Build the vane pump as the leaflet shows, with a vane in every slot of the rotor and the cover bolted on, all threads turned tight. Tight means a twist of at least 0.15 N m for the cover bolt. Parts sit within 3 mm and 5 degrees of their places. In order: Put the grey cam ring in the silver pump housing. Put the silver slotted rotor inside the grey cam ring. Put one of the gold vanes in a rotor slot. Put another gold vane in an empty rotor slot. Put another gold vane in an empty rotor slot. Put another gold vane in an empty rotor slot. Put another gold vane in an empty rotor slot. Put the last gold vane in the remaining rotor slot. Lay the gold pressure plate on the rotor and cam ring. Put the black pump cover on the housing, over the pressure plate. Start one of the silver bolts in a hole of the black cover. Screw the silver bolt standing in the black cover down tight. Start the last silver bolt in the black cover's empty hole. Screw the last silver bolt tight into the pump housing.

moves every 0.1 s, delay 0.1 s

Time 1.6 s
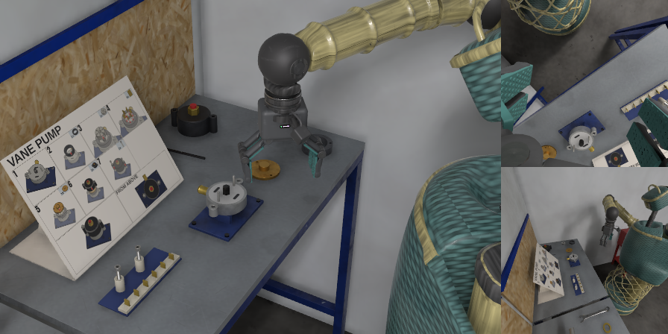C535 R511694531501600501401501486112e612635595

hold
B500500503
B500500510
B500500521
R499500499 B501500532
B501500542
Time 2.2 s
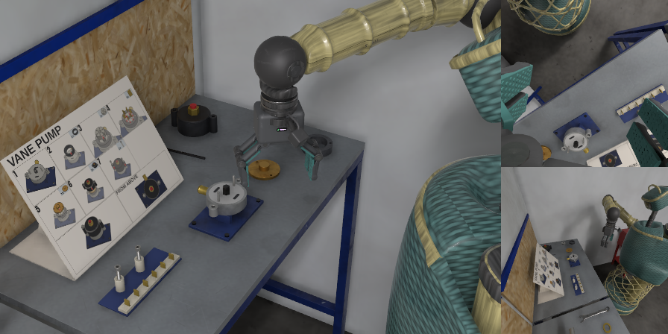C535 R508694527500600501402501482112e609635595

B501500550
B501500558
R500500499 B501500566
B501500571
B501500575
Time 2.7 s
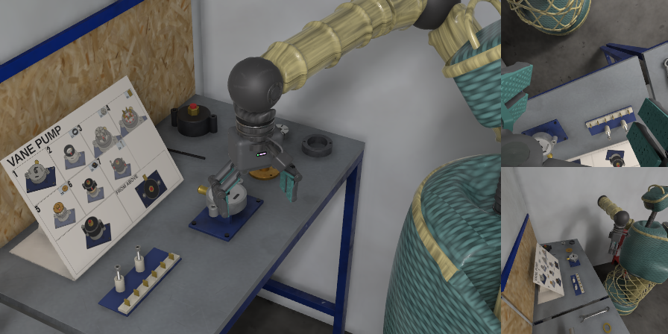C535 R498694506500600501408501462112e583635594

B501500578
R500500499 B501500580
B501500581
B501500578
B501500575
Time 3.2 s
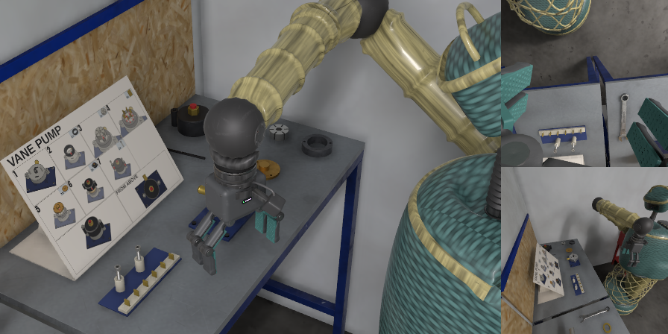C535 R492694474500600501423501436112e547635584

B502500571
B502500566
B501500559
B500500551
B500500542
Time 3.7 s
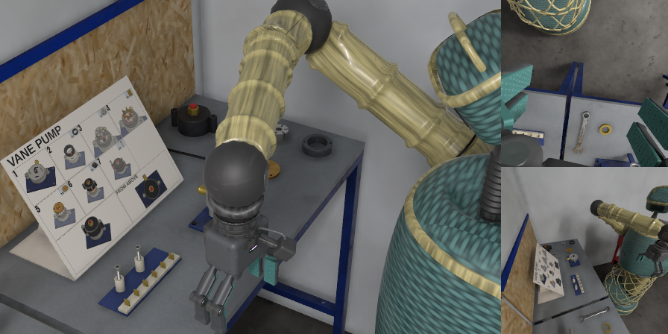C535 R493694447500600501441501419112e519635566

R500499501 B501500533
B501500523
B500500512
R500500501
hold
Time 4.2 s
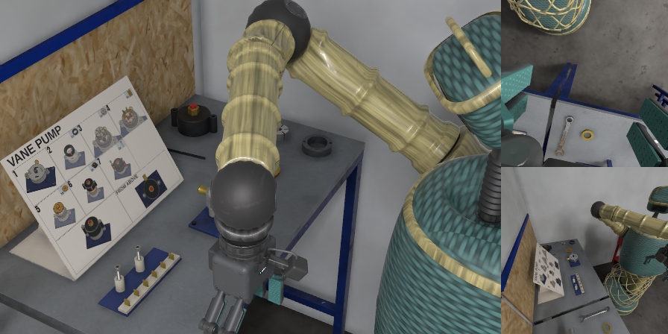C535 R496694437500600501449501414112e509635557

hold
hold
hold
hold
hold
hold
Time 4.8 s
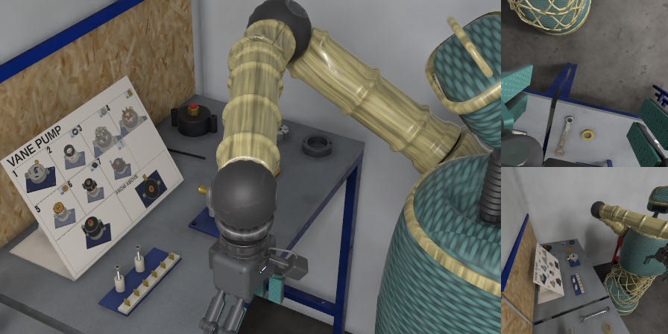C535 R496694438500600501449501414112e509635557

Re509487498
Re517475497
Re521470495
Re522471494
R500500499e522472492
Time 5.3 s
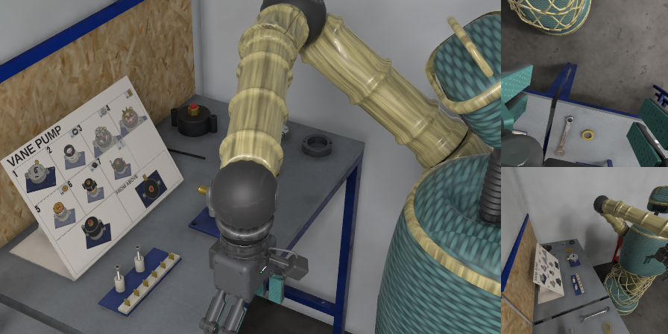C535 R496694438500600501449501414112e515627556

Re522473491
Re523473491
Re523475490
Re523476489
Re523477488
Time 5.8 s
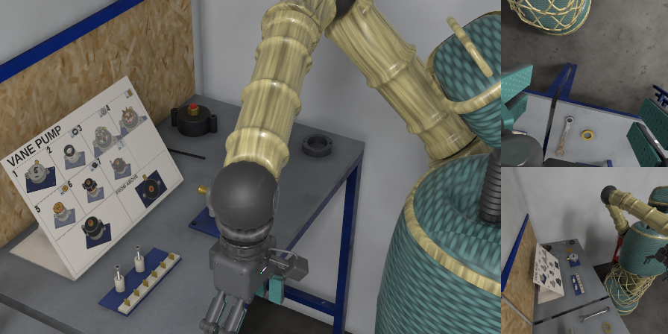C535 R496694438500600501449501414112e527612551

Re520481489
hold
hold
hold
R502503509500506500490
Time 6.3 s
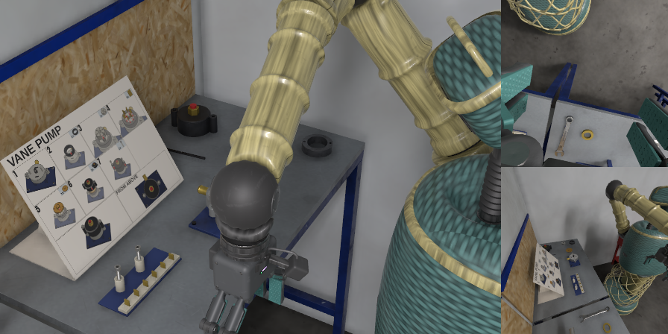C535 R496694438500600501449501414112e535605547

R505506520500514500500e516491512
R507509534500523500500e526486519
R509512546500530500500e533483524
R510515553500535500500e528491536
R511517557500538500500e528495540
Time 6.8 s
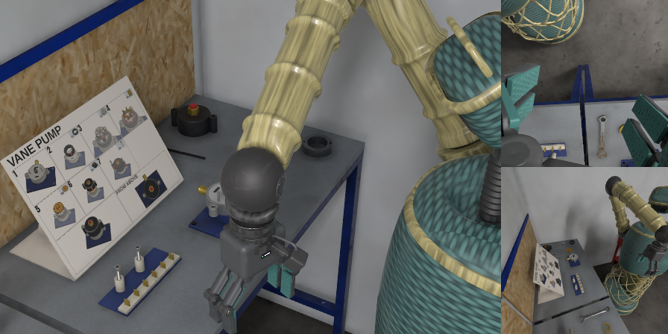C535 R499699455500600501420500440102e545600555

R511517559500540500500e526501544
R512516559500540500500e530499540
R511517559500540500500e533498536
R511517559501539499500e532502536
R511517559501539499500e534501532
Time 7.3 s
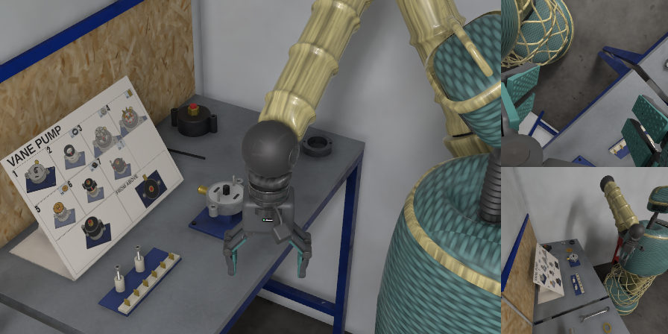C535 R505708487500600500401500511102e561598577

R511517559501540500500e533506535
R512516558501540500500e535505532
R511517559501540500500e538502525
R510516559501539500500e535508530
R511517559501540500500e536509528
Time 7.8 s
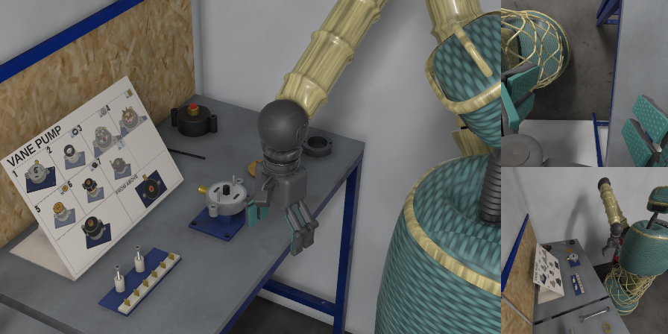C535 R511718519500600500434500576102e579601596

R511517560501540499500e538503517
R511516559501539499500e538501512
R510516558501540500500e535512523
R510517560501540500500e534513522
R510517562501539500500e532506511
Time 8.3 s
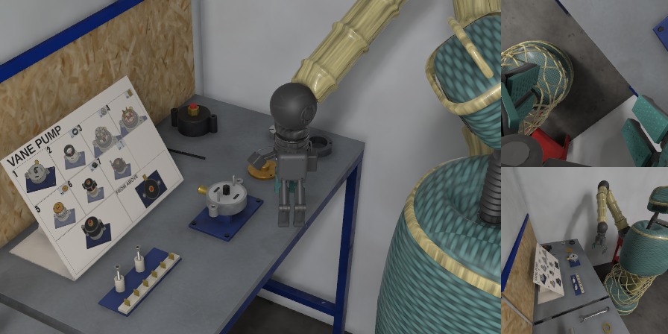C535 R517727550500600499504501600102e599607610

R510516559502539499500e530501504
R510515557502540499500e526500501
R510516560502540500500e522499499
R510516562502540500500e518497497
R510516560502539499500e513497496
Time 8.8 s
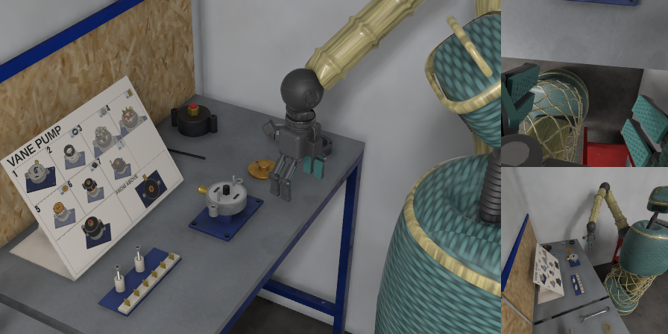C535 R523737583500600498571501570102e616610615

R510516559502539499500e508497496
R510516561501539499500e504496496
R511516562501540499500e499496496
R510516561502540499500
R509515561502540500500
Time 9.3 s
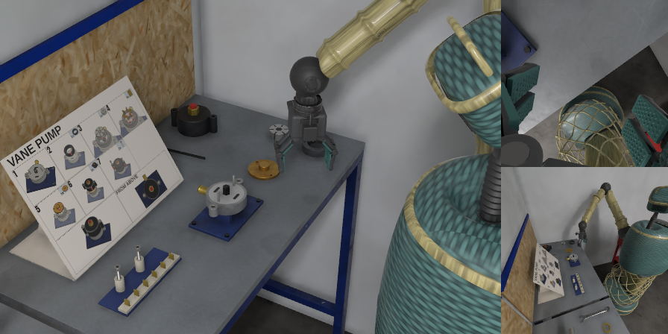C535 R529746614500600498600500503102e621611615

R510515561502539500500
R511516561502539499500
R510516561501539499500
R509516561501539499500
R510516560501539499500
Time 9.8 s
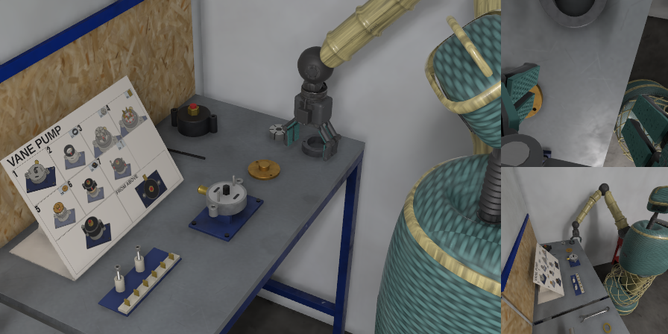C535 R535755647500600498575499434102e616612618

R509514555502536500500
R508512549502532500500
R506508536501523500500
R503504523501514500500
R501501511501507500500
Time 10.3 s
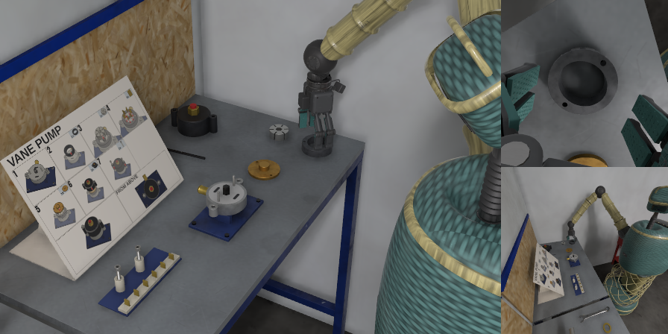C535 R540762671500600499528499404102e609618623

hold
hold
hold
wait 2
R499499499
hold
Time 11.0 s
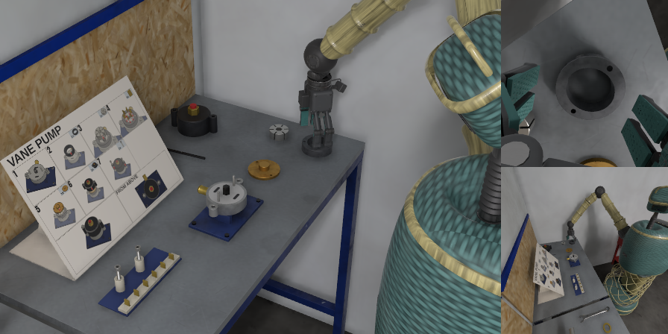C535 R540763673500600500524500403102e607619623

R499499499
hold
hold
R502506498501501499500
R505513497
R504516497500501500500
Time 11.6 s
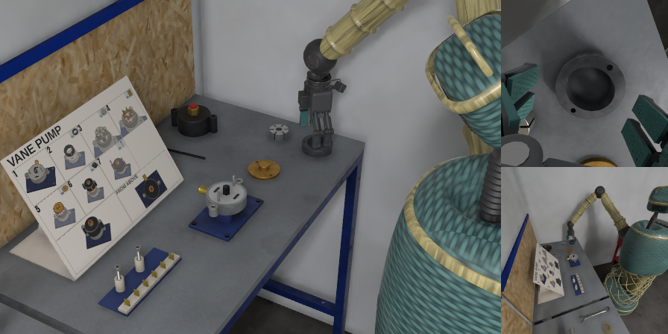C535 R540763673500600500524500403102e606618623

R502514498
R501508499
R500502499
R500499499
hold
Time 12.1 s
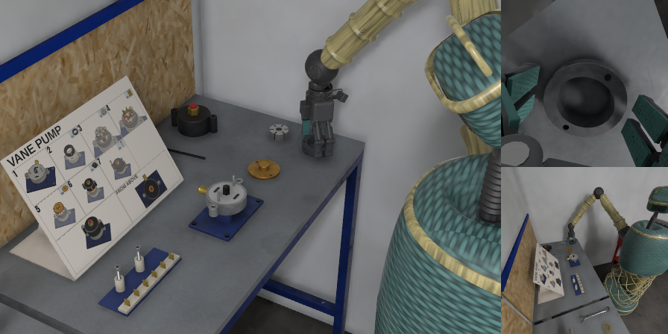C535 R541769672500600500523500403102e604621625

R500500500500500500460
R500500500500500500460
R500499499500500500460
R500499499500500500460
R499499500500500500490
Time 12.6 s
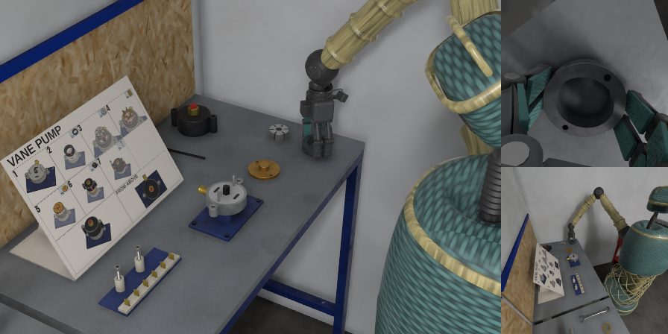C535 R541769672500600500523500403083e604621625

R499499500500500500490
R499497499500500500490
R498489497500498500500
R494479492500494500500
R484471479500488500500
R474467467501484500500
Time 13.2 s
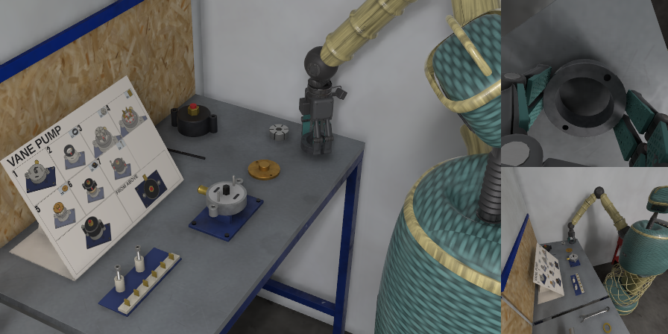C535 R540766671500600500527500404083e606619623

R466468458501480500500
R463472454500479500500
R462476454499479500500
R462478454499478500500
R461479453500478500500
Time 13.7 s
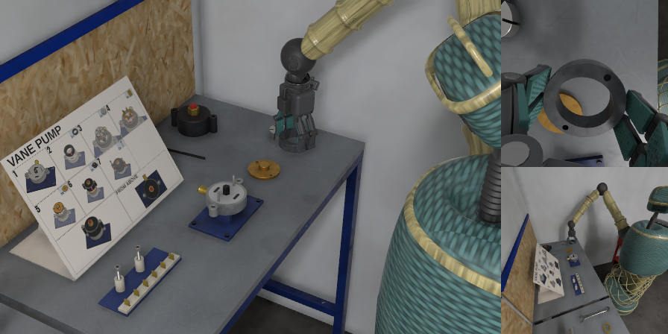C535 R523751649500600501559500419083e603611615

R461480451500479500500e482493489
R460482450499479500500e479495490
R460484451499478501500
R460487451499478501500
R460490451499479501500
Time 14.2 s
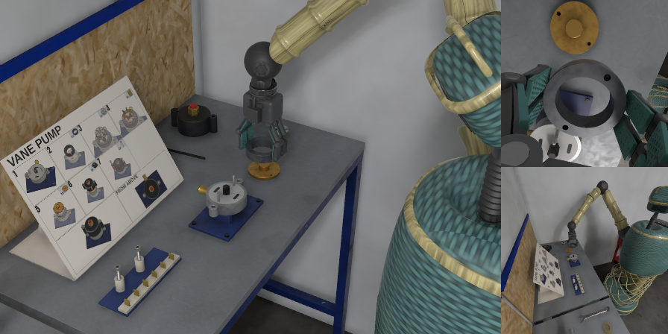C535 R502742623501600501586500450083e593607609

R462495454499480500500
R466501459500482500500
R476508472500487501500
R487511484499491501500
R495507493
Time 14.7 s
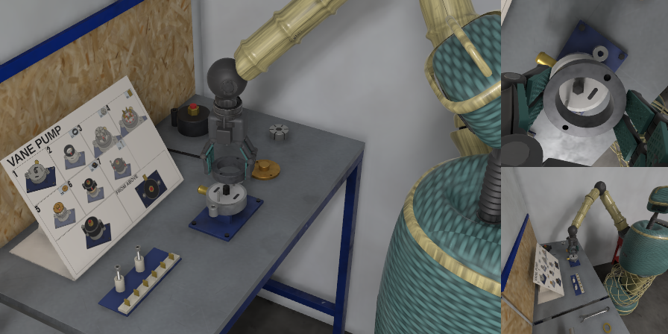C535 R484741601501600501598499482083e578609605

hold
hold
hold
R500499500
R500501501
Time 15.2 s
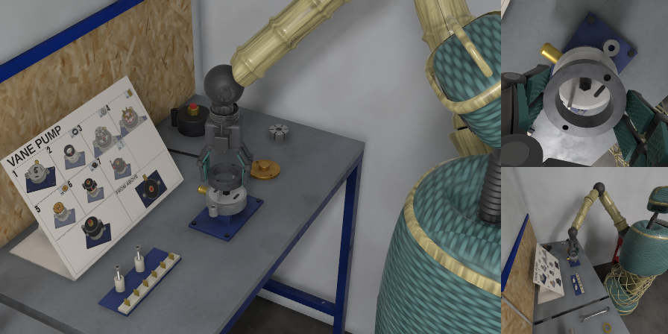C535 R483743599500600500599500485083e576610606

R500503501
R500504501500501500500
R500504500
R500503500
R501503500
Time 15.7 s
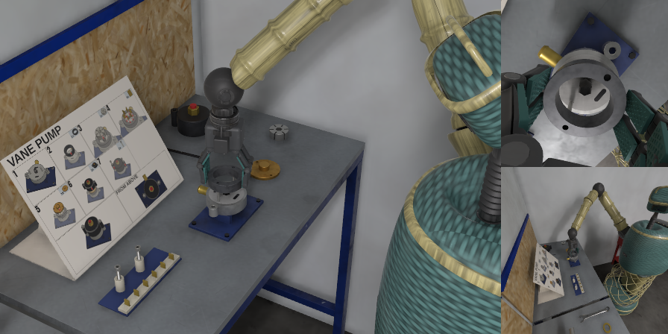C535 R482746600500600500599500484083e575611607

R501503500
R500504499
R500504499
R500503499
R500503500
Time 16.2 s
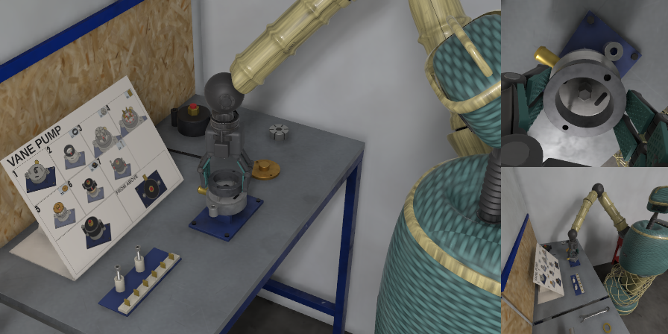C535 R483749600500600500599500484083e573612607

R500503500
R500504499
R500504499
R500504499
R500503500
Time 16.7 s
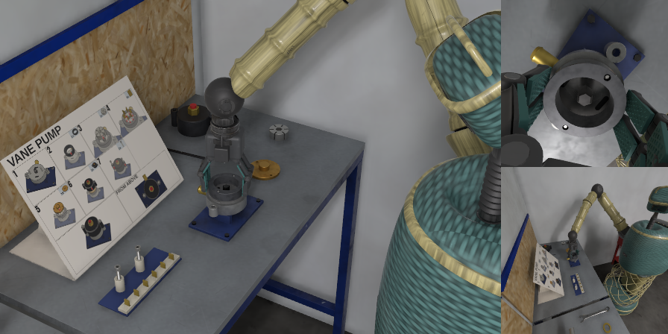C535 R483752600500600500599500485083e571613607

R500503500
R500503499
hold
hold
R500498500
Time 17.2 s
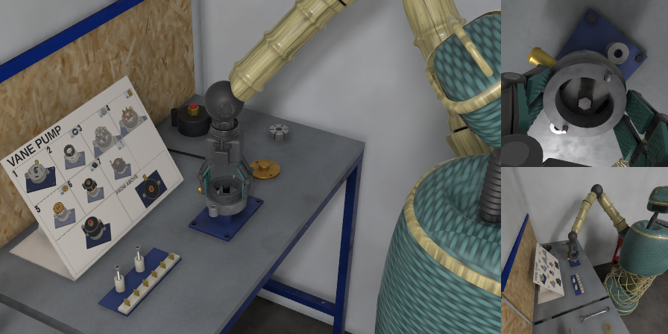C535 R483753600500600500599500485083e570614608

hold
hold
hold
R500500499500500500517
hold
hold
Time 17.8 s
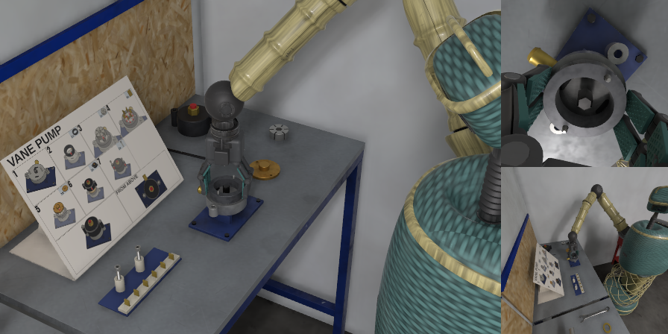C535 R483754600501600500599499485086e570614608

hold
R500496500
R500488501500501500500
R503479507500504500500
R509473521500508500500
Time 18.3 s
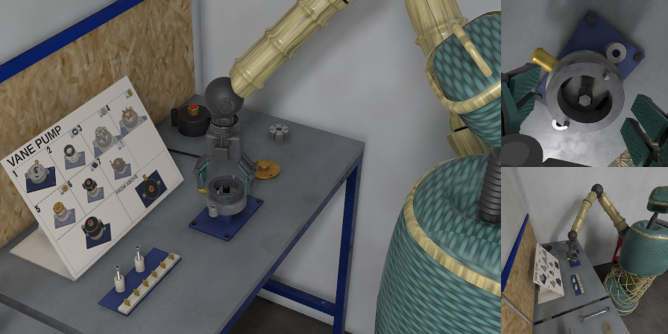C535 R483750601500600500599500483100e572613608

R514476537500512500500
R519487551500514500500
R521498558500515500500
R523506561500515500500
R522510560501515500500
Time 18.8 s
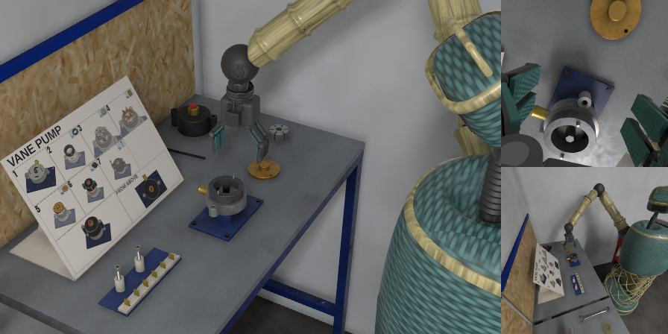C535 R492743625500600499592500460100e586612613

R522513559501515499500
R522515559501516499500e507512514
R522517559501516500500e506514514
R522518559501515500500
R521518558501515500500
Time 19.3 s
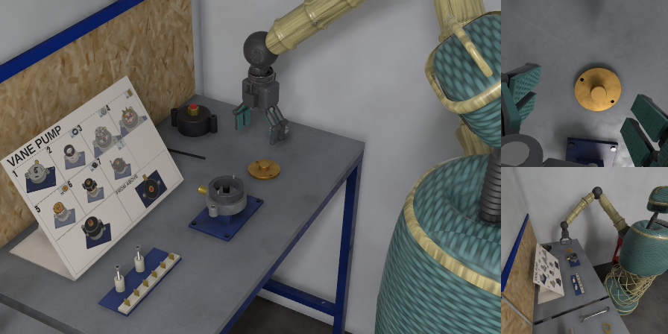C535 R503750657500600499576500435100e593620622

R520519556501515500500
R520519552501514499500
R517516544501512500500
R512512532501509500500
R507507520501506500500
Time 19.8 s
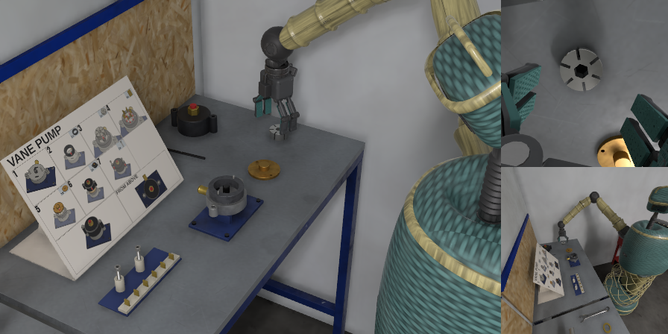C535 R514760685500600499558500418100e596631632

R502503508
R500500501
hold
hold
R500505499
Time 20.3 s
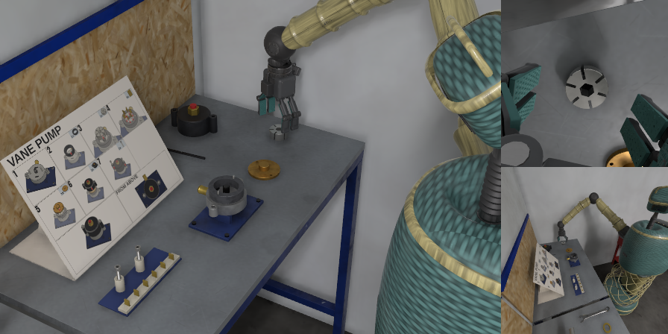C535 R515761688500600500555500416100e596634634

R501510499500501500500
R502512499
R502510499
R501505499
hold
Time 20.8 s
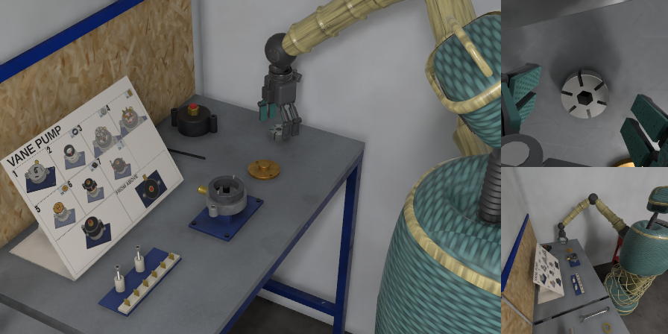C535 R516766688500600500554500416100e595635635

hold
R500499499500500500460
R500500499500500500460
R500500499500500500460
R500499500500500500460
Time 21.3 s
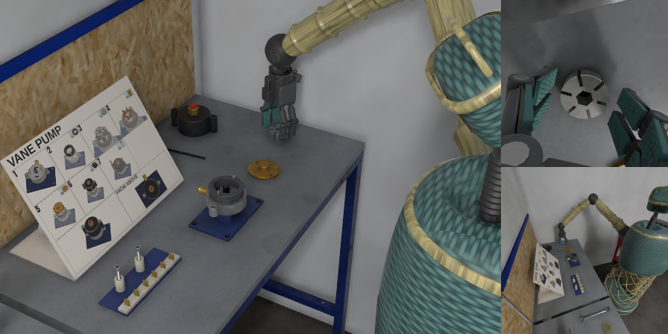C535 R516767688500600500554500416060e595636635

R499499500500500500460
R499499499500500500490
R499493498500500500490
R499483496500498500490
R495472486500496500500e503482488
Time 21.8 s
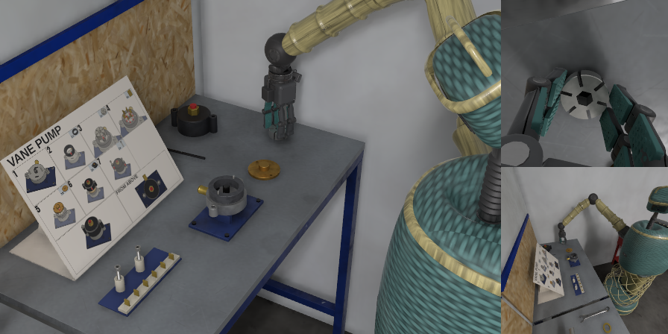C535 R515765688500600500554500416052e595635635

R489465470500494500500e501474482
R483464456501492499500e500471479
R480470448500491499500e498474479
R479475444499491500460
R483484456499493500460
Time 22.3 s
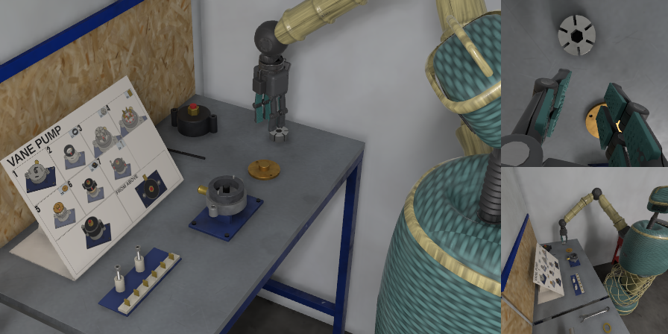C535 R508748668500600501565500424039e596622625

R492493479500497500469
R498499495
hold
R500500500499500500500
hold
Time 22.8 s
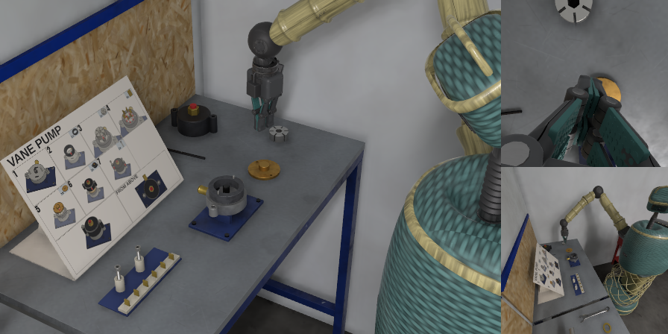C535 R505746660500600500568500427000e595618621

hold
hold
R504504509500502500540
R508509520500504500540
R512516532500506500540
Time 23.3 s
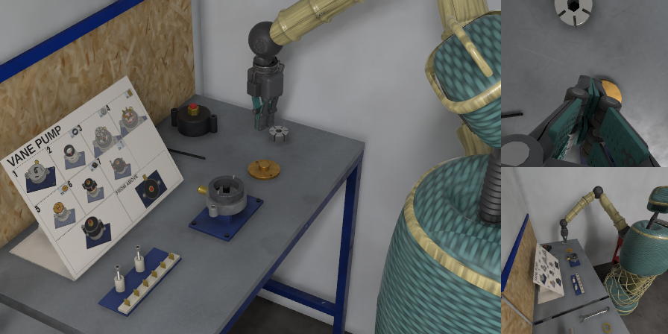C535 R506746662500600500567500426000e595618622

R516521542500508500540
R518523546500508500540
R517521543500508500540
R513516533501507500540
R508510521501504500540
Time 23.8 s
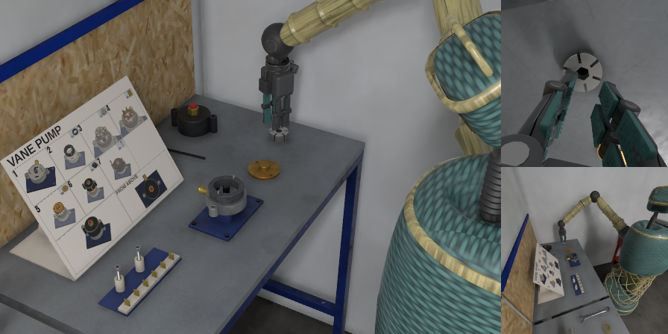C535 R514758684500600499556499417043e597629631

R504504510501502500528
hold
hold
hold
hold
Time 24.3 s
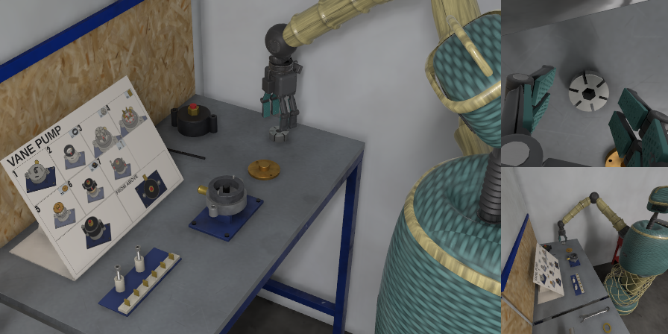C535 R516760688500600500554500416074e597632633

R500507496
R499514493500499500500
R499516494
R500513497
R500508498
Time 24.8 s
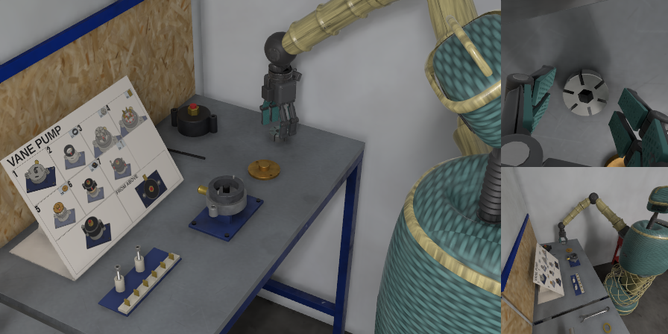C535 R515765686500600500554500416074e595634634

hold
hold
hold
hold
R500499499500500500460
R500499499500500500460
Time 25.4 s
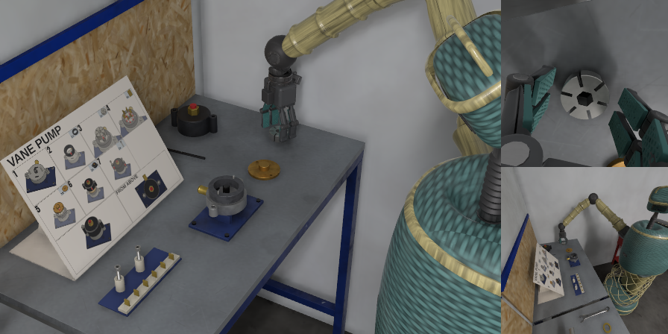C535 R515767686500600500554500416074e595635634

R500499499500500500460
R500500500500500500460
R500498499500500500490
R499489497500499500490
R497478493500498500490
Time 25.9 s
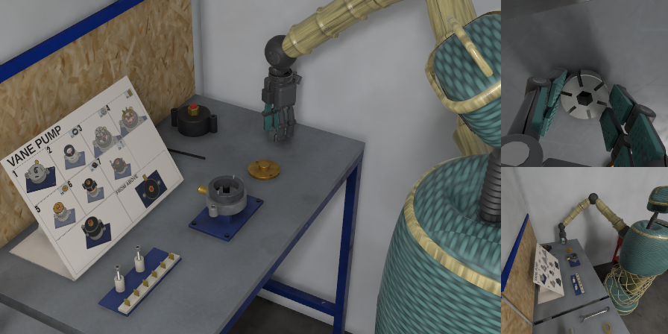C535 R515766686500600500554500416052e595635634

R492468479500495500500e503479486
R486463464500493500500
R481466453501492500500
R479471447500491500500
R478476444499491500500
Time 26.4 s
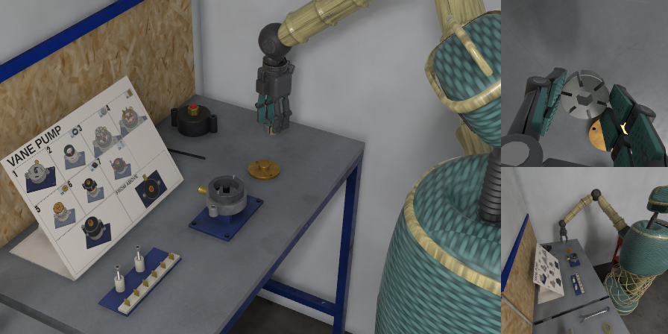C535 R510752672500600501562501422052e596623626

R478478443499491500500
R478481442500491500500
R477483441500491500500
R477486440499492500500
R476488440499492500500
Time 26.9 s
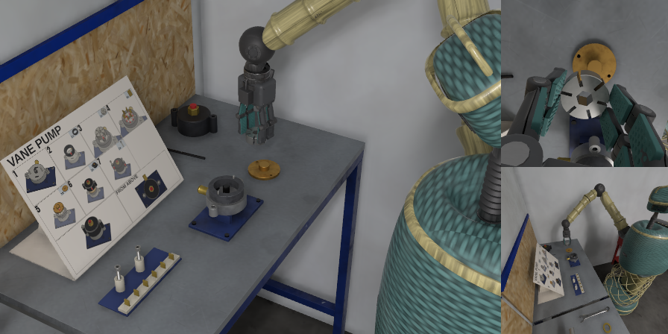C535 R499741642500600501575501433052e592612614

R476491441499491500500
R477494441499491500500e484497490
R478499443500492500500e483501494
R481505451500493500500e479501493
R486511466499494500500e480502494
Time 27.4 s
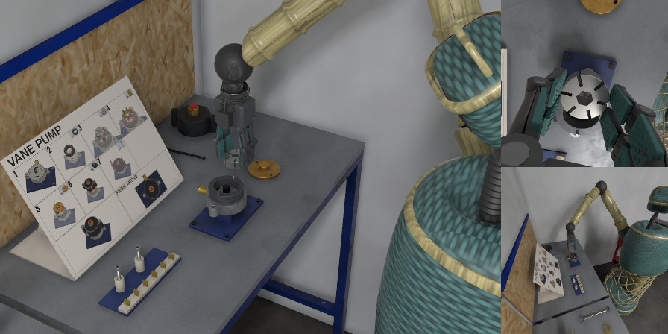C535 R487738610500600501584500446052e582607606

R491513481499496501500
R497509492499498501500
hold
hold
hold
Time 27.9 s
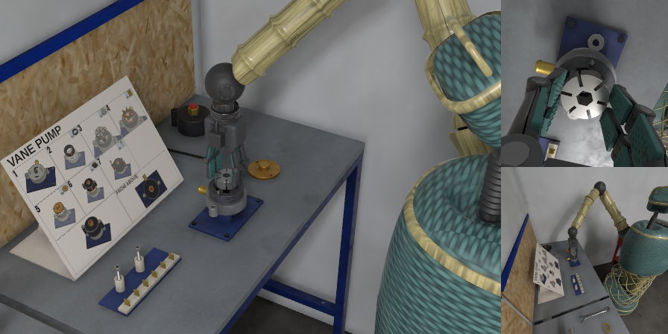C535 R483743600500600500587500451052e576608604

hold
R500501501
R499503501
R499505500
R500505499
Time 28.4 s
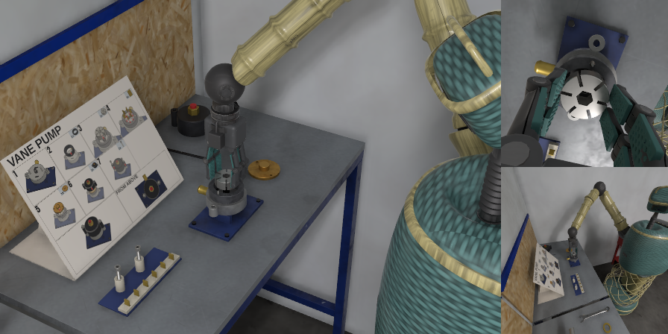C535 R483744600500600500587500451052e575609604

R500504499
R500504500
R500505500
R500505499
R500503499
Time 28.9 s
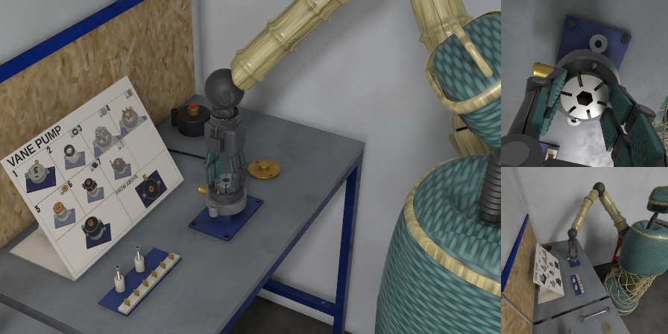C535 R482747600500600500587500451052e573610605

hold
hold
hold
hold
R500499500500500500510
hold
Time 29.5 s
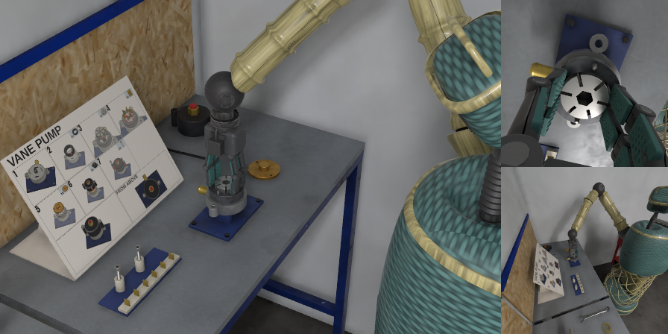C535 R482748600500600500587500451053e573610605

hold
hold
R500499499
R501494499
R501489499
R500487500
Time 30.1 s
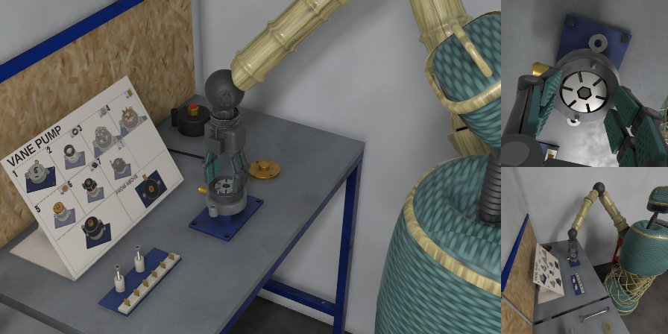C535 R483746600500600500587500451062e573610605

R499488500
hold
hold
hold
hold
hold
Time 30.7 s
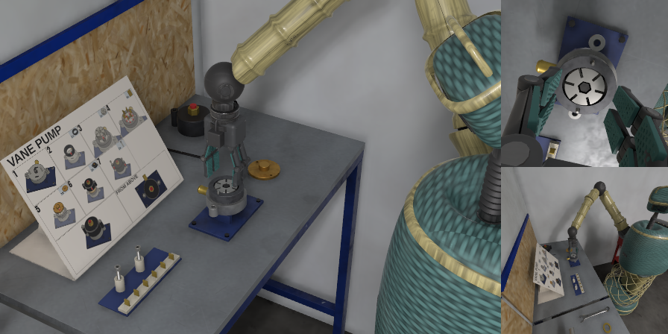C535 R482742600500600500587500451062e576609604

R500498498500498500460
R496493493501491500460
R491489484501482500460
R484493469500471500500
R478502457500462500500
R474511453500458500460
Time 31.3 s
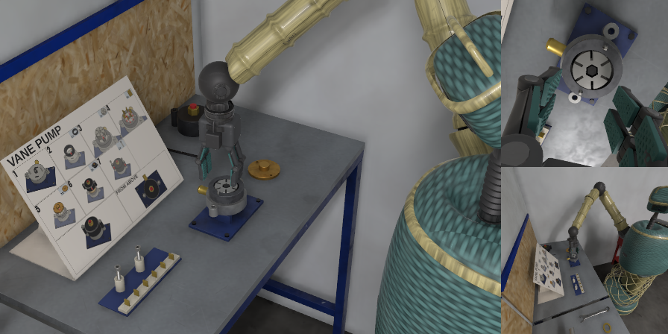C535 R479739593500600500597500476061e574610605

R474515452500457500470
R474519452499456500500
R475522453499456501500
R477525456499457501500
R479527460500460501500
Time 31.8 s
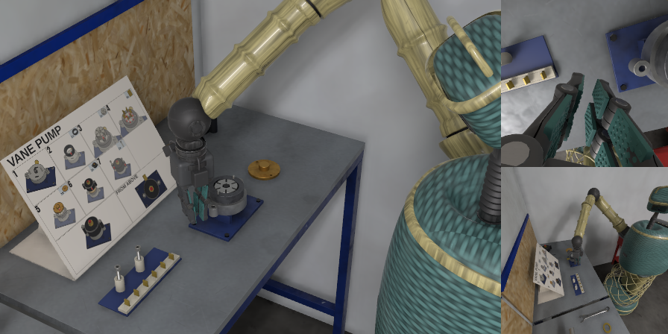C535 R465748567501600500584499554014e556622607

R485524472500469501500
R491520484499479501500e481516499
R497511493499489501500e491508500
R500504498
R500500500500500500500
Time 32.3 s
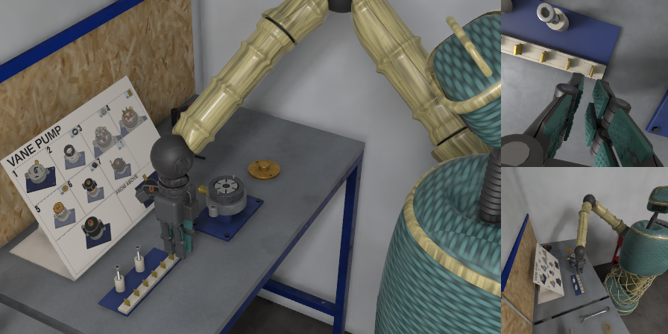C535 R458759554500600500547500588014e542632606

hold
R500501500
R500507502500501500500
R499514504500502500500
R499516504
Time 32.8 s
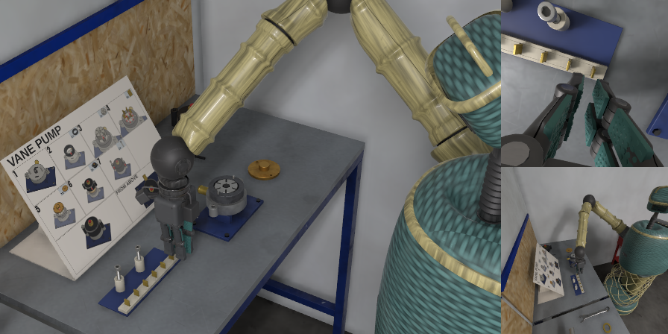C535 R458760555500600500547500588014e541632606

R499513501
R500507500
hold
hold
hold
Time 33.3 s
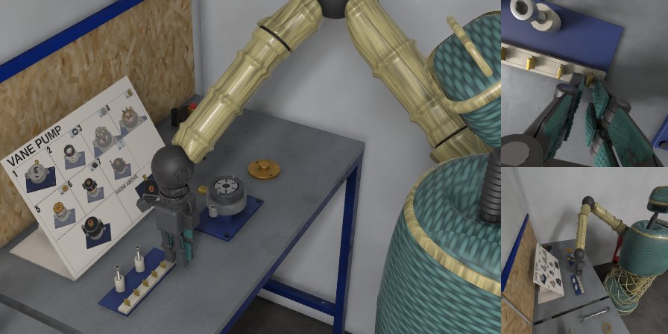C535 R458766556500600500549500587014e539635606

hold
R500499499500500500486
hold
hold
hold
R500498500
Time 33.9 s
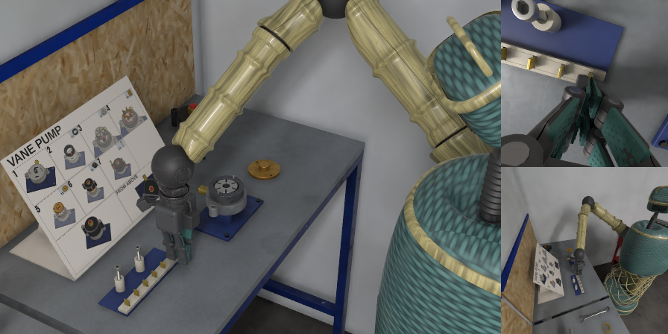C535 R458766556500600500549500587002e539635606

R500489501500503500500
R502477503500507500500
R508464513500515500500
R515457525500524500500
R523458538500529499500
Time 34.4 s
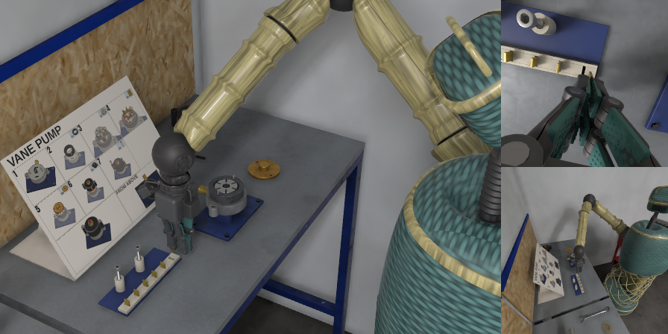C535 R459757558500600500559500581002e545629607

R528464547500532499500
R530472552500533499500
R532479554500532499500
R531490553500530499500e540487506
R527501548501528499500e530491503
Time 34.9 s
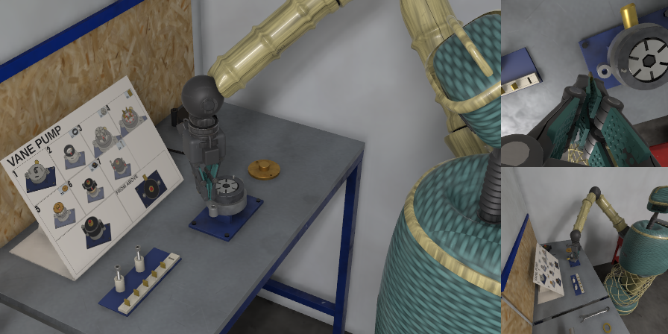C535 R474739583500600499593501535002e572618613

R518511533501522499500e514496501
R510517518501515499500
R504512507501507499500
R501504501501502500500
hold
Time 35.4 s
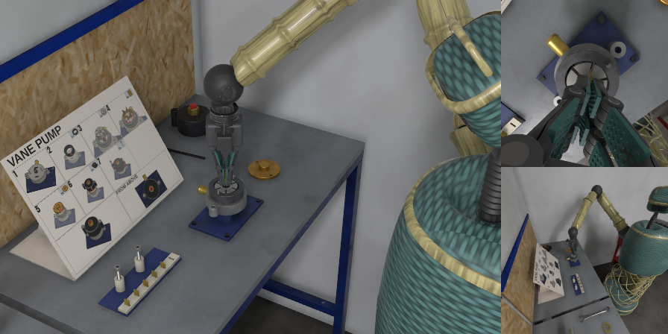C535 R482743598500600500600500501002e579616614

R500500500
hold
hold
hold
R500500499
hold
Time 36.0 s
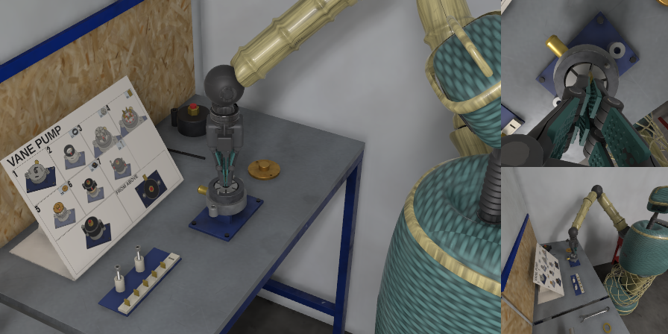C535 R483743599500600500600500501002e579615614

R500501500
R500500500
hold
R500500501
R500501503
R500502504
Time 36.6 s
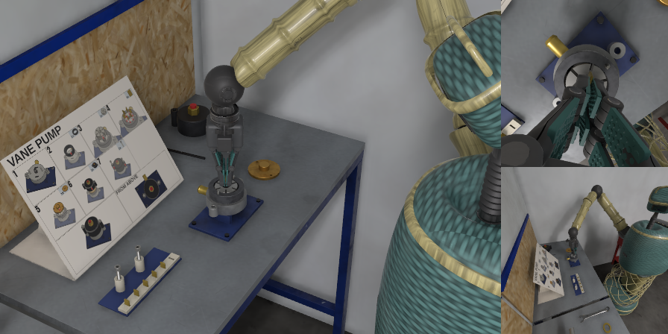C535 R483743599500600501600500501002e579616614

R501503504
R501504503
R500505501
R500505500499500500500
R500505500
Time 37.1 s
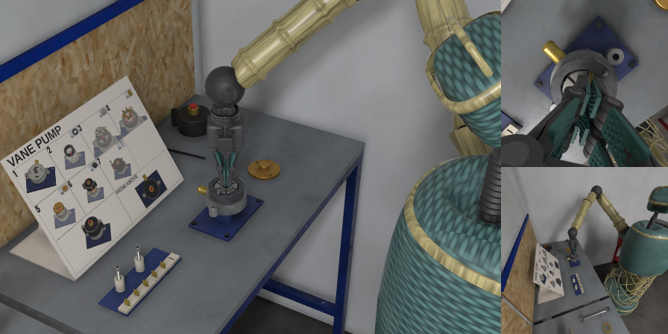C535 R483745601500600500600500501002e579617615

R500505500
R499505500
R499505499
hold
hold
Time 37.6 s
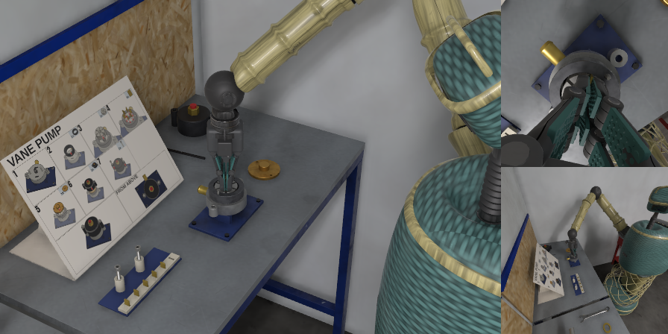C535 R482748601500600499600500501002e578618616

hold
hold
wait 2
R501500500
hold
hold
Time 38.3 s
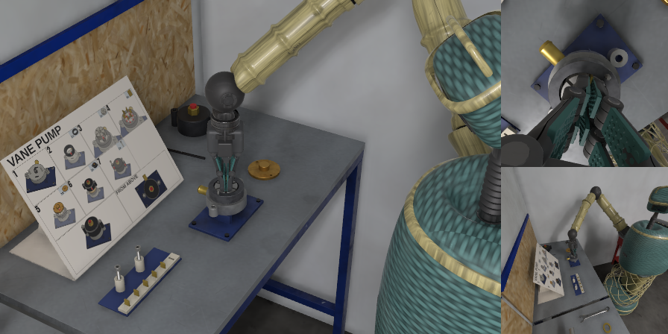C535 R483748601500600499600500501002e578618616

R500499499500500500510
R500499499500500500508
hold
hold
hold
R499494499501498500500
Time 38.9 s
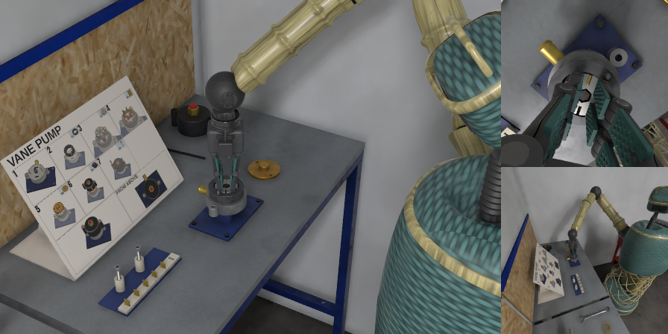C535 R483748601500600499600500501016e578618616

R499483498501495500500
R494477488500490500500
R486477474500483500500
R478488461500477500500
R473504453500475500500
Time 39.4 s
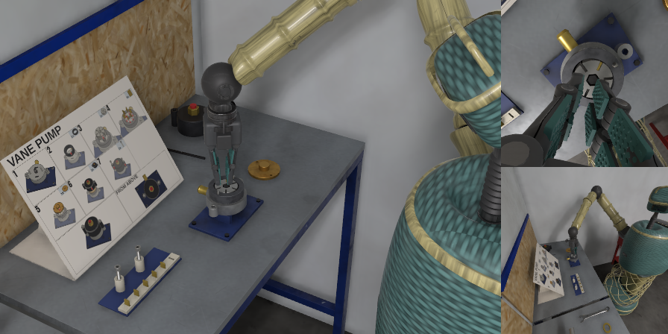C535 R480740595500600500599500517014e579617615

R472516450500474500500
R472523450500474500500
R472526451500474500500
R473529452499474501500
R475530455499475501500
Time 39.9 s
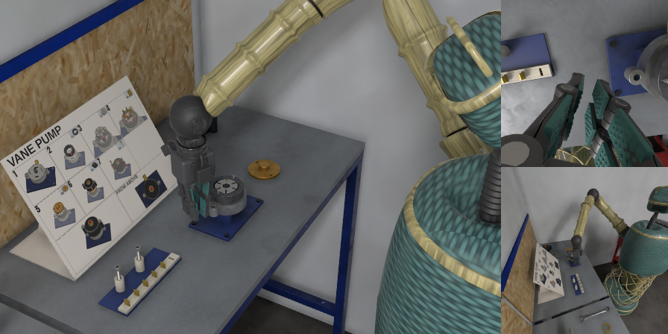C535 R465748569501600501579499561014e556623609

R478528460499477501500
R482523468500481501500
R487517477500487501500
R493509487499492501500
R498504495
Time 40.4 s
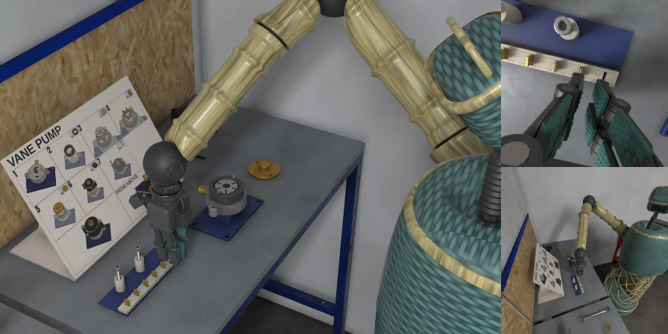C535 R455761550500600501551499586014e537633603

hold
hold
hold
R500503500
R500507500501500500500
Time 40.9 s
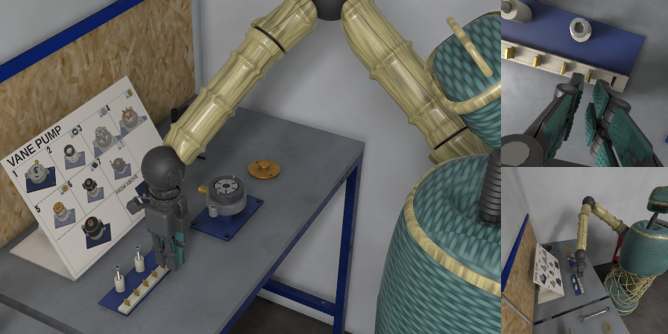C535 R454762549500600499548501587014e536634603

R500509500
R500508499
hold
R500502500
R500500500
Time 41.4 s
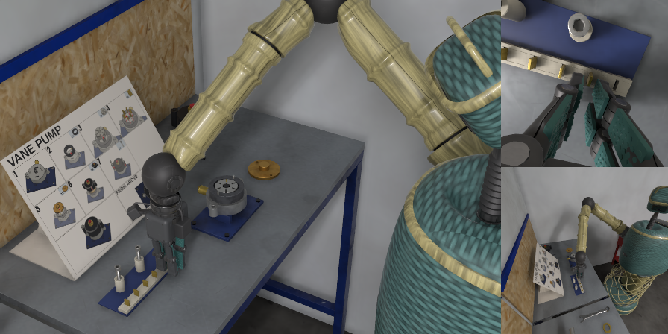C535 R454766549500600500548500588014e534636602

hold
R500500500500500500486
hold
hold
hold
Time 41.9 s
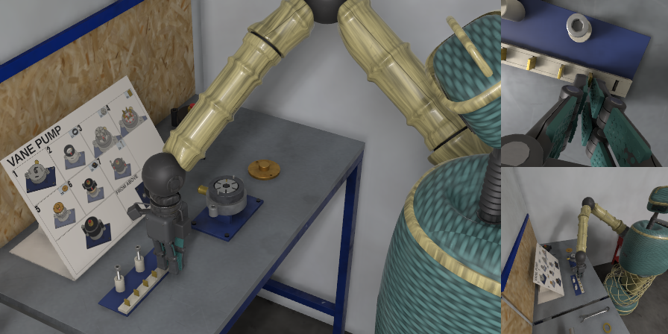C535 R454766549500600500548500588002e534636602

R500498500
R501489500
R503478502
R510467511e524483508
R519461522e537480515
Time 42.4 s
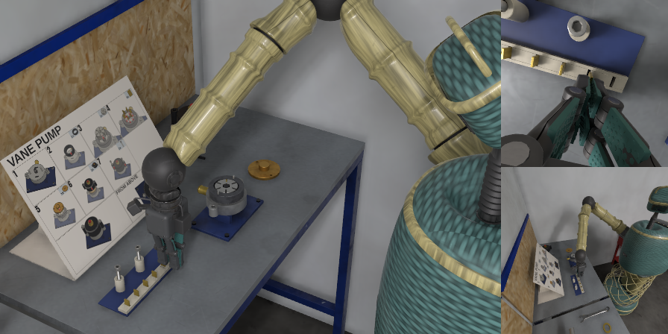C535 R455761549500600500549500587002e537634603

R529463532e547482522
R535467539
R537472543
R539478545
R541484546
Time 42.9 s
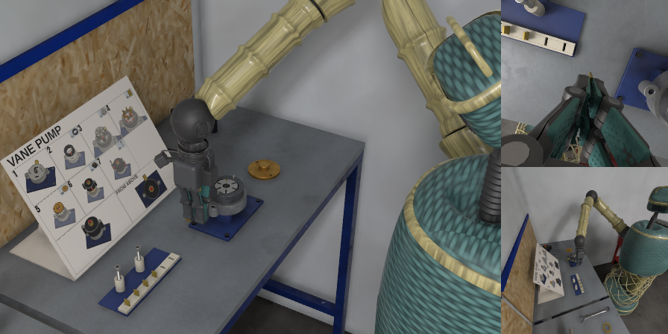C535 R470743567499600500548501587002e563625615

R541488547
R539497545
R534506539
R523513526
R512515514501501499500
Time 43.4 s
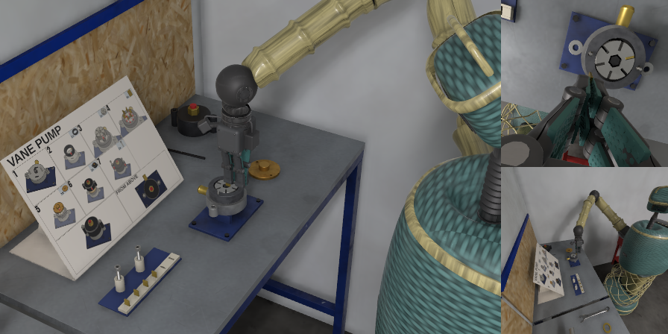C535 R489738588499600499548501587002e592628629

R504511505
hold
hold
hold
hold
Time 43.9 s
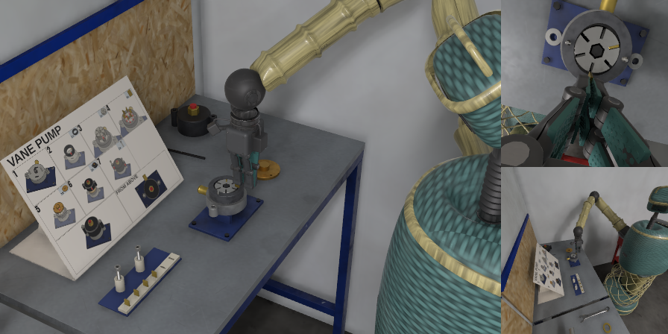C535 R494743594500600500549500587002e594630631

R498500501
R497501502
R496502502
R496502502
R497503501
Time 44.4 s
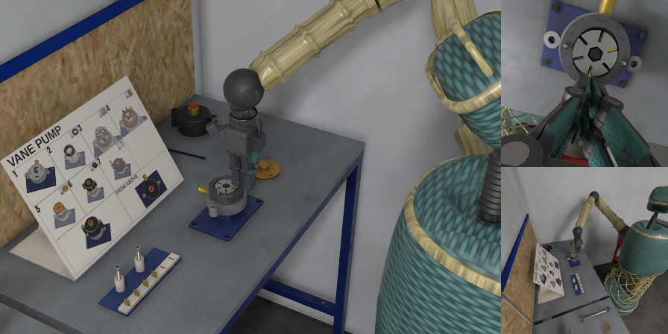C535 R493744595500600500549500587002e593630631

R499504500
R500505500
R500505500
R500505500
R500505500
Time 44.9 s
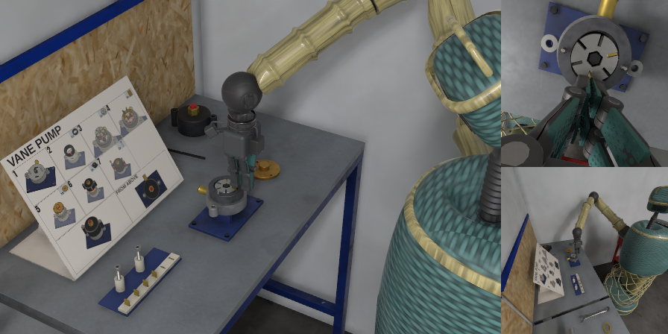C535 R492746595500600500549500587002e592631631

R500504500
R500504499
R500503499
hold
hold
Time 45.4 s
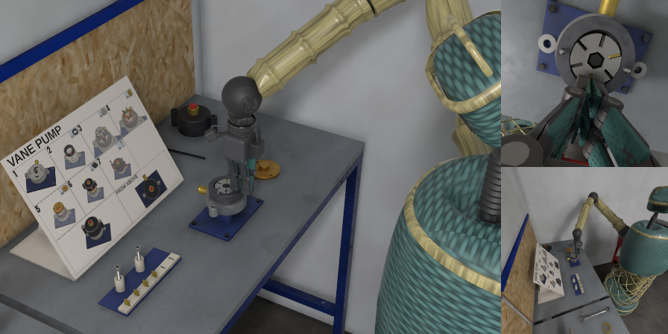C535 R492748595500600500549500587002e590632631

R500499500500500500510
R500499500500500500508
hold
hold
R500498499
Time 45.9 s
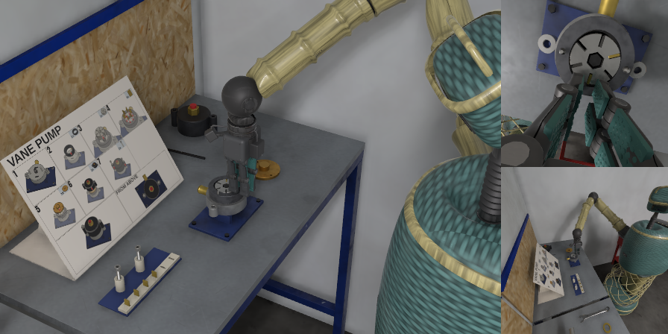C535 R492748595500600500549500587014e591632632

R498490497
R495481493
R483482478
R471489463
R463502453
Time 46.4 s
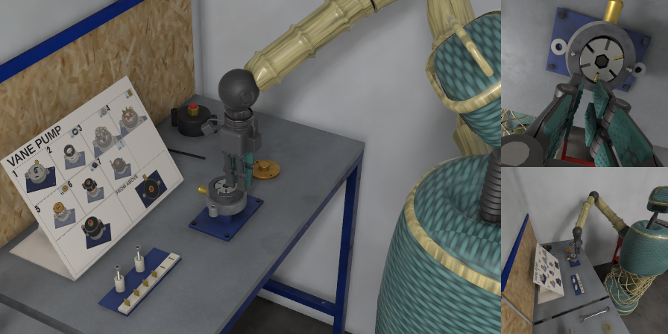C535 R489742591500600500549500587014e588629629

R461510451
R462516451
R462519452
R463522451
R463524452499499501500
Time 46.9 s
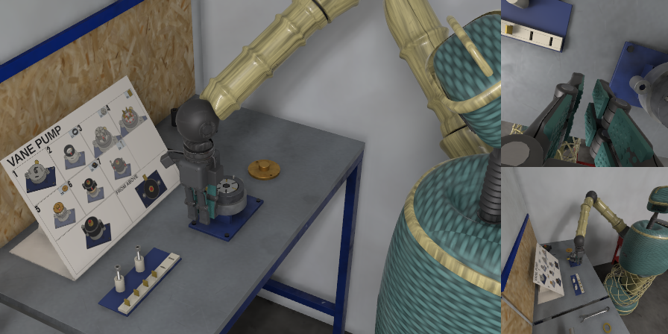C535 R469748566501600501549499587014e558627614

R466525457
R470524462
R478520472
R486515482
R494507492
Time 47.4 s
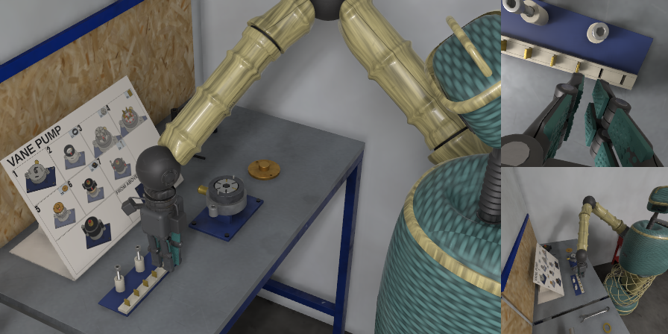C535 R452760544501600500548499588014e534634599

R499502498
hold
hold
R500504500
R500508500
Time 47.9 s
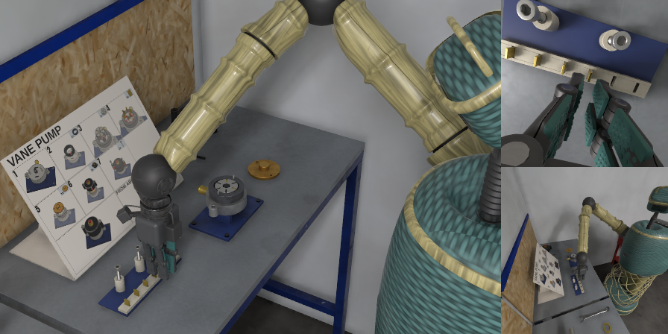C535 R450762542500600500548500588014e531635598

R500509500
R500507500
R500504499
hold
R500500500
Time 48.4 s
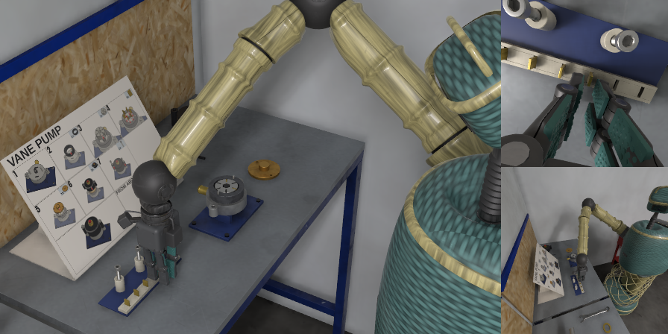C535 R450766541500600500548500587014e530637598

hold
hold
hold
R500500500500500500486
hold
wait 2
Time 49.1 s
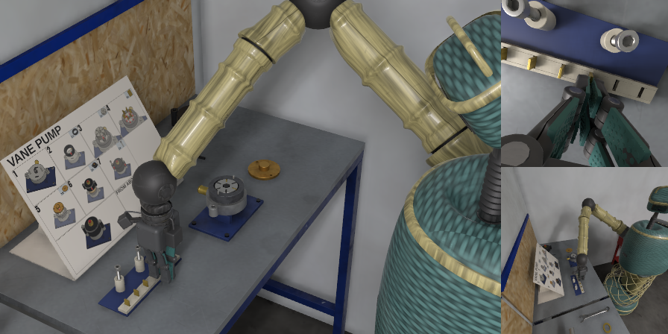C535 R450766542500600500548500587002e530637598

R500494500500502500500
R500484500500505500500
R503471505500514500500e515479496
R508461514500528499500e525469495
R514459525500538499500e534464497
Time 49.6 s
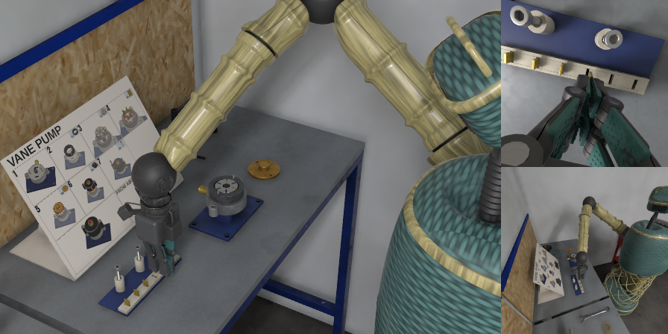C535 R451759543500600500557500582002e533632597

R519464534500542499500e538466499
R522469541500543499500e540468500
R525475545500544499500e540471500
R526481547500544499500e537474498
R526486549500543499500
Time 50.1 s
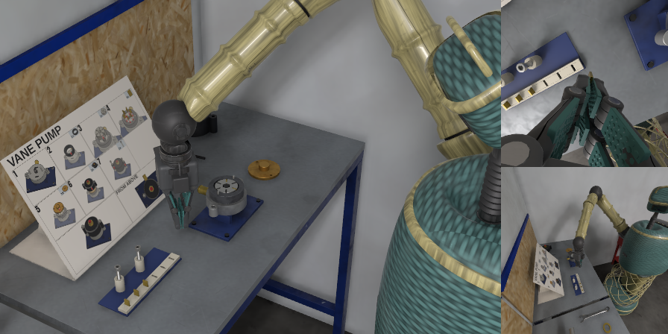C535 R461741562500600500598500518002e554614597

R526490550500544499500
R526495550500544499500e528487501
R526501548501542499500e525494508
R525509546501541499500
R520514537500535499500
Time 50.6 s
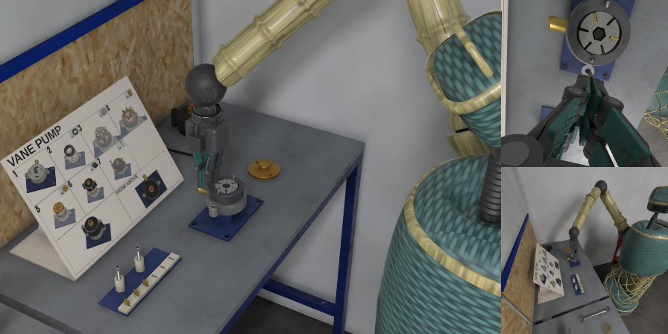C535 R475736588500600499581500441002e571606599

R511517521500525499500
R504514509501515499500
R501508503501506500500
hold
hold
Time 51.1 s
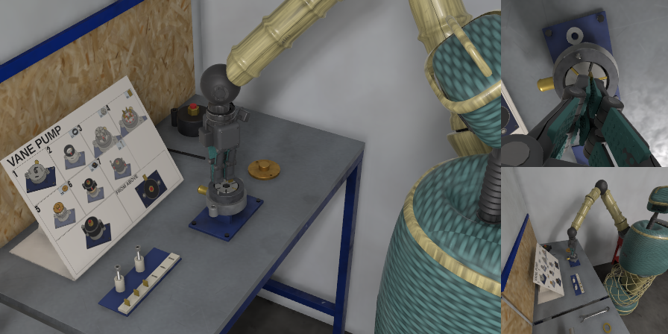C535 R481743599500600500550500413002e571605597

hold
R500500500
R503500501
R504501502
R504501502
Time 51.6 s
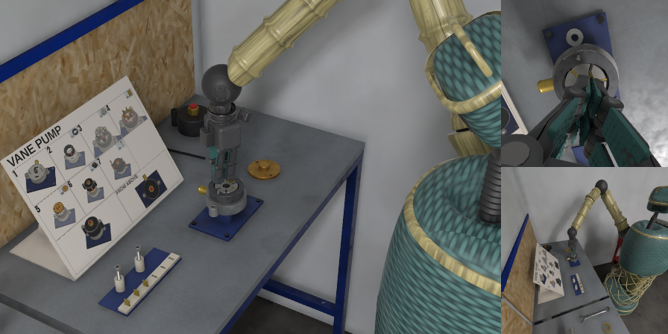C535 R481743600500600500550500414002e571605597

R503502502
R503503501
R502504500
R500505500501499500500
R499505500
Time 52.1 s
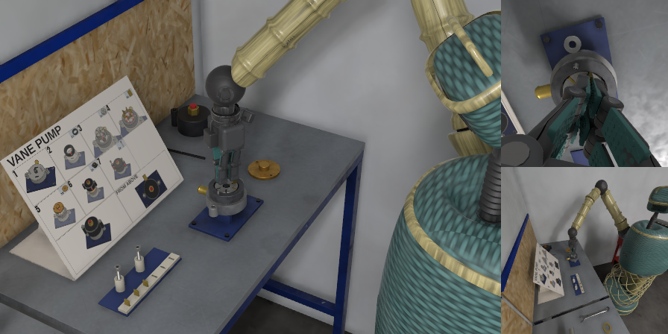C535 R483745601500600500550500414002e572606598

R500506500
R500505500
R500505500
R500504500
hold
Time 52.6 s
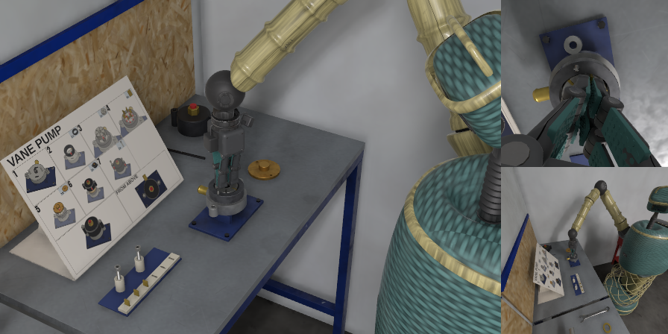C535 R483748601500600500551500414002e570606598

hold
hold
R500499500500500500510
R500499500500500500508
hold
hold
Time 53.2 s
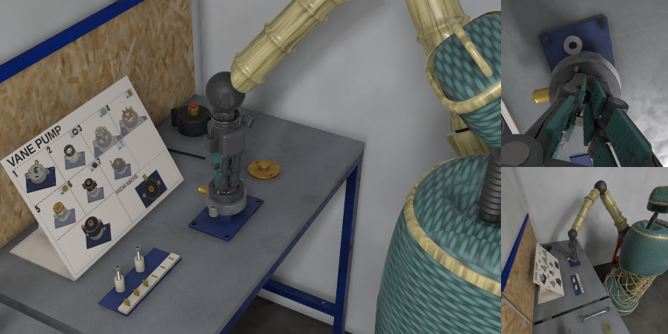C535 R483748601500600500551500414015e569607598

R500494499500497500500
R499484497500493500500
R494477488500483500500
R485477472500471500500
R477486459500462499500
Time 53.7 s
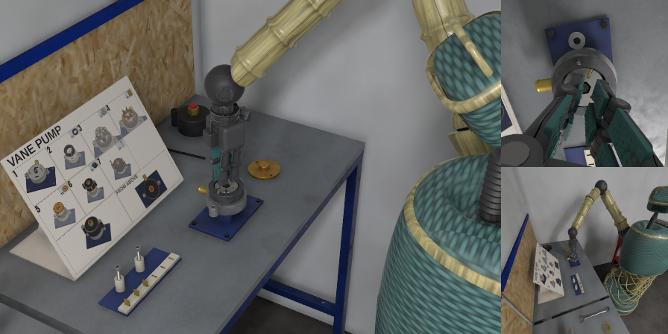C535 R482742599500600500562500421014e573606599

R472499451500458499500
R470510448500457500500
R471516448500457501500
R472519449499457501500
R472522449499457500500
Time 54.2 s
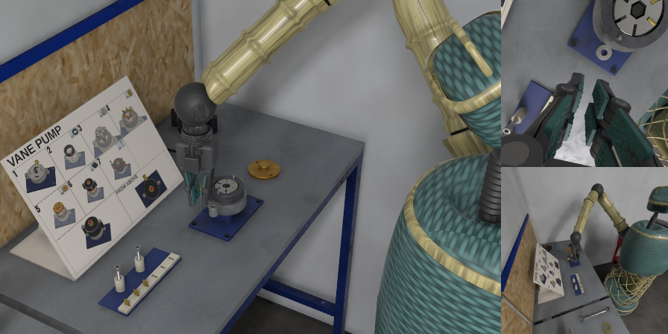C535 R468742574501600501599500486014e560613601

R472524450499456500500
R472525451499457501500
R474525453499458501500
R476525455500460501500
R479522463500467501500
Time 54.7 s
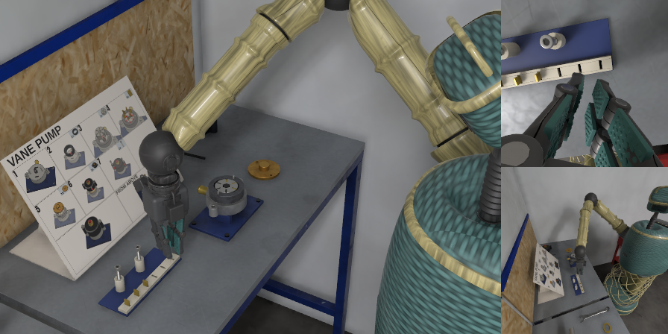C535 R453755547501600500578499563014e537630599

R485516473499476501500
R492509485499486501500
R498504494
hold
hold
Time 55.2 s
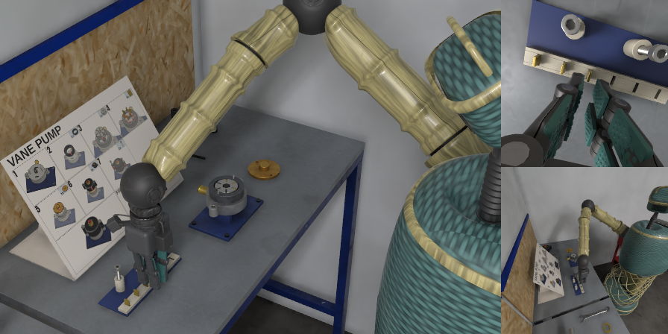C535 R446762535501600500548499588014e526639596

hold
R499504500
R499508500
R500509500
R500507500
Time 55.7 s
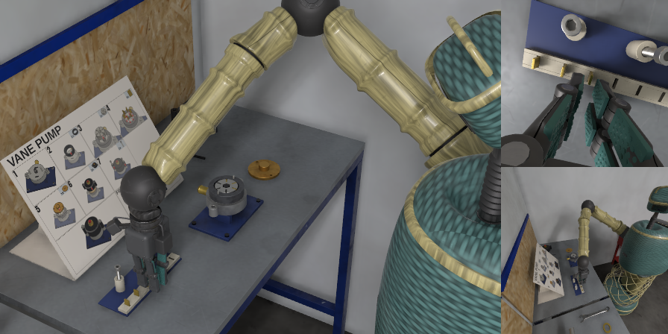C535 R446764534500600500549500587014e526640596

R500504499
hold
hold
R501500500
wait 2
R500500500500500500486
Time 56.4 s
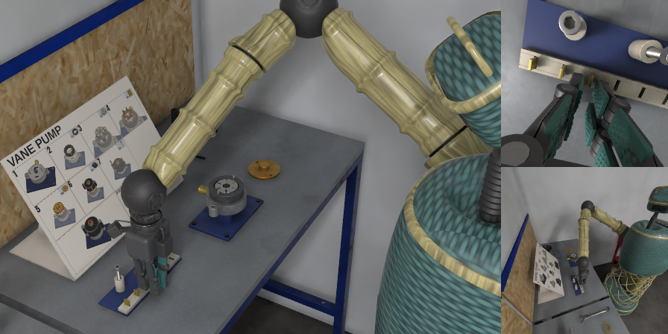C535 R446766534500600500549500587014e525641596

hold
hold
hold
R500494500
R501484501e507490500
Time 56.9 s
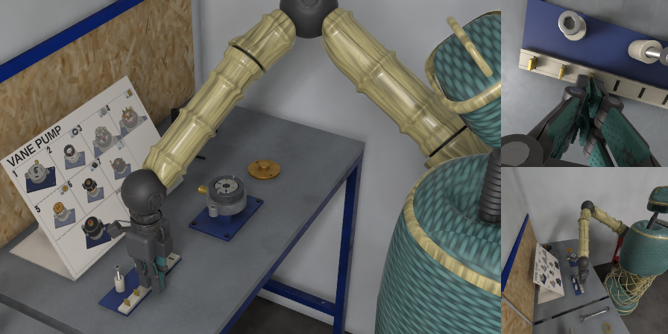C535 R446766534500600500549500587002e525641596

R505473509e517484506
R513465521
R521464534
R526468544
R529473549
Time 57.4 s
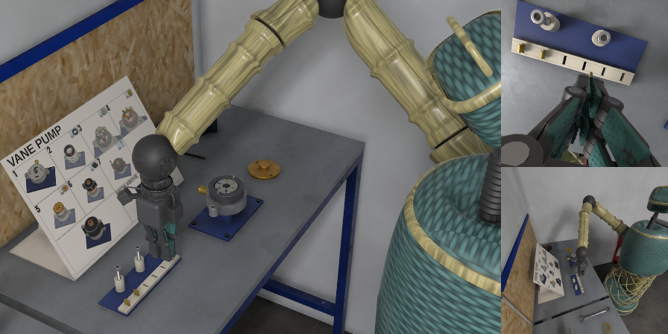C535 R453750545499600500549500587002e537633602

R531478551
R532482553
R532485554
R532488554
R532491555501501500500
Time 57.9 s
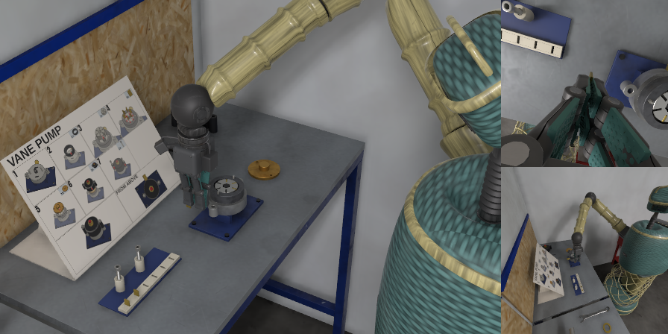C535 R469739574500600499549501587002e564630620

R531497554
R530504549
R523511538
R513515523
R506513511
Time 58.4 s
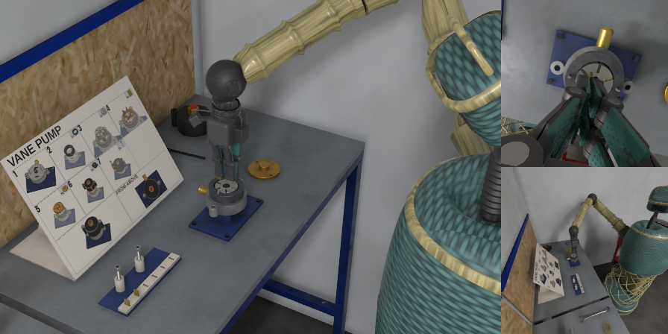C535 R484741598499600499550501587002e588635633

R502507504
hold
hold
hold
R498500499
R497501500
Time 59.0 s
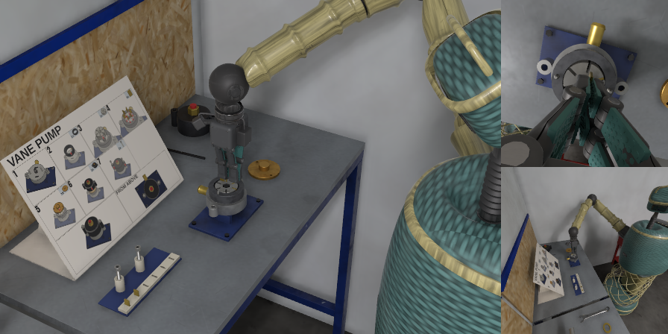C535 R485743600500600500550500587002e589637635

R496502501
R496502501
R496503500500499500500
R498504500
R499505500
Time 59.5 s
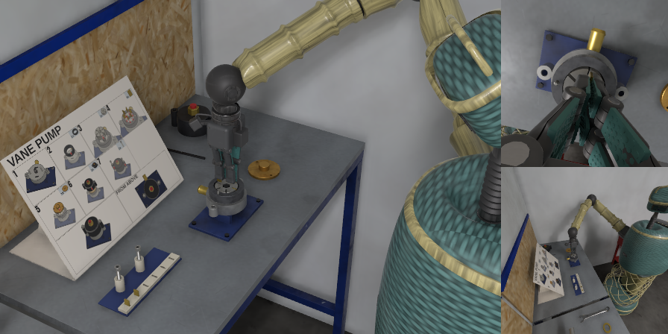C535 R483744600500600500549500587002e587637634

R500505500
R500505499
R500505499
R500504500
R500504500
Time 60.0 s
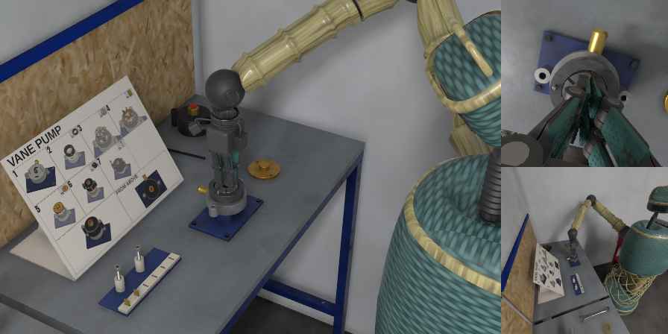C535 R482747600500600500549500587002e586638635

R500503500
hold
hold
R500500499500500500510
R500500499500500500508
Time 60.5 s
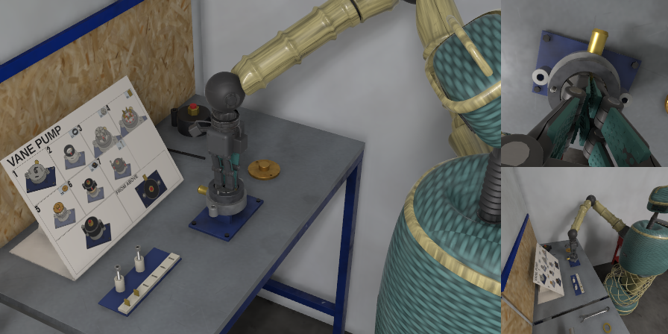C535 R482749601500600500549500587002e586639635

hold
R500500500
R500498500
R498490497
R495481491
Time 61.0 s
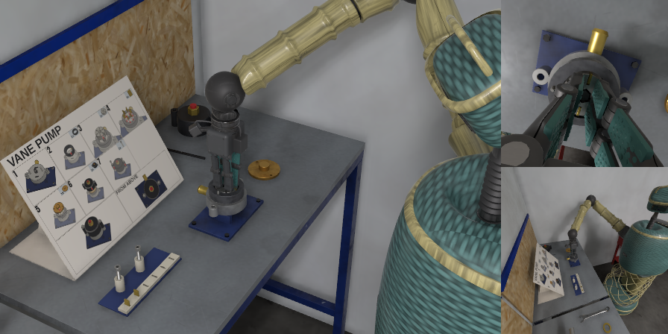C535 R482748601500600500549500587014e586639635

R487482475
R477490458500500499500
R470501448
R469508445
R470512445
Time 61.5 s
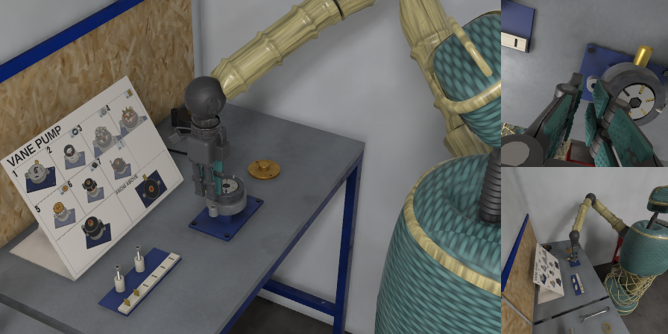C535 R472743581501600500549499587014e573633627

R470515446
R469518445
R469519445
R470519446
R470519447
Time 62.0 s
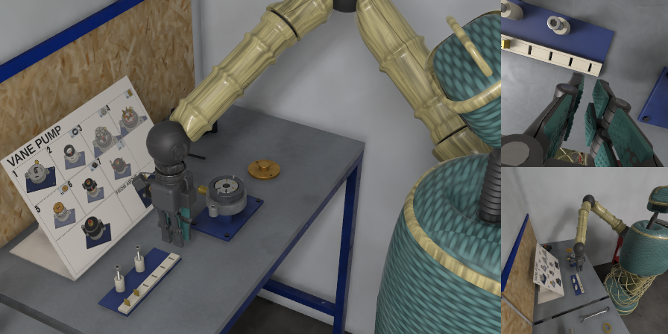C535 R456752552501600501549499587014e545633610

R472520450
R475519456
R481514466
R487509478
R494504490
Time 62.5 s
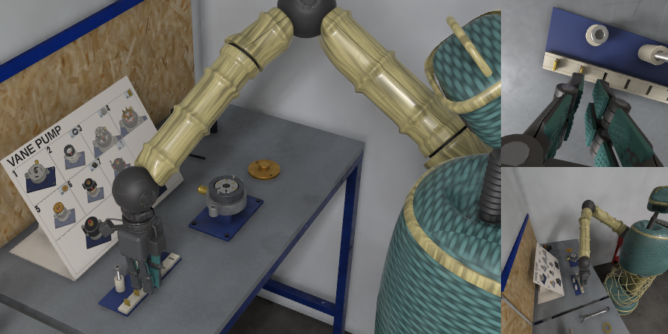C535 R443761529501600501548499587014e524639593

hold
hold
hold
hold
hold
R500504500
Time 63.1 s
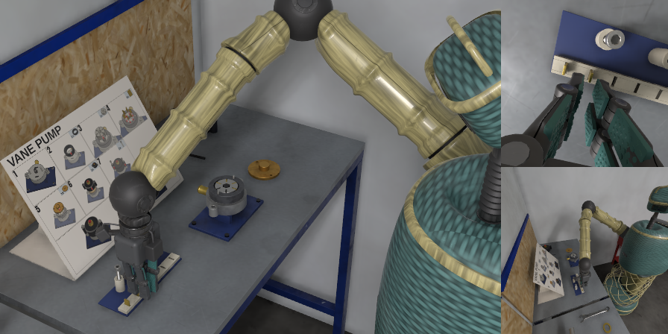C535 R442762527500600500549500587014e522640591

R500508501
R500509501
R500508500
hold
R500501500
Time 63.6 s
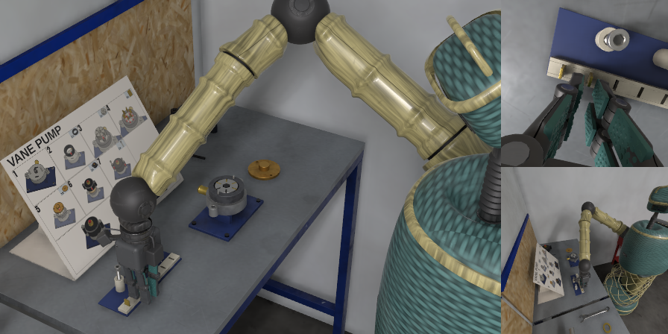C535 R442766527500600500549500587014e521642591

hold
hold
R500500500500500500486
hold
hold
hold
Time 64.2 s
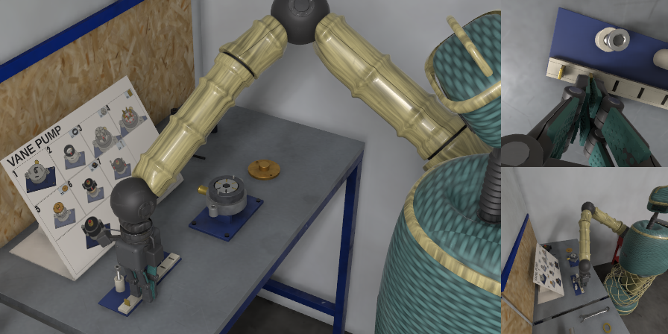C535 R442766528500600500549500587002e521642591

R500498500
R500489500500499500500
R501479502500497500500
R507468511500491500500
R514461522500486500500
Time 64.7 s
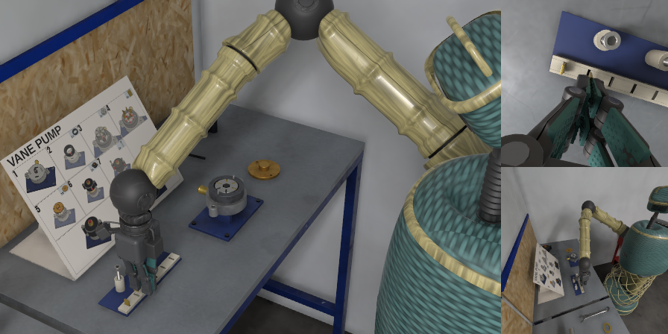C535 R443760529500600500545500589002e522640592

R520461535499483500500
R526469543500481500500
R528474549500480500500
R530479552500481499500
R531485553501481499500e548503536
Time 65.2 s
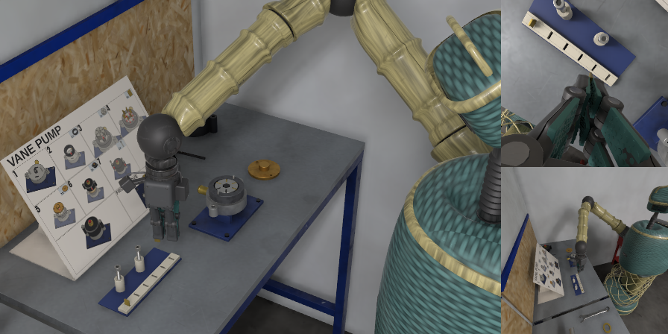C535 R455742550499600499513501599002e544635611

R531488553501481500500
R531491554501481500500
R531494554500481499500
R531498555501480499500
R532502554501481499500
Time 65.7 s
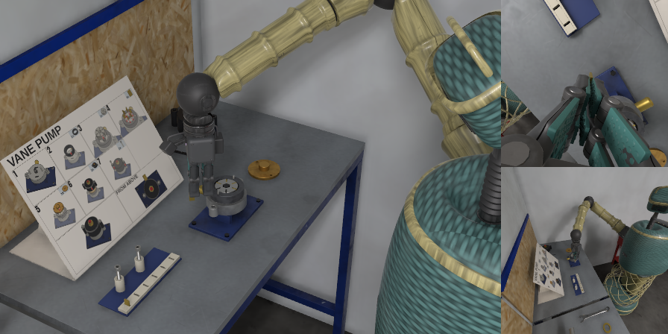C535 R471736579499600499478501597002e571640631

R530507550501482500500
R525513542501484500500
R517517529501488499500
R508516515501492499500
R502510505
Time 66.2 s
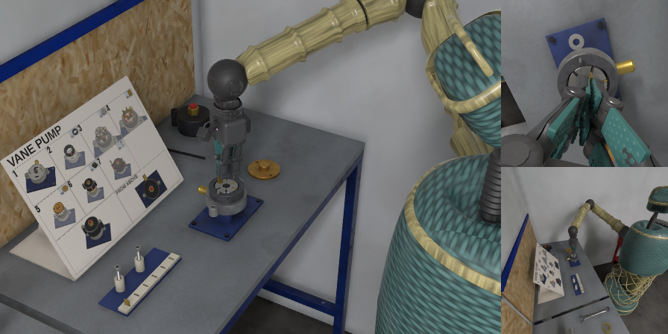C535 R484742601500600499451500587002e592650643

R501503501500499500500
hold
hold
R499500499
R497501498
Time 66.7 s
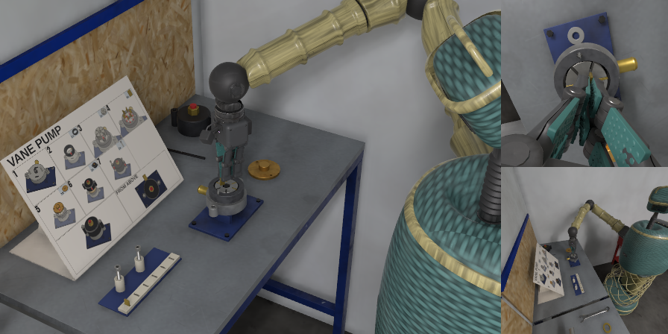C535 R485744602500600499449500586002e593652643

R496501497
R496501497
R496501497500499500500
R497502498
R499504498
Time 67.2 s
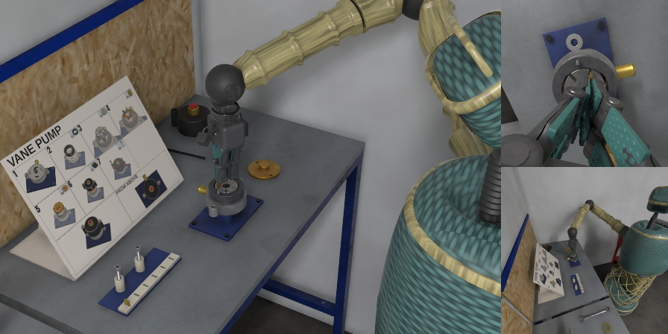C535 R483744600500600500448500586002e590652643

R500505499
R500505499
R499504500
R499504500
R500505499
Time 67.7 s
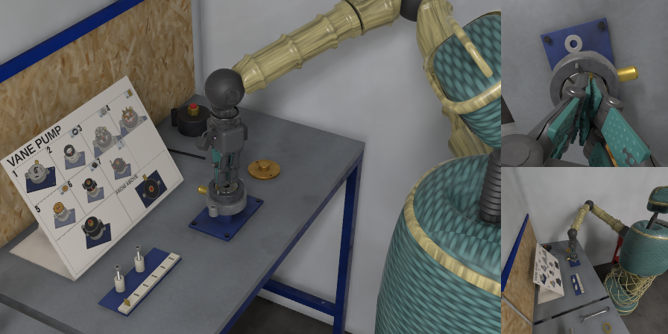C535 R482747600500600500448500586002e589653643

R500505499
hold
hold
hold
R500500500500500500510
R500500500500500500508
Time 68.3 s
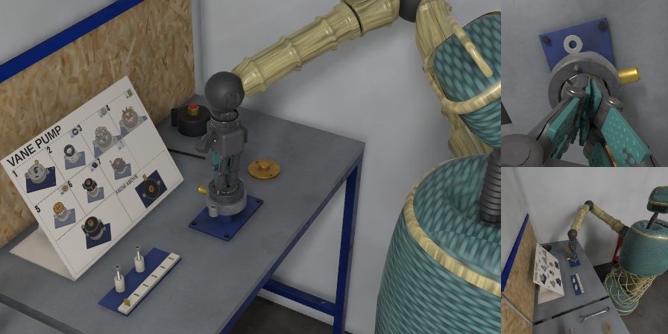C535 R482748600500600500448500586002e589653643

hold
hold
R500494499500501500500
R500483498500503500500
R495471490500507500500
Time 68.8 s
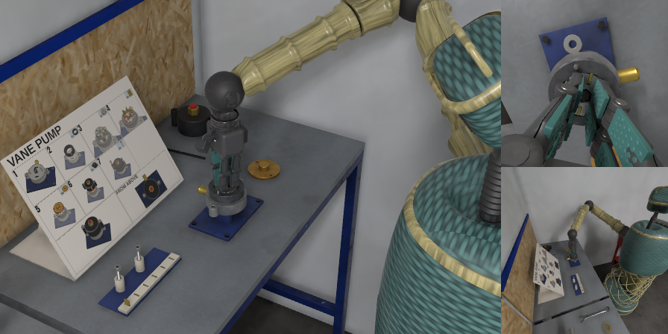C535 R482748600500600499449500586014e589653643

R487463477500513500500
R479470463500516499500
R472485451500518499500
R469500444500519500500
R469510444500519500500
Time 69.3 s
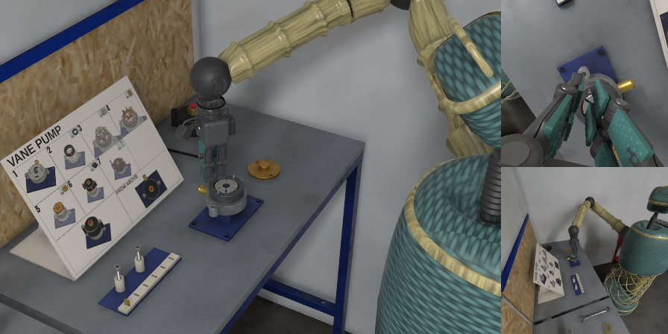C535 R474734585500600500471500596014e579641634

R469516444500519500500e446492470
R469520445500519500500e446496468
R469524445499519500500e447497465
R470526446499519501500e449499462
R470526448500518501500
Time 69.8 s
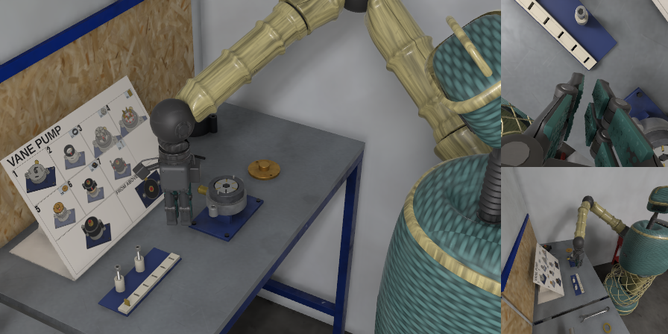C535 R458742556501600500506500600014e550636616

R471528448500518501500
R472529449499518501500
R474528453499518501500
R478523462499515500500
R485517474500510500500
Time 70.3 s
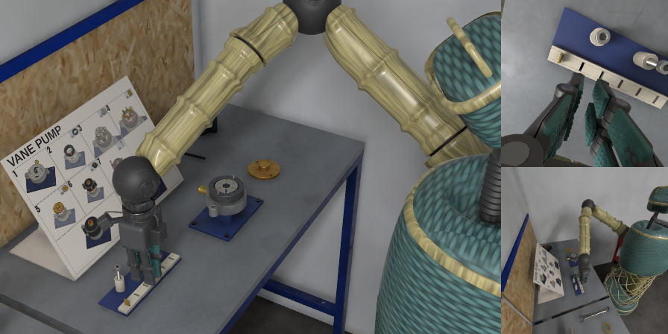C535 R443757528500600500539500592014e524639593

R492510486500506501500
R497504494
hold
hold
R500504500
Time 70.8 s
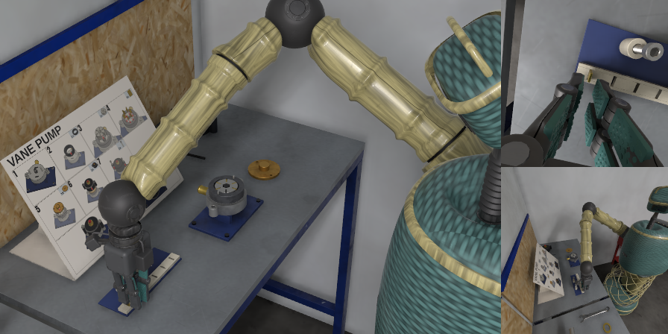C535 R438762520500600500549500587014e518641586

R500508500
R500510500
R500508500
hold
hold
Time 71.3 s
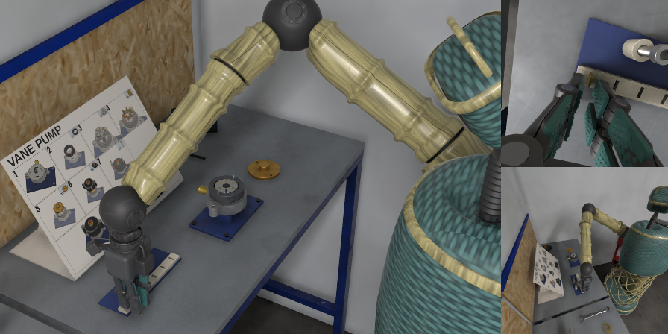C535 R438766521500600500549500587014e516643586

hold
R500500499500499500486
hold
R500500500
hold
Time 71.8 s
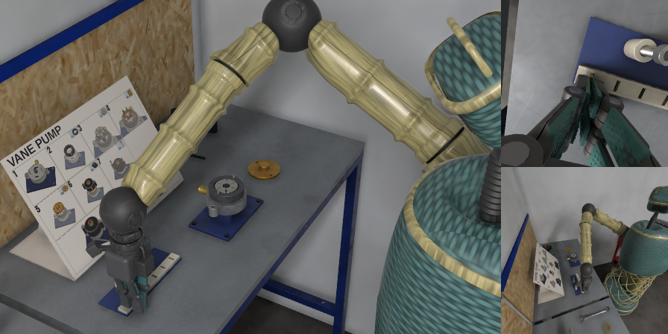C535 R438766520500600500548500588002e516643586

hold
hold
R500494500500499500500
R501484501500496500500
R506473510500488500500
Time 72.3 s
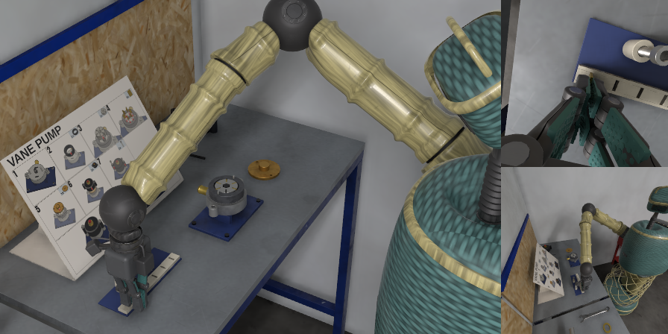C535 R438764521500600500547500588002e517643586

R514467525500477500500
R521467539500469500500
R526471548500464500500
R528476552500462500500
R529480555500462500500
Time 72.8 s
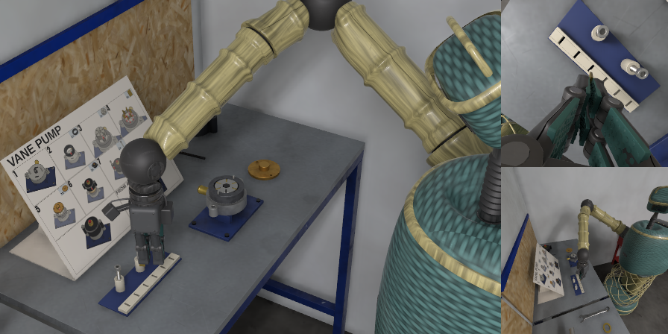C535 R448748538499600500497500600002e532640604

R530483556500462500500
R532486557501461500500
R531488557501461500500
R531490557501461499500
R531493557501462499500
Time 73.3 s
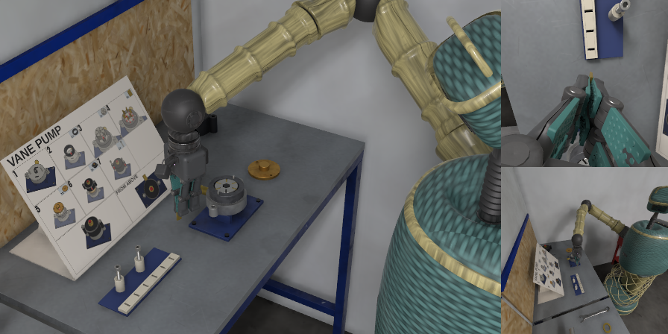C535 R464739569499600499431500573002e560647630

R531496557501462500500
R531501555501463500500
R529507551501465500500
R522512541501471499500
R513515525501479499500
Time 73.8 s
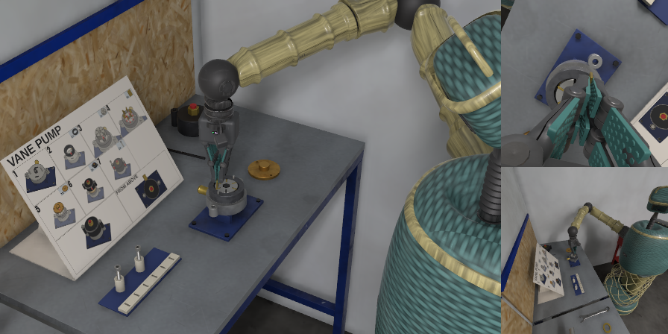C535 R480740598499600499401499514002e587659645

R505513512501488500500
R501506504501495500500
R501501500
hold
hold
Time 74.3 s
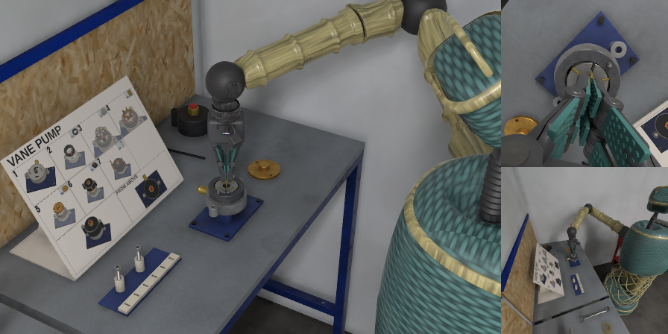C535 R483744603500600500400500498002e592663648

R499500499
R499501496
R500502494
R500502494
R500503496
R500505498
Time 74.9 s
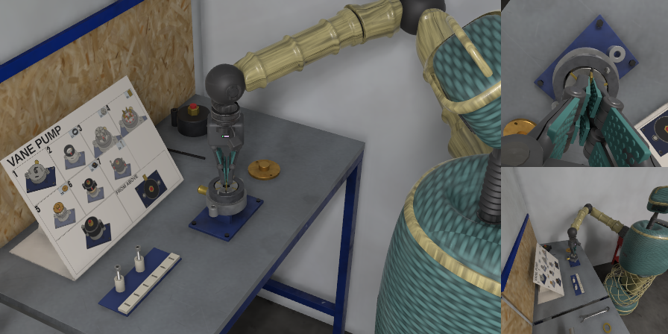C535 R483744601500600500400500498002e591663648

R500506499
R500505499
R500505499
R500505499
R500505499
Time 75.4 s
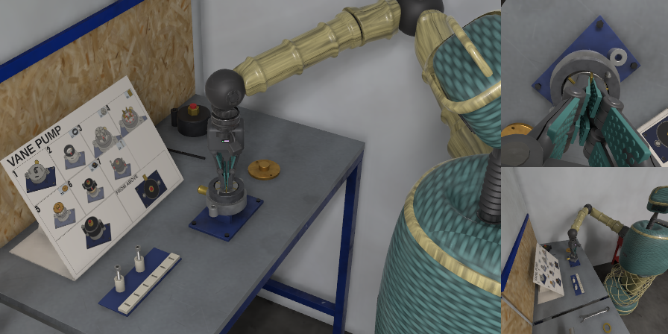C535 R483747600500600500400500498002e590664648

hold
R500500500
hold
hold
R500500500500500500510
R500500500500500500508
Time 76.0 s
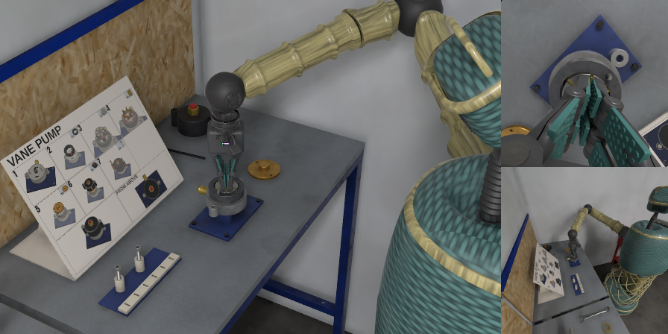C535 R483749600500600500400500498002e590664648

hold
hold
R500499499
R500494499
R500489499
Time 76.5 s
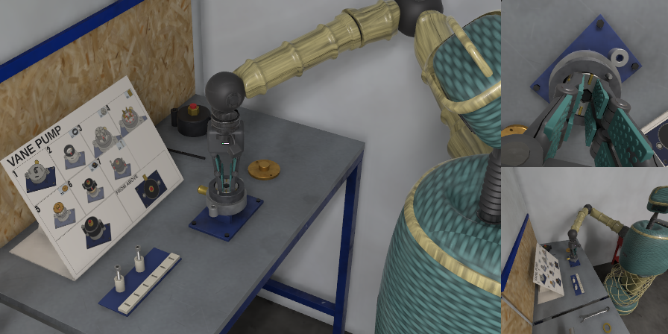C535 R482748600500600500400500498014e590664648

R500486500
R500488499
hold
hold
R500500500
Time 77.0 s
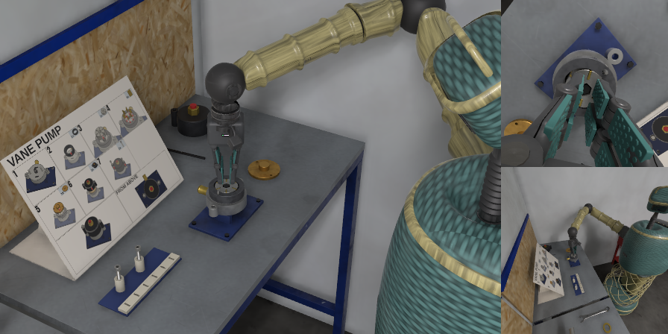C535 R483743600500600500400500498014e591662647

Re500491497
Re498478491
Re497470487
Re496468485
R499499499e495466483
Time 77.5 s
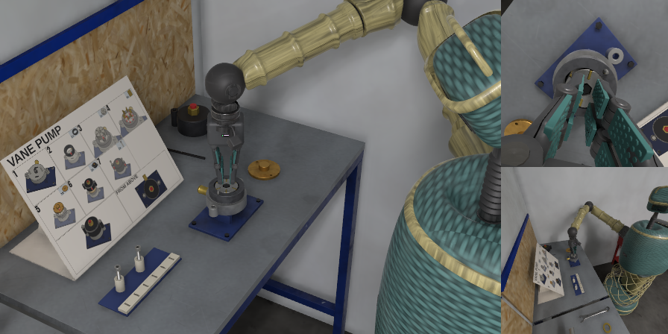C535 R483743600500600500400500498014e591654644

Re494467481
Re493467479
R500499499e493467478
Re492468477
R500500499e491469476
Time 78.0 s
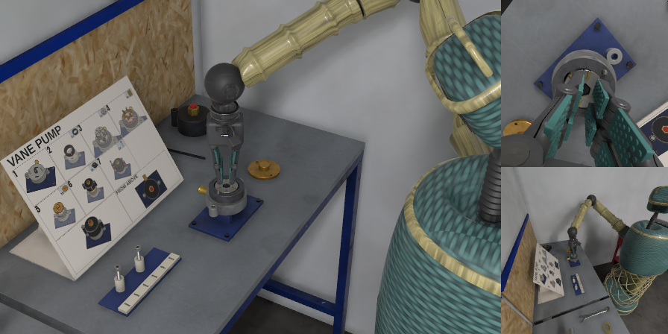C535 R482743600500600500400500498014e587636634

Re490470475
Re489471473
Re488472472
Re488474472
Re487476471
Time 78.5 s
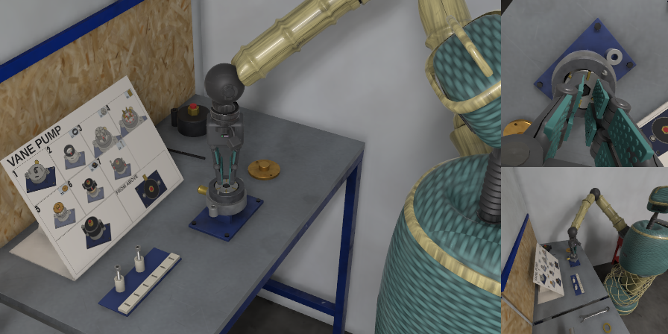C535 R483743600500600500400500498014e582621620

R499500499e486477470
Re488482474
hold
hold
hold
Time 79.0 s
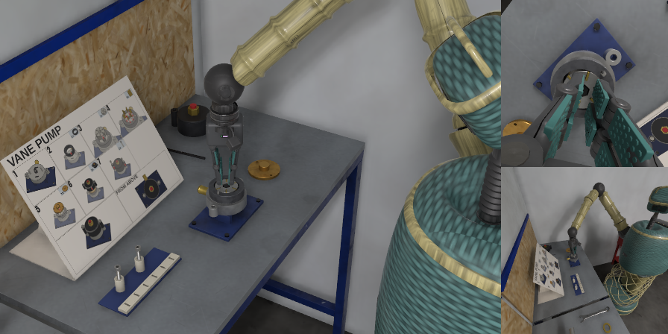C535 R482743600500600500400500498014e576611607

hold
hold
R505498509500497500534
R511496521500494500500e516503512
R517496534500490500500e525507518
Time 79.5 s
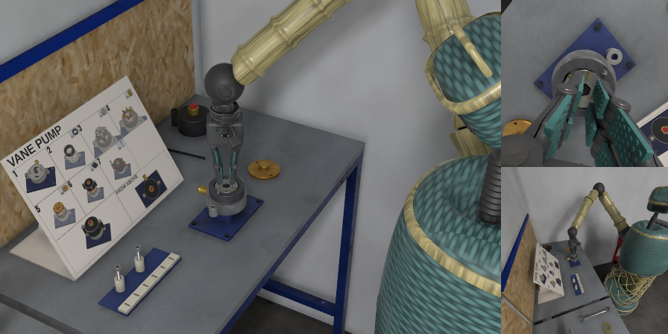C535 R483743601500600500400500497019e578611608

R521496543501487500500e533513525
R525498550501485500500e538518529
R527502554500485500500e538520529
R527509554500484500500e534524528
R525516551501484500500e529526526
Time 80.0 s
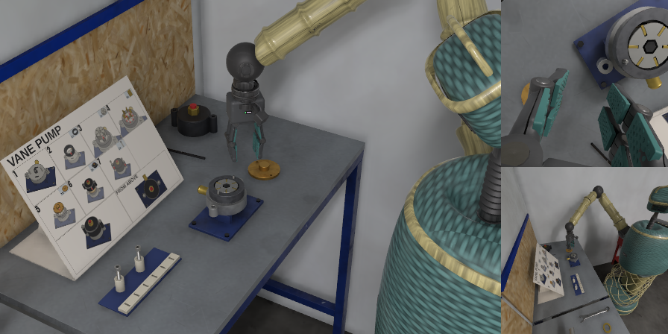C535 R495742625500600499404500473048e596619622

R520526542501486500500e519527523
R515533531501487500500e508525520
R509531517501490499500
R503523506501493500500
R500511501
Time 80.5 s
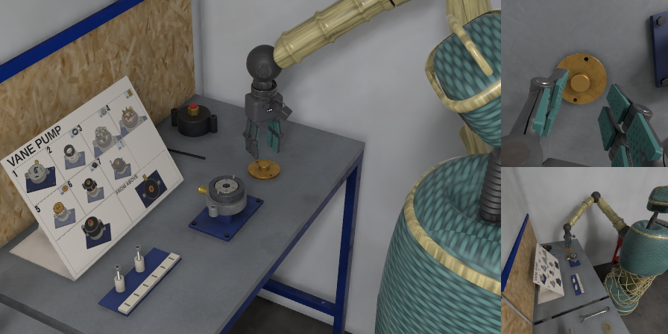C535 R504756645500600499414500450048e605632634

R500503499
hold
hold
hold
hold
R501508500500501500500
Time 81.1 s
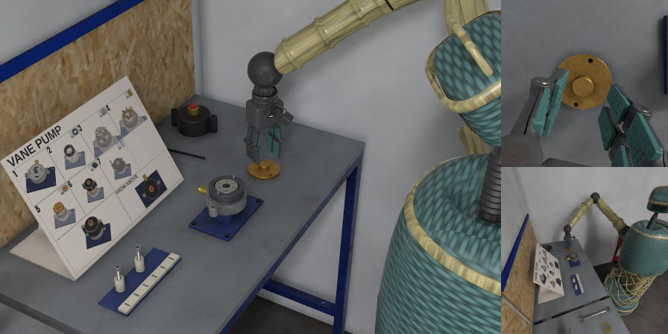C535 R505759646500600500415500447048e604634635

R501518501
R500521501500501499500
R500518500e489505501
R500510499
hold
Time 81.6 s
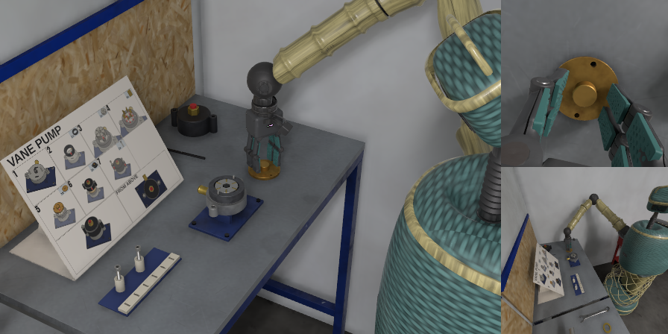C535 R505766646501600500414500449048e600637636

hold
hold
R500500500500500500460
R500500499500500500460
R500500499500500500460
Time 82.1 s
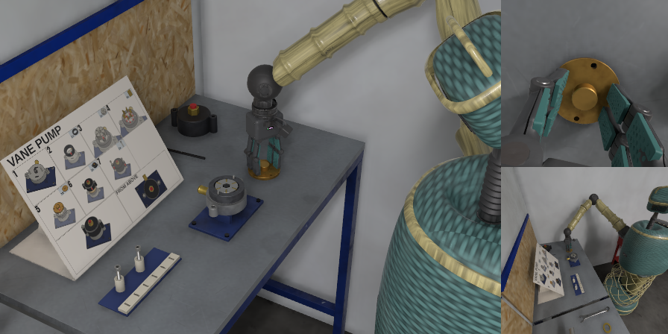C535 R505767646500600500414500449048e600637636

R500499499500500500468
hold
hold
R500498500
R500489499500503500500
R499478498500506500500
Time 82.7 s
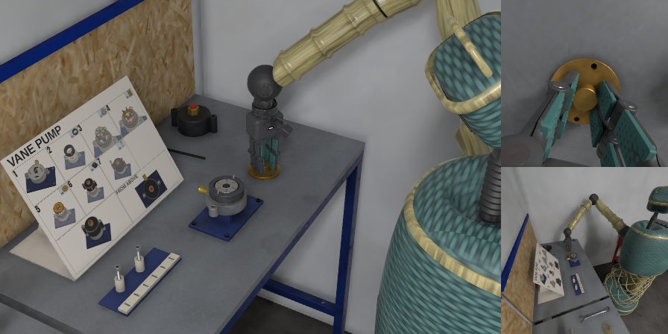C535 R505767646500600500414500449026e600637636

R497463493500513500500e506478487
R494452487500519500500e504470480
R488450477501523500500e497466474
R483455466500525500500e488465470
R478466457500526500500e478466467
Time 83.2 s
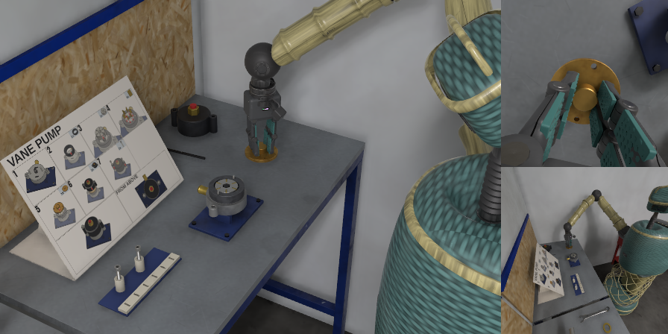C535 R502749641500600500403500474026e602625628

R475476451500526500500e470469465
R474486447500526499500e463472463
R473493447499526500500e460476462
R475501451499524500500e466487473
R479506457499522500500e472496483
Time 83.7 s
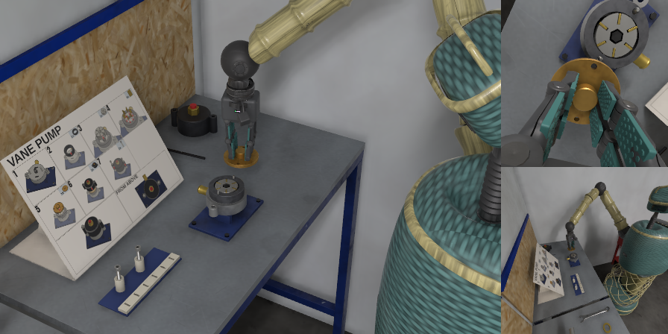C535 R490738615500600500403500523026e586608609

R484508469499516501500e477499488
R490508480500511501500e483499490
R495504490e491500495
Re497500498
hold
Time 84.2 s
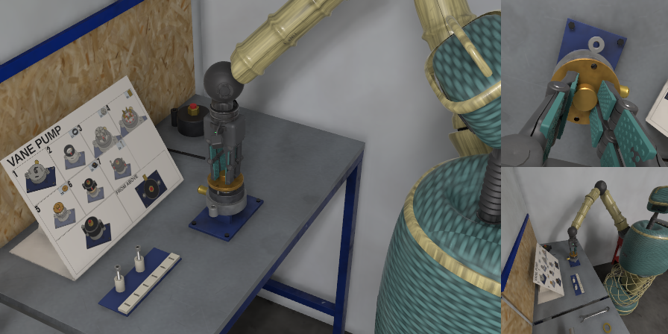C535 R482742600500600501412500548026e574607601

hold
hold
R501500500
R502502501500501500500
R502503501
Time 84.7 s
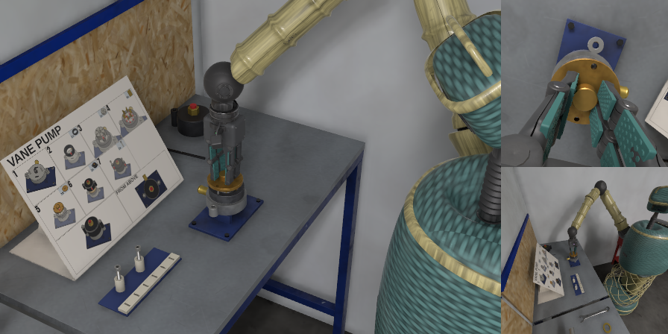C535 R482742600500600500412500547026e574607601

R501503500
R500503500
R500504500
R500504500
R500504500
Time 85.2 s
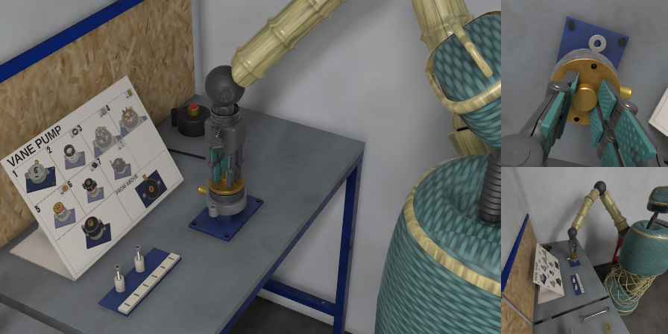C535 R483745601500600500412500548026e573608602

hold
hold
R500498500
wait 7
R500500500500500500540
R500500500500500500540
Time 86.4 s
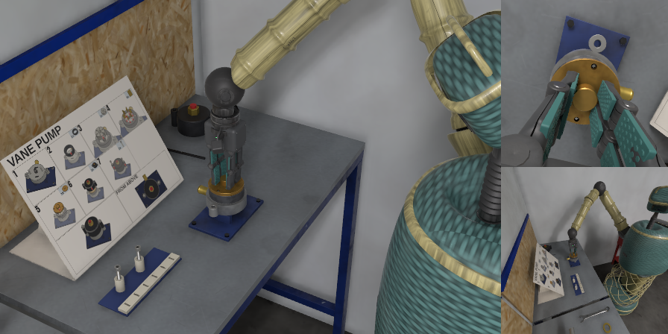C535 R483746601500600500412500548026e573608603

R500500499500500500540
R500500499500500500540
R500499499500500500540
R500499500500500500532
hold
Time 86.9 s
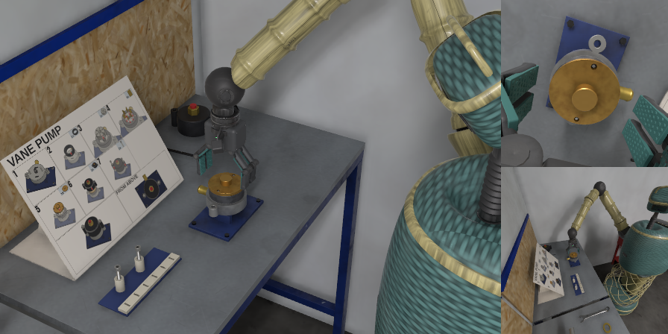C535 R483746601500600500412500548112e573608603

hold
R500499501
R499495507500502500500
R496491517500506500500
R491492533500511500500
R486495548500516500500e500516519
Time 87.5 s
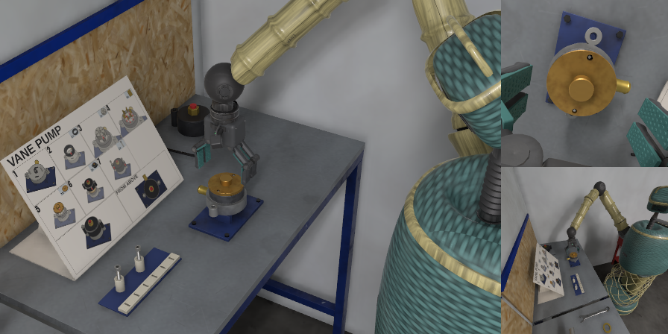C535 R482744605500600500414500552112e574609604

R483499558500518500500e498522525
R483501562500519500500e493522521
R483502561500519500500e488521516
R483502560501520500500e491528522
R483504561501520500500e490530522
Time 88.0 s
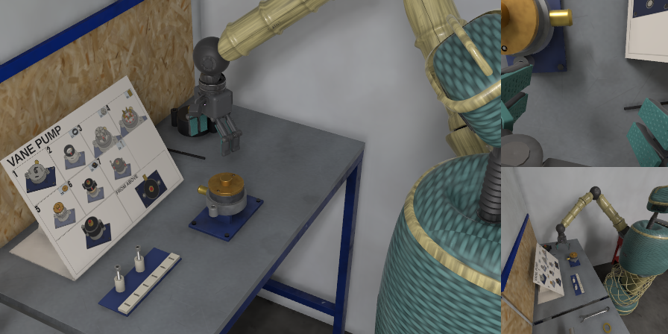C535 R473743634500600499436501577112e572619615

R483506562501519500500e486531520
R482506561501519500500e486535521
R482506561501520500500e483537519
R482508562501520501500e482542519
R483510560501519501500e479543516
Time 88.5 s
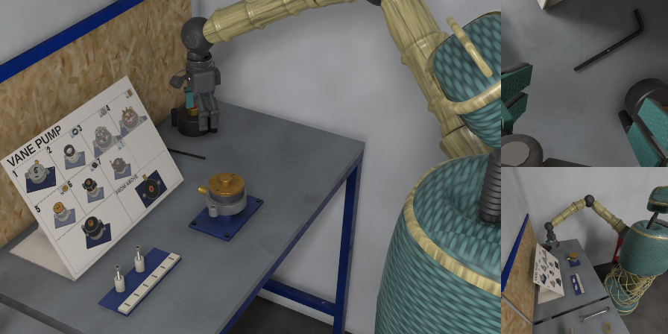C535 R464745668501600499468501595112e564638626

R484513556501518500500e476544512
R486513547501516500500e479544511
R490513533502512500500e485535508
R494512520502508501500e489522504
R496506508
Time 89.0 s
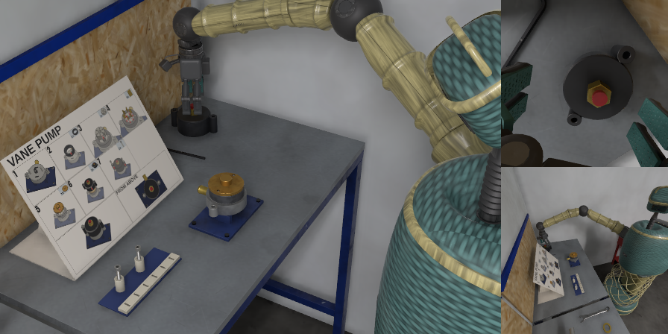C535 R456752695501600499499501600112e553661633

hold
hold
R500500499500500500500
hold
hold
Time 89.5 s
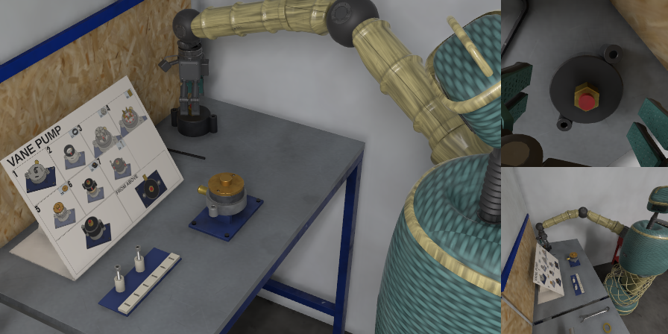C535 R455754697500600500502500600112e552664633

R501508500
R502517501501501500500
R502523502
R501522501500501500500
R501519500
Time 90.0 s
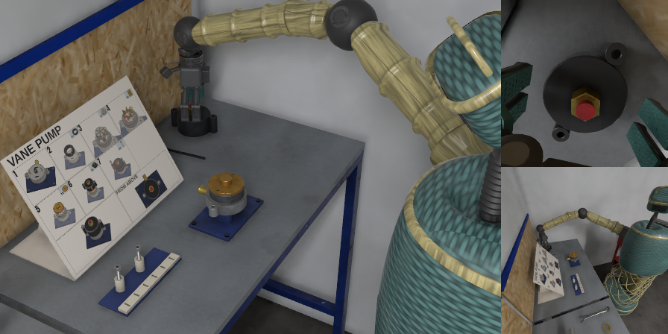C535 R456760698500600500503500600112e552667634

R501516500
R500509500
hold
R500499499
hold
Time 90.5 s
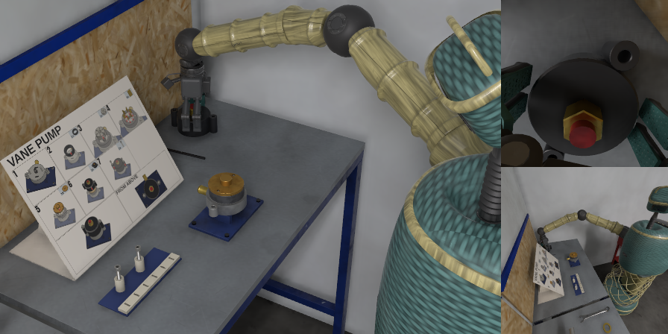C535 R456767698500600500503500600112e551671635

hold
hold
R500499499500500500460
R500499499500500500460
R500499499500500500460
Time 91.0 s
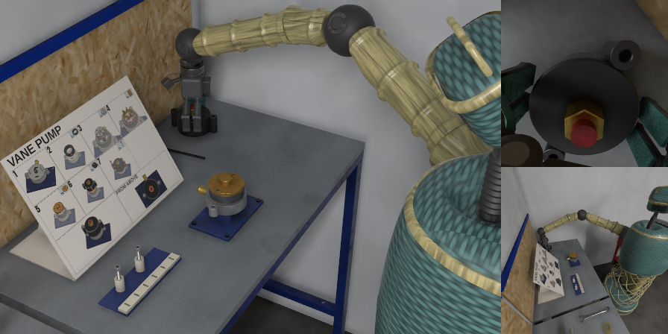C535 R456767698500600500503500600098e551670635

R500500500500500500490
R500494499500499500490
R501484496500496500490
R503472486500492500500
R507463471500486500500e519462496
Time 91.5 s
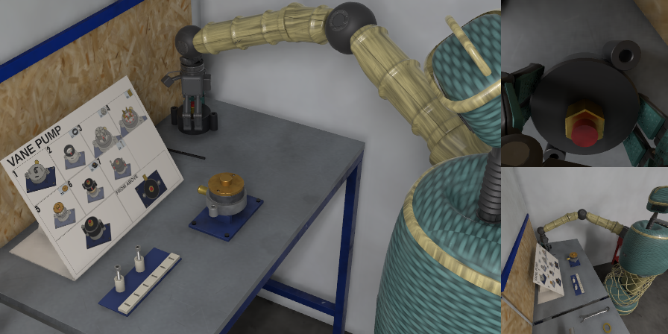C535 R456764697500600500499500600095e552669635

R510460457501482500500
R513462449500479500500
R515468444499478500500
R515472444499479499500
R515475442499478499500e527469492
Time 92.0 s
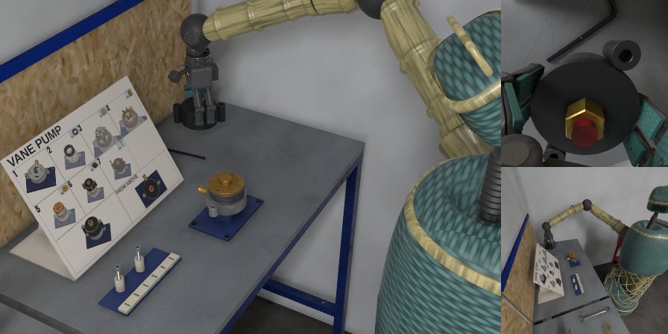C535 R463746673499600501464499593095e567647633

R515476440499478499500
R515479439500479500500
R516481439500478500500
R516484439499478499500
R516486438499478499500e517484493
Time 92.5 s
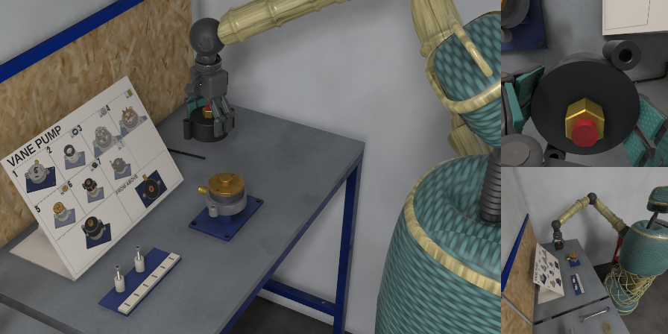C535 R472736641499600501430499571095e582633630

R516490438499478499500e513485492
R517495437499478499500e510488493
R515503441499480500500
R513512447499481500500
R510518461499484499500
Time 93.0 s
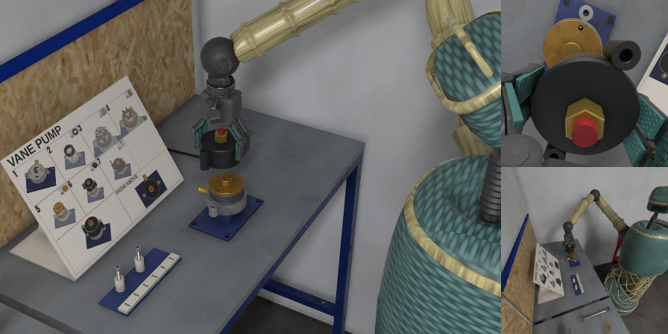C535 R481734609500600501408499539095e588625626

R505520478499488500500
R502516491499493500500
R501507498
hold
hold
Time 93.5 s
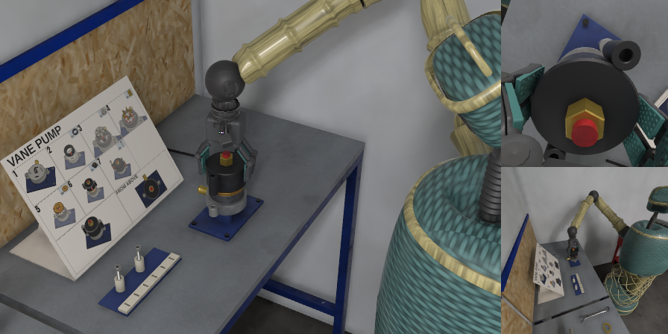C535 R483742601500600500403500524095e586628627

hold
R500500499
R500502498
R499503497
R499504498
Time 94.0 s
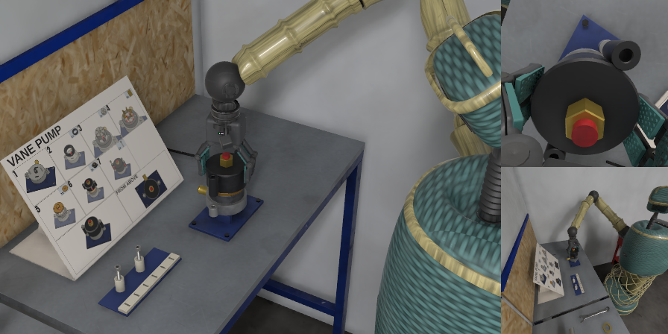C535 R483743601500600500403500524095e586628627

R500504499
R501504500
R501505499
R500505499
R500504499
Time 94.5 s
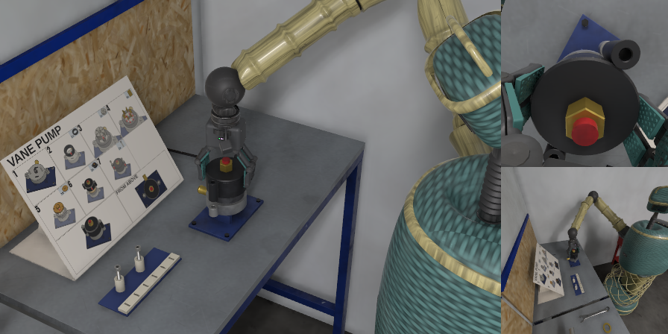C535 R483746600500600500403500524095e584629627

R500504500
R500504500
R500504500
R500504499
R500504499e496498498
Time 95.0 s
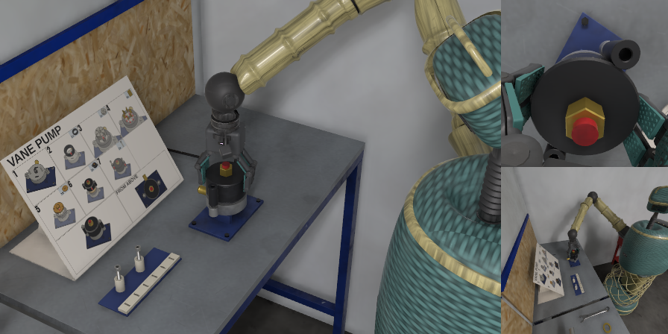C535 R483749601500600500403500524095e583630628

R500504499e496498498
R500504499e497500499
R500503500e498501499
Re499501500
hold
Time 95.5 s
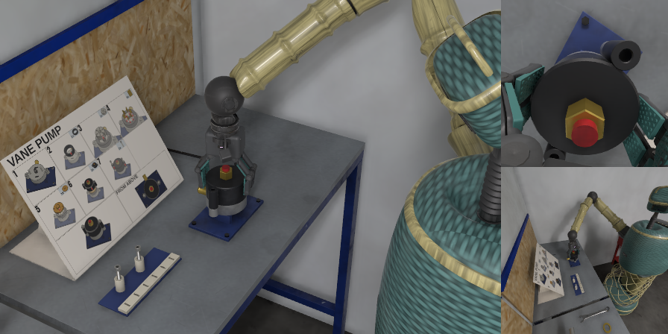C535 R483751600501600500403501525095e581630627

hold
hold
R500499500500500500500
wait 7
R500500499500500500517
hold
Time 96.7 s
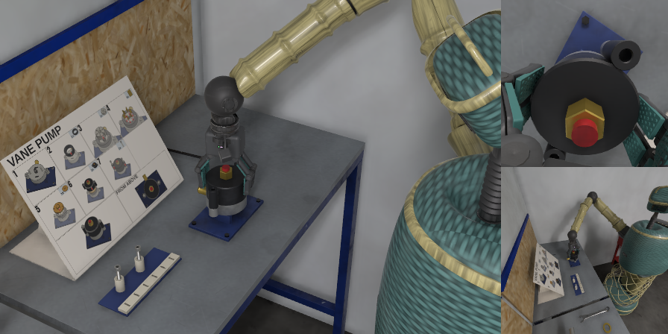C535 R483751601501600499403501525095e581630628

hold
R500499500
R500497500
R500490500501500501500
R500481499
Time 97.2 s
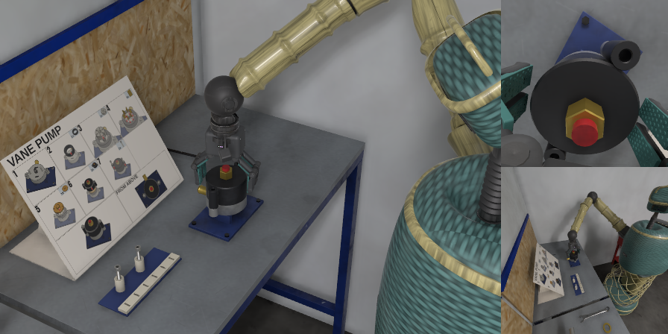C535 R483751601501600499403501525112e581630628

R501471499
R500466499
R500469500
R500478499
R500489499
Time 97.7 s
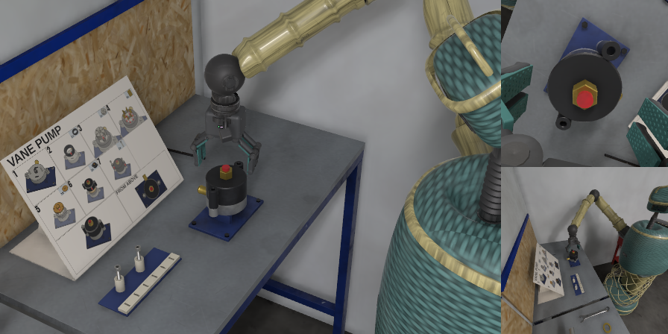C535 R483736600500600500403500525112e588625626

hold
hold
hold
R499499499500500500460
R494493494500500500460
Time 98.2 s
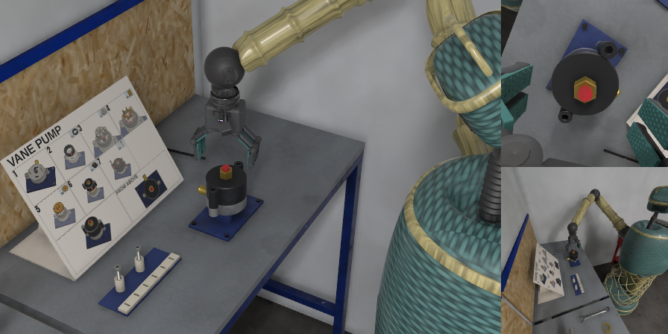C535 R483734600500600500403500525112e589625626

R488488487500500500460e489492490
R477489475500500500460e475490484
R466494463500500500460e462492480
R459502457500500500467e452495476
R457507455e448498474
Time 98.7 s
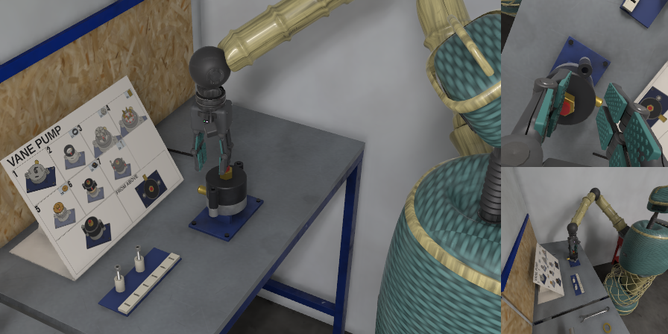C535 R473730590500600500403500525030e578621619

R457510454e448502474
R458513454e449506473
R459518456e449509473
R460521458e451512473
R464525462e455515475
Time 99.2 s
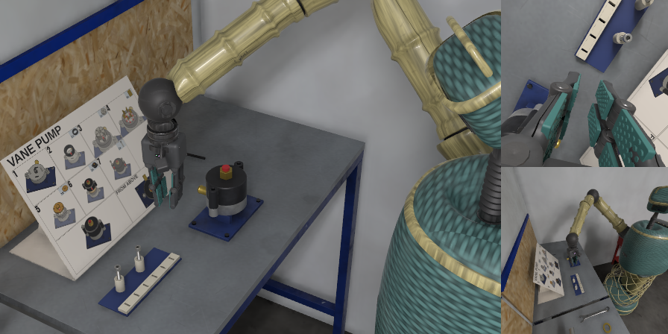C535 R451736566501600501403501525022e550623604

R470528467e460518478
R480526479e472515486
R490520490e484511493
R497511497e493506498
R499503500
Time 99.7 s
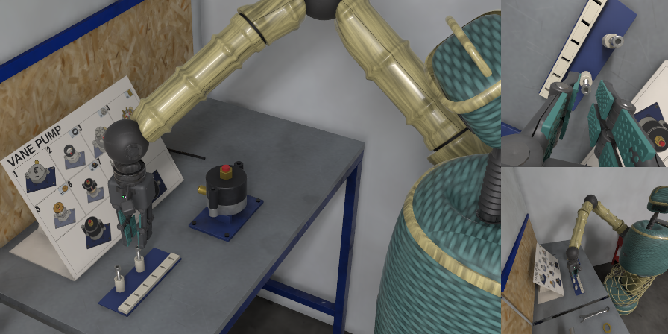C535 R437749551501600500403500525022e532631594

R500500500
hold
R500501500
R500505501
R500510502
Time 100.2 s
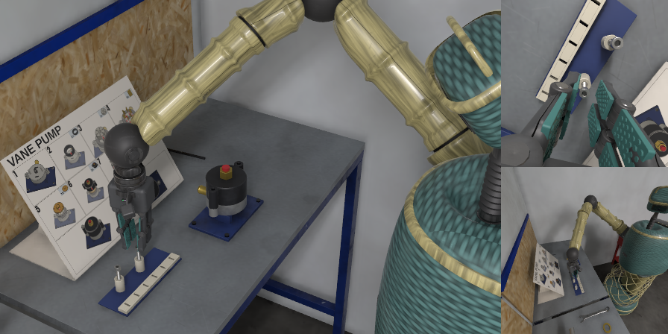C535 R437751551500600500403500525022e531631594

R500513502
R500512501
R500506500
hold
hold
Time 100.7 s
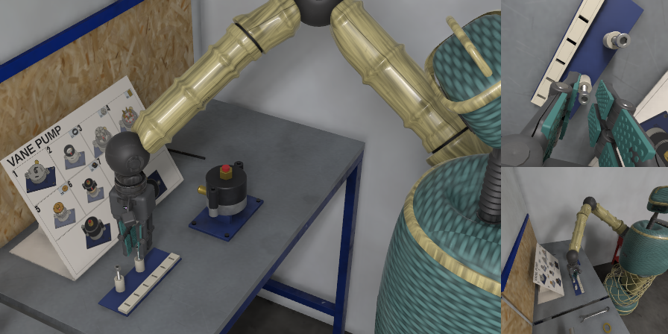C535 R437756552500600500403500525022e529634595

R500500500500500500478
hold
hold
hold
R500494499
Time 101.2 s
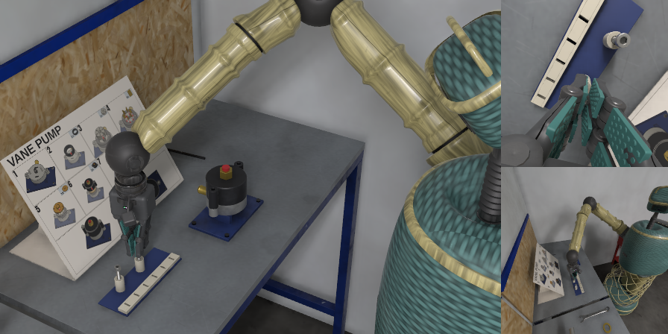C535 R437756552500600500403500525006e529634595

R500483499
R501470501500499500500e512487500
R504460504500497500500e518483503
R510454512500495500500e526482510
R519452523500493500500e536482518
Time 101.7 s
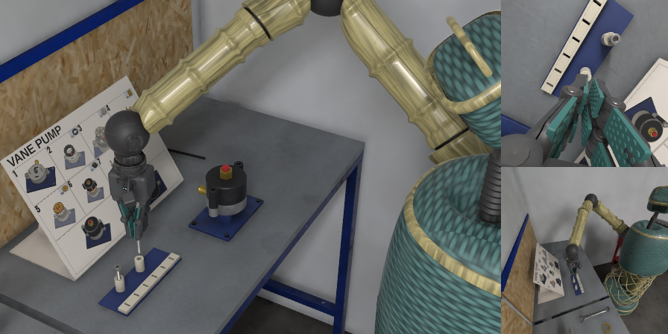C535 R438741553499600500402499522005e535629595

R527454532500491499500e543485524
R531458537500491499500e546488527
R533463541500491499500e548492528
R536467544500491499500e550495529
R538472546500491499500e552499529
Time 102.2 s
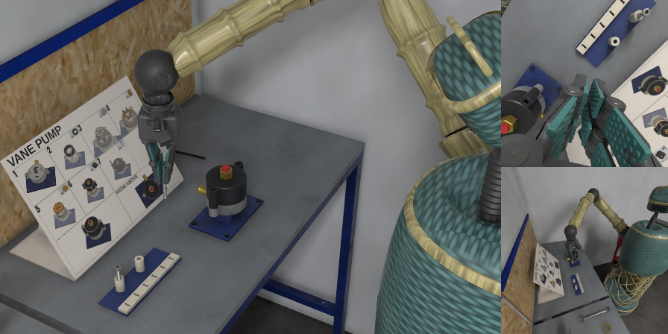C535 R453719572500600500400500506005e558621608

R539477547500491500500e551503527
R539482548501491500500
R541487549501491499500
R541496550501491499500
R540507550501491499500
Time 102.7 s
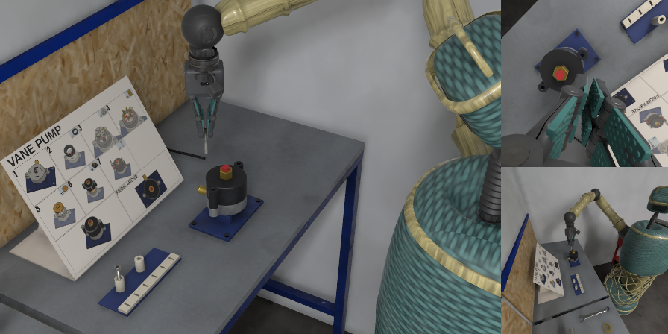C535 R474708598499600500401499489005e586623624

R535521543500491499500e537522523
R527536533500492499500e525522519
R516539520501493499500
R507532509501495499500
R502519502501497500500
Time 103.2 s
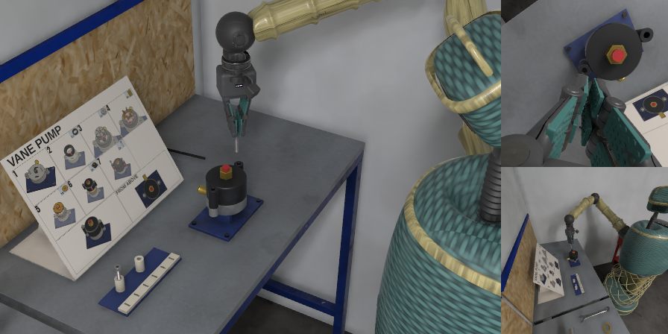C535 R488723616500600500403500474005e604635636

hold
hold
R500500500
hold
hold
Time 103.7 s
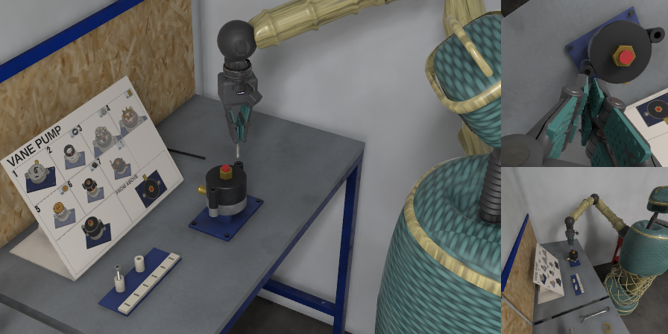C535 R489726616500600500404500473005e603637637

R500500499
R500500497
R501501495
R501501494
R501501494
R500502495
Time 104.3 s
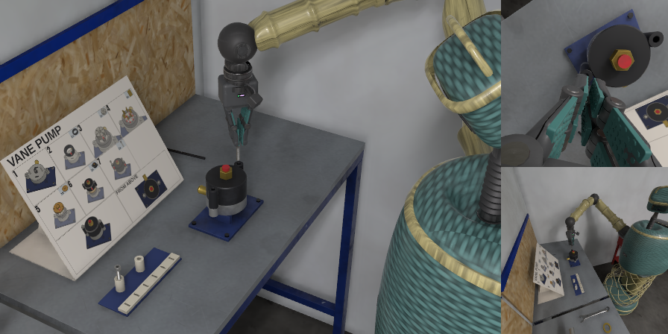C535 R489726614500600500404500473005e603637637

R500504497
R500505498
R501505499
R500505500
R500505500
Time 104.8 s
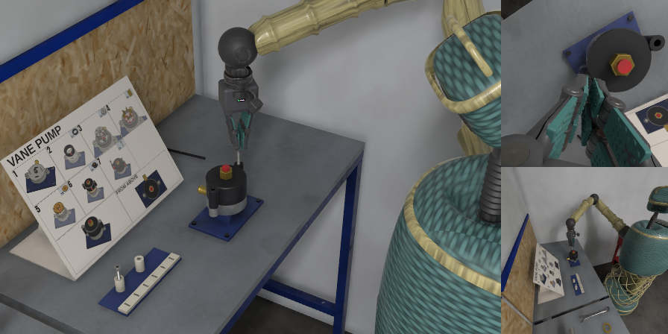C535 R489729613500600500404500473005e603637637

R500506499
R500506499
R500505499
R500505499
R500505500
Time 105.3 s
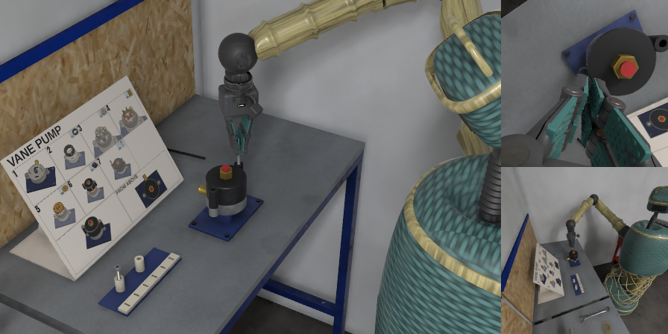C535 R489732613500600500404500473005e602638637

R500505500
R500505499
R500505499
R500505500
R500506500
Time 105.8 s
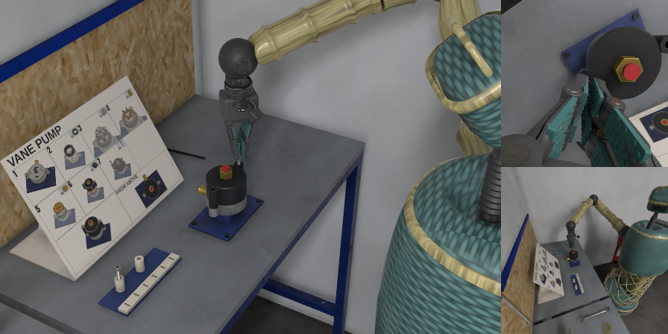C535 R490735613500600500404500473005e601639638

R500506499
R499505499
R499505499
R500505500
R501505500
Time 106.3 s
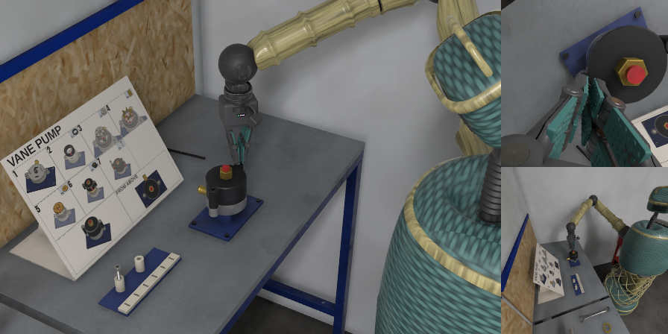C535 R489739613500600500404500473005e600640638

R500505500
R500506500
R500505499
R500499499
R500498500
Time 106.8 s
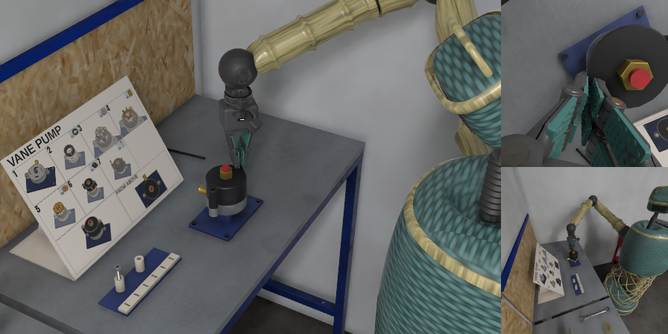C535 R489741613500600500404500473005e599641639

hold
hold
hold
hold
R500499500499523500500
R500500500499545500500
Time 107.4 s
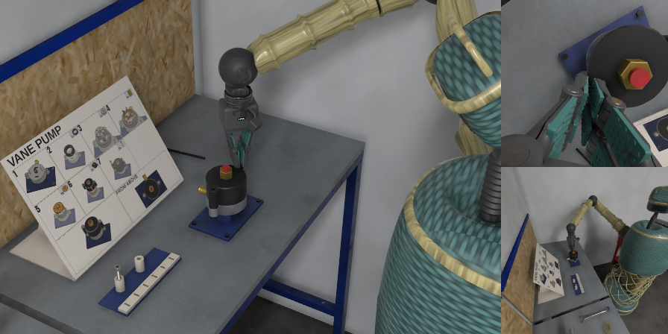C535 R489740613500600500404500473005e599641639

R500499500500554499500
R500499500500555499500e492476483
R500499500500554499500
R500499500500554500500
R500500500500554500500e490474479
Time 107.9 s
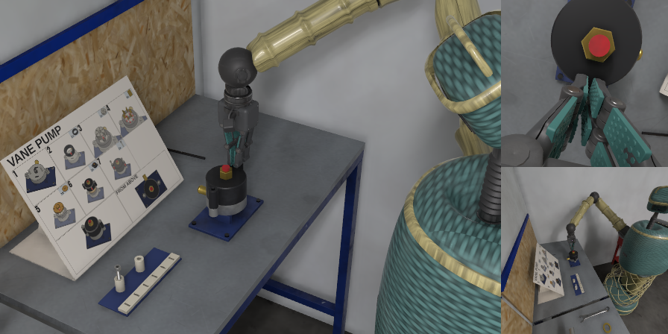C535 R489740613500600499421500562005e596631632

R500500500500555499500
R500499500500554499500
R500500500500554500500e486474472
R500499500500554500500
R500499500500555499500
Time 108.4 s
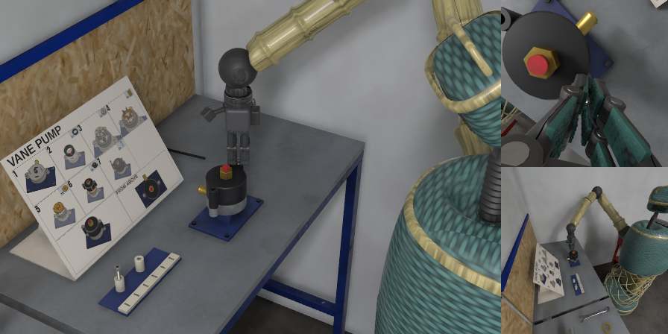C535 R490741613500600499511501599005e590617619

R500499500500555499500e479474463
R500499500500554499500
R499499500500555499500
R499499500500554499500e474479459
R499500500500554499500
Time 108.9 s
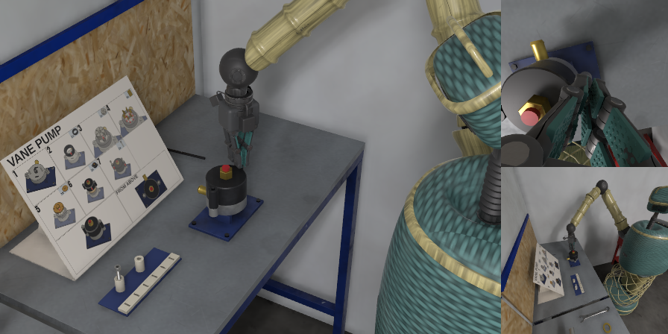C535 R490741613499600499591501541005e580605601

R499500499500555499500
R499500500500553499500
R499500500499552499500e482493475
R499500500499552499500e492498490
R499500500499550499500e498500498
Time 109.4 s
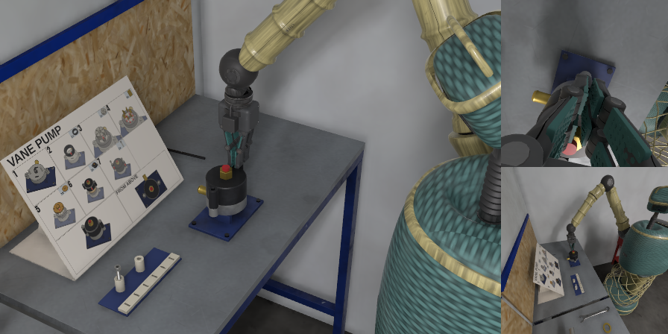C535 R490741613499600500584500445005e568597582

R499500500500534499500e500501501
R499500500500514500500
hold
hold
R500500500500500500500
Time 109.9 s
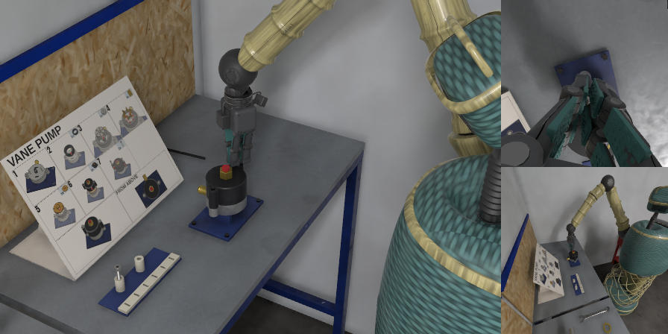C535 R490741613500600500546500411005e568597581

hold
hold
hold
R499500500500476500514
R499499499500453500500
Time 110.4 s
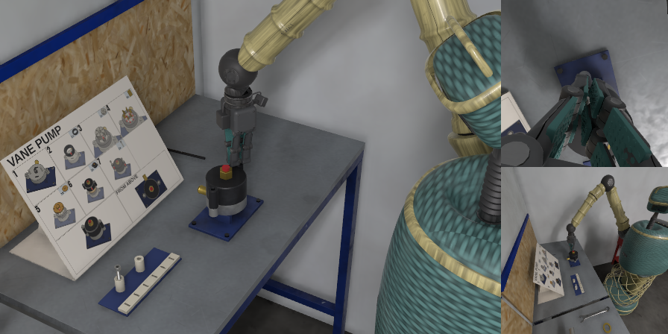C535 R490741613500600500549500413005e568597581

R500499500500446501500
R500500500500446501500
R500499498500446500500e523518538
R500499499500446500500
R500499500500447501500
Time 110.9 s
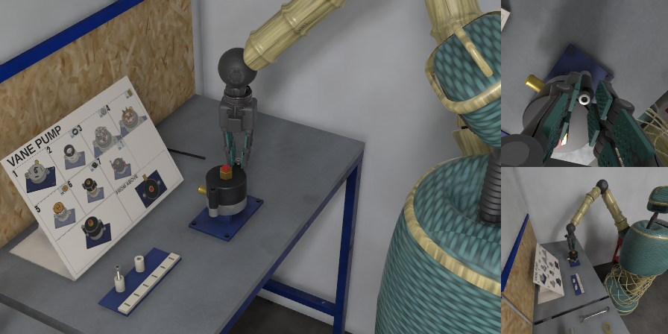C535 R490740613500600500600500494020e580605602

R500500500500447501500
R500500500500447501500e517524531
R499499499501446501500
R500499499501447500500
R501500500500447500500
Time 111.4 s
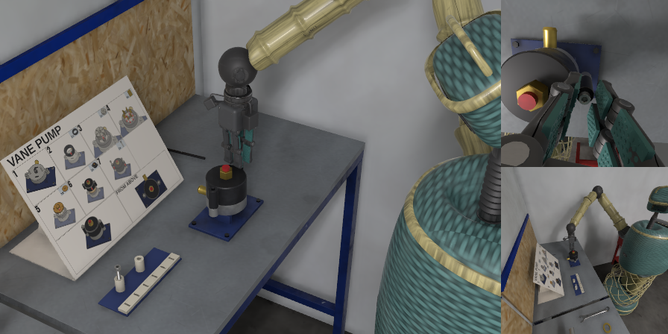C535 R489740613500600500558500582020e591617620

R500500500500447500500
R500500500500447501500
R500499499500447501500e509522517
R500499499500447500500
R500500499501447500500
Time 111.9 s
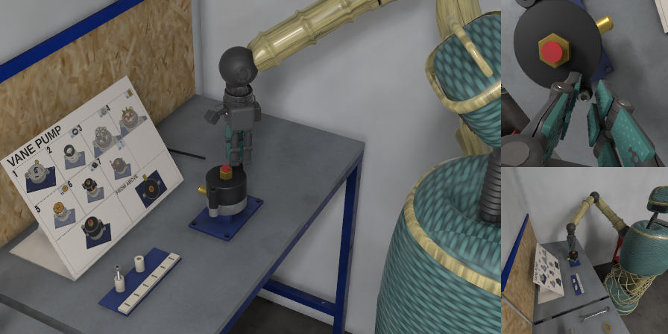C535 R490740613500600500463500593020e597631632

R500500500500447500500
R501499500500446500500
R500499500500447501500
R500500499500447501500
R500500499500447500500
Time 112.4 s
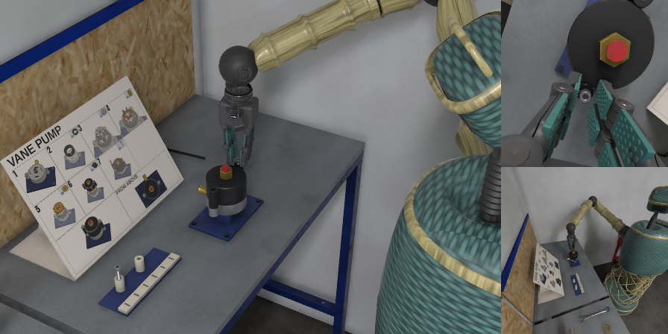C535 R490740613500600500402500519020e600643640

R500499500501447500500
R500499500501446501500
R500499499500446501500
R500500499500447500500
R500500500501447500500
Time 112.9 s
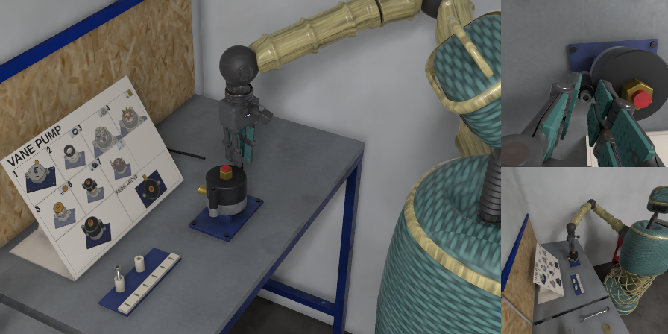C535 R490739613500600500431499427020e602652645

R499500499501450500500
R500499499500469500500
R500500499500489500500
hold
R500499499500500500500
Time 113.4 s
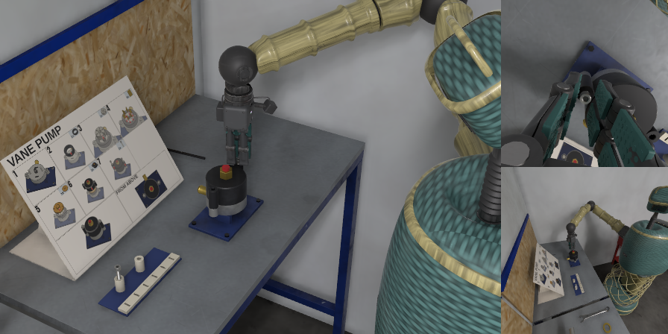C535 R490740613500600500483500402020e602656647

R500499500
hold
R500500500500504500480
R499500499500522500500
R499500499500542500500
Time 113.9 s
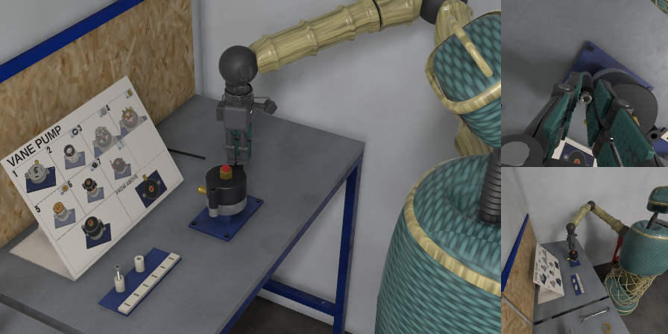C535 R490740613500600500477500403011e602656647

R501499500500551499500
R501499500500553499500
R501499500500553500500e498483492
R501499500500554500500
R501499500499554499500
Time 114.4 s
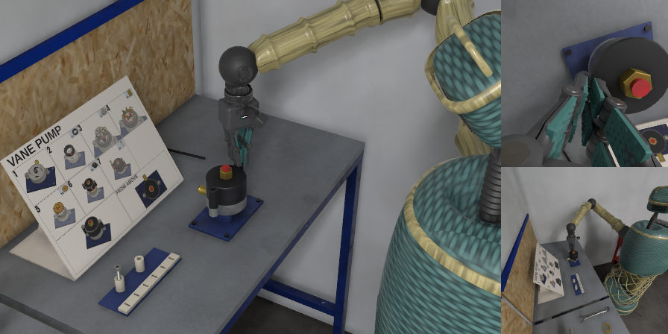C535 R489740613499600500408499462006e602649644

R501499500499553499500
R500499500500553499500
R500499500500553499500
R500499500500553499500
R501499500500553499500e494478485
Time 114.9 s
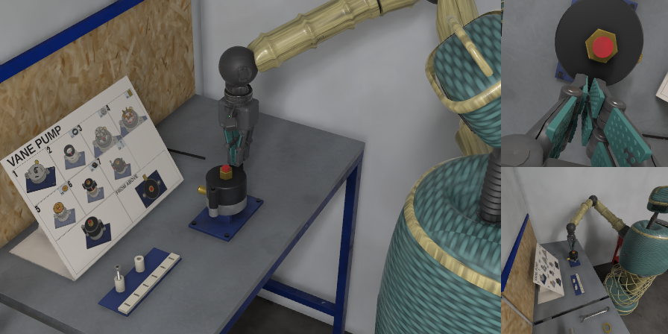C535 R489740613500600500418500557006e600641639

R501499500500553499500
R500499500500553499500
R500499500500553499500
R500499500500553499500e490475479
R500499500500553499500
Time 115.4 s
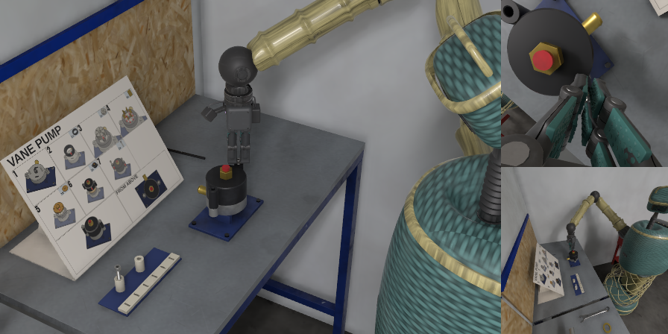C535 R489740613500600500503500600006e597630631

R500499499500553499500
R500500499500553499500e486472473
R500500499500552499500
R500500499500552499500
R500500499500553499500e481475467
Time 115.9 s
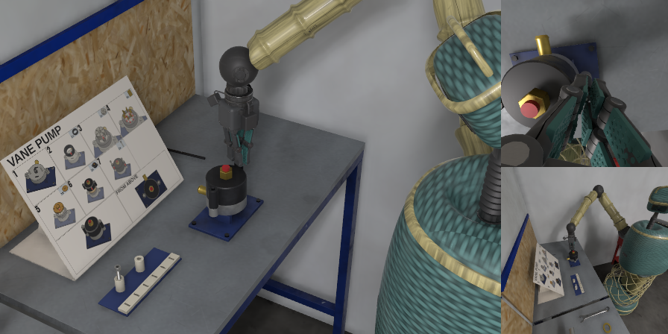C535 R490740613499600500585501552006e590616618

R500500499499553499500
R499500499499552499500e477477463
R499500499500552499500
R499500499500552499500
R499500499500552499500
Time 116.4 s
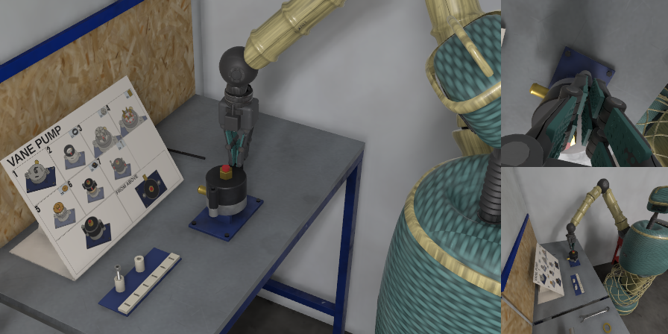C535 R490740613499600500590500457006e580603599

R499500499500552499500
R499500499500552499500
R499500499500548499500e484495478
R499500499500531499500
hold
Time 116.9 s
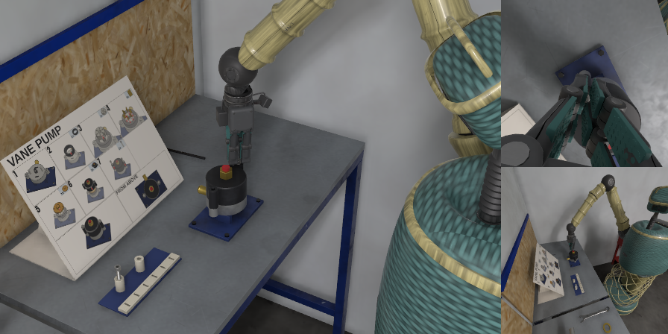C535 R490740613500600500520500402006e569597581

hold
hold
R500500499500500500500
hold
hold
hold
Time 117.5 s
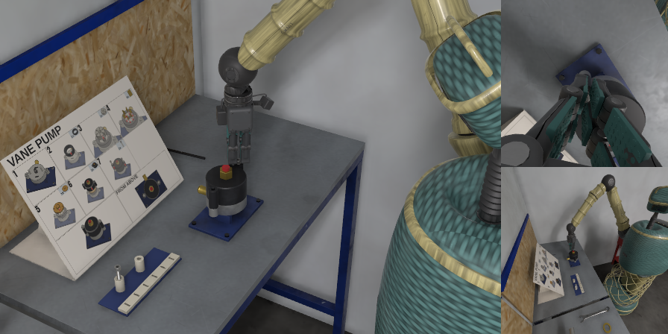C535 R490740613500600500515500401006e568597580

R500500500500500500500
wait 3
R500500499500477500514
R499500499500455500500
R500500499500447500500
R500500500500447501500
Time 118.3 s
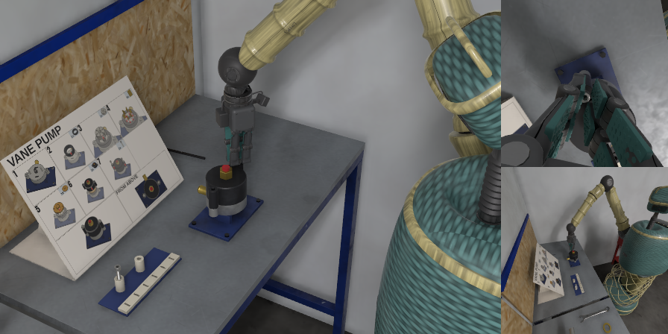C535 R490740613500600500546500411020e572599587

R500499499500447501500
R500500500500448500500
R500500500500448500500
R500500500500448501500e519522533
R500500500500448501500
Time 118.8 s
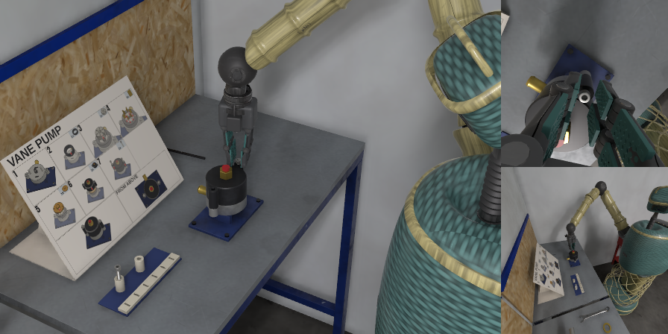C535 R489740613500600500600500490020e585609609

R500500500500448500500
R500500500501448500500
R501500500500448501500
R501499499500447501500
R500500500500447500500
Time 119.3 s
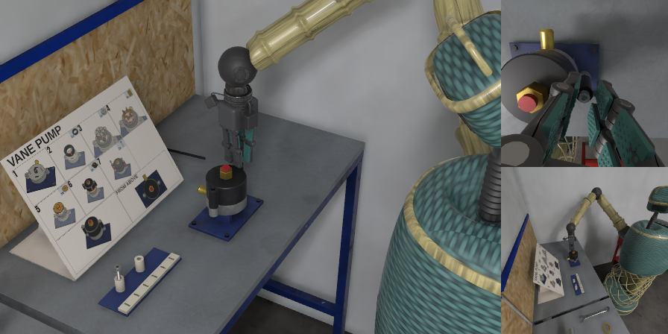C535 R490740613500600500563500577020e594623625

R500500500500448500500e507522517
R500500500500448500500
R500500499501447501500
R500500499500448501500
R500500500500447500500
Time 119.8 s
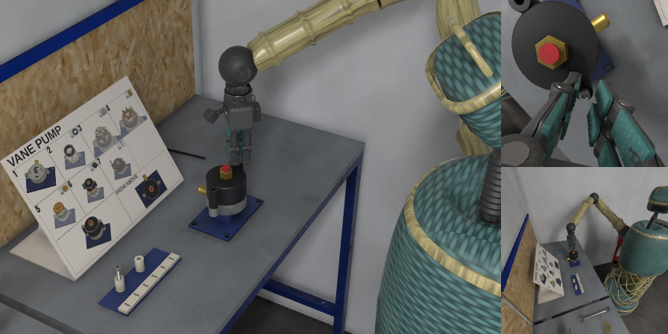C535 R490740613500600500470500595020e598635635

R500500500500447500500
R500500499500447501500
R500500499500448501500
R500499499501448500500
R500500500501447500500
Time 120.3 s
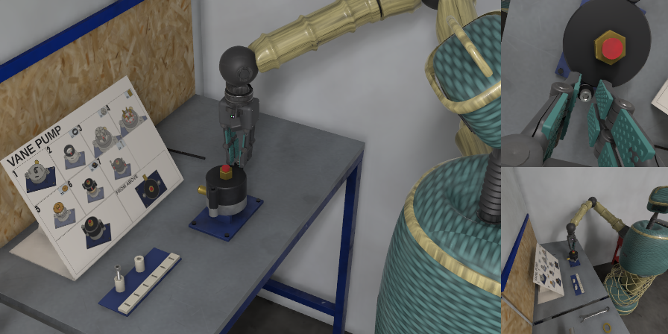C535 R490740613500600499404500527020e601646642

R500500500500447500500
R500500500500447501500
R500500500500447501500
R500500499500447500500
R499499499501447500500
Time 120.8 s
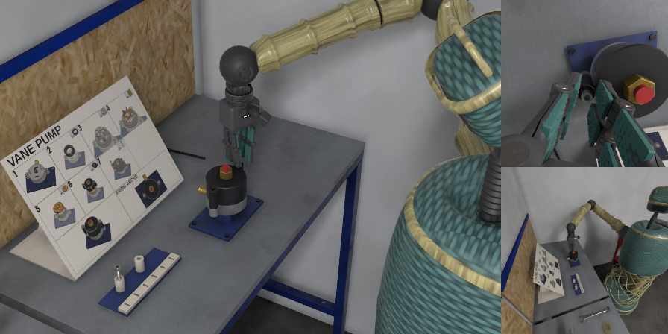C535 R490740613500600500424500434020e603654646

R500500499501451500500
R501500500500470500500
R500500500
hold
R500500499500500500500
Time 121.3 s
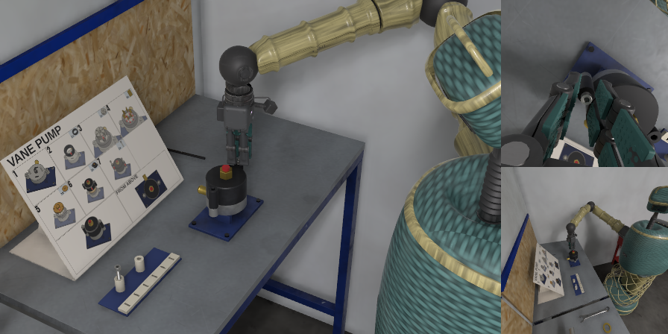C535 R490740614500600500481500402020e603658648

R500499499
R500499499500504500480
R500500499500522500500
R500500499500541500500
R501500501500551499500
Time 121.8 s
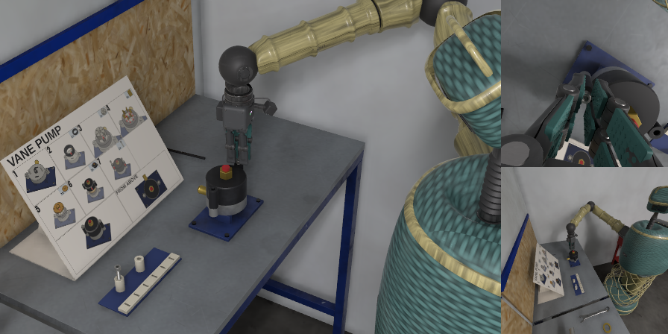C535 R489740613500600499468499405005e602657647

R501500501500553499500
R501500501500553499500
R501500501500554499500
R501500501500553499500
R501500501500554499500
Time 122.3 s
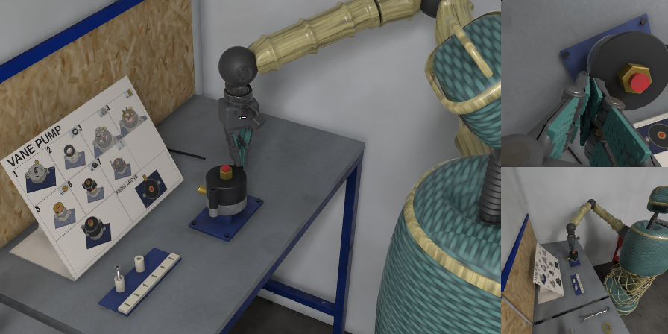C535 R489740613500600500404500472003e602651644

R501500501500553499500
R501500500500553499500
R501500500500553499500e496479488
R501500500500554499500
R501500500500554499500
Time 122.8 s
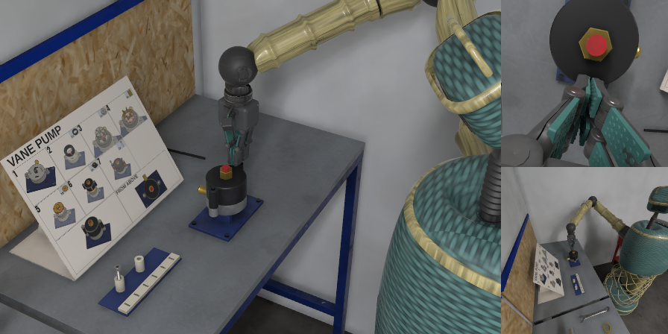C535 R489740613500600499424500565001e600642639

R500501500500553499500
R500502500500553500500
R500502500500553500500
R500502500500553499500
R499502500500553499500
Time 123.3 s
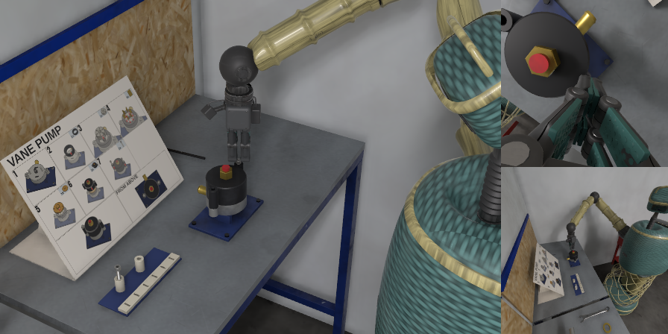C535 R490739613500600500513500599000e597631632

R499502500500553500500e488474477
R500502500500552500500
R500502500500552499500
R500502500499553499500
R499502500500553500500e481474467
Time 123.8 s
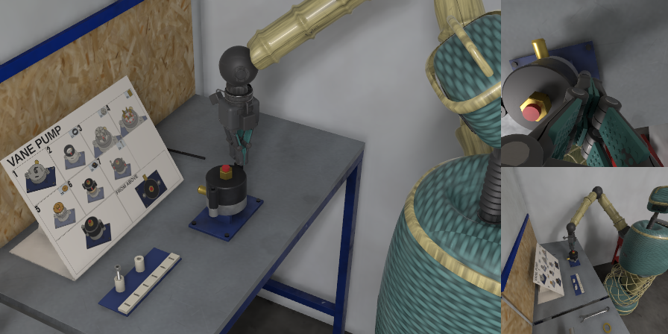C535 R490739613500600500590500544000e591618620

R500502500500553499500
R500503499500553499500
R500503499500553499500
R500503499500552499500e475480461
R500503499500552499500
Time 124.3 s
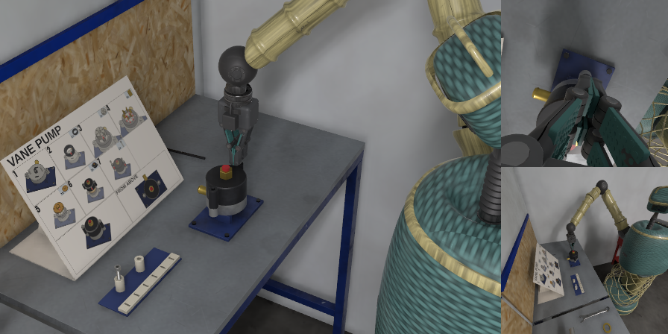C535 R490739613500600500586500448000e581605602

R500503499500553499500
R500503499500549500500
R500503499500531500500
R500503499500511499500
hold
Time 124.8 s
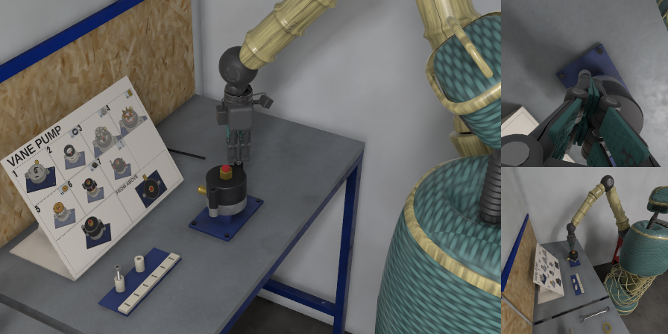C535 R490739613499600500517500402000e571598584

R501503500499500500500
hold
hold
R500500500500500500500
hold
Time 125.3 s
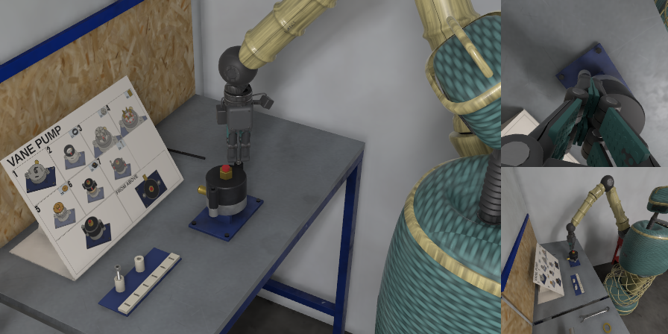C535 R490739613500600499515500401000e571598584

hold
hold
R500502499500477500520
R500503498501455500500
R500503500500448500500
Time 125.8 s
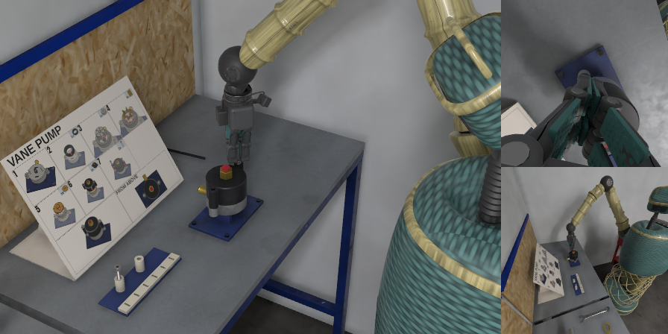C535 R490739613500600500537500407006e572598587

R500504501500447500500
R499500501500448501500
R500499499500448501500e522520535
R501499500500448501500
R500500500500448501500
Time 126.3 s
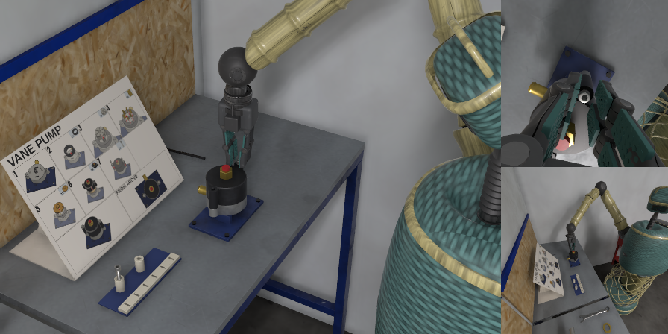C535 R490740613500600500598500479020e584608607

R500501500500448500500
R500500499501448500500
R500500499501448501500e513523525
R500500499500448501500
R500500500500448500500
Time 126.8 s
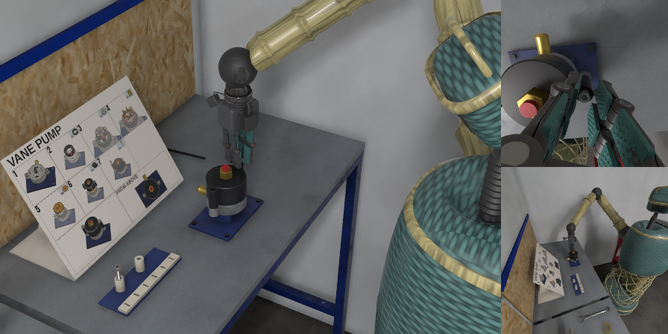C535 R490740613500600500572500570020e593621624

R500500501500449500500
R500501500500448500500
R500500499500448501500
R500500499500448501500
R500500500500448500500
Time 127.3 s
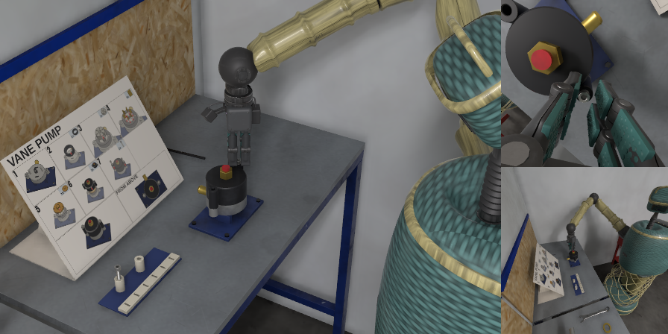C535 R489740613500600500482500598020e598635635

R500500500501448500500
R500501499500449500500
R500500499500448500500
R500500500500448501500
R500500500500448501500
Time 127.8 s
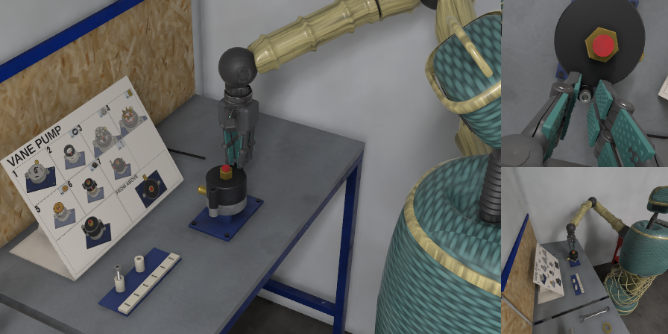C535 R489740613500600500409500540020e600645641

R500500499500448501500
R500500499501448500500
R500500500501451500500
R500500500500469500500
hold
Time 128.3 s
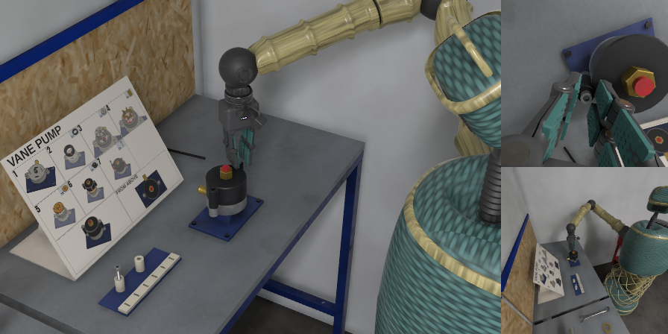C535 R490741613500600500412500452020e602653645

hold
hold
R500500499500522500480
R500500499500543500500
R500499499500552500500
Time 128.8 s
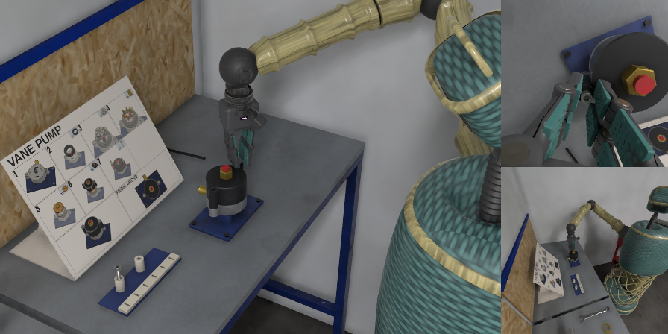C535 R489741613500600499405500469010e602653645

R501500500500552499500e497482491
R501500500499553499500
R500500500500553499500
R501500500500553499500
R501500500500552499500
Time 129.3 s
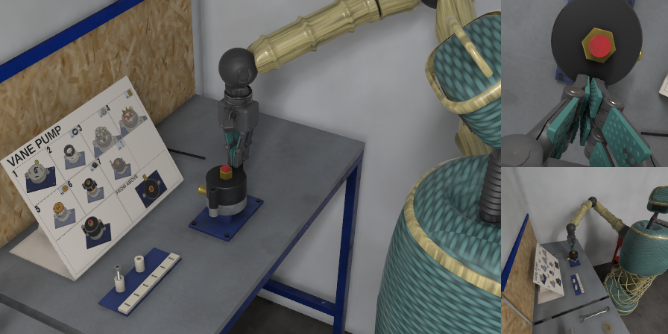C535 R489741613500600500421500561003e600644641

R501500500500552499500
R501500500500552499500
R500500500500552499500
R500500500500552499500
R500500500500552499500e492476481
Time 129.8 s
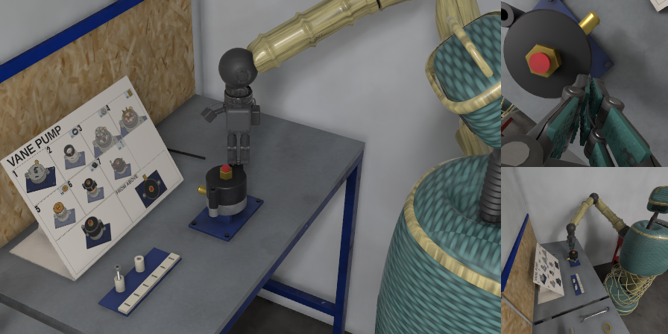C535 R489741613500600500506500600003e598635635

R500500500500553499500
R500500500500552499500
R500500500500552499500
R500500500500553499500e486473474
R500500500500552499500
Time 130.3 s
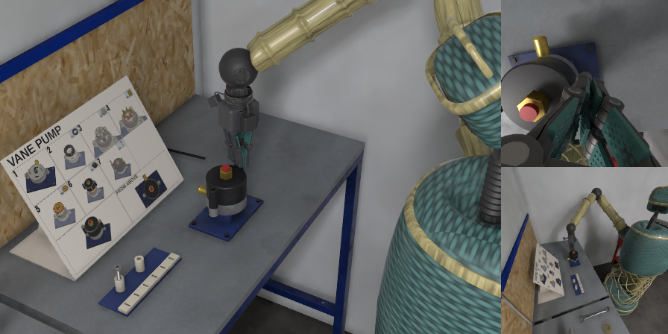C535 R490741613500600500587501550003e593622624

R500500500500552499500
R500500499499552499500e481475468
R500500499499552499500
R500501499500551499500
R500501499500552499500
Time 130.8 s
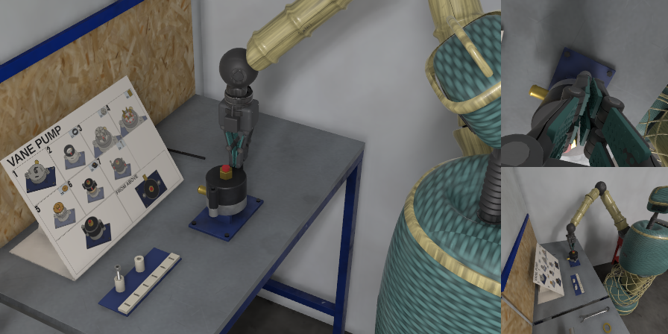C535 R490741613499600499589500455003e584608608

R499501499500552499500
R499501499499552499500
R499501499499548499500
R499501499500530499500
R499501499500511499500
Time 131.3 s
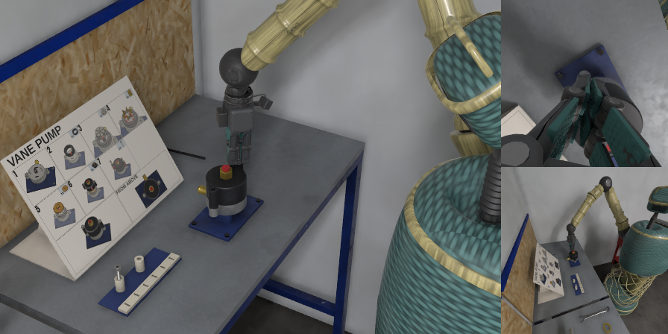C535 R490740613499600499519500402003e573599589

hold
hold
R500500500500500500500
hold
hold
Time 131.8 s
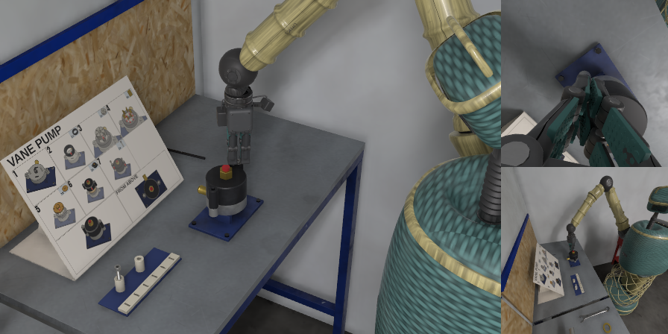C535 R490740613500600500513500401003e571598586

hold
R499500499500477500514
R499501499500455500500
R499501499500447500500
R500500500500447500500
R500499499500448501500
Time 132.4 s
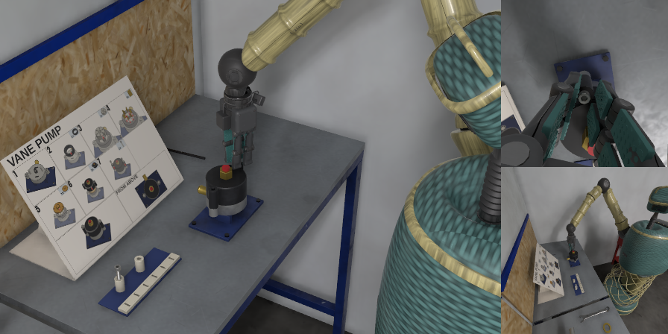C535 R490741613500600500562499421020e578603598

R500499499500449501500e521520533
R500500500500449501500
R500500500500448501500
R500500500501448501500
R501500500501449500500
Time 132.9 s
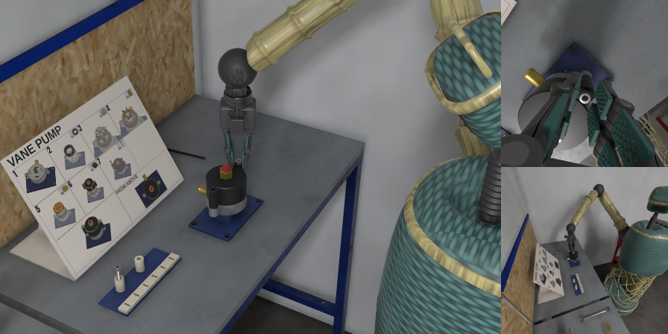C535 R489741613500600500600500507020e589615617

R500500500500448500500
R500500500500448500500
R500500500500449501500e510522519
R500500499500449501500
R500499499500448500500
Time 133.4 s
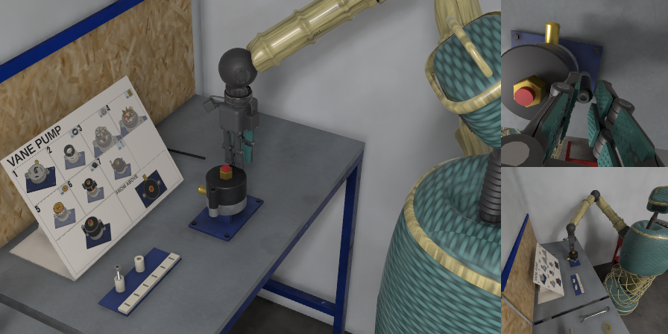C535 R490741613500600500551500586020e596628630

R500500500501448500500
R500500500500449501500
R500500499500449500500
R500499499500448500500
R500500499500448500500
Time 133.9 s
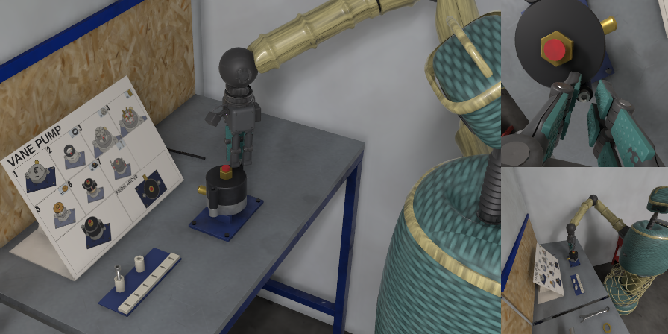C535 R490741613500600500458500591020e599640638

R500500500500448501500
R500500500500448501500
R500500500501448500500
R500500499501448500500
R500500499500448501500
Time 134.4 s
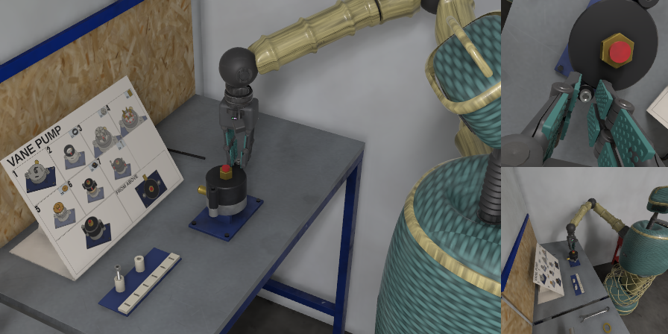C535 R490741613500600500401500516020e601649643

R500500499500452501500
R501500500500470500500
hold
hold
R500500499500500500500
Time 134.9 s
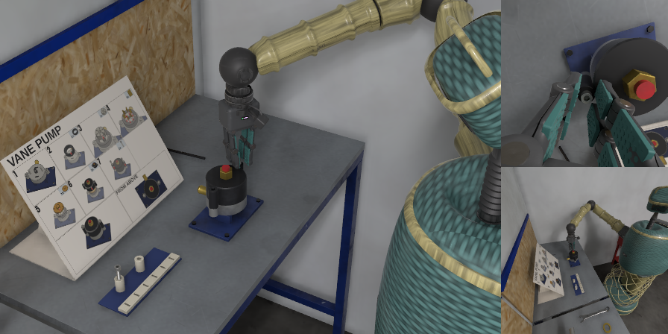C535 R490741613500600499412500452020e602654646

hold
R499500500500504500480
R499499500500522500500
R500499499500541500500
R501499500500550499500
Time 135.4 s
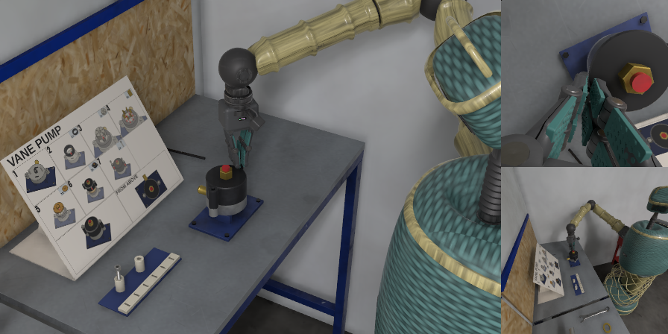C535 R489741613500600499404500472006e602653645

R501499500500553499500
R501499500500553499500
R501499500500553499500
R501499500500553499500
R501499500500553499500
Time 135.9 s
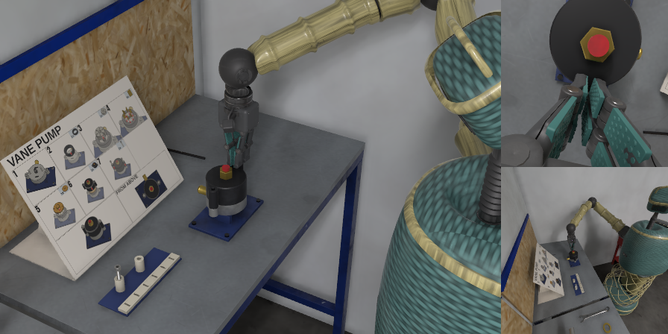C535 R489741613500600500422500563006e601646642

R501499500500553499500e495479487
R501499500500552499500
R500499500500553499500
R500499500499553499500
R500499500500552499500
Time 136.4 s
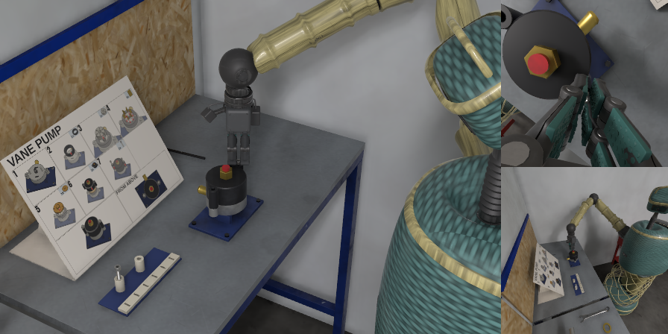C535 R489741613500600500509500600006e598636635

R500499500500552499500
R500499500500552499500e489473478
R500499500500552499500
R500499500500552499500
R500499500500552499500
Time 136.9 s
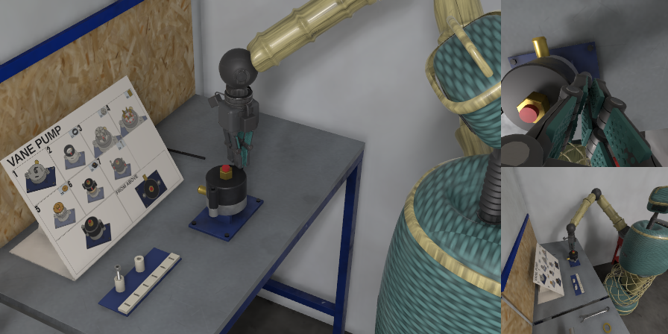C535 R490741613500600500588501548006e593623625

R500500500500552499500
R500500499500553499500
R500500499500552499500
R500500499500552499500e479476464
R500500499500551499500
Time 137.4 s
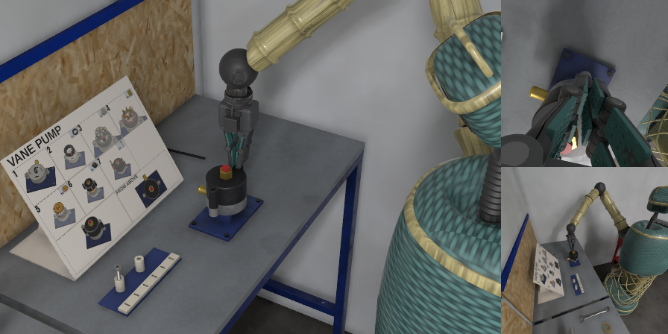C535 R490741613499600500589500454006e585610610

R500500499500551499500
R500500499500551499500
R500500499500548499500e475485462
R499500499500530499500
R499500499500511499500
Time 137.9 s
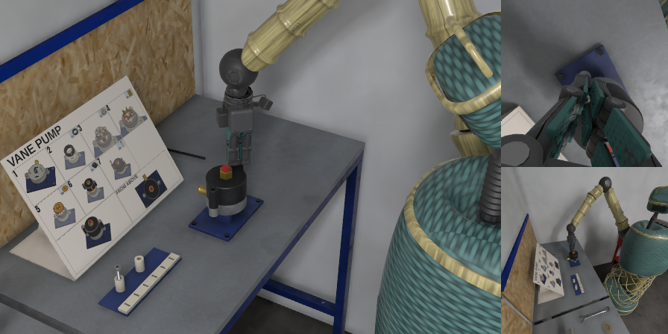C535 R490741613499600500518500402006e574600591

hold
hold
R500500499500478500514
R500500499500457500500
R500500500500448500500
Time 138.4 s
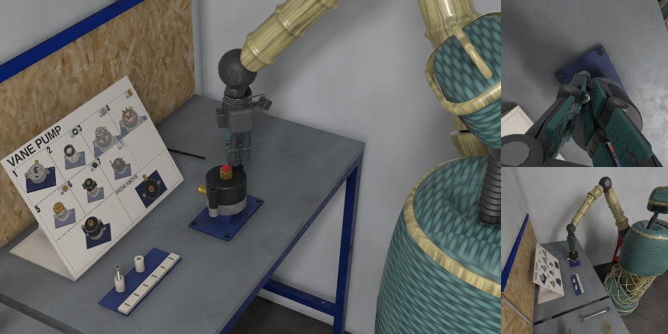C535 R490741613500600500534500406018e574600590

R500500501500448500500
R500499500500449501500e521520535
R500499500500449501500
R500500500500449500500
R500501500500450500500
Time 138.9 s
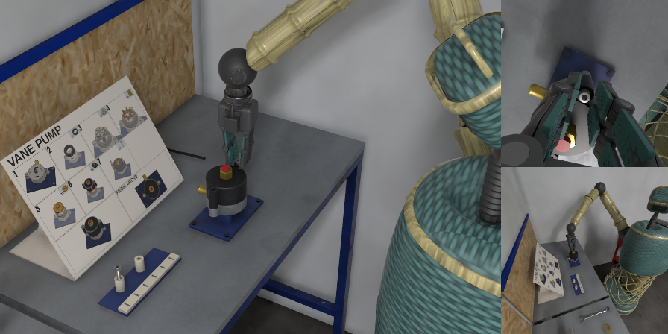C535 R490741613500600500597500476020e585610610

R500500500500449501500
R501499499500448501500
R500499499500449501500
R500500500500450500500
R500500500501449500500e509521518
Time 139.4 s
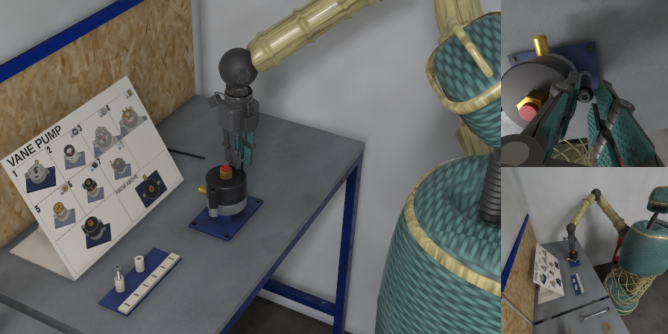C535 R490741613500600500576500566020e594624626

R500500500500449501500
R500500499500449501500
R500500500500449500500
R500500500501449500500
R500500499500449501500
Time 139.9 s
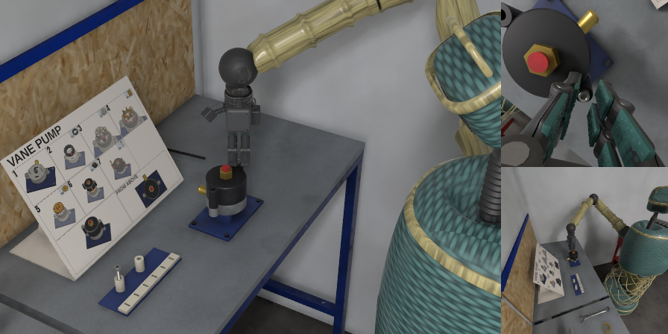C535 R490741613500600500489500599020e598636636

R500500499500449500500
R500500500500448500500
R500500500500449500500
R500499499500449501500
R500500499500450501500
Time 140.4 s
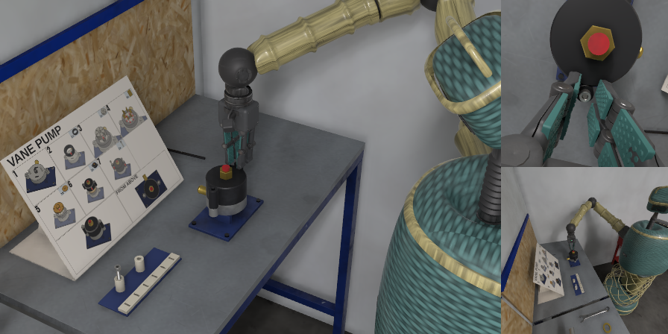C535 R490741613500600500412500548020e601646642

R500500500501449501500
R500500500501449500500
R500499499500452500500
R500500499500470500500
R500500500500489500500
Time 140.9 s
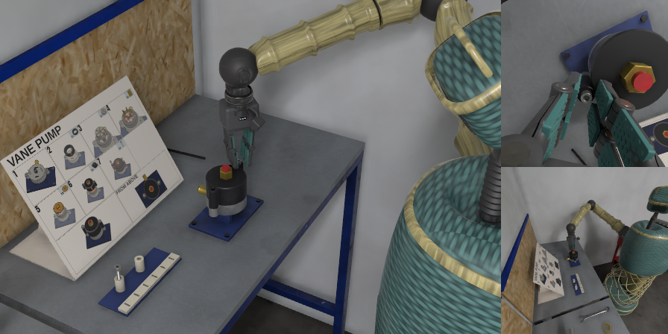C535 R490741613500600500408500461020e602654646

hold
hold
R499500499500522500480
R499500499500543500500
R500499499500551500500
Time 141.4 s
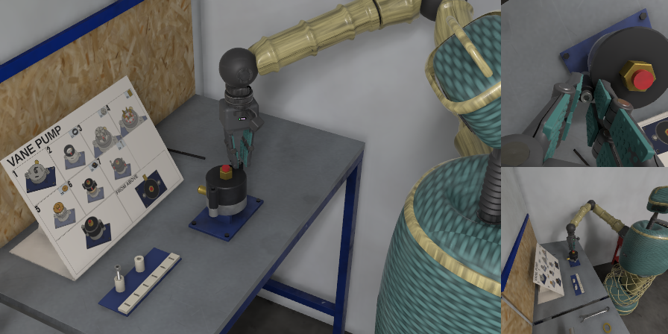C535 R490741613500600500405500469017e602654646

R501499500500552499500
R501499500500552499500
R501499500500552499500
R501499500500552500500
R501499500500551500500
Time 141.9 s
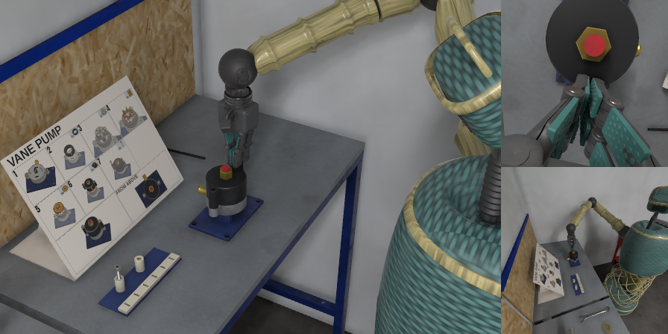C535 R489741613500600500426500568003e600646642

R501499500499551499500e495479488
R501499500499551499500
R501499500500551499500
R501499500500552499500
R501499500500552499500
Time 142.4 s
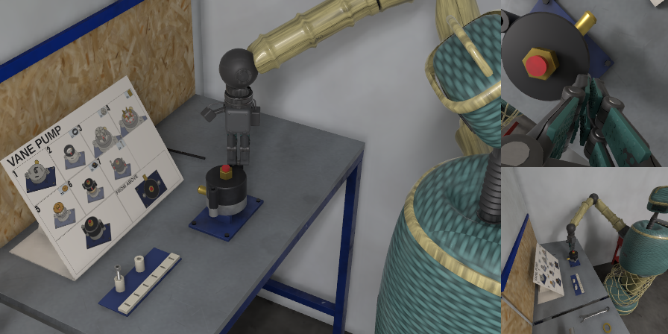C535 R489741613499600499512501599003e598636636

R500500500500498500500
hold
hold
hold
hold
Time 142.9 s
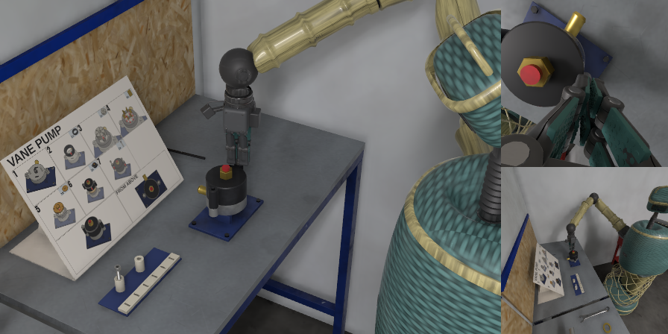C535 R489741613499600499521501598003e598634634

R500500500500508500500
R500500500500517500500
R500500500500521500500
R500500500500520500500
R500500500500513500500
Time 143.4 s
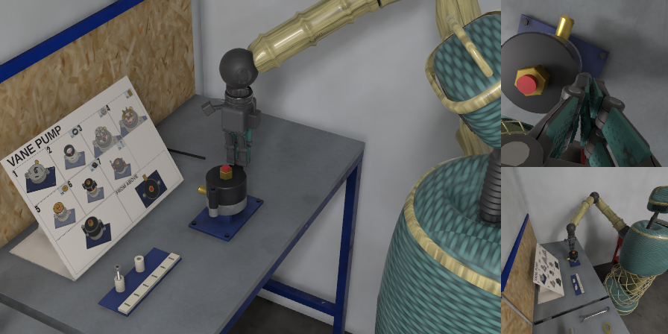C535 R489741613499600499542501591004e597632633

hold
hold
R500500500500501500516
hold
hold
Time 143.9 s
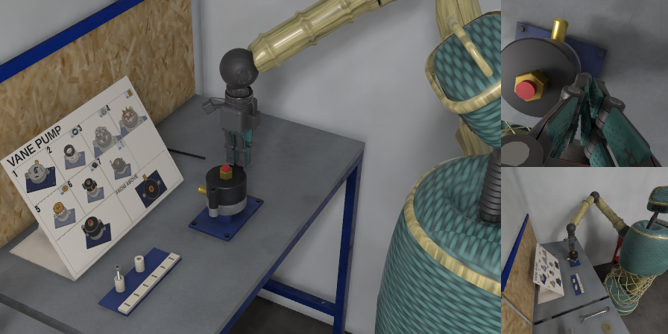C535 R489741613499600499548501588007e597631632

hold
R500498499
R499489498500497500500
R499479498501491500500
R496465495501484500500
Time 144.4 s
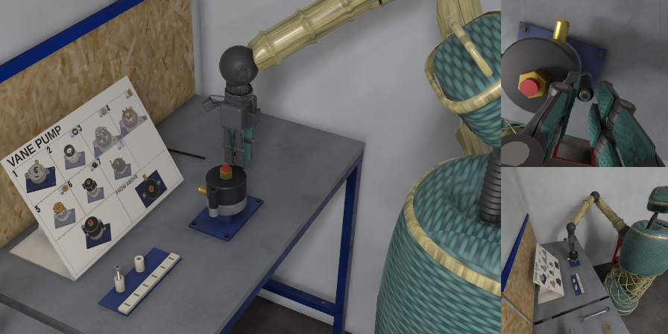C535 R489738613499600499546501589022e597630632

R492456489500477500500
R483455478500473500500
R475463468501471499500
R468478459501470499500
R464492454500469500500
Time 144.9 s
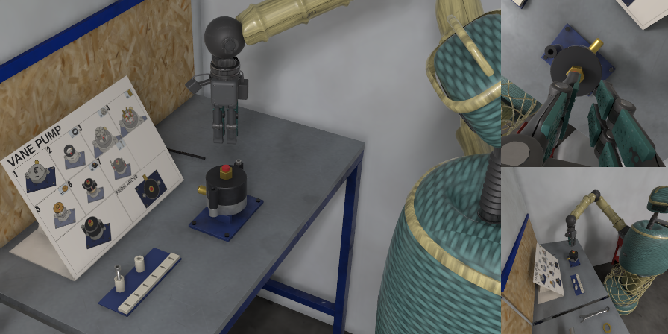C535 R481717602500600500501500600022e596627629

R463504452500469500500
R463512453500470500500
R463517453500470500500
R464520454500470501500
R465524456500470501500
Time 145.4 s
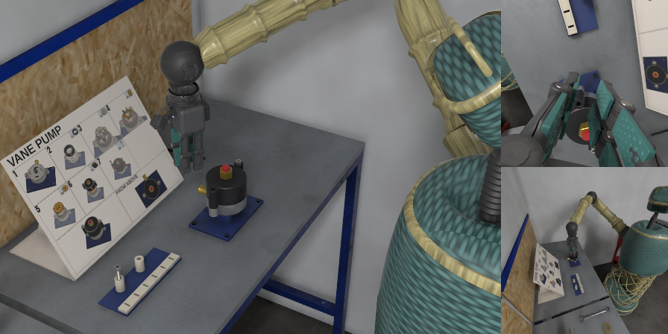C535 R461722577501600501447500585022e570629622

R465526456499470501500e451517484
R465528456499470500500
R467529458500470500500
R467531458500470501500
R468531460500470501500
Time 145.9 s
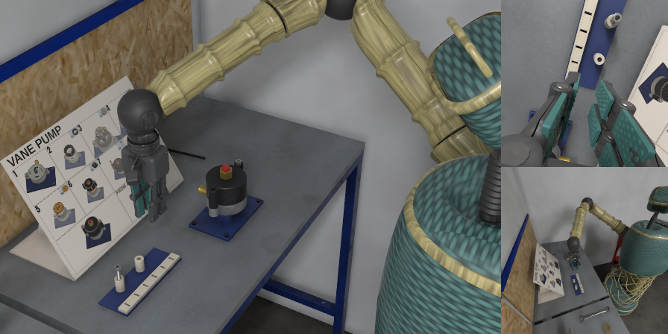C535 R443736554501600501410501543022e543638613

R470530463500472501500
R474527467499476501500
R481521475499482501500
R487514484500488501500
R494508492500494501500
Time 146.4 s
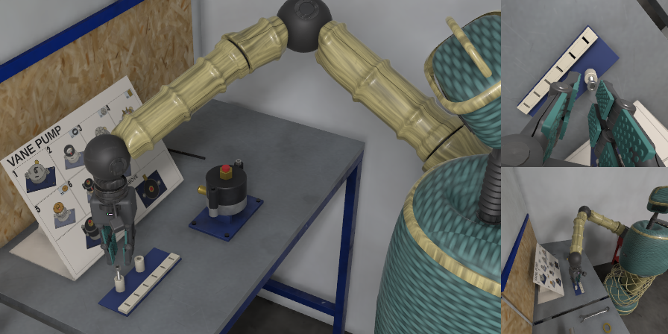C535 R430749537501600500400501501022e524652603

hold
hold
hold
R499505501
R499510502
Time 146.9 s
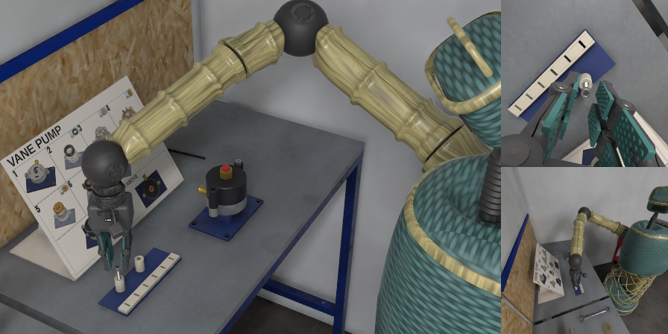C535 R429750536500600500400500498022e522654602

R499513502
R500511500
R500506499
hold
R500500500
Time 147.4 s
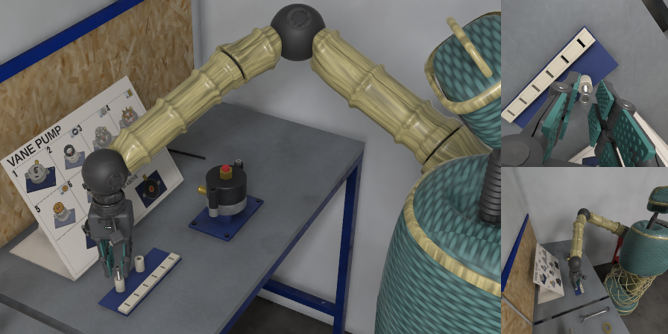C535 R428756536500600500400500498022e520656602

hold
R500500500500500500478
hold
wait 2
R500498500
R501488500
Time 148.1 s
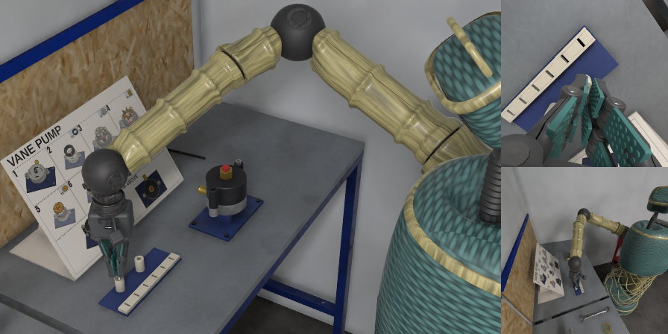C535 R428756536500600500400500498006e520656602

R501476500500498500500
R502464501500492500500
R504457504500484500500e513483504
R512451514500475500500
R522451525500468500500
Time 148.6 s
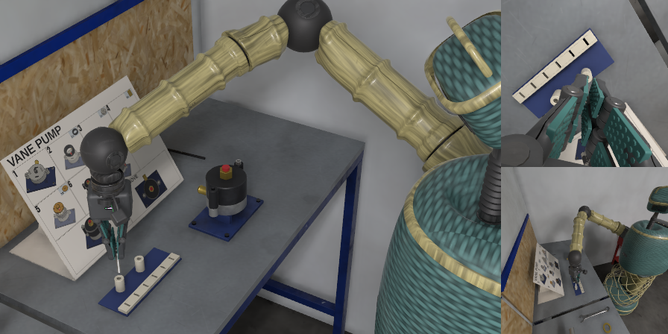C535 R429744537500600500401500489005e525651604

R531461537500465500500
R537473544500463500500
R541484548501463499500
R543492549501463499500
R543499549500464499500
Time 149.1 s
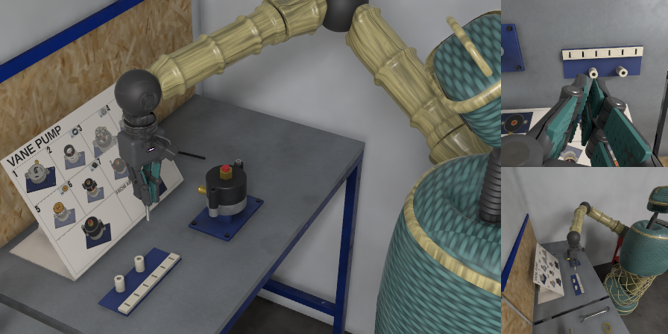C535 R446723557499600500430499428005e546649623

R543504550500464499500
R541508548501465500500
R537509542501469500500
R527508531501477499500
R518506521501484499500
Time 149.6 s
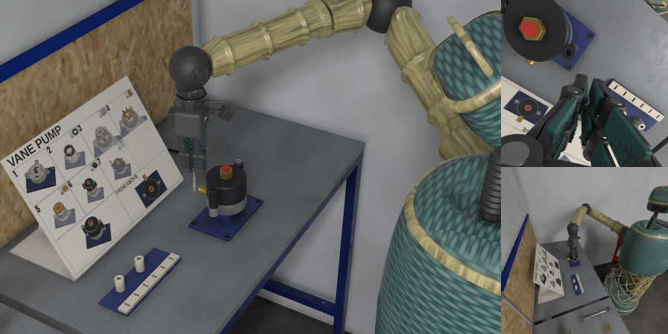C535 R468724582499600500487500401005e573659641

R509504510500491499500
hold
hold
hold
R501500499
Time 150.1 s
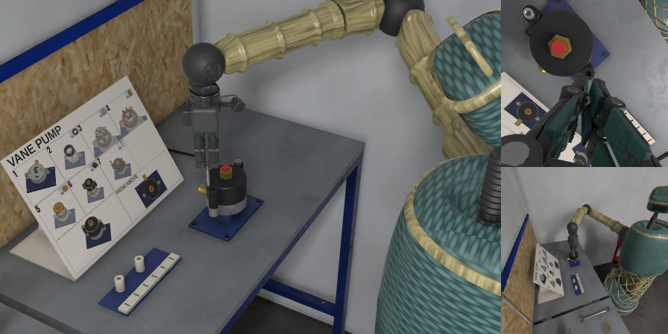C535 R473726588500600500503500400005e579662645

R503500499
R505501499
R506501498
R505502499
R503503499
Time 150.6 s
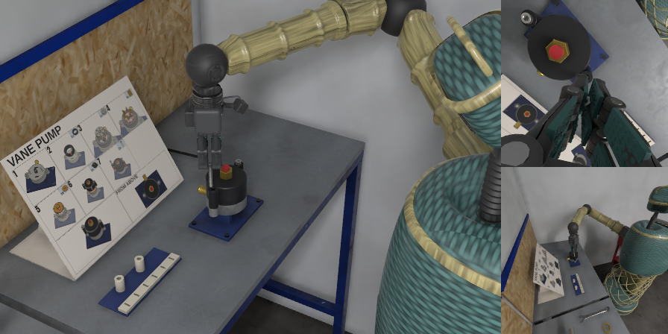C535 R474726588500600500503500400005e580662645

R501505499
R500505500
R500505500
R500505499
R500506499
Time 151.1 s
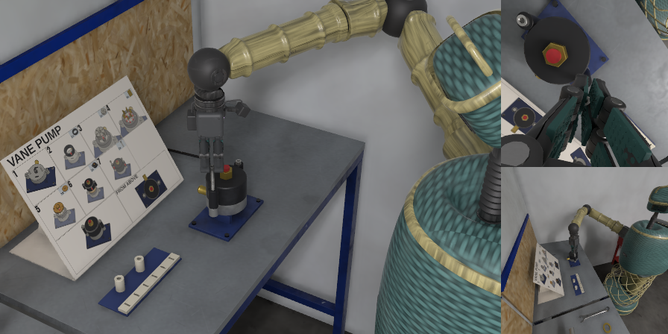C535 R475729588500600500503500400005e581663646

R500506500501500500500
R500505500
R500505499
R500505499
R500506500
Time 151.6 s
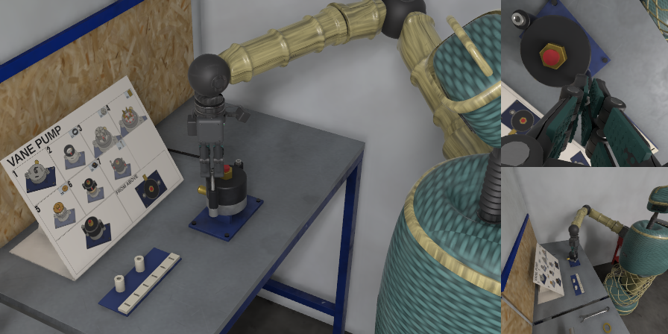C535 R475732588500600500503500400005e580664646

R501506500
R501505500
R500505500
R499505500
R500506500
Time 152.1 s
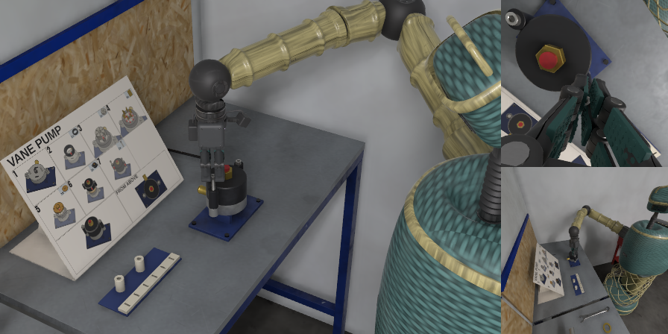C535 R475735588500600500503500400005e580666646

R500506499
R500505499
R500505500
R500505500
R500505500
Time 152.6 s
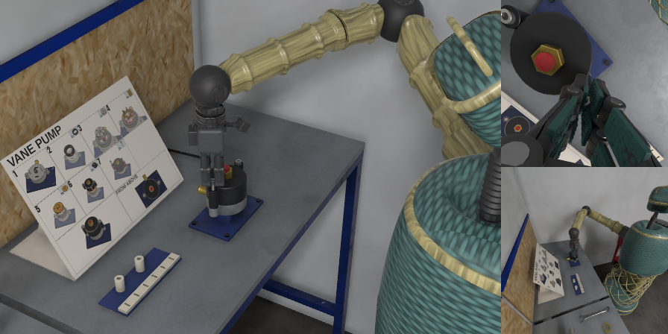C535 R475738588500600500503500400005e580667646

R500506500
R500506500
R500504500
R501502501
hold
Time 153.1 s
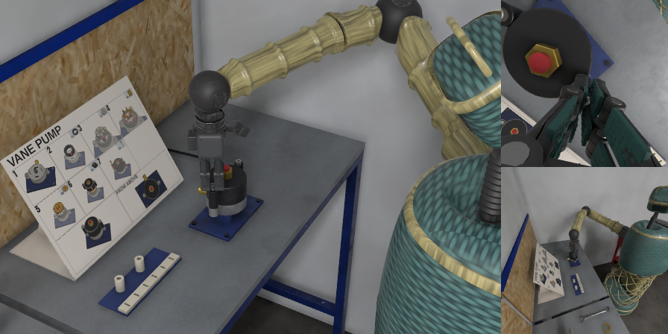C535 R475741587500600500503500400006e579668647

R501500501
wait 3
R501500501
hold
R501500501500512500500
R501500501500532500500
R501500501500546500500
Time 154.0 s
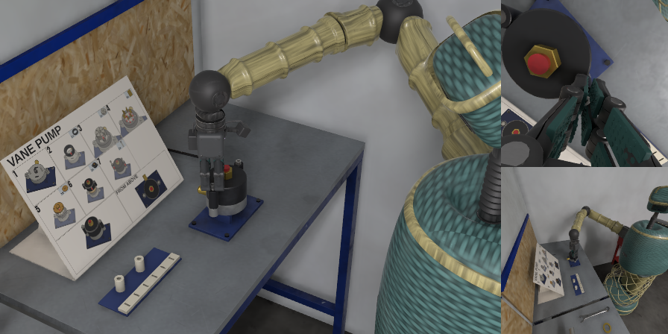C535 R475741587500600500496500400005e579667646

R501500501500551500500
R501500501500553499500
R501500501500553499500e501491497
R501500501500552500500
R501500501500552500500
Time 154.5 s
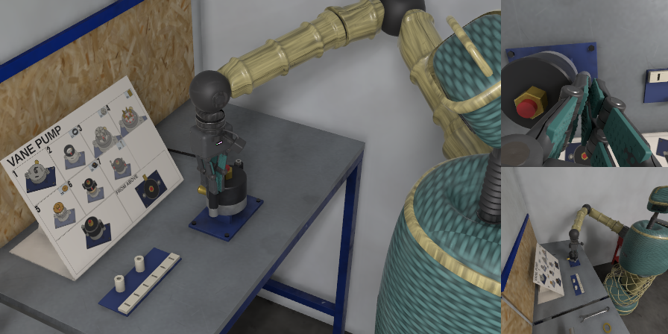C535 R475741587500600500418500443005e579662645

R501500501499552499500
R501500501499553499500
R501500501499553500500
R501500501500553500500
R501500501500552499500e500488495
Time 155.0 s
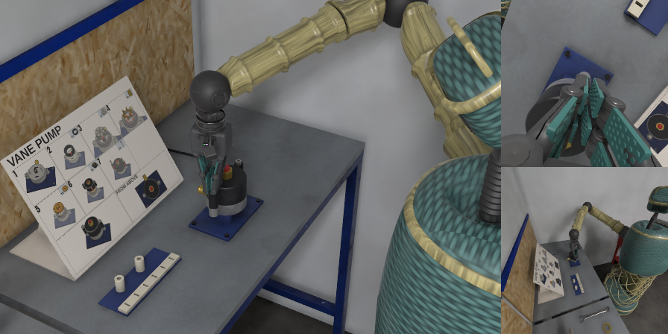C535 R475741588499600500407499535005e580655642

R501500501500552499500
R501500501499553500500
R501500501500553500500
R501500501500552499500
R501500500500552499500
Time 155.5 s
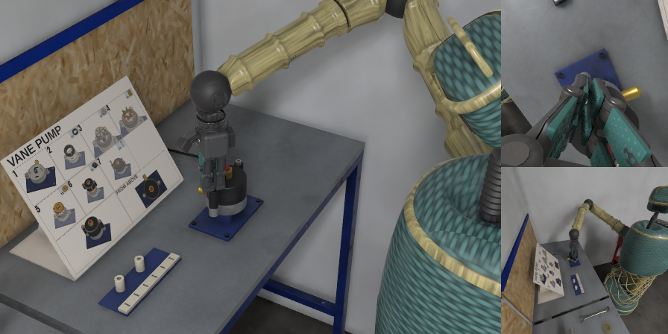C535 R475741588499600500477500597005e579648638

R501500500500553499500
R501500500499553499500e498484490
R501500500499553499500
R501500500500553499500
R501500500500552499500
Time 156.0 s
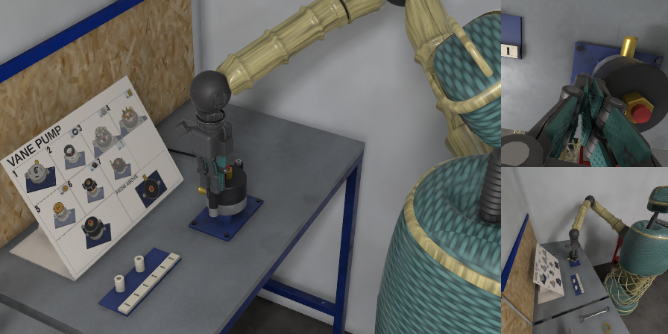C535 R475741588499600500567500574005e578638632

R501500500500552499500
R501500500499553499500
R500500500499552499500e495480482
R500500500500552499500
R500500500500552499500
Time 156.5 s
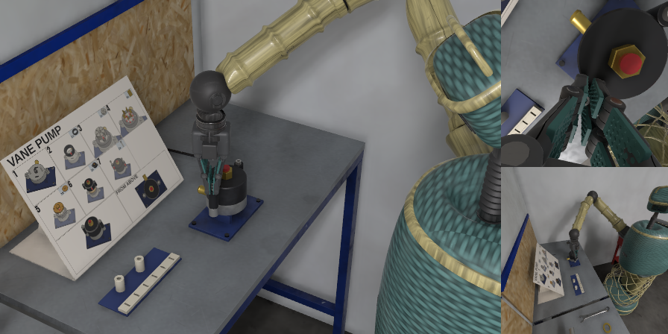C535 R475741588500600500599500486005e576627623

R500500500500541500500
R500500500500520500500
hold
hold
R500500500500477500514
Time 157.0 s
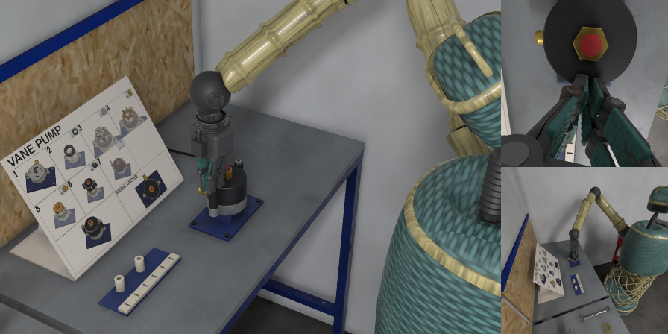C535 R475741588500600500576501435005e574619615

R500500500500455500500
R501500500500446500500
R500500500500445500500
R500499499501446500500
R500499499501447500500
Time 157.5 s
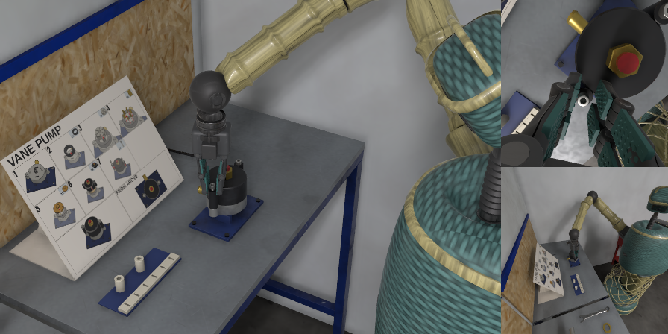C535 R476741588500600500600500503020e576629625

R500499500500447500500
R500500500500447500500
R500500500500446500500
R500500499500446500500
R500500500500447501500
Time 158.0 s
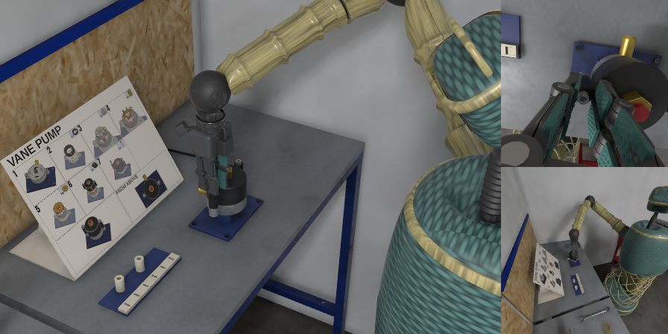C535 R476741588500600501551499586020e578640634

R500500500500446500500
R500499500500446500500
R500499499500446500500
R500499499500446500500
R500500500501446500500
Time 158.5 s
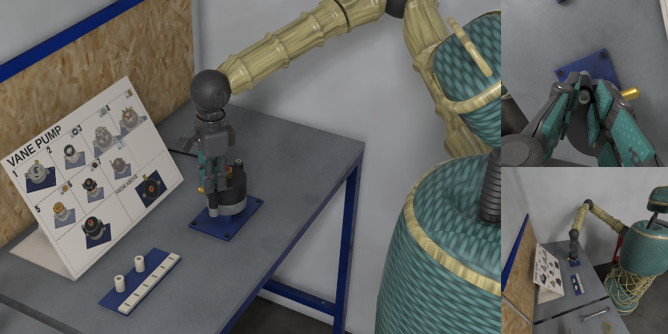C535 R475741588500600500455500589020e579650639

R500500500500448501500e501517508
R500500499500449500500
R500500500500449500500
R500500500501449500500
R500499499501449501500
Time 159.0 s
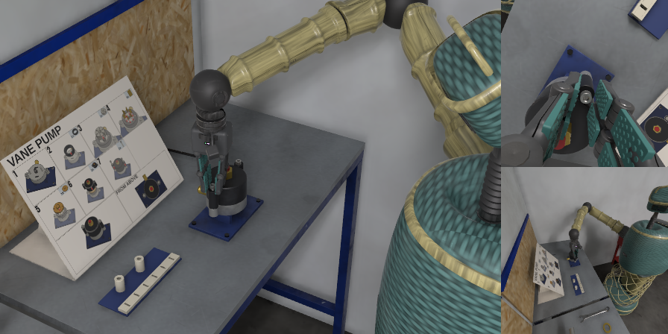C535 R476741588500600500401500511020e580657643

R500500499500449500500
R500499500500448500500
R500500500500448500500e500514505
R500499499501448500500
R500500500501449500500
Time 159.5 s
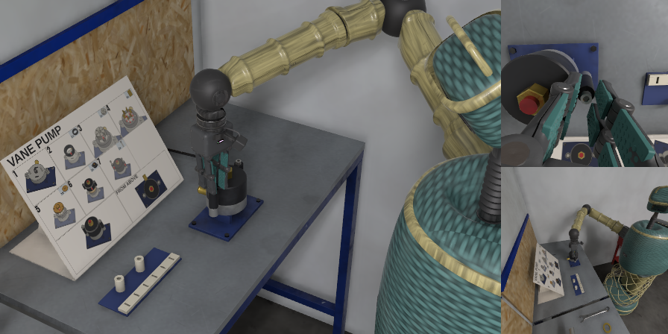C535 R476740588500600500434500425020e580664645

R500500500500449500500
R500499500500449500500
R500500499500459500500
R500500499500479500500
hold
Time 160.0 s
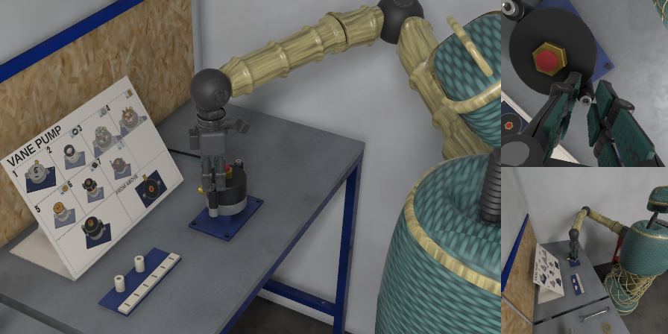C535 R476740588500600500519500402020e580668647

hold
hold
R499500499500522500480
R499500499500543500500e500496499
R500499499500550500500
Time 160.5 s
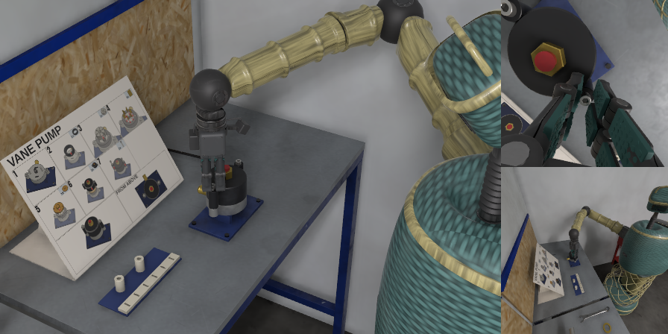C535 R475740587500600500502500400009e580668647

R501500501500552500500
R501500501500551500500
R501500501500551499500
R501500501499551499500
R501500501500552500500
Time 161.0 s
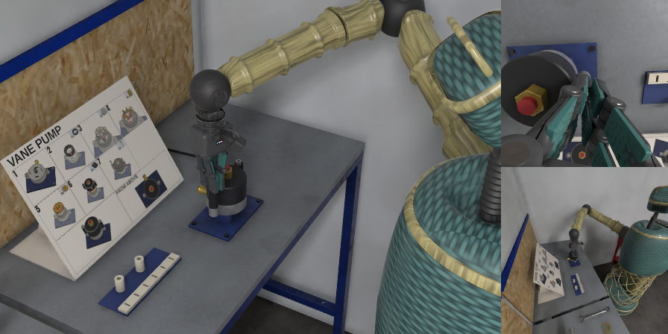C535 R475740587500600500419500441006e579663645

R501500501500551500500e501490496
R501500501500552499500
R501500501500552499500
R501500501500552499500
R501500501500551500500
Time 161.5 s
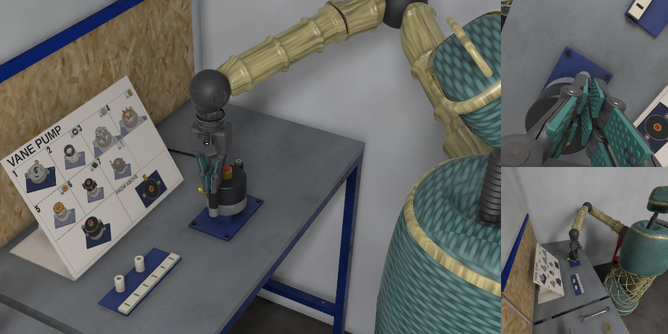C535 R475740587500600500405500533006e579656642

R501500501500551500500e500489495
R501500501499552499500
R501500500499553499500
R501500500500554500500
R501500500500554500500
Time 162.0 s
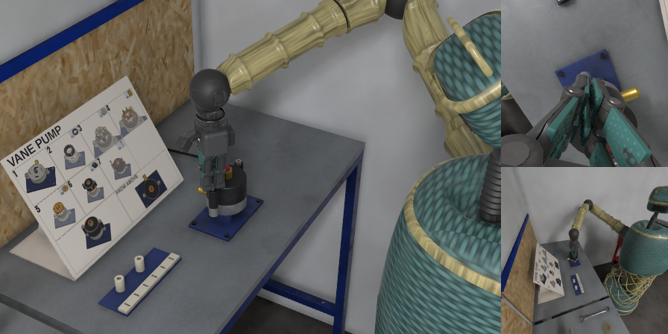C535 R475740588500600500474500597003e579650639

R501500500500554499500
R501500500500554499500
R501500500500554499500e498482489
R501500500500554499500
R501500500500554499500
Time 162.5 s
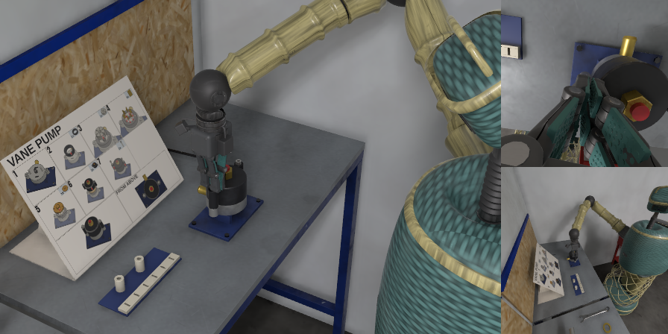C535 R475740588500600500568500573003e579640633

R500500500500554499500
R500500500499553499500
R500500500499554500500
R500500500500554500500
R500500499500555499500
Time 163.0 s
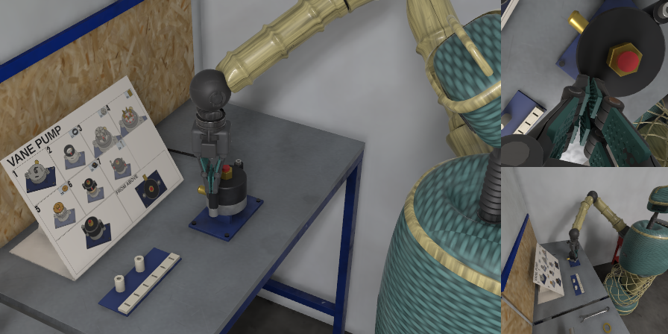C535 R475740588499600500598501481003e577628624

R500500499500546499500e494481481
R500500500500525500500
hold
hold
R500500499500477500514
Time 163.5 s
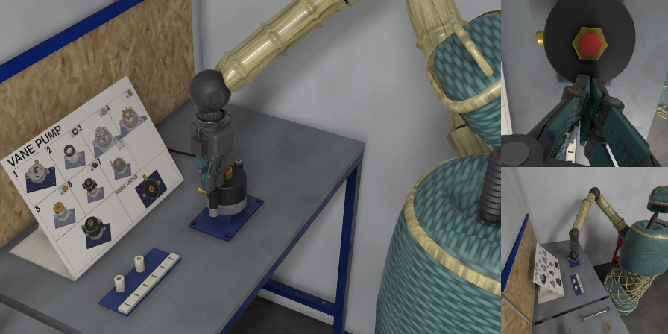C535 R475740588500600500575501434003e574620617

R500500499500455500500
R500500500500446500500
R500501500500446500500
R500500500500447500500
R500500500501446501500
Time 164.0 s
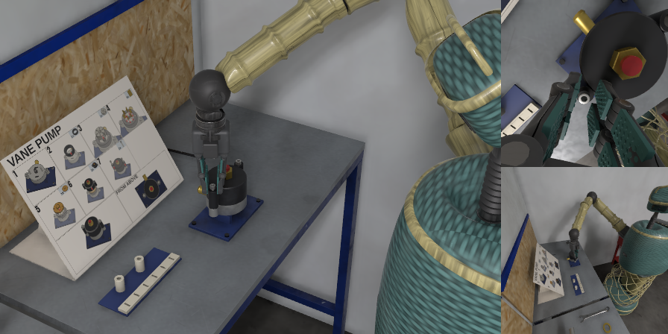C535 R476741588500600500599500511020e577630626

R500500500501446501500
R500499500500446500500
R500500499500446500500
R500500500500446500500
R500500500500447500500
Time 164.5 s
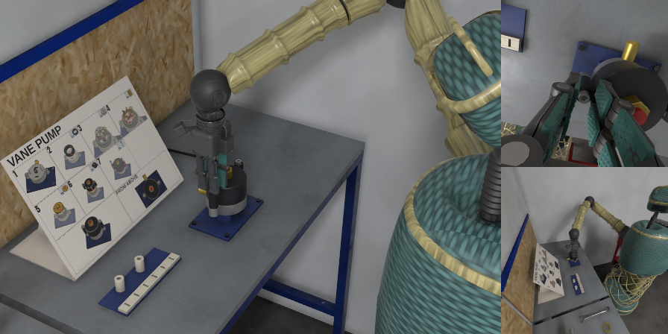C535 R475740588500600500542500591020e579641634

R500500500501447500500
R500500499501446500500
R500500499500447500500
R500500500500446500500
R500500500500446500500
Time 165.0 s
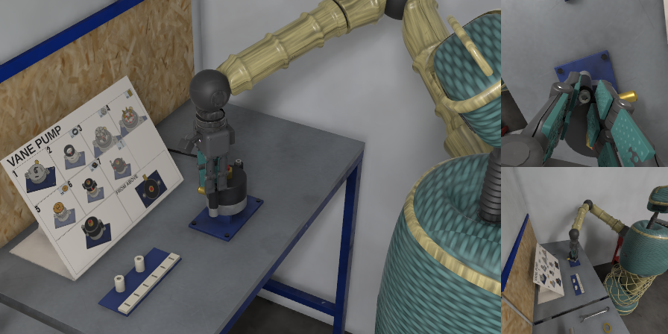C535 R475740588500600500446500584020e579650639

R501500500500448500500e501517508
R500500499500449500500
R500500499500449500500
R500500500500449501500
R500500500500449501500
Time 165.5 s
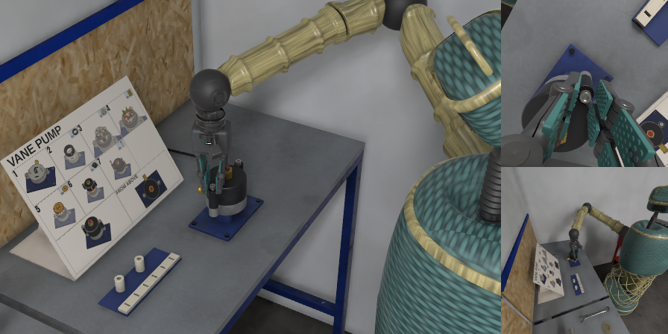C535 R475740588500600500400500503020e579658643

R500499500501449500500
R500500499501449500500
R500500499500448500500
R500500500500448500500e501513505
R500500500501449500500
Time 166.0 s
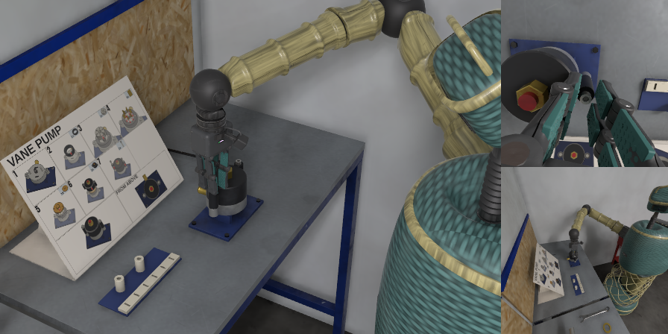C535 R476740588500600500441500419020e580663645

R500500500501450500500
R500500499500449500500
R500500499500458500500
R500500500500478500500
hold
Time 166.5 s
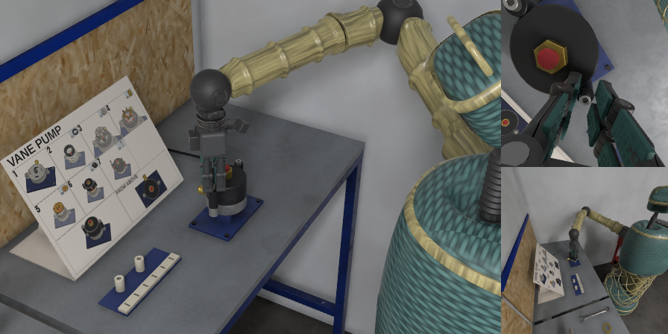C535 R476740588500600500521500402020e580669647

hold
R500500499500522500480e500500500
R499500499500543500500
R499500500500551500500
R500499501500552500500
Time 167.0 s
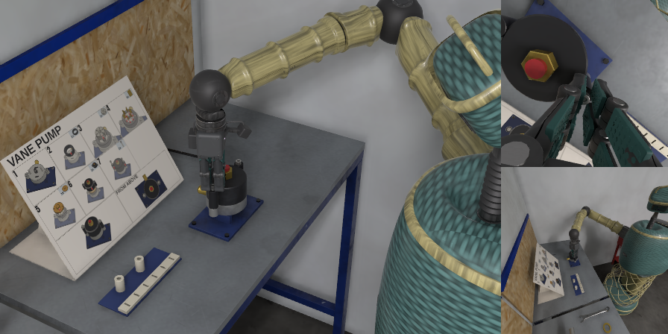C535 R475740587500600500483500401007e579668647

R501500501500552500500
R501500501500551500500
R501500501500551500500
R501500501499552499500e500492497
R501500501499551499500
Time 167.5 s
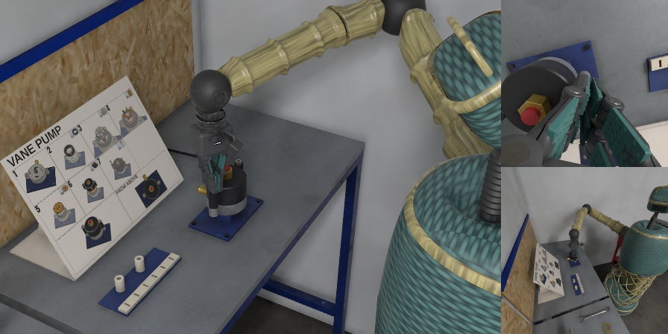C535 R475740587499600500409500458003e580662645

R501500500500551499500
R501500500500551500500
R501500500500552500500
R501500501499552499500
R501500501499551499500e500490495
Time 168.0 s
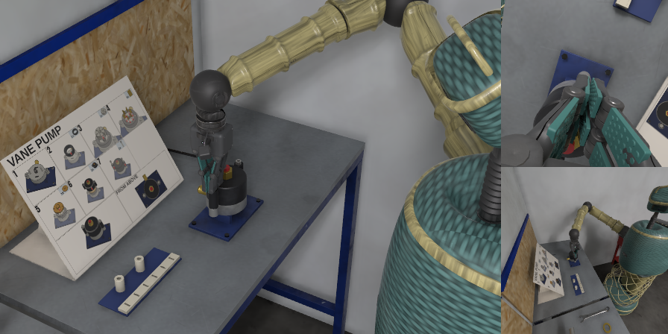C535 R475741587499600501414499551003e579655642

R501500500500551500500
R501500500500553500500
R501500500500554499500
R501500500500554499500
R501500500499554500500
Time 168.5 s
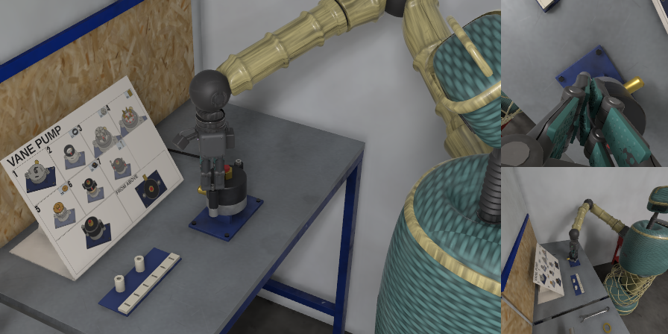C535 R475741588500600500495500600003e579648638

R501500500499553500500e499485491
R501500500500554499500
R501500500500555499500
R501500500500554499500
R501500500499554499500
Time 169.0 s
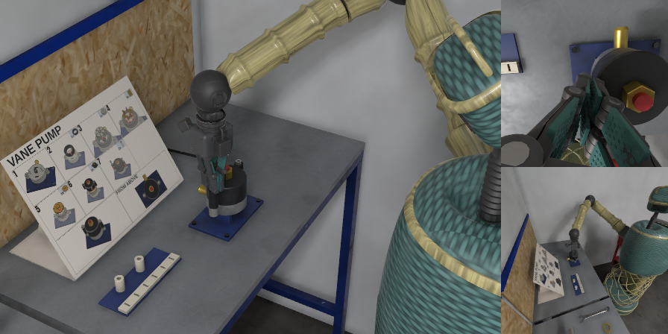C535 R475741588499600501582500557003e578638632

R500500500499553499500e496481485
R500500500499554499500
R500500499500554499500
R500500499500554500500
R500500499500546500500
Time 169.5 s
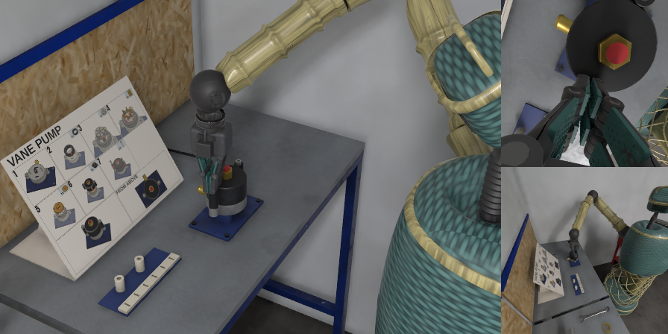C535 R475741588500600500592500461003e576627623

R500500499500525500500
hold
hold
R500500500500477500514
R500500500500455500500
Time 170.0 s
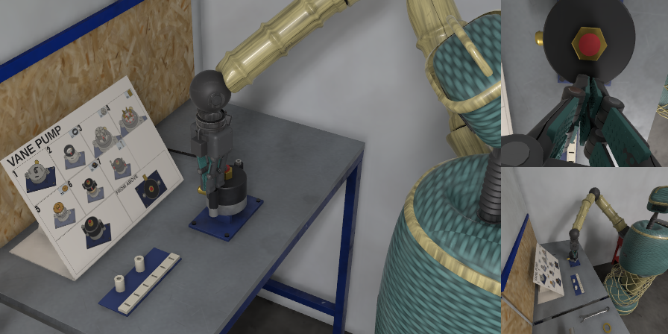C535 R475741588500600501577501436003e574620617

R500500500500446500500
R500500500500446500500
R500499499500446500500
R500500500501446500500
R500500500501446500500
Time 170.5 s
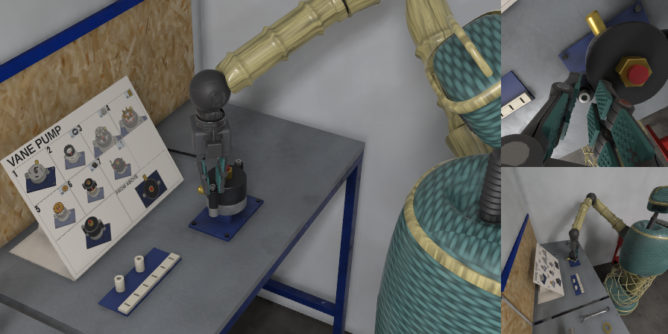C535 R475740588500600500595500531020e577633628

R500500500500446500500
R500500500500446500500
R501500500500446500500
R501500499500447500500
R500500499500447501500
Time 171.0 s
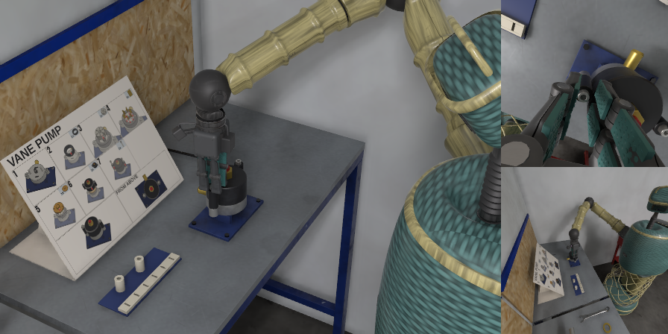C535 R476740588500600500524500597020e579643636

R500500500500447501500e502520511
R500500500500447500500
R500500500501447500500
R499500500501448500500
R500500499500449500500
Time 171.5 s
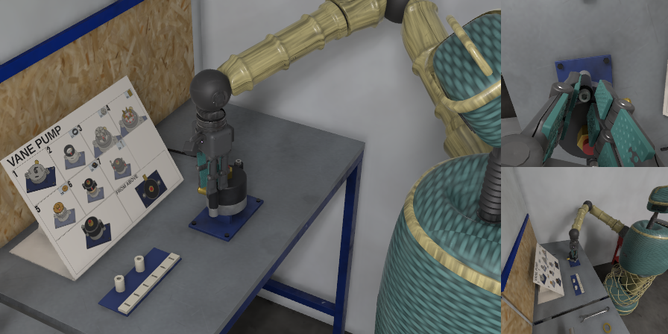C535 R476740588500600501432499573020e580653641

R500500499500449500500
R500500500500449500500
R500500500500449500500
R500500500501449500500e500515506
R500500500501449500500
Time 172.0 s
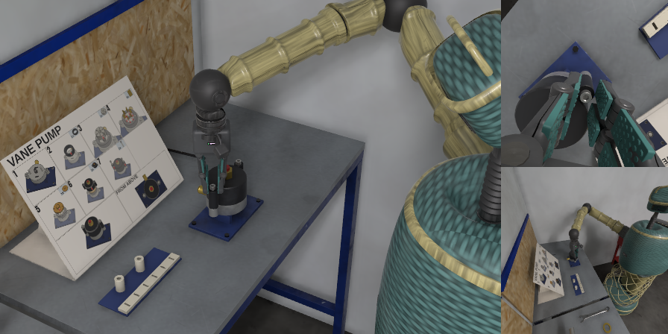C535 R476741588500600500401500486020e580659644

R500500499500449500500
R500499499500449500500
R500500499500449500500
R500500500500449500500
R500500500500449501500
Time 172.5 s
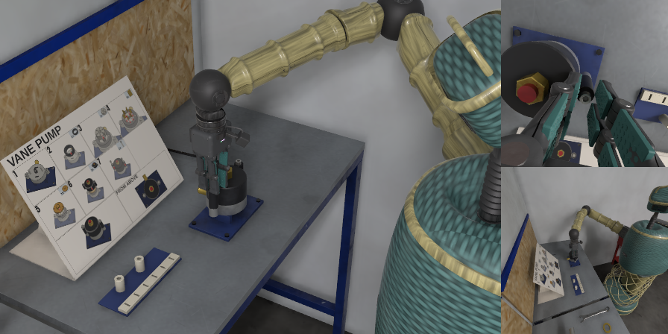C535 R476741588500600500455500411020e579665646

R500500500500449501500
R500500500501457500500
R500499499501476500500
R500500499
R500500500500499500500
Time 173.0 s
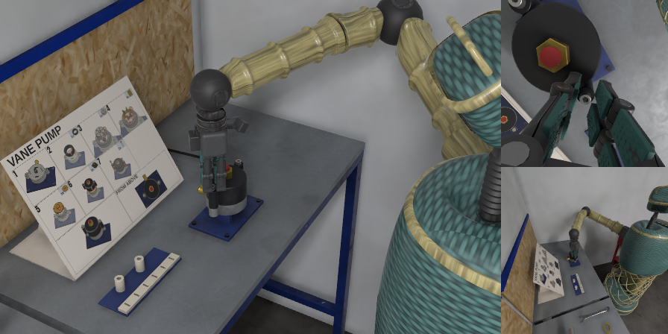C535 R476740588500600500522500402020e580669647

R500500500
hold
R500500499500508500480
R500500499500528500500e500500500
R500500499500545500500
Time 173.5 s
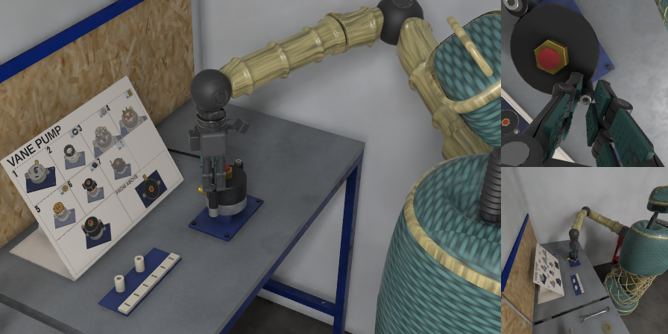C535 R476741588500600500512500401010e580669647

R501500501500551499500
R501499501499552499500
R501499501500552500500
R501499501500551500500
R501499501500551499500
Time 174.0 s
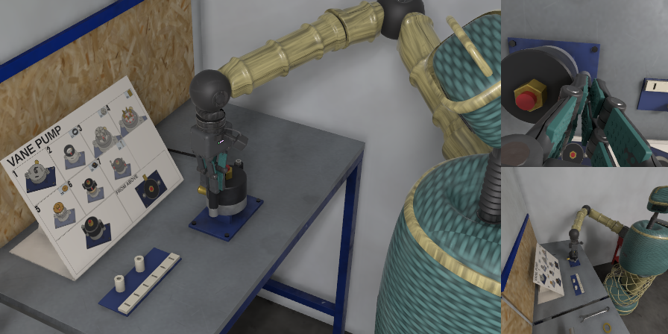C535 R475741587499600500427500431006e580665646

R501499501500552499500e500491497
R501499501500552499500
R501499501500552500500
R501499501500552500500
R501499501499552500500
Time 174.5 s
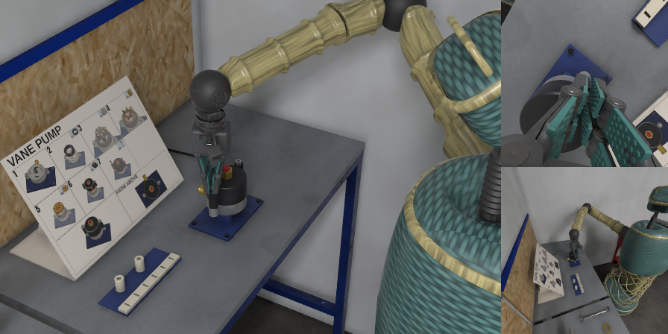C535 R475741587499600500402499521006e579659643

R501499501499552500500
R501499501500552499500
R501499500500552499500
R501499500500554499500e500487494
R501499500500555499500
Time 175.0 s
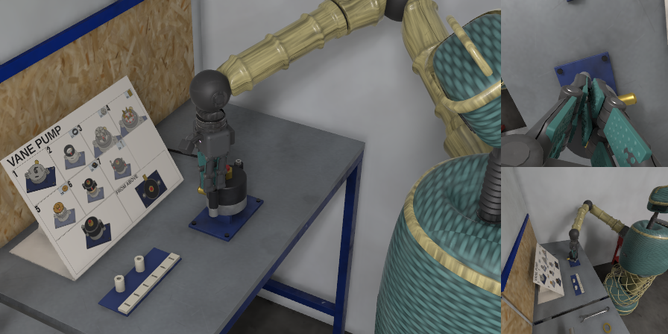C535 R475741588500600500462500592006e579651640

R501499500500554499500
R501499500500554499500
R501499500500554500500
R501499500500555500500
R501499500499555499500
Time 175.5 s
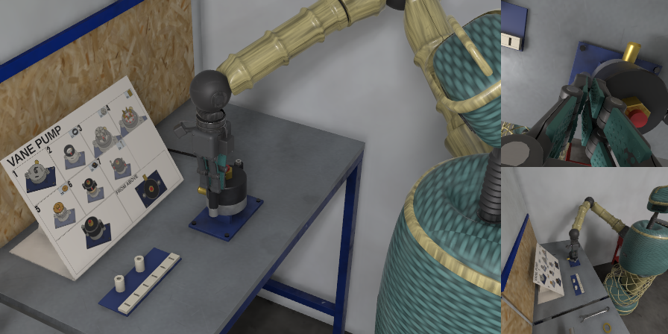C535 R475741588499600500558500582006e579643635

R501499500499555499500
R500499500500555499500e496480485
R500499500500554499500
R500499500500554499500
R500500500500554500500
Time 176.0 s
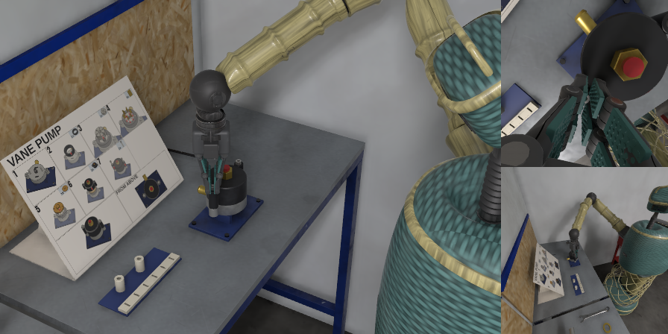C535 R475741588500600500600500503006e577632628

R500500499500554500500
R500500500500540499500
R500499500500518499500
R500499500500504500500
hold
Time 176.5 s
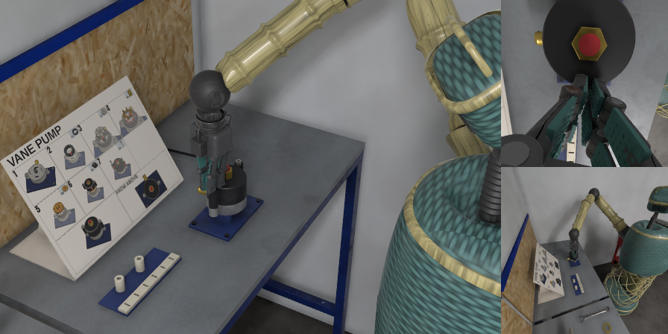C535 R475741588500600500574500433006e575622619

R500499500500500500514
R500499499500486500500
R500500499501463500500
R501500500501449500500
R500501501500446500500
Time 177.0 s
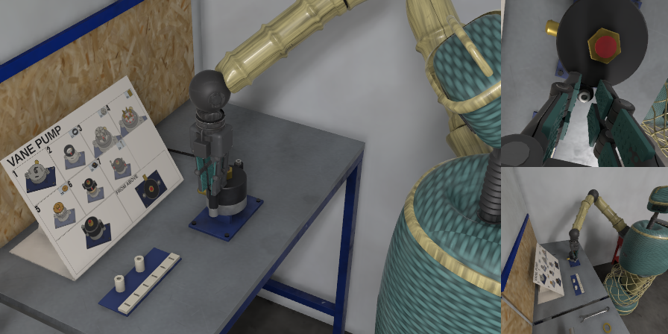C535 R475740588500600501589500454020e575625621

R500500500500445500500
R500500500500445500500
R500500500500445500500
R500500500500446501500
R500500499500446501500
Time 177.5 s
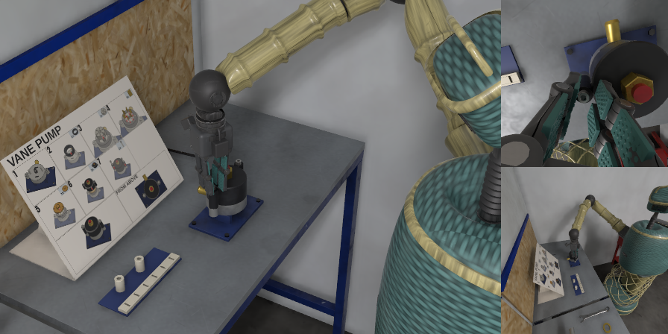C535 R475741588500600500580500560020e578637632

R500500500501447500500
R500500500501448500500e501520512
R500500499500448500500
R501500500500448500500
R500500500500448500500
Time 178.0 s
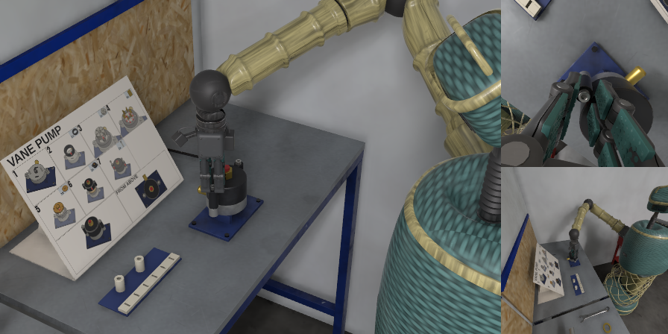C535 R476741588500600500493500600020e579648638

R500500499500448500500
R499500499500448500500
R500500500501448500500
R500500500500448500500
R500500499500448500500
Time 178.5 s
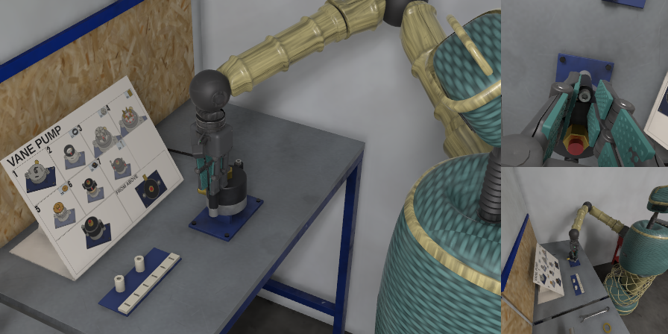C535 R475741588500600501413500550020e579655642

R500500500500448501500
R500500500500448501500e501515506
R500499499501448500500
R500500499501447500500
R500500499501448500500
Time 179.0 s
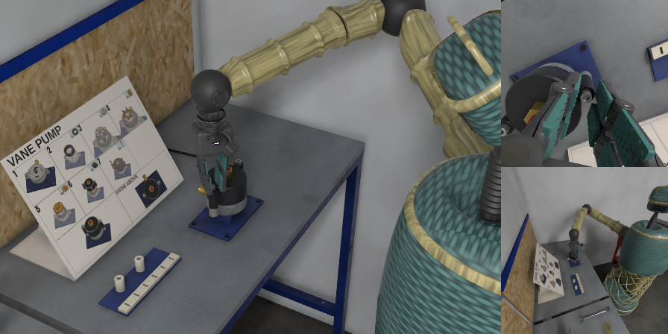C535 R475741588500600500410500456020e580662645

R500500500500448500500
R500500500500448500500e500513504
R500500500500448500500
R500500500501448500500
R500499499501448501500
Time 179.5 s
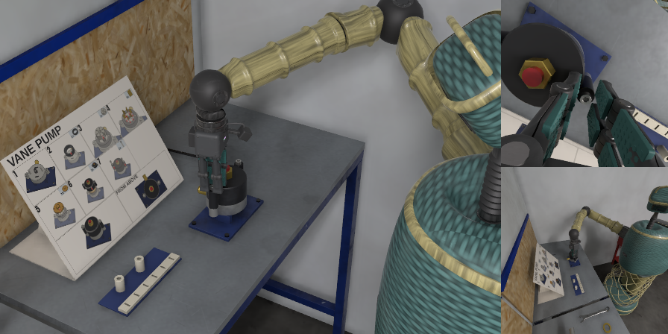C535 R476741588500600500487500401020e580668647

R500500499500462500500
R500500500500483500500
hold
hold
hold
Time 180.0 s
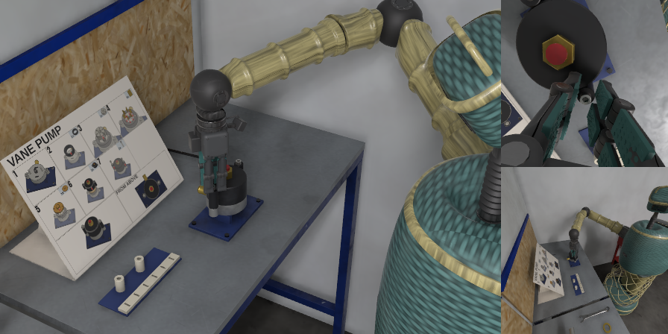C535 R475741588499600500531500405020e580670647

R500500499
hold
R500500499
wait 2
R500500499500503500480
R500500499500521499500
R500500499500541499500e498495498
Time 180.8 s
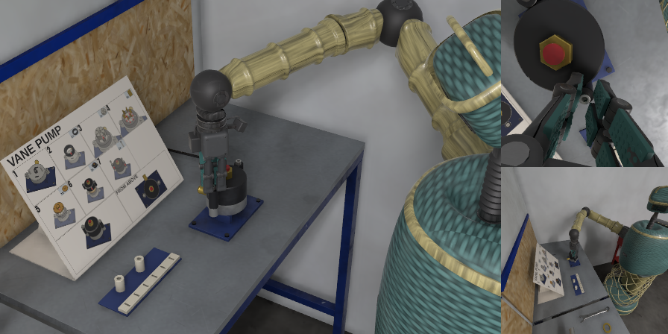C535 R475741587499600500526500403008e580670647

R501500500500551500500
R501499500500553500500
R501499500499552500500
R501499500499553499500
R501499500500552499500e500491497
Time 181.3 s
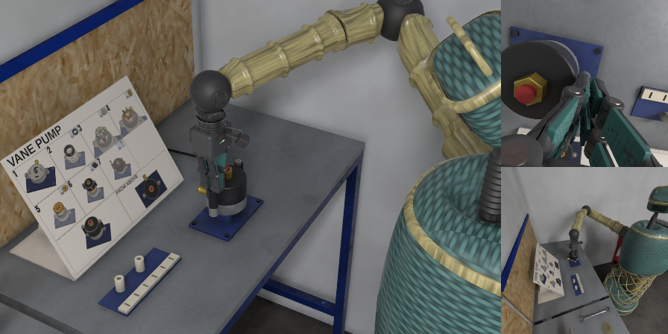C535 R475741587499600500437500422003e580666646

R501499500500553499500
R501499500500553499500
R501499500500552500500
R501499500499552500500
R501499500499552499500
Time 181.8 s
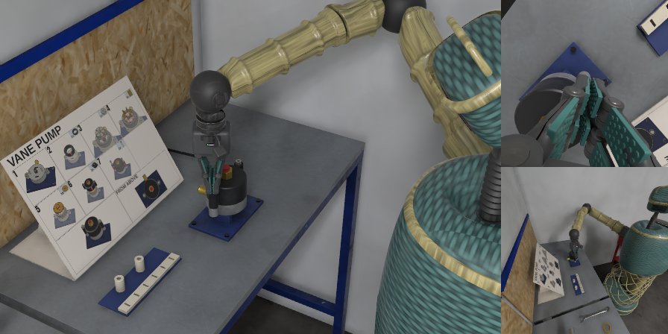C535 R475741587499600501400499509003e579660644

R501499500499552499500e499489495
R501499500500553500500
R501499500500552500500
R501499500499552500500
R500499500499552499500
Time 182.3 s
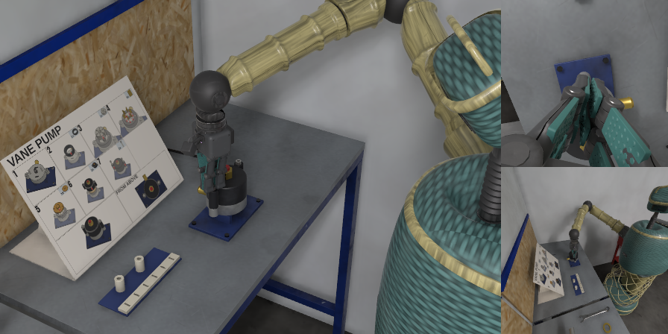C535 R475741588499600500452499588003e579653641

R500499499500553499500e499487493
R500499499500552500500
R501499499500552500500
R500499499500552499500
R500499499500554499500
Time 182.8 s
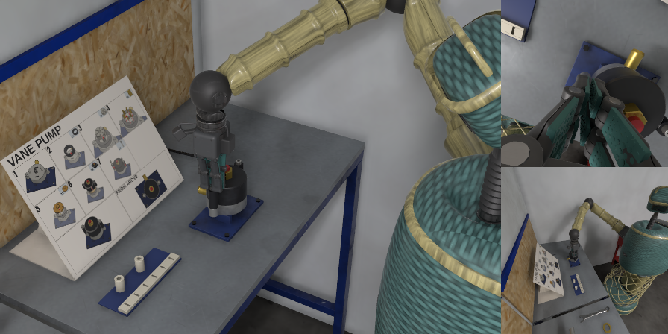C535 R475741588499600500545500589003e579645637

R500500499500480501500
hold
hold
R500500499500491500500
hold
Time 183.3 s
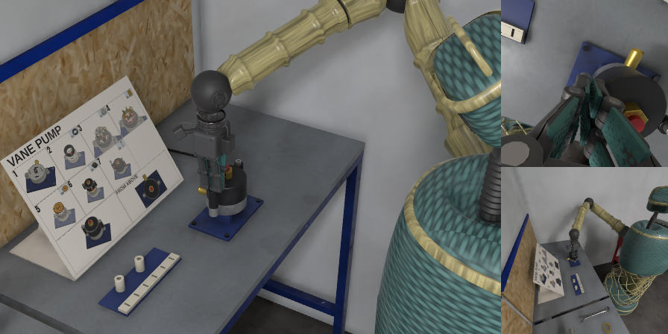C535 R475741588499600500539500592003e579645636

R500500499500504500500
R500500499499512500500
R500500499500519500500
R500500499500522500500
R500500499500517500500
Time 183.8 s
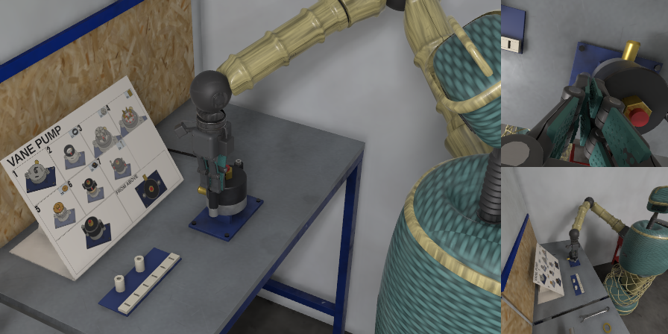C535 R475741588499600501556500583003e579643635

hold
R500500499500503500500
hold
hold
R500500499500501500514
hold
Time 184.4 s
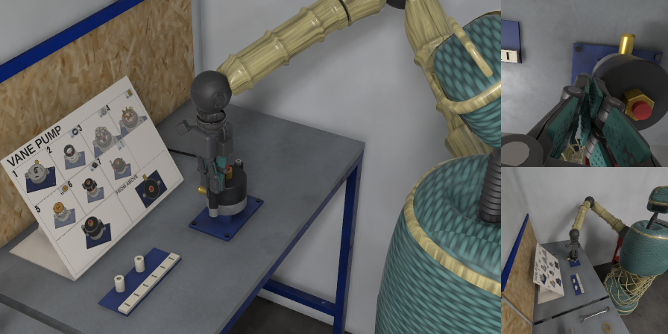C535 R475741588499600501564500577004e579641634

hold
hold
R500494500
R500484500
R500473499500500499500
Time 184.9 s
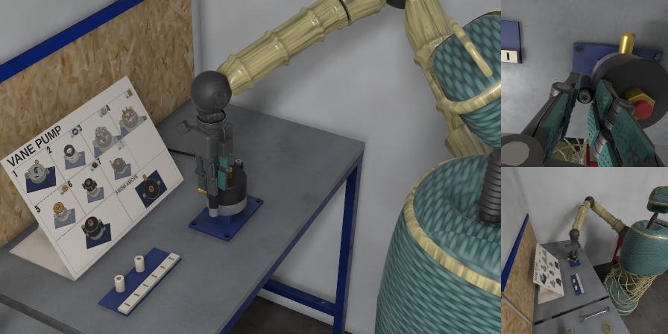C535 R475740588499600501565500576020e579641634

R500464499
R499460499500499499500
R500459500e509491497
R500464500e508493497
R500472500500499500500e506492496
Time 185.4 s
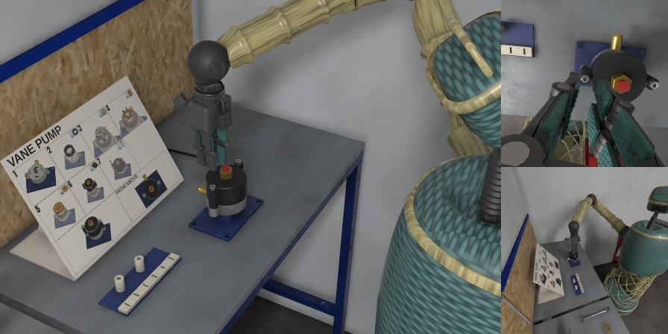C535 R475722587500600501564499577020e583635632

R500483499
R499493499
hold
R500500500
hold
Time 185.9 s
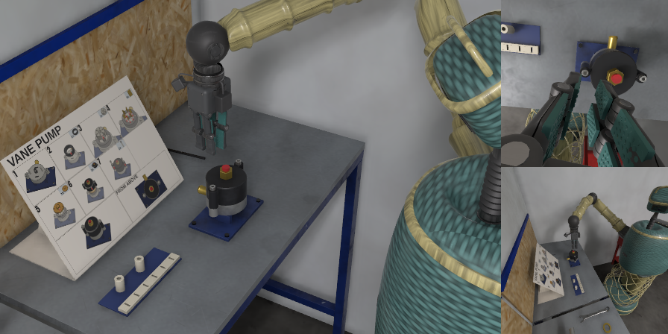C535 R475714587500600501564499577020e585633631

hold
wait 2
R500499500
hold
hold
R500500500
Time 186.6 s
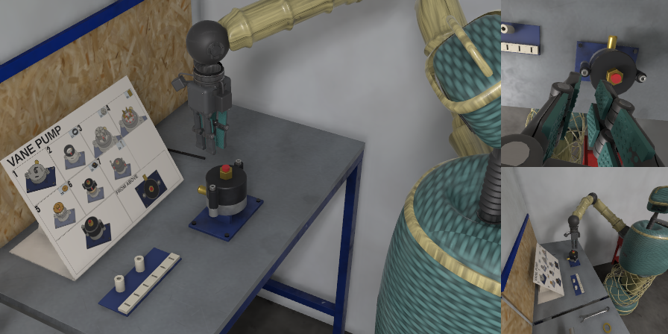C535 R475713587500600501564499577020e585633631

hold
hold
hold
hold
hold
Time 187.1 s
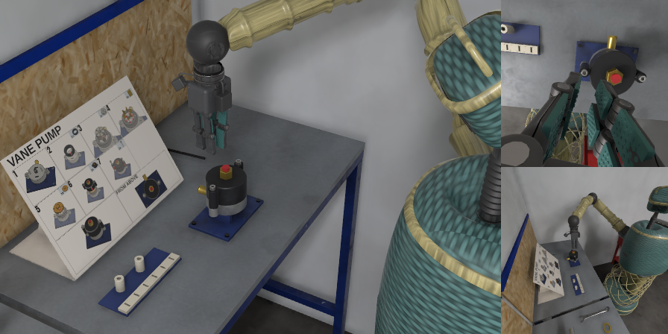C535 R475713588500600501564499577020e585633631

hold
hold
hold
hold
hold
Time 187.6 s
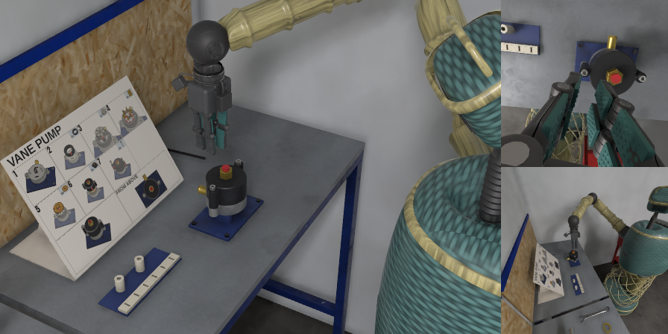C535 R475713588500600501564499577020e585633631

done
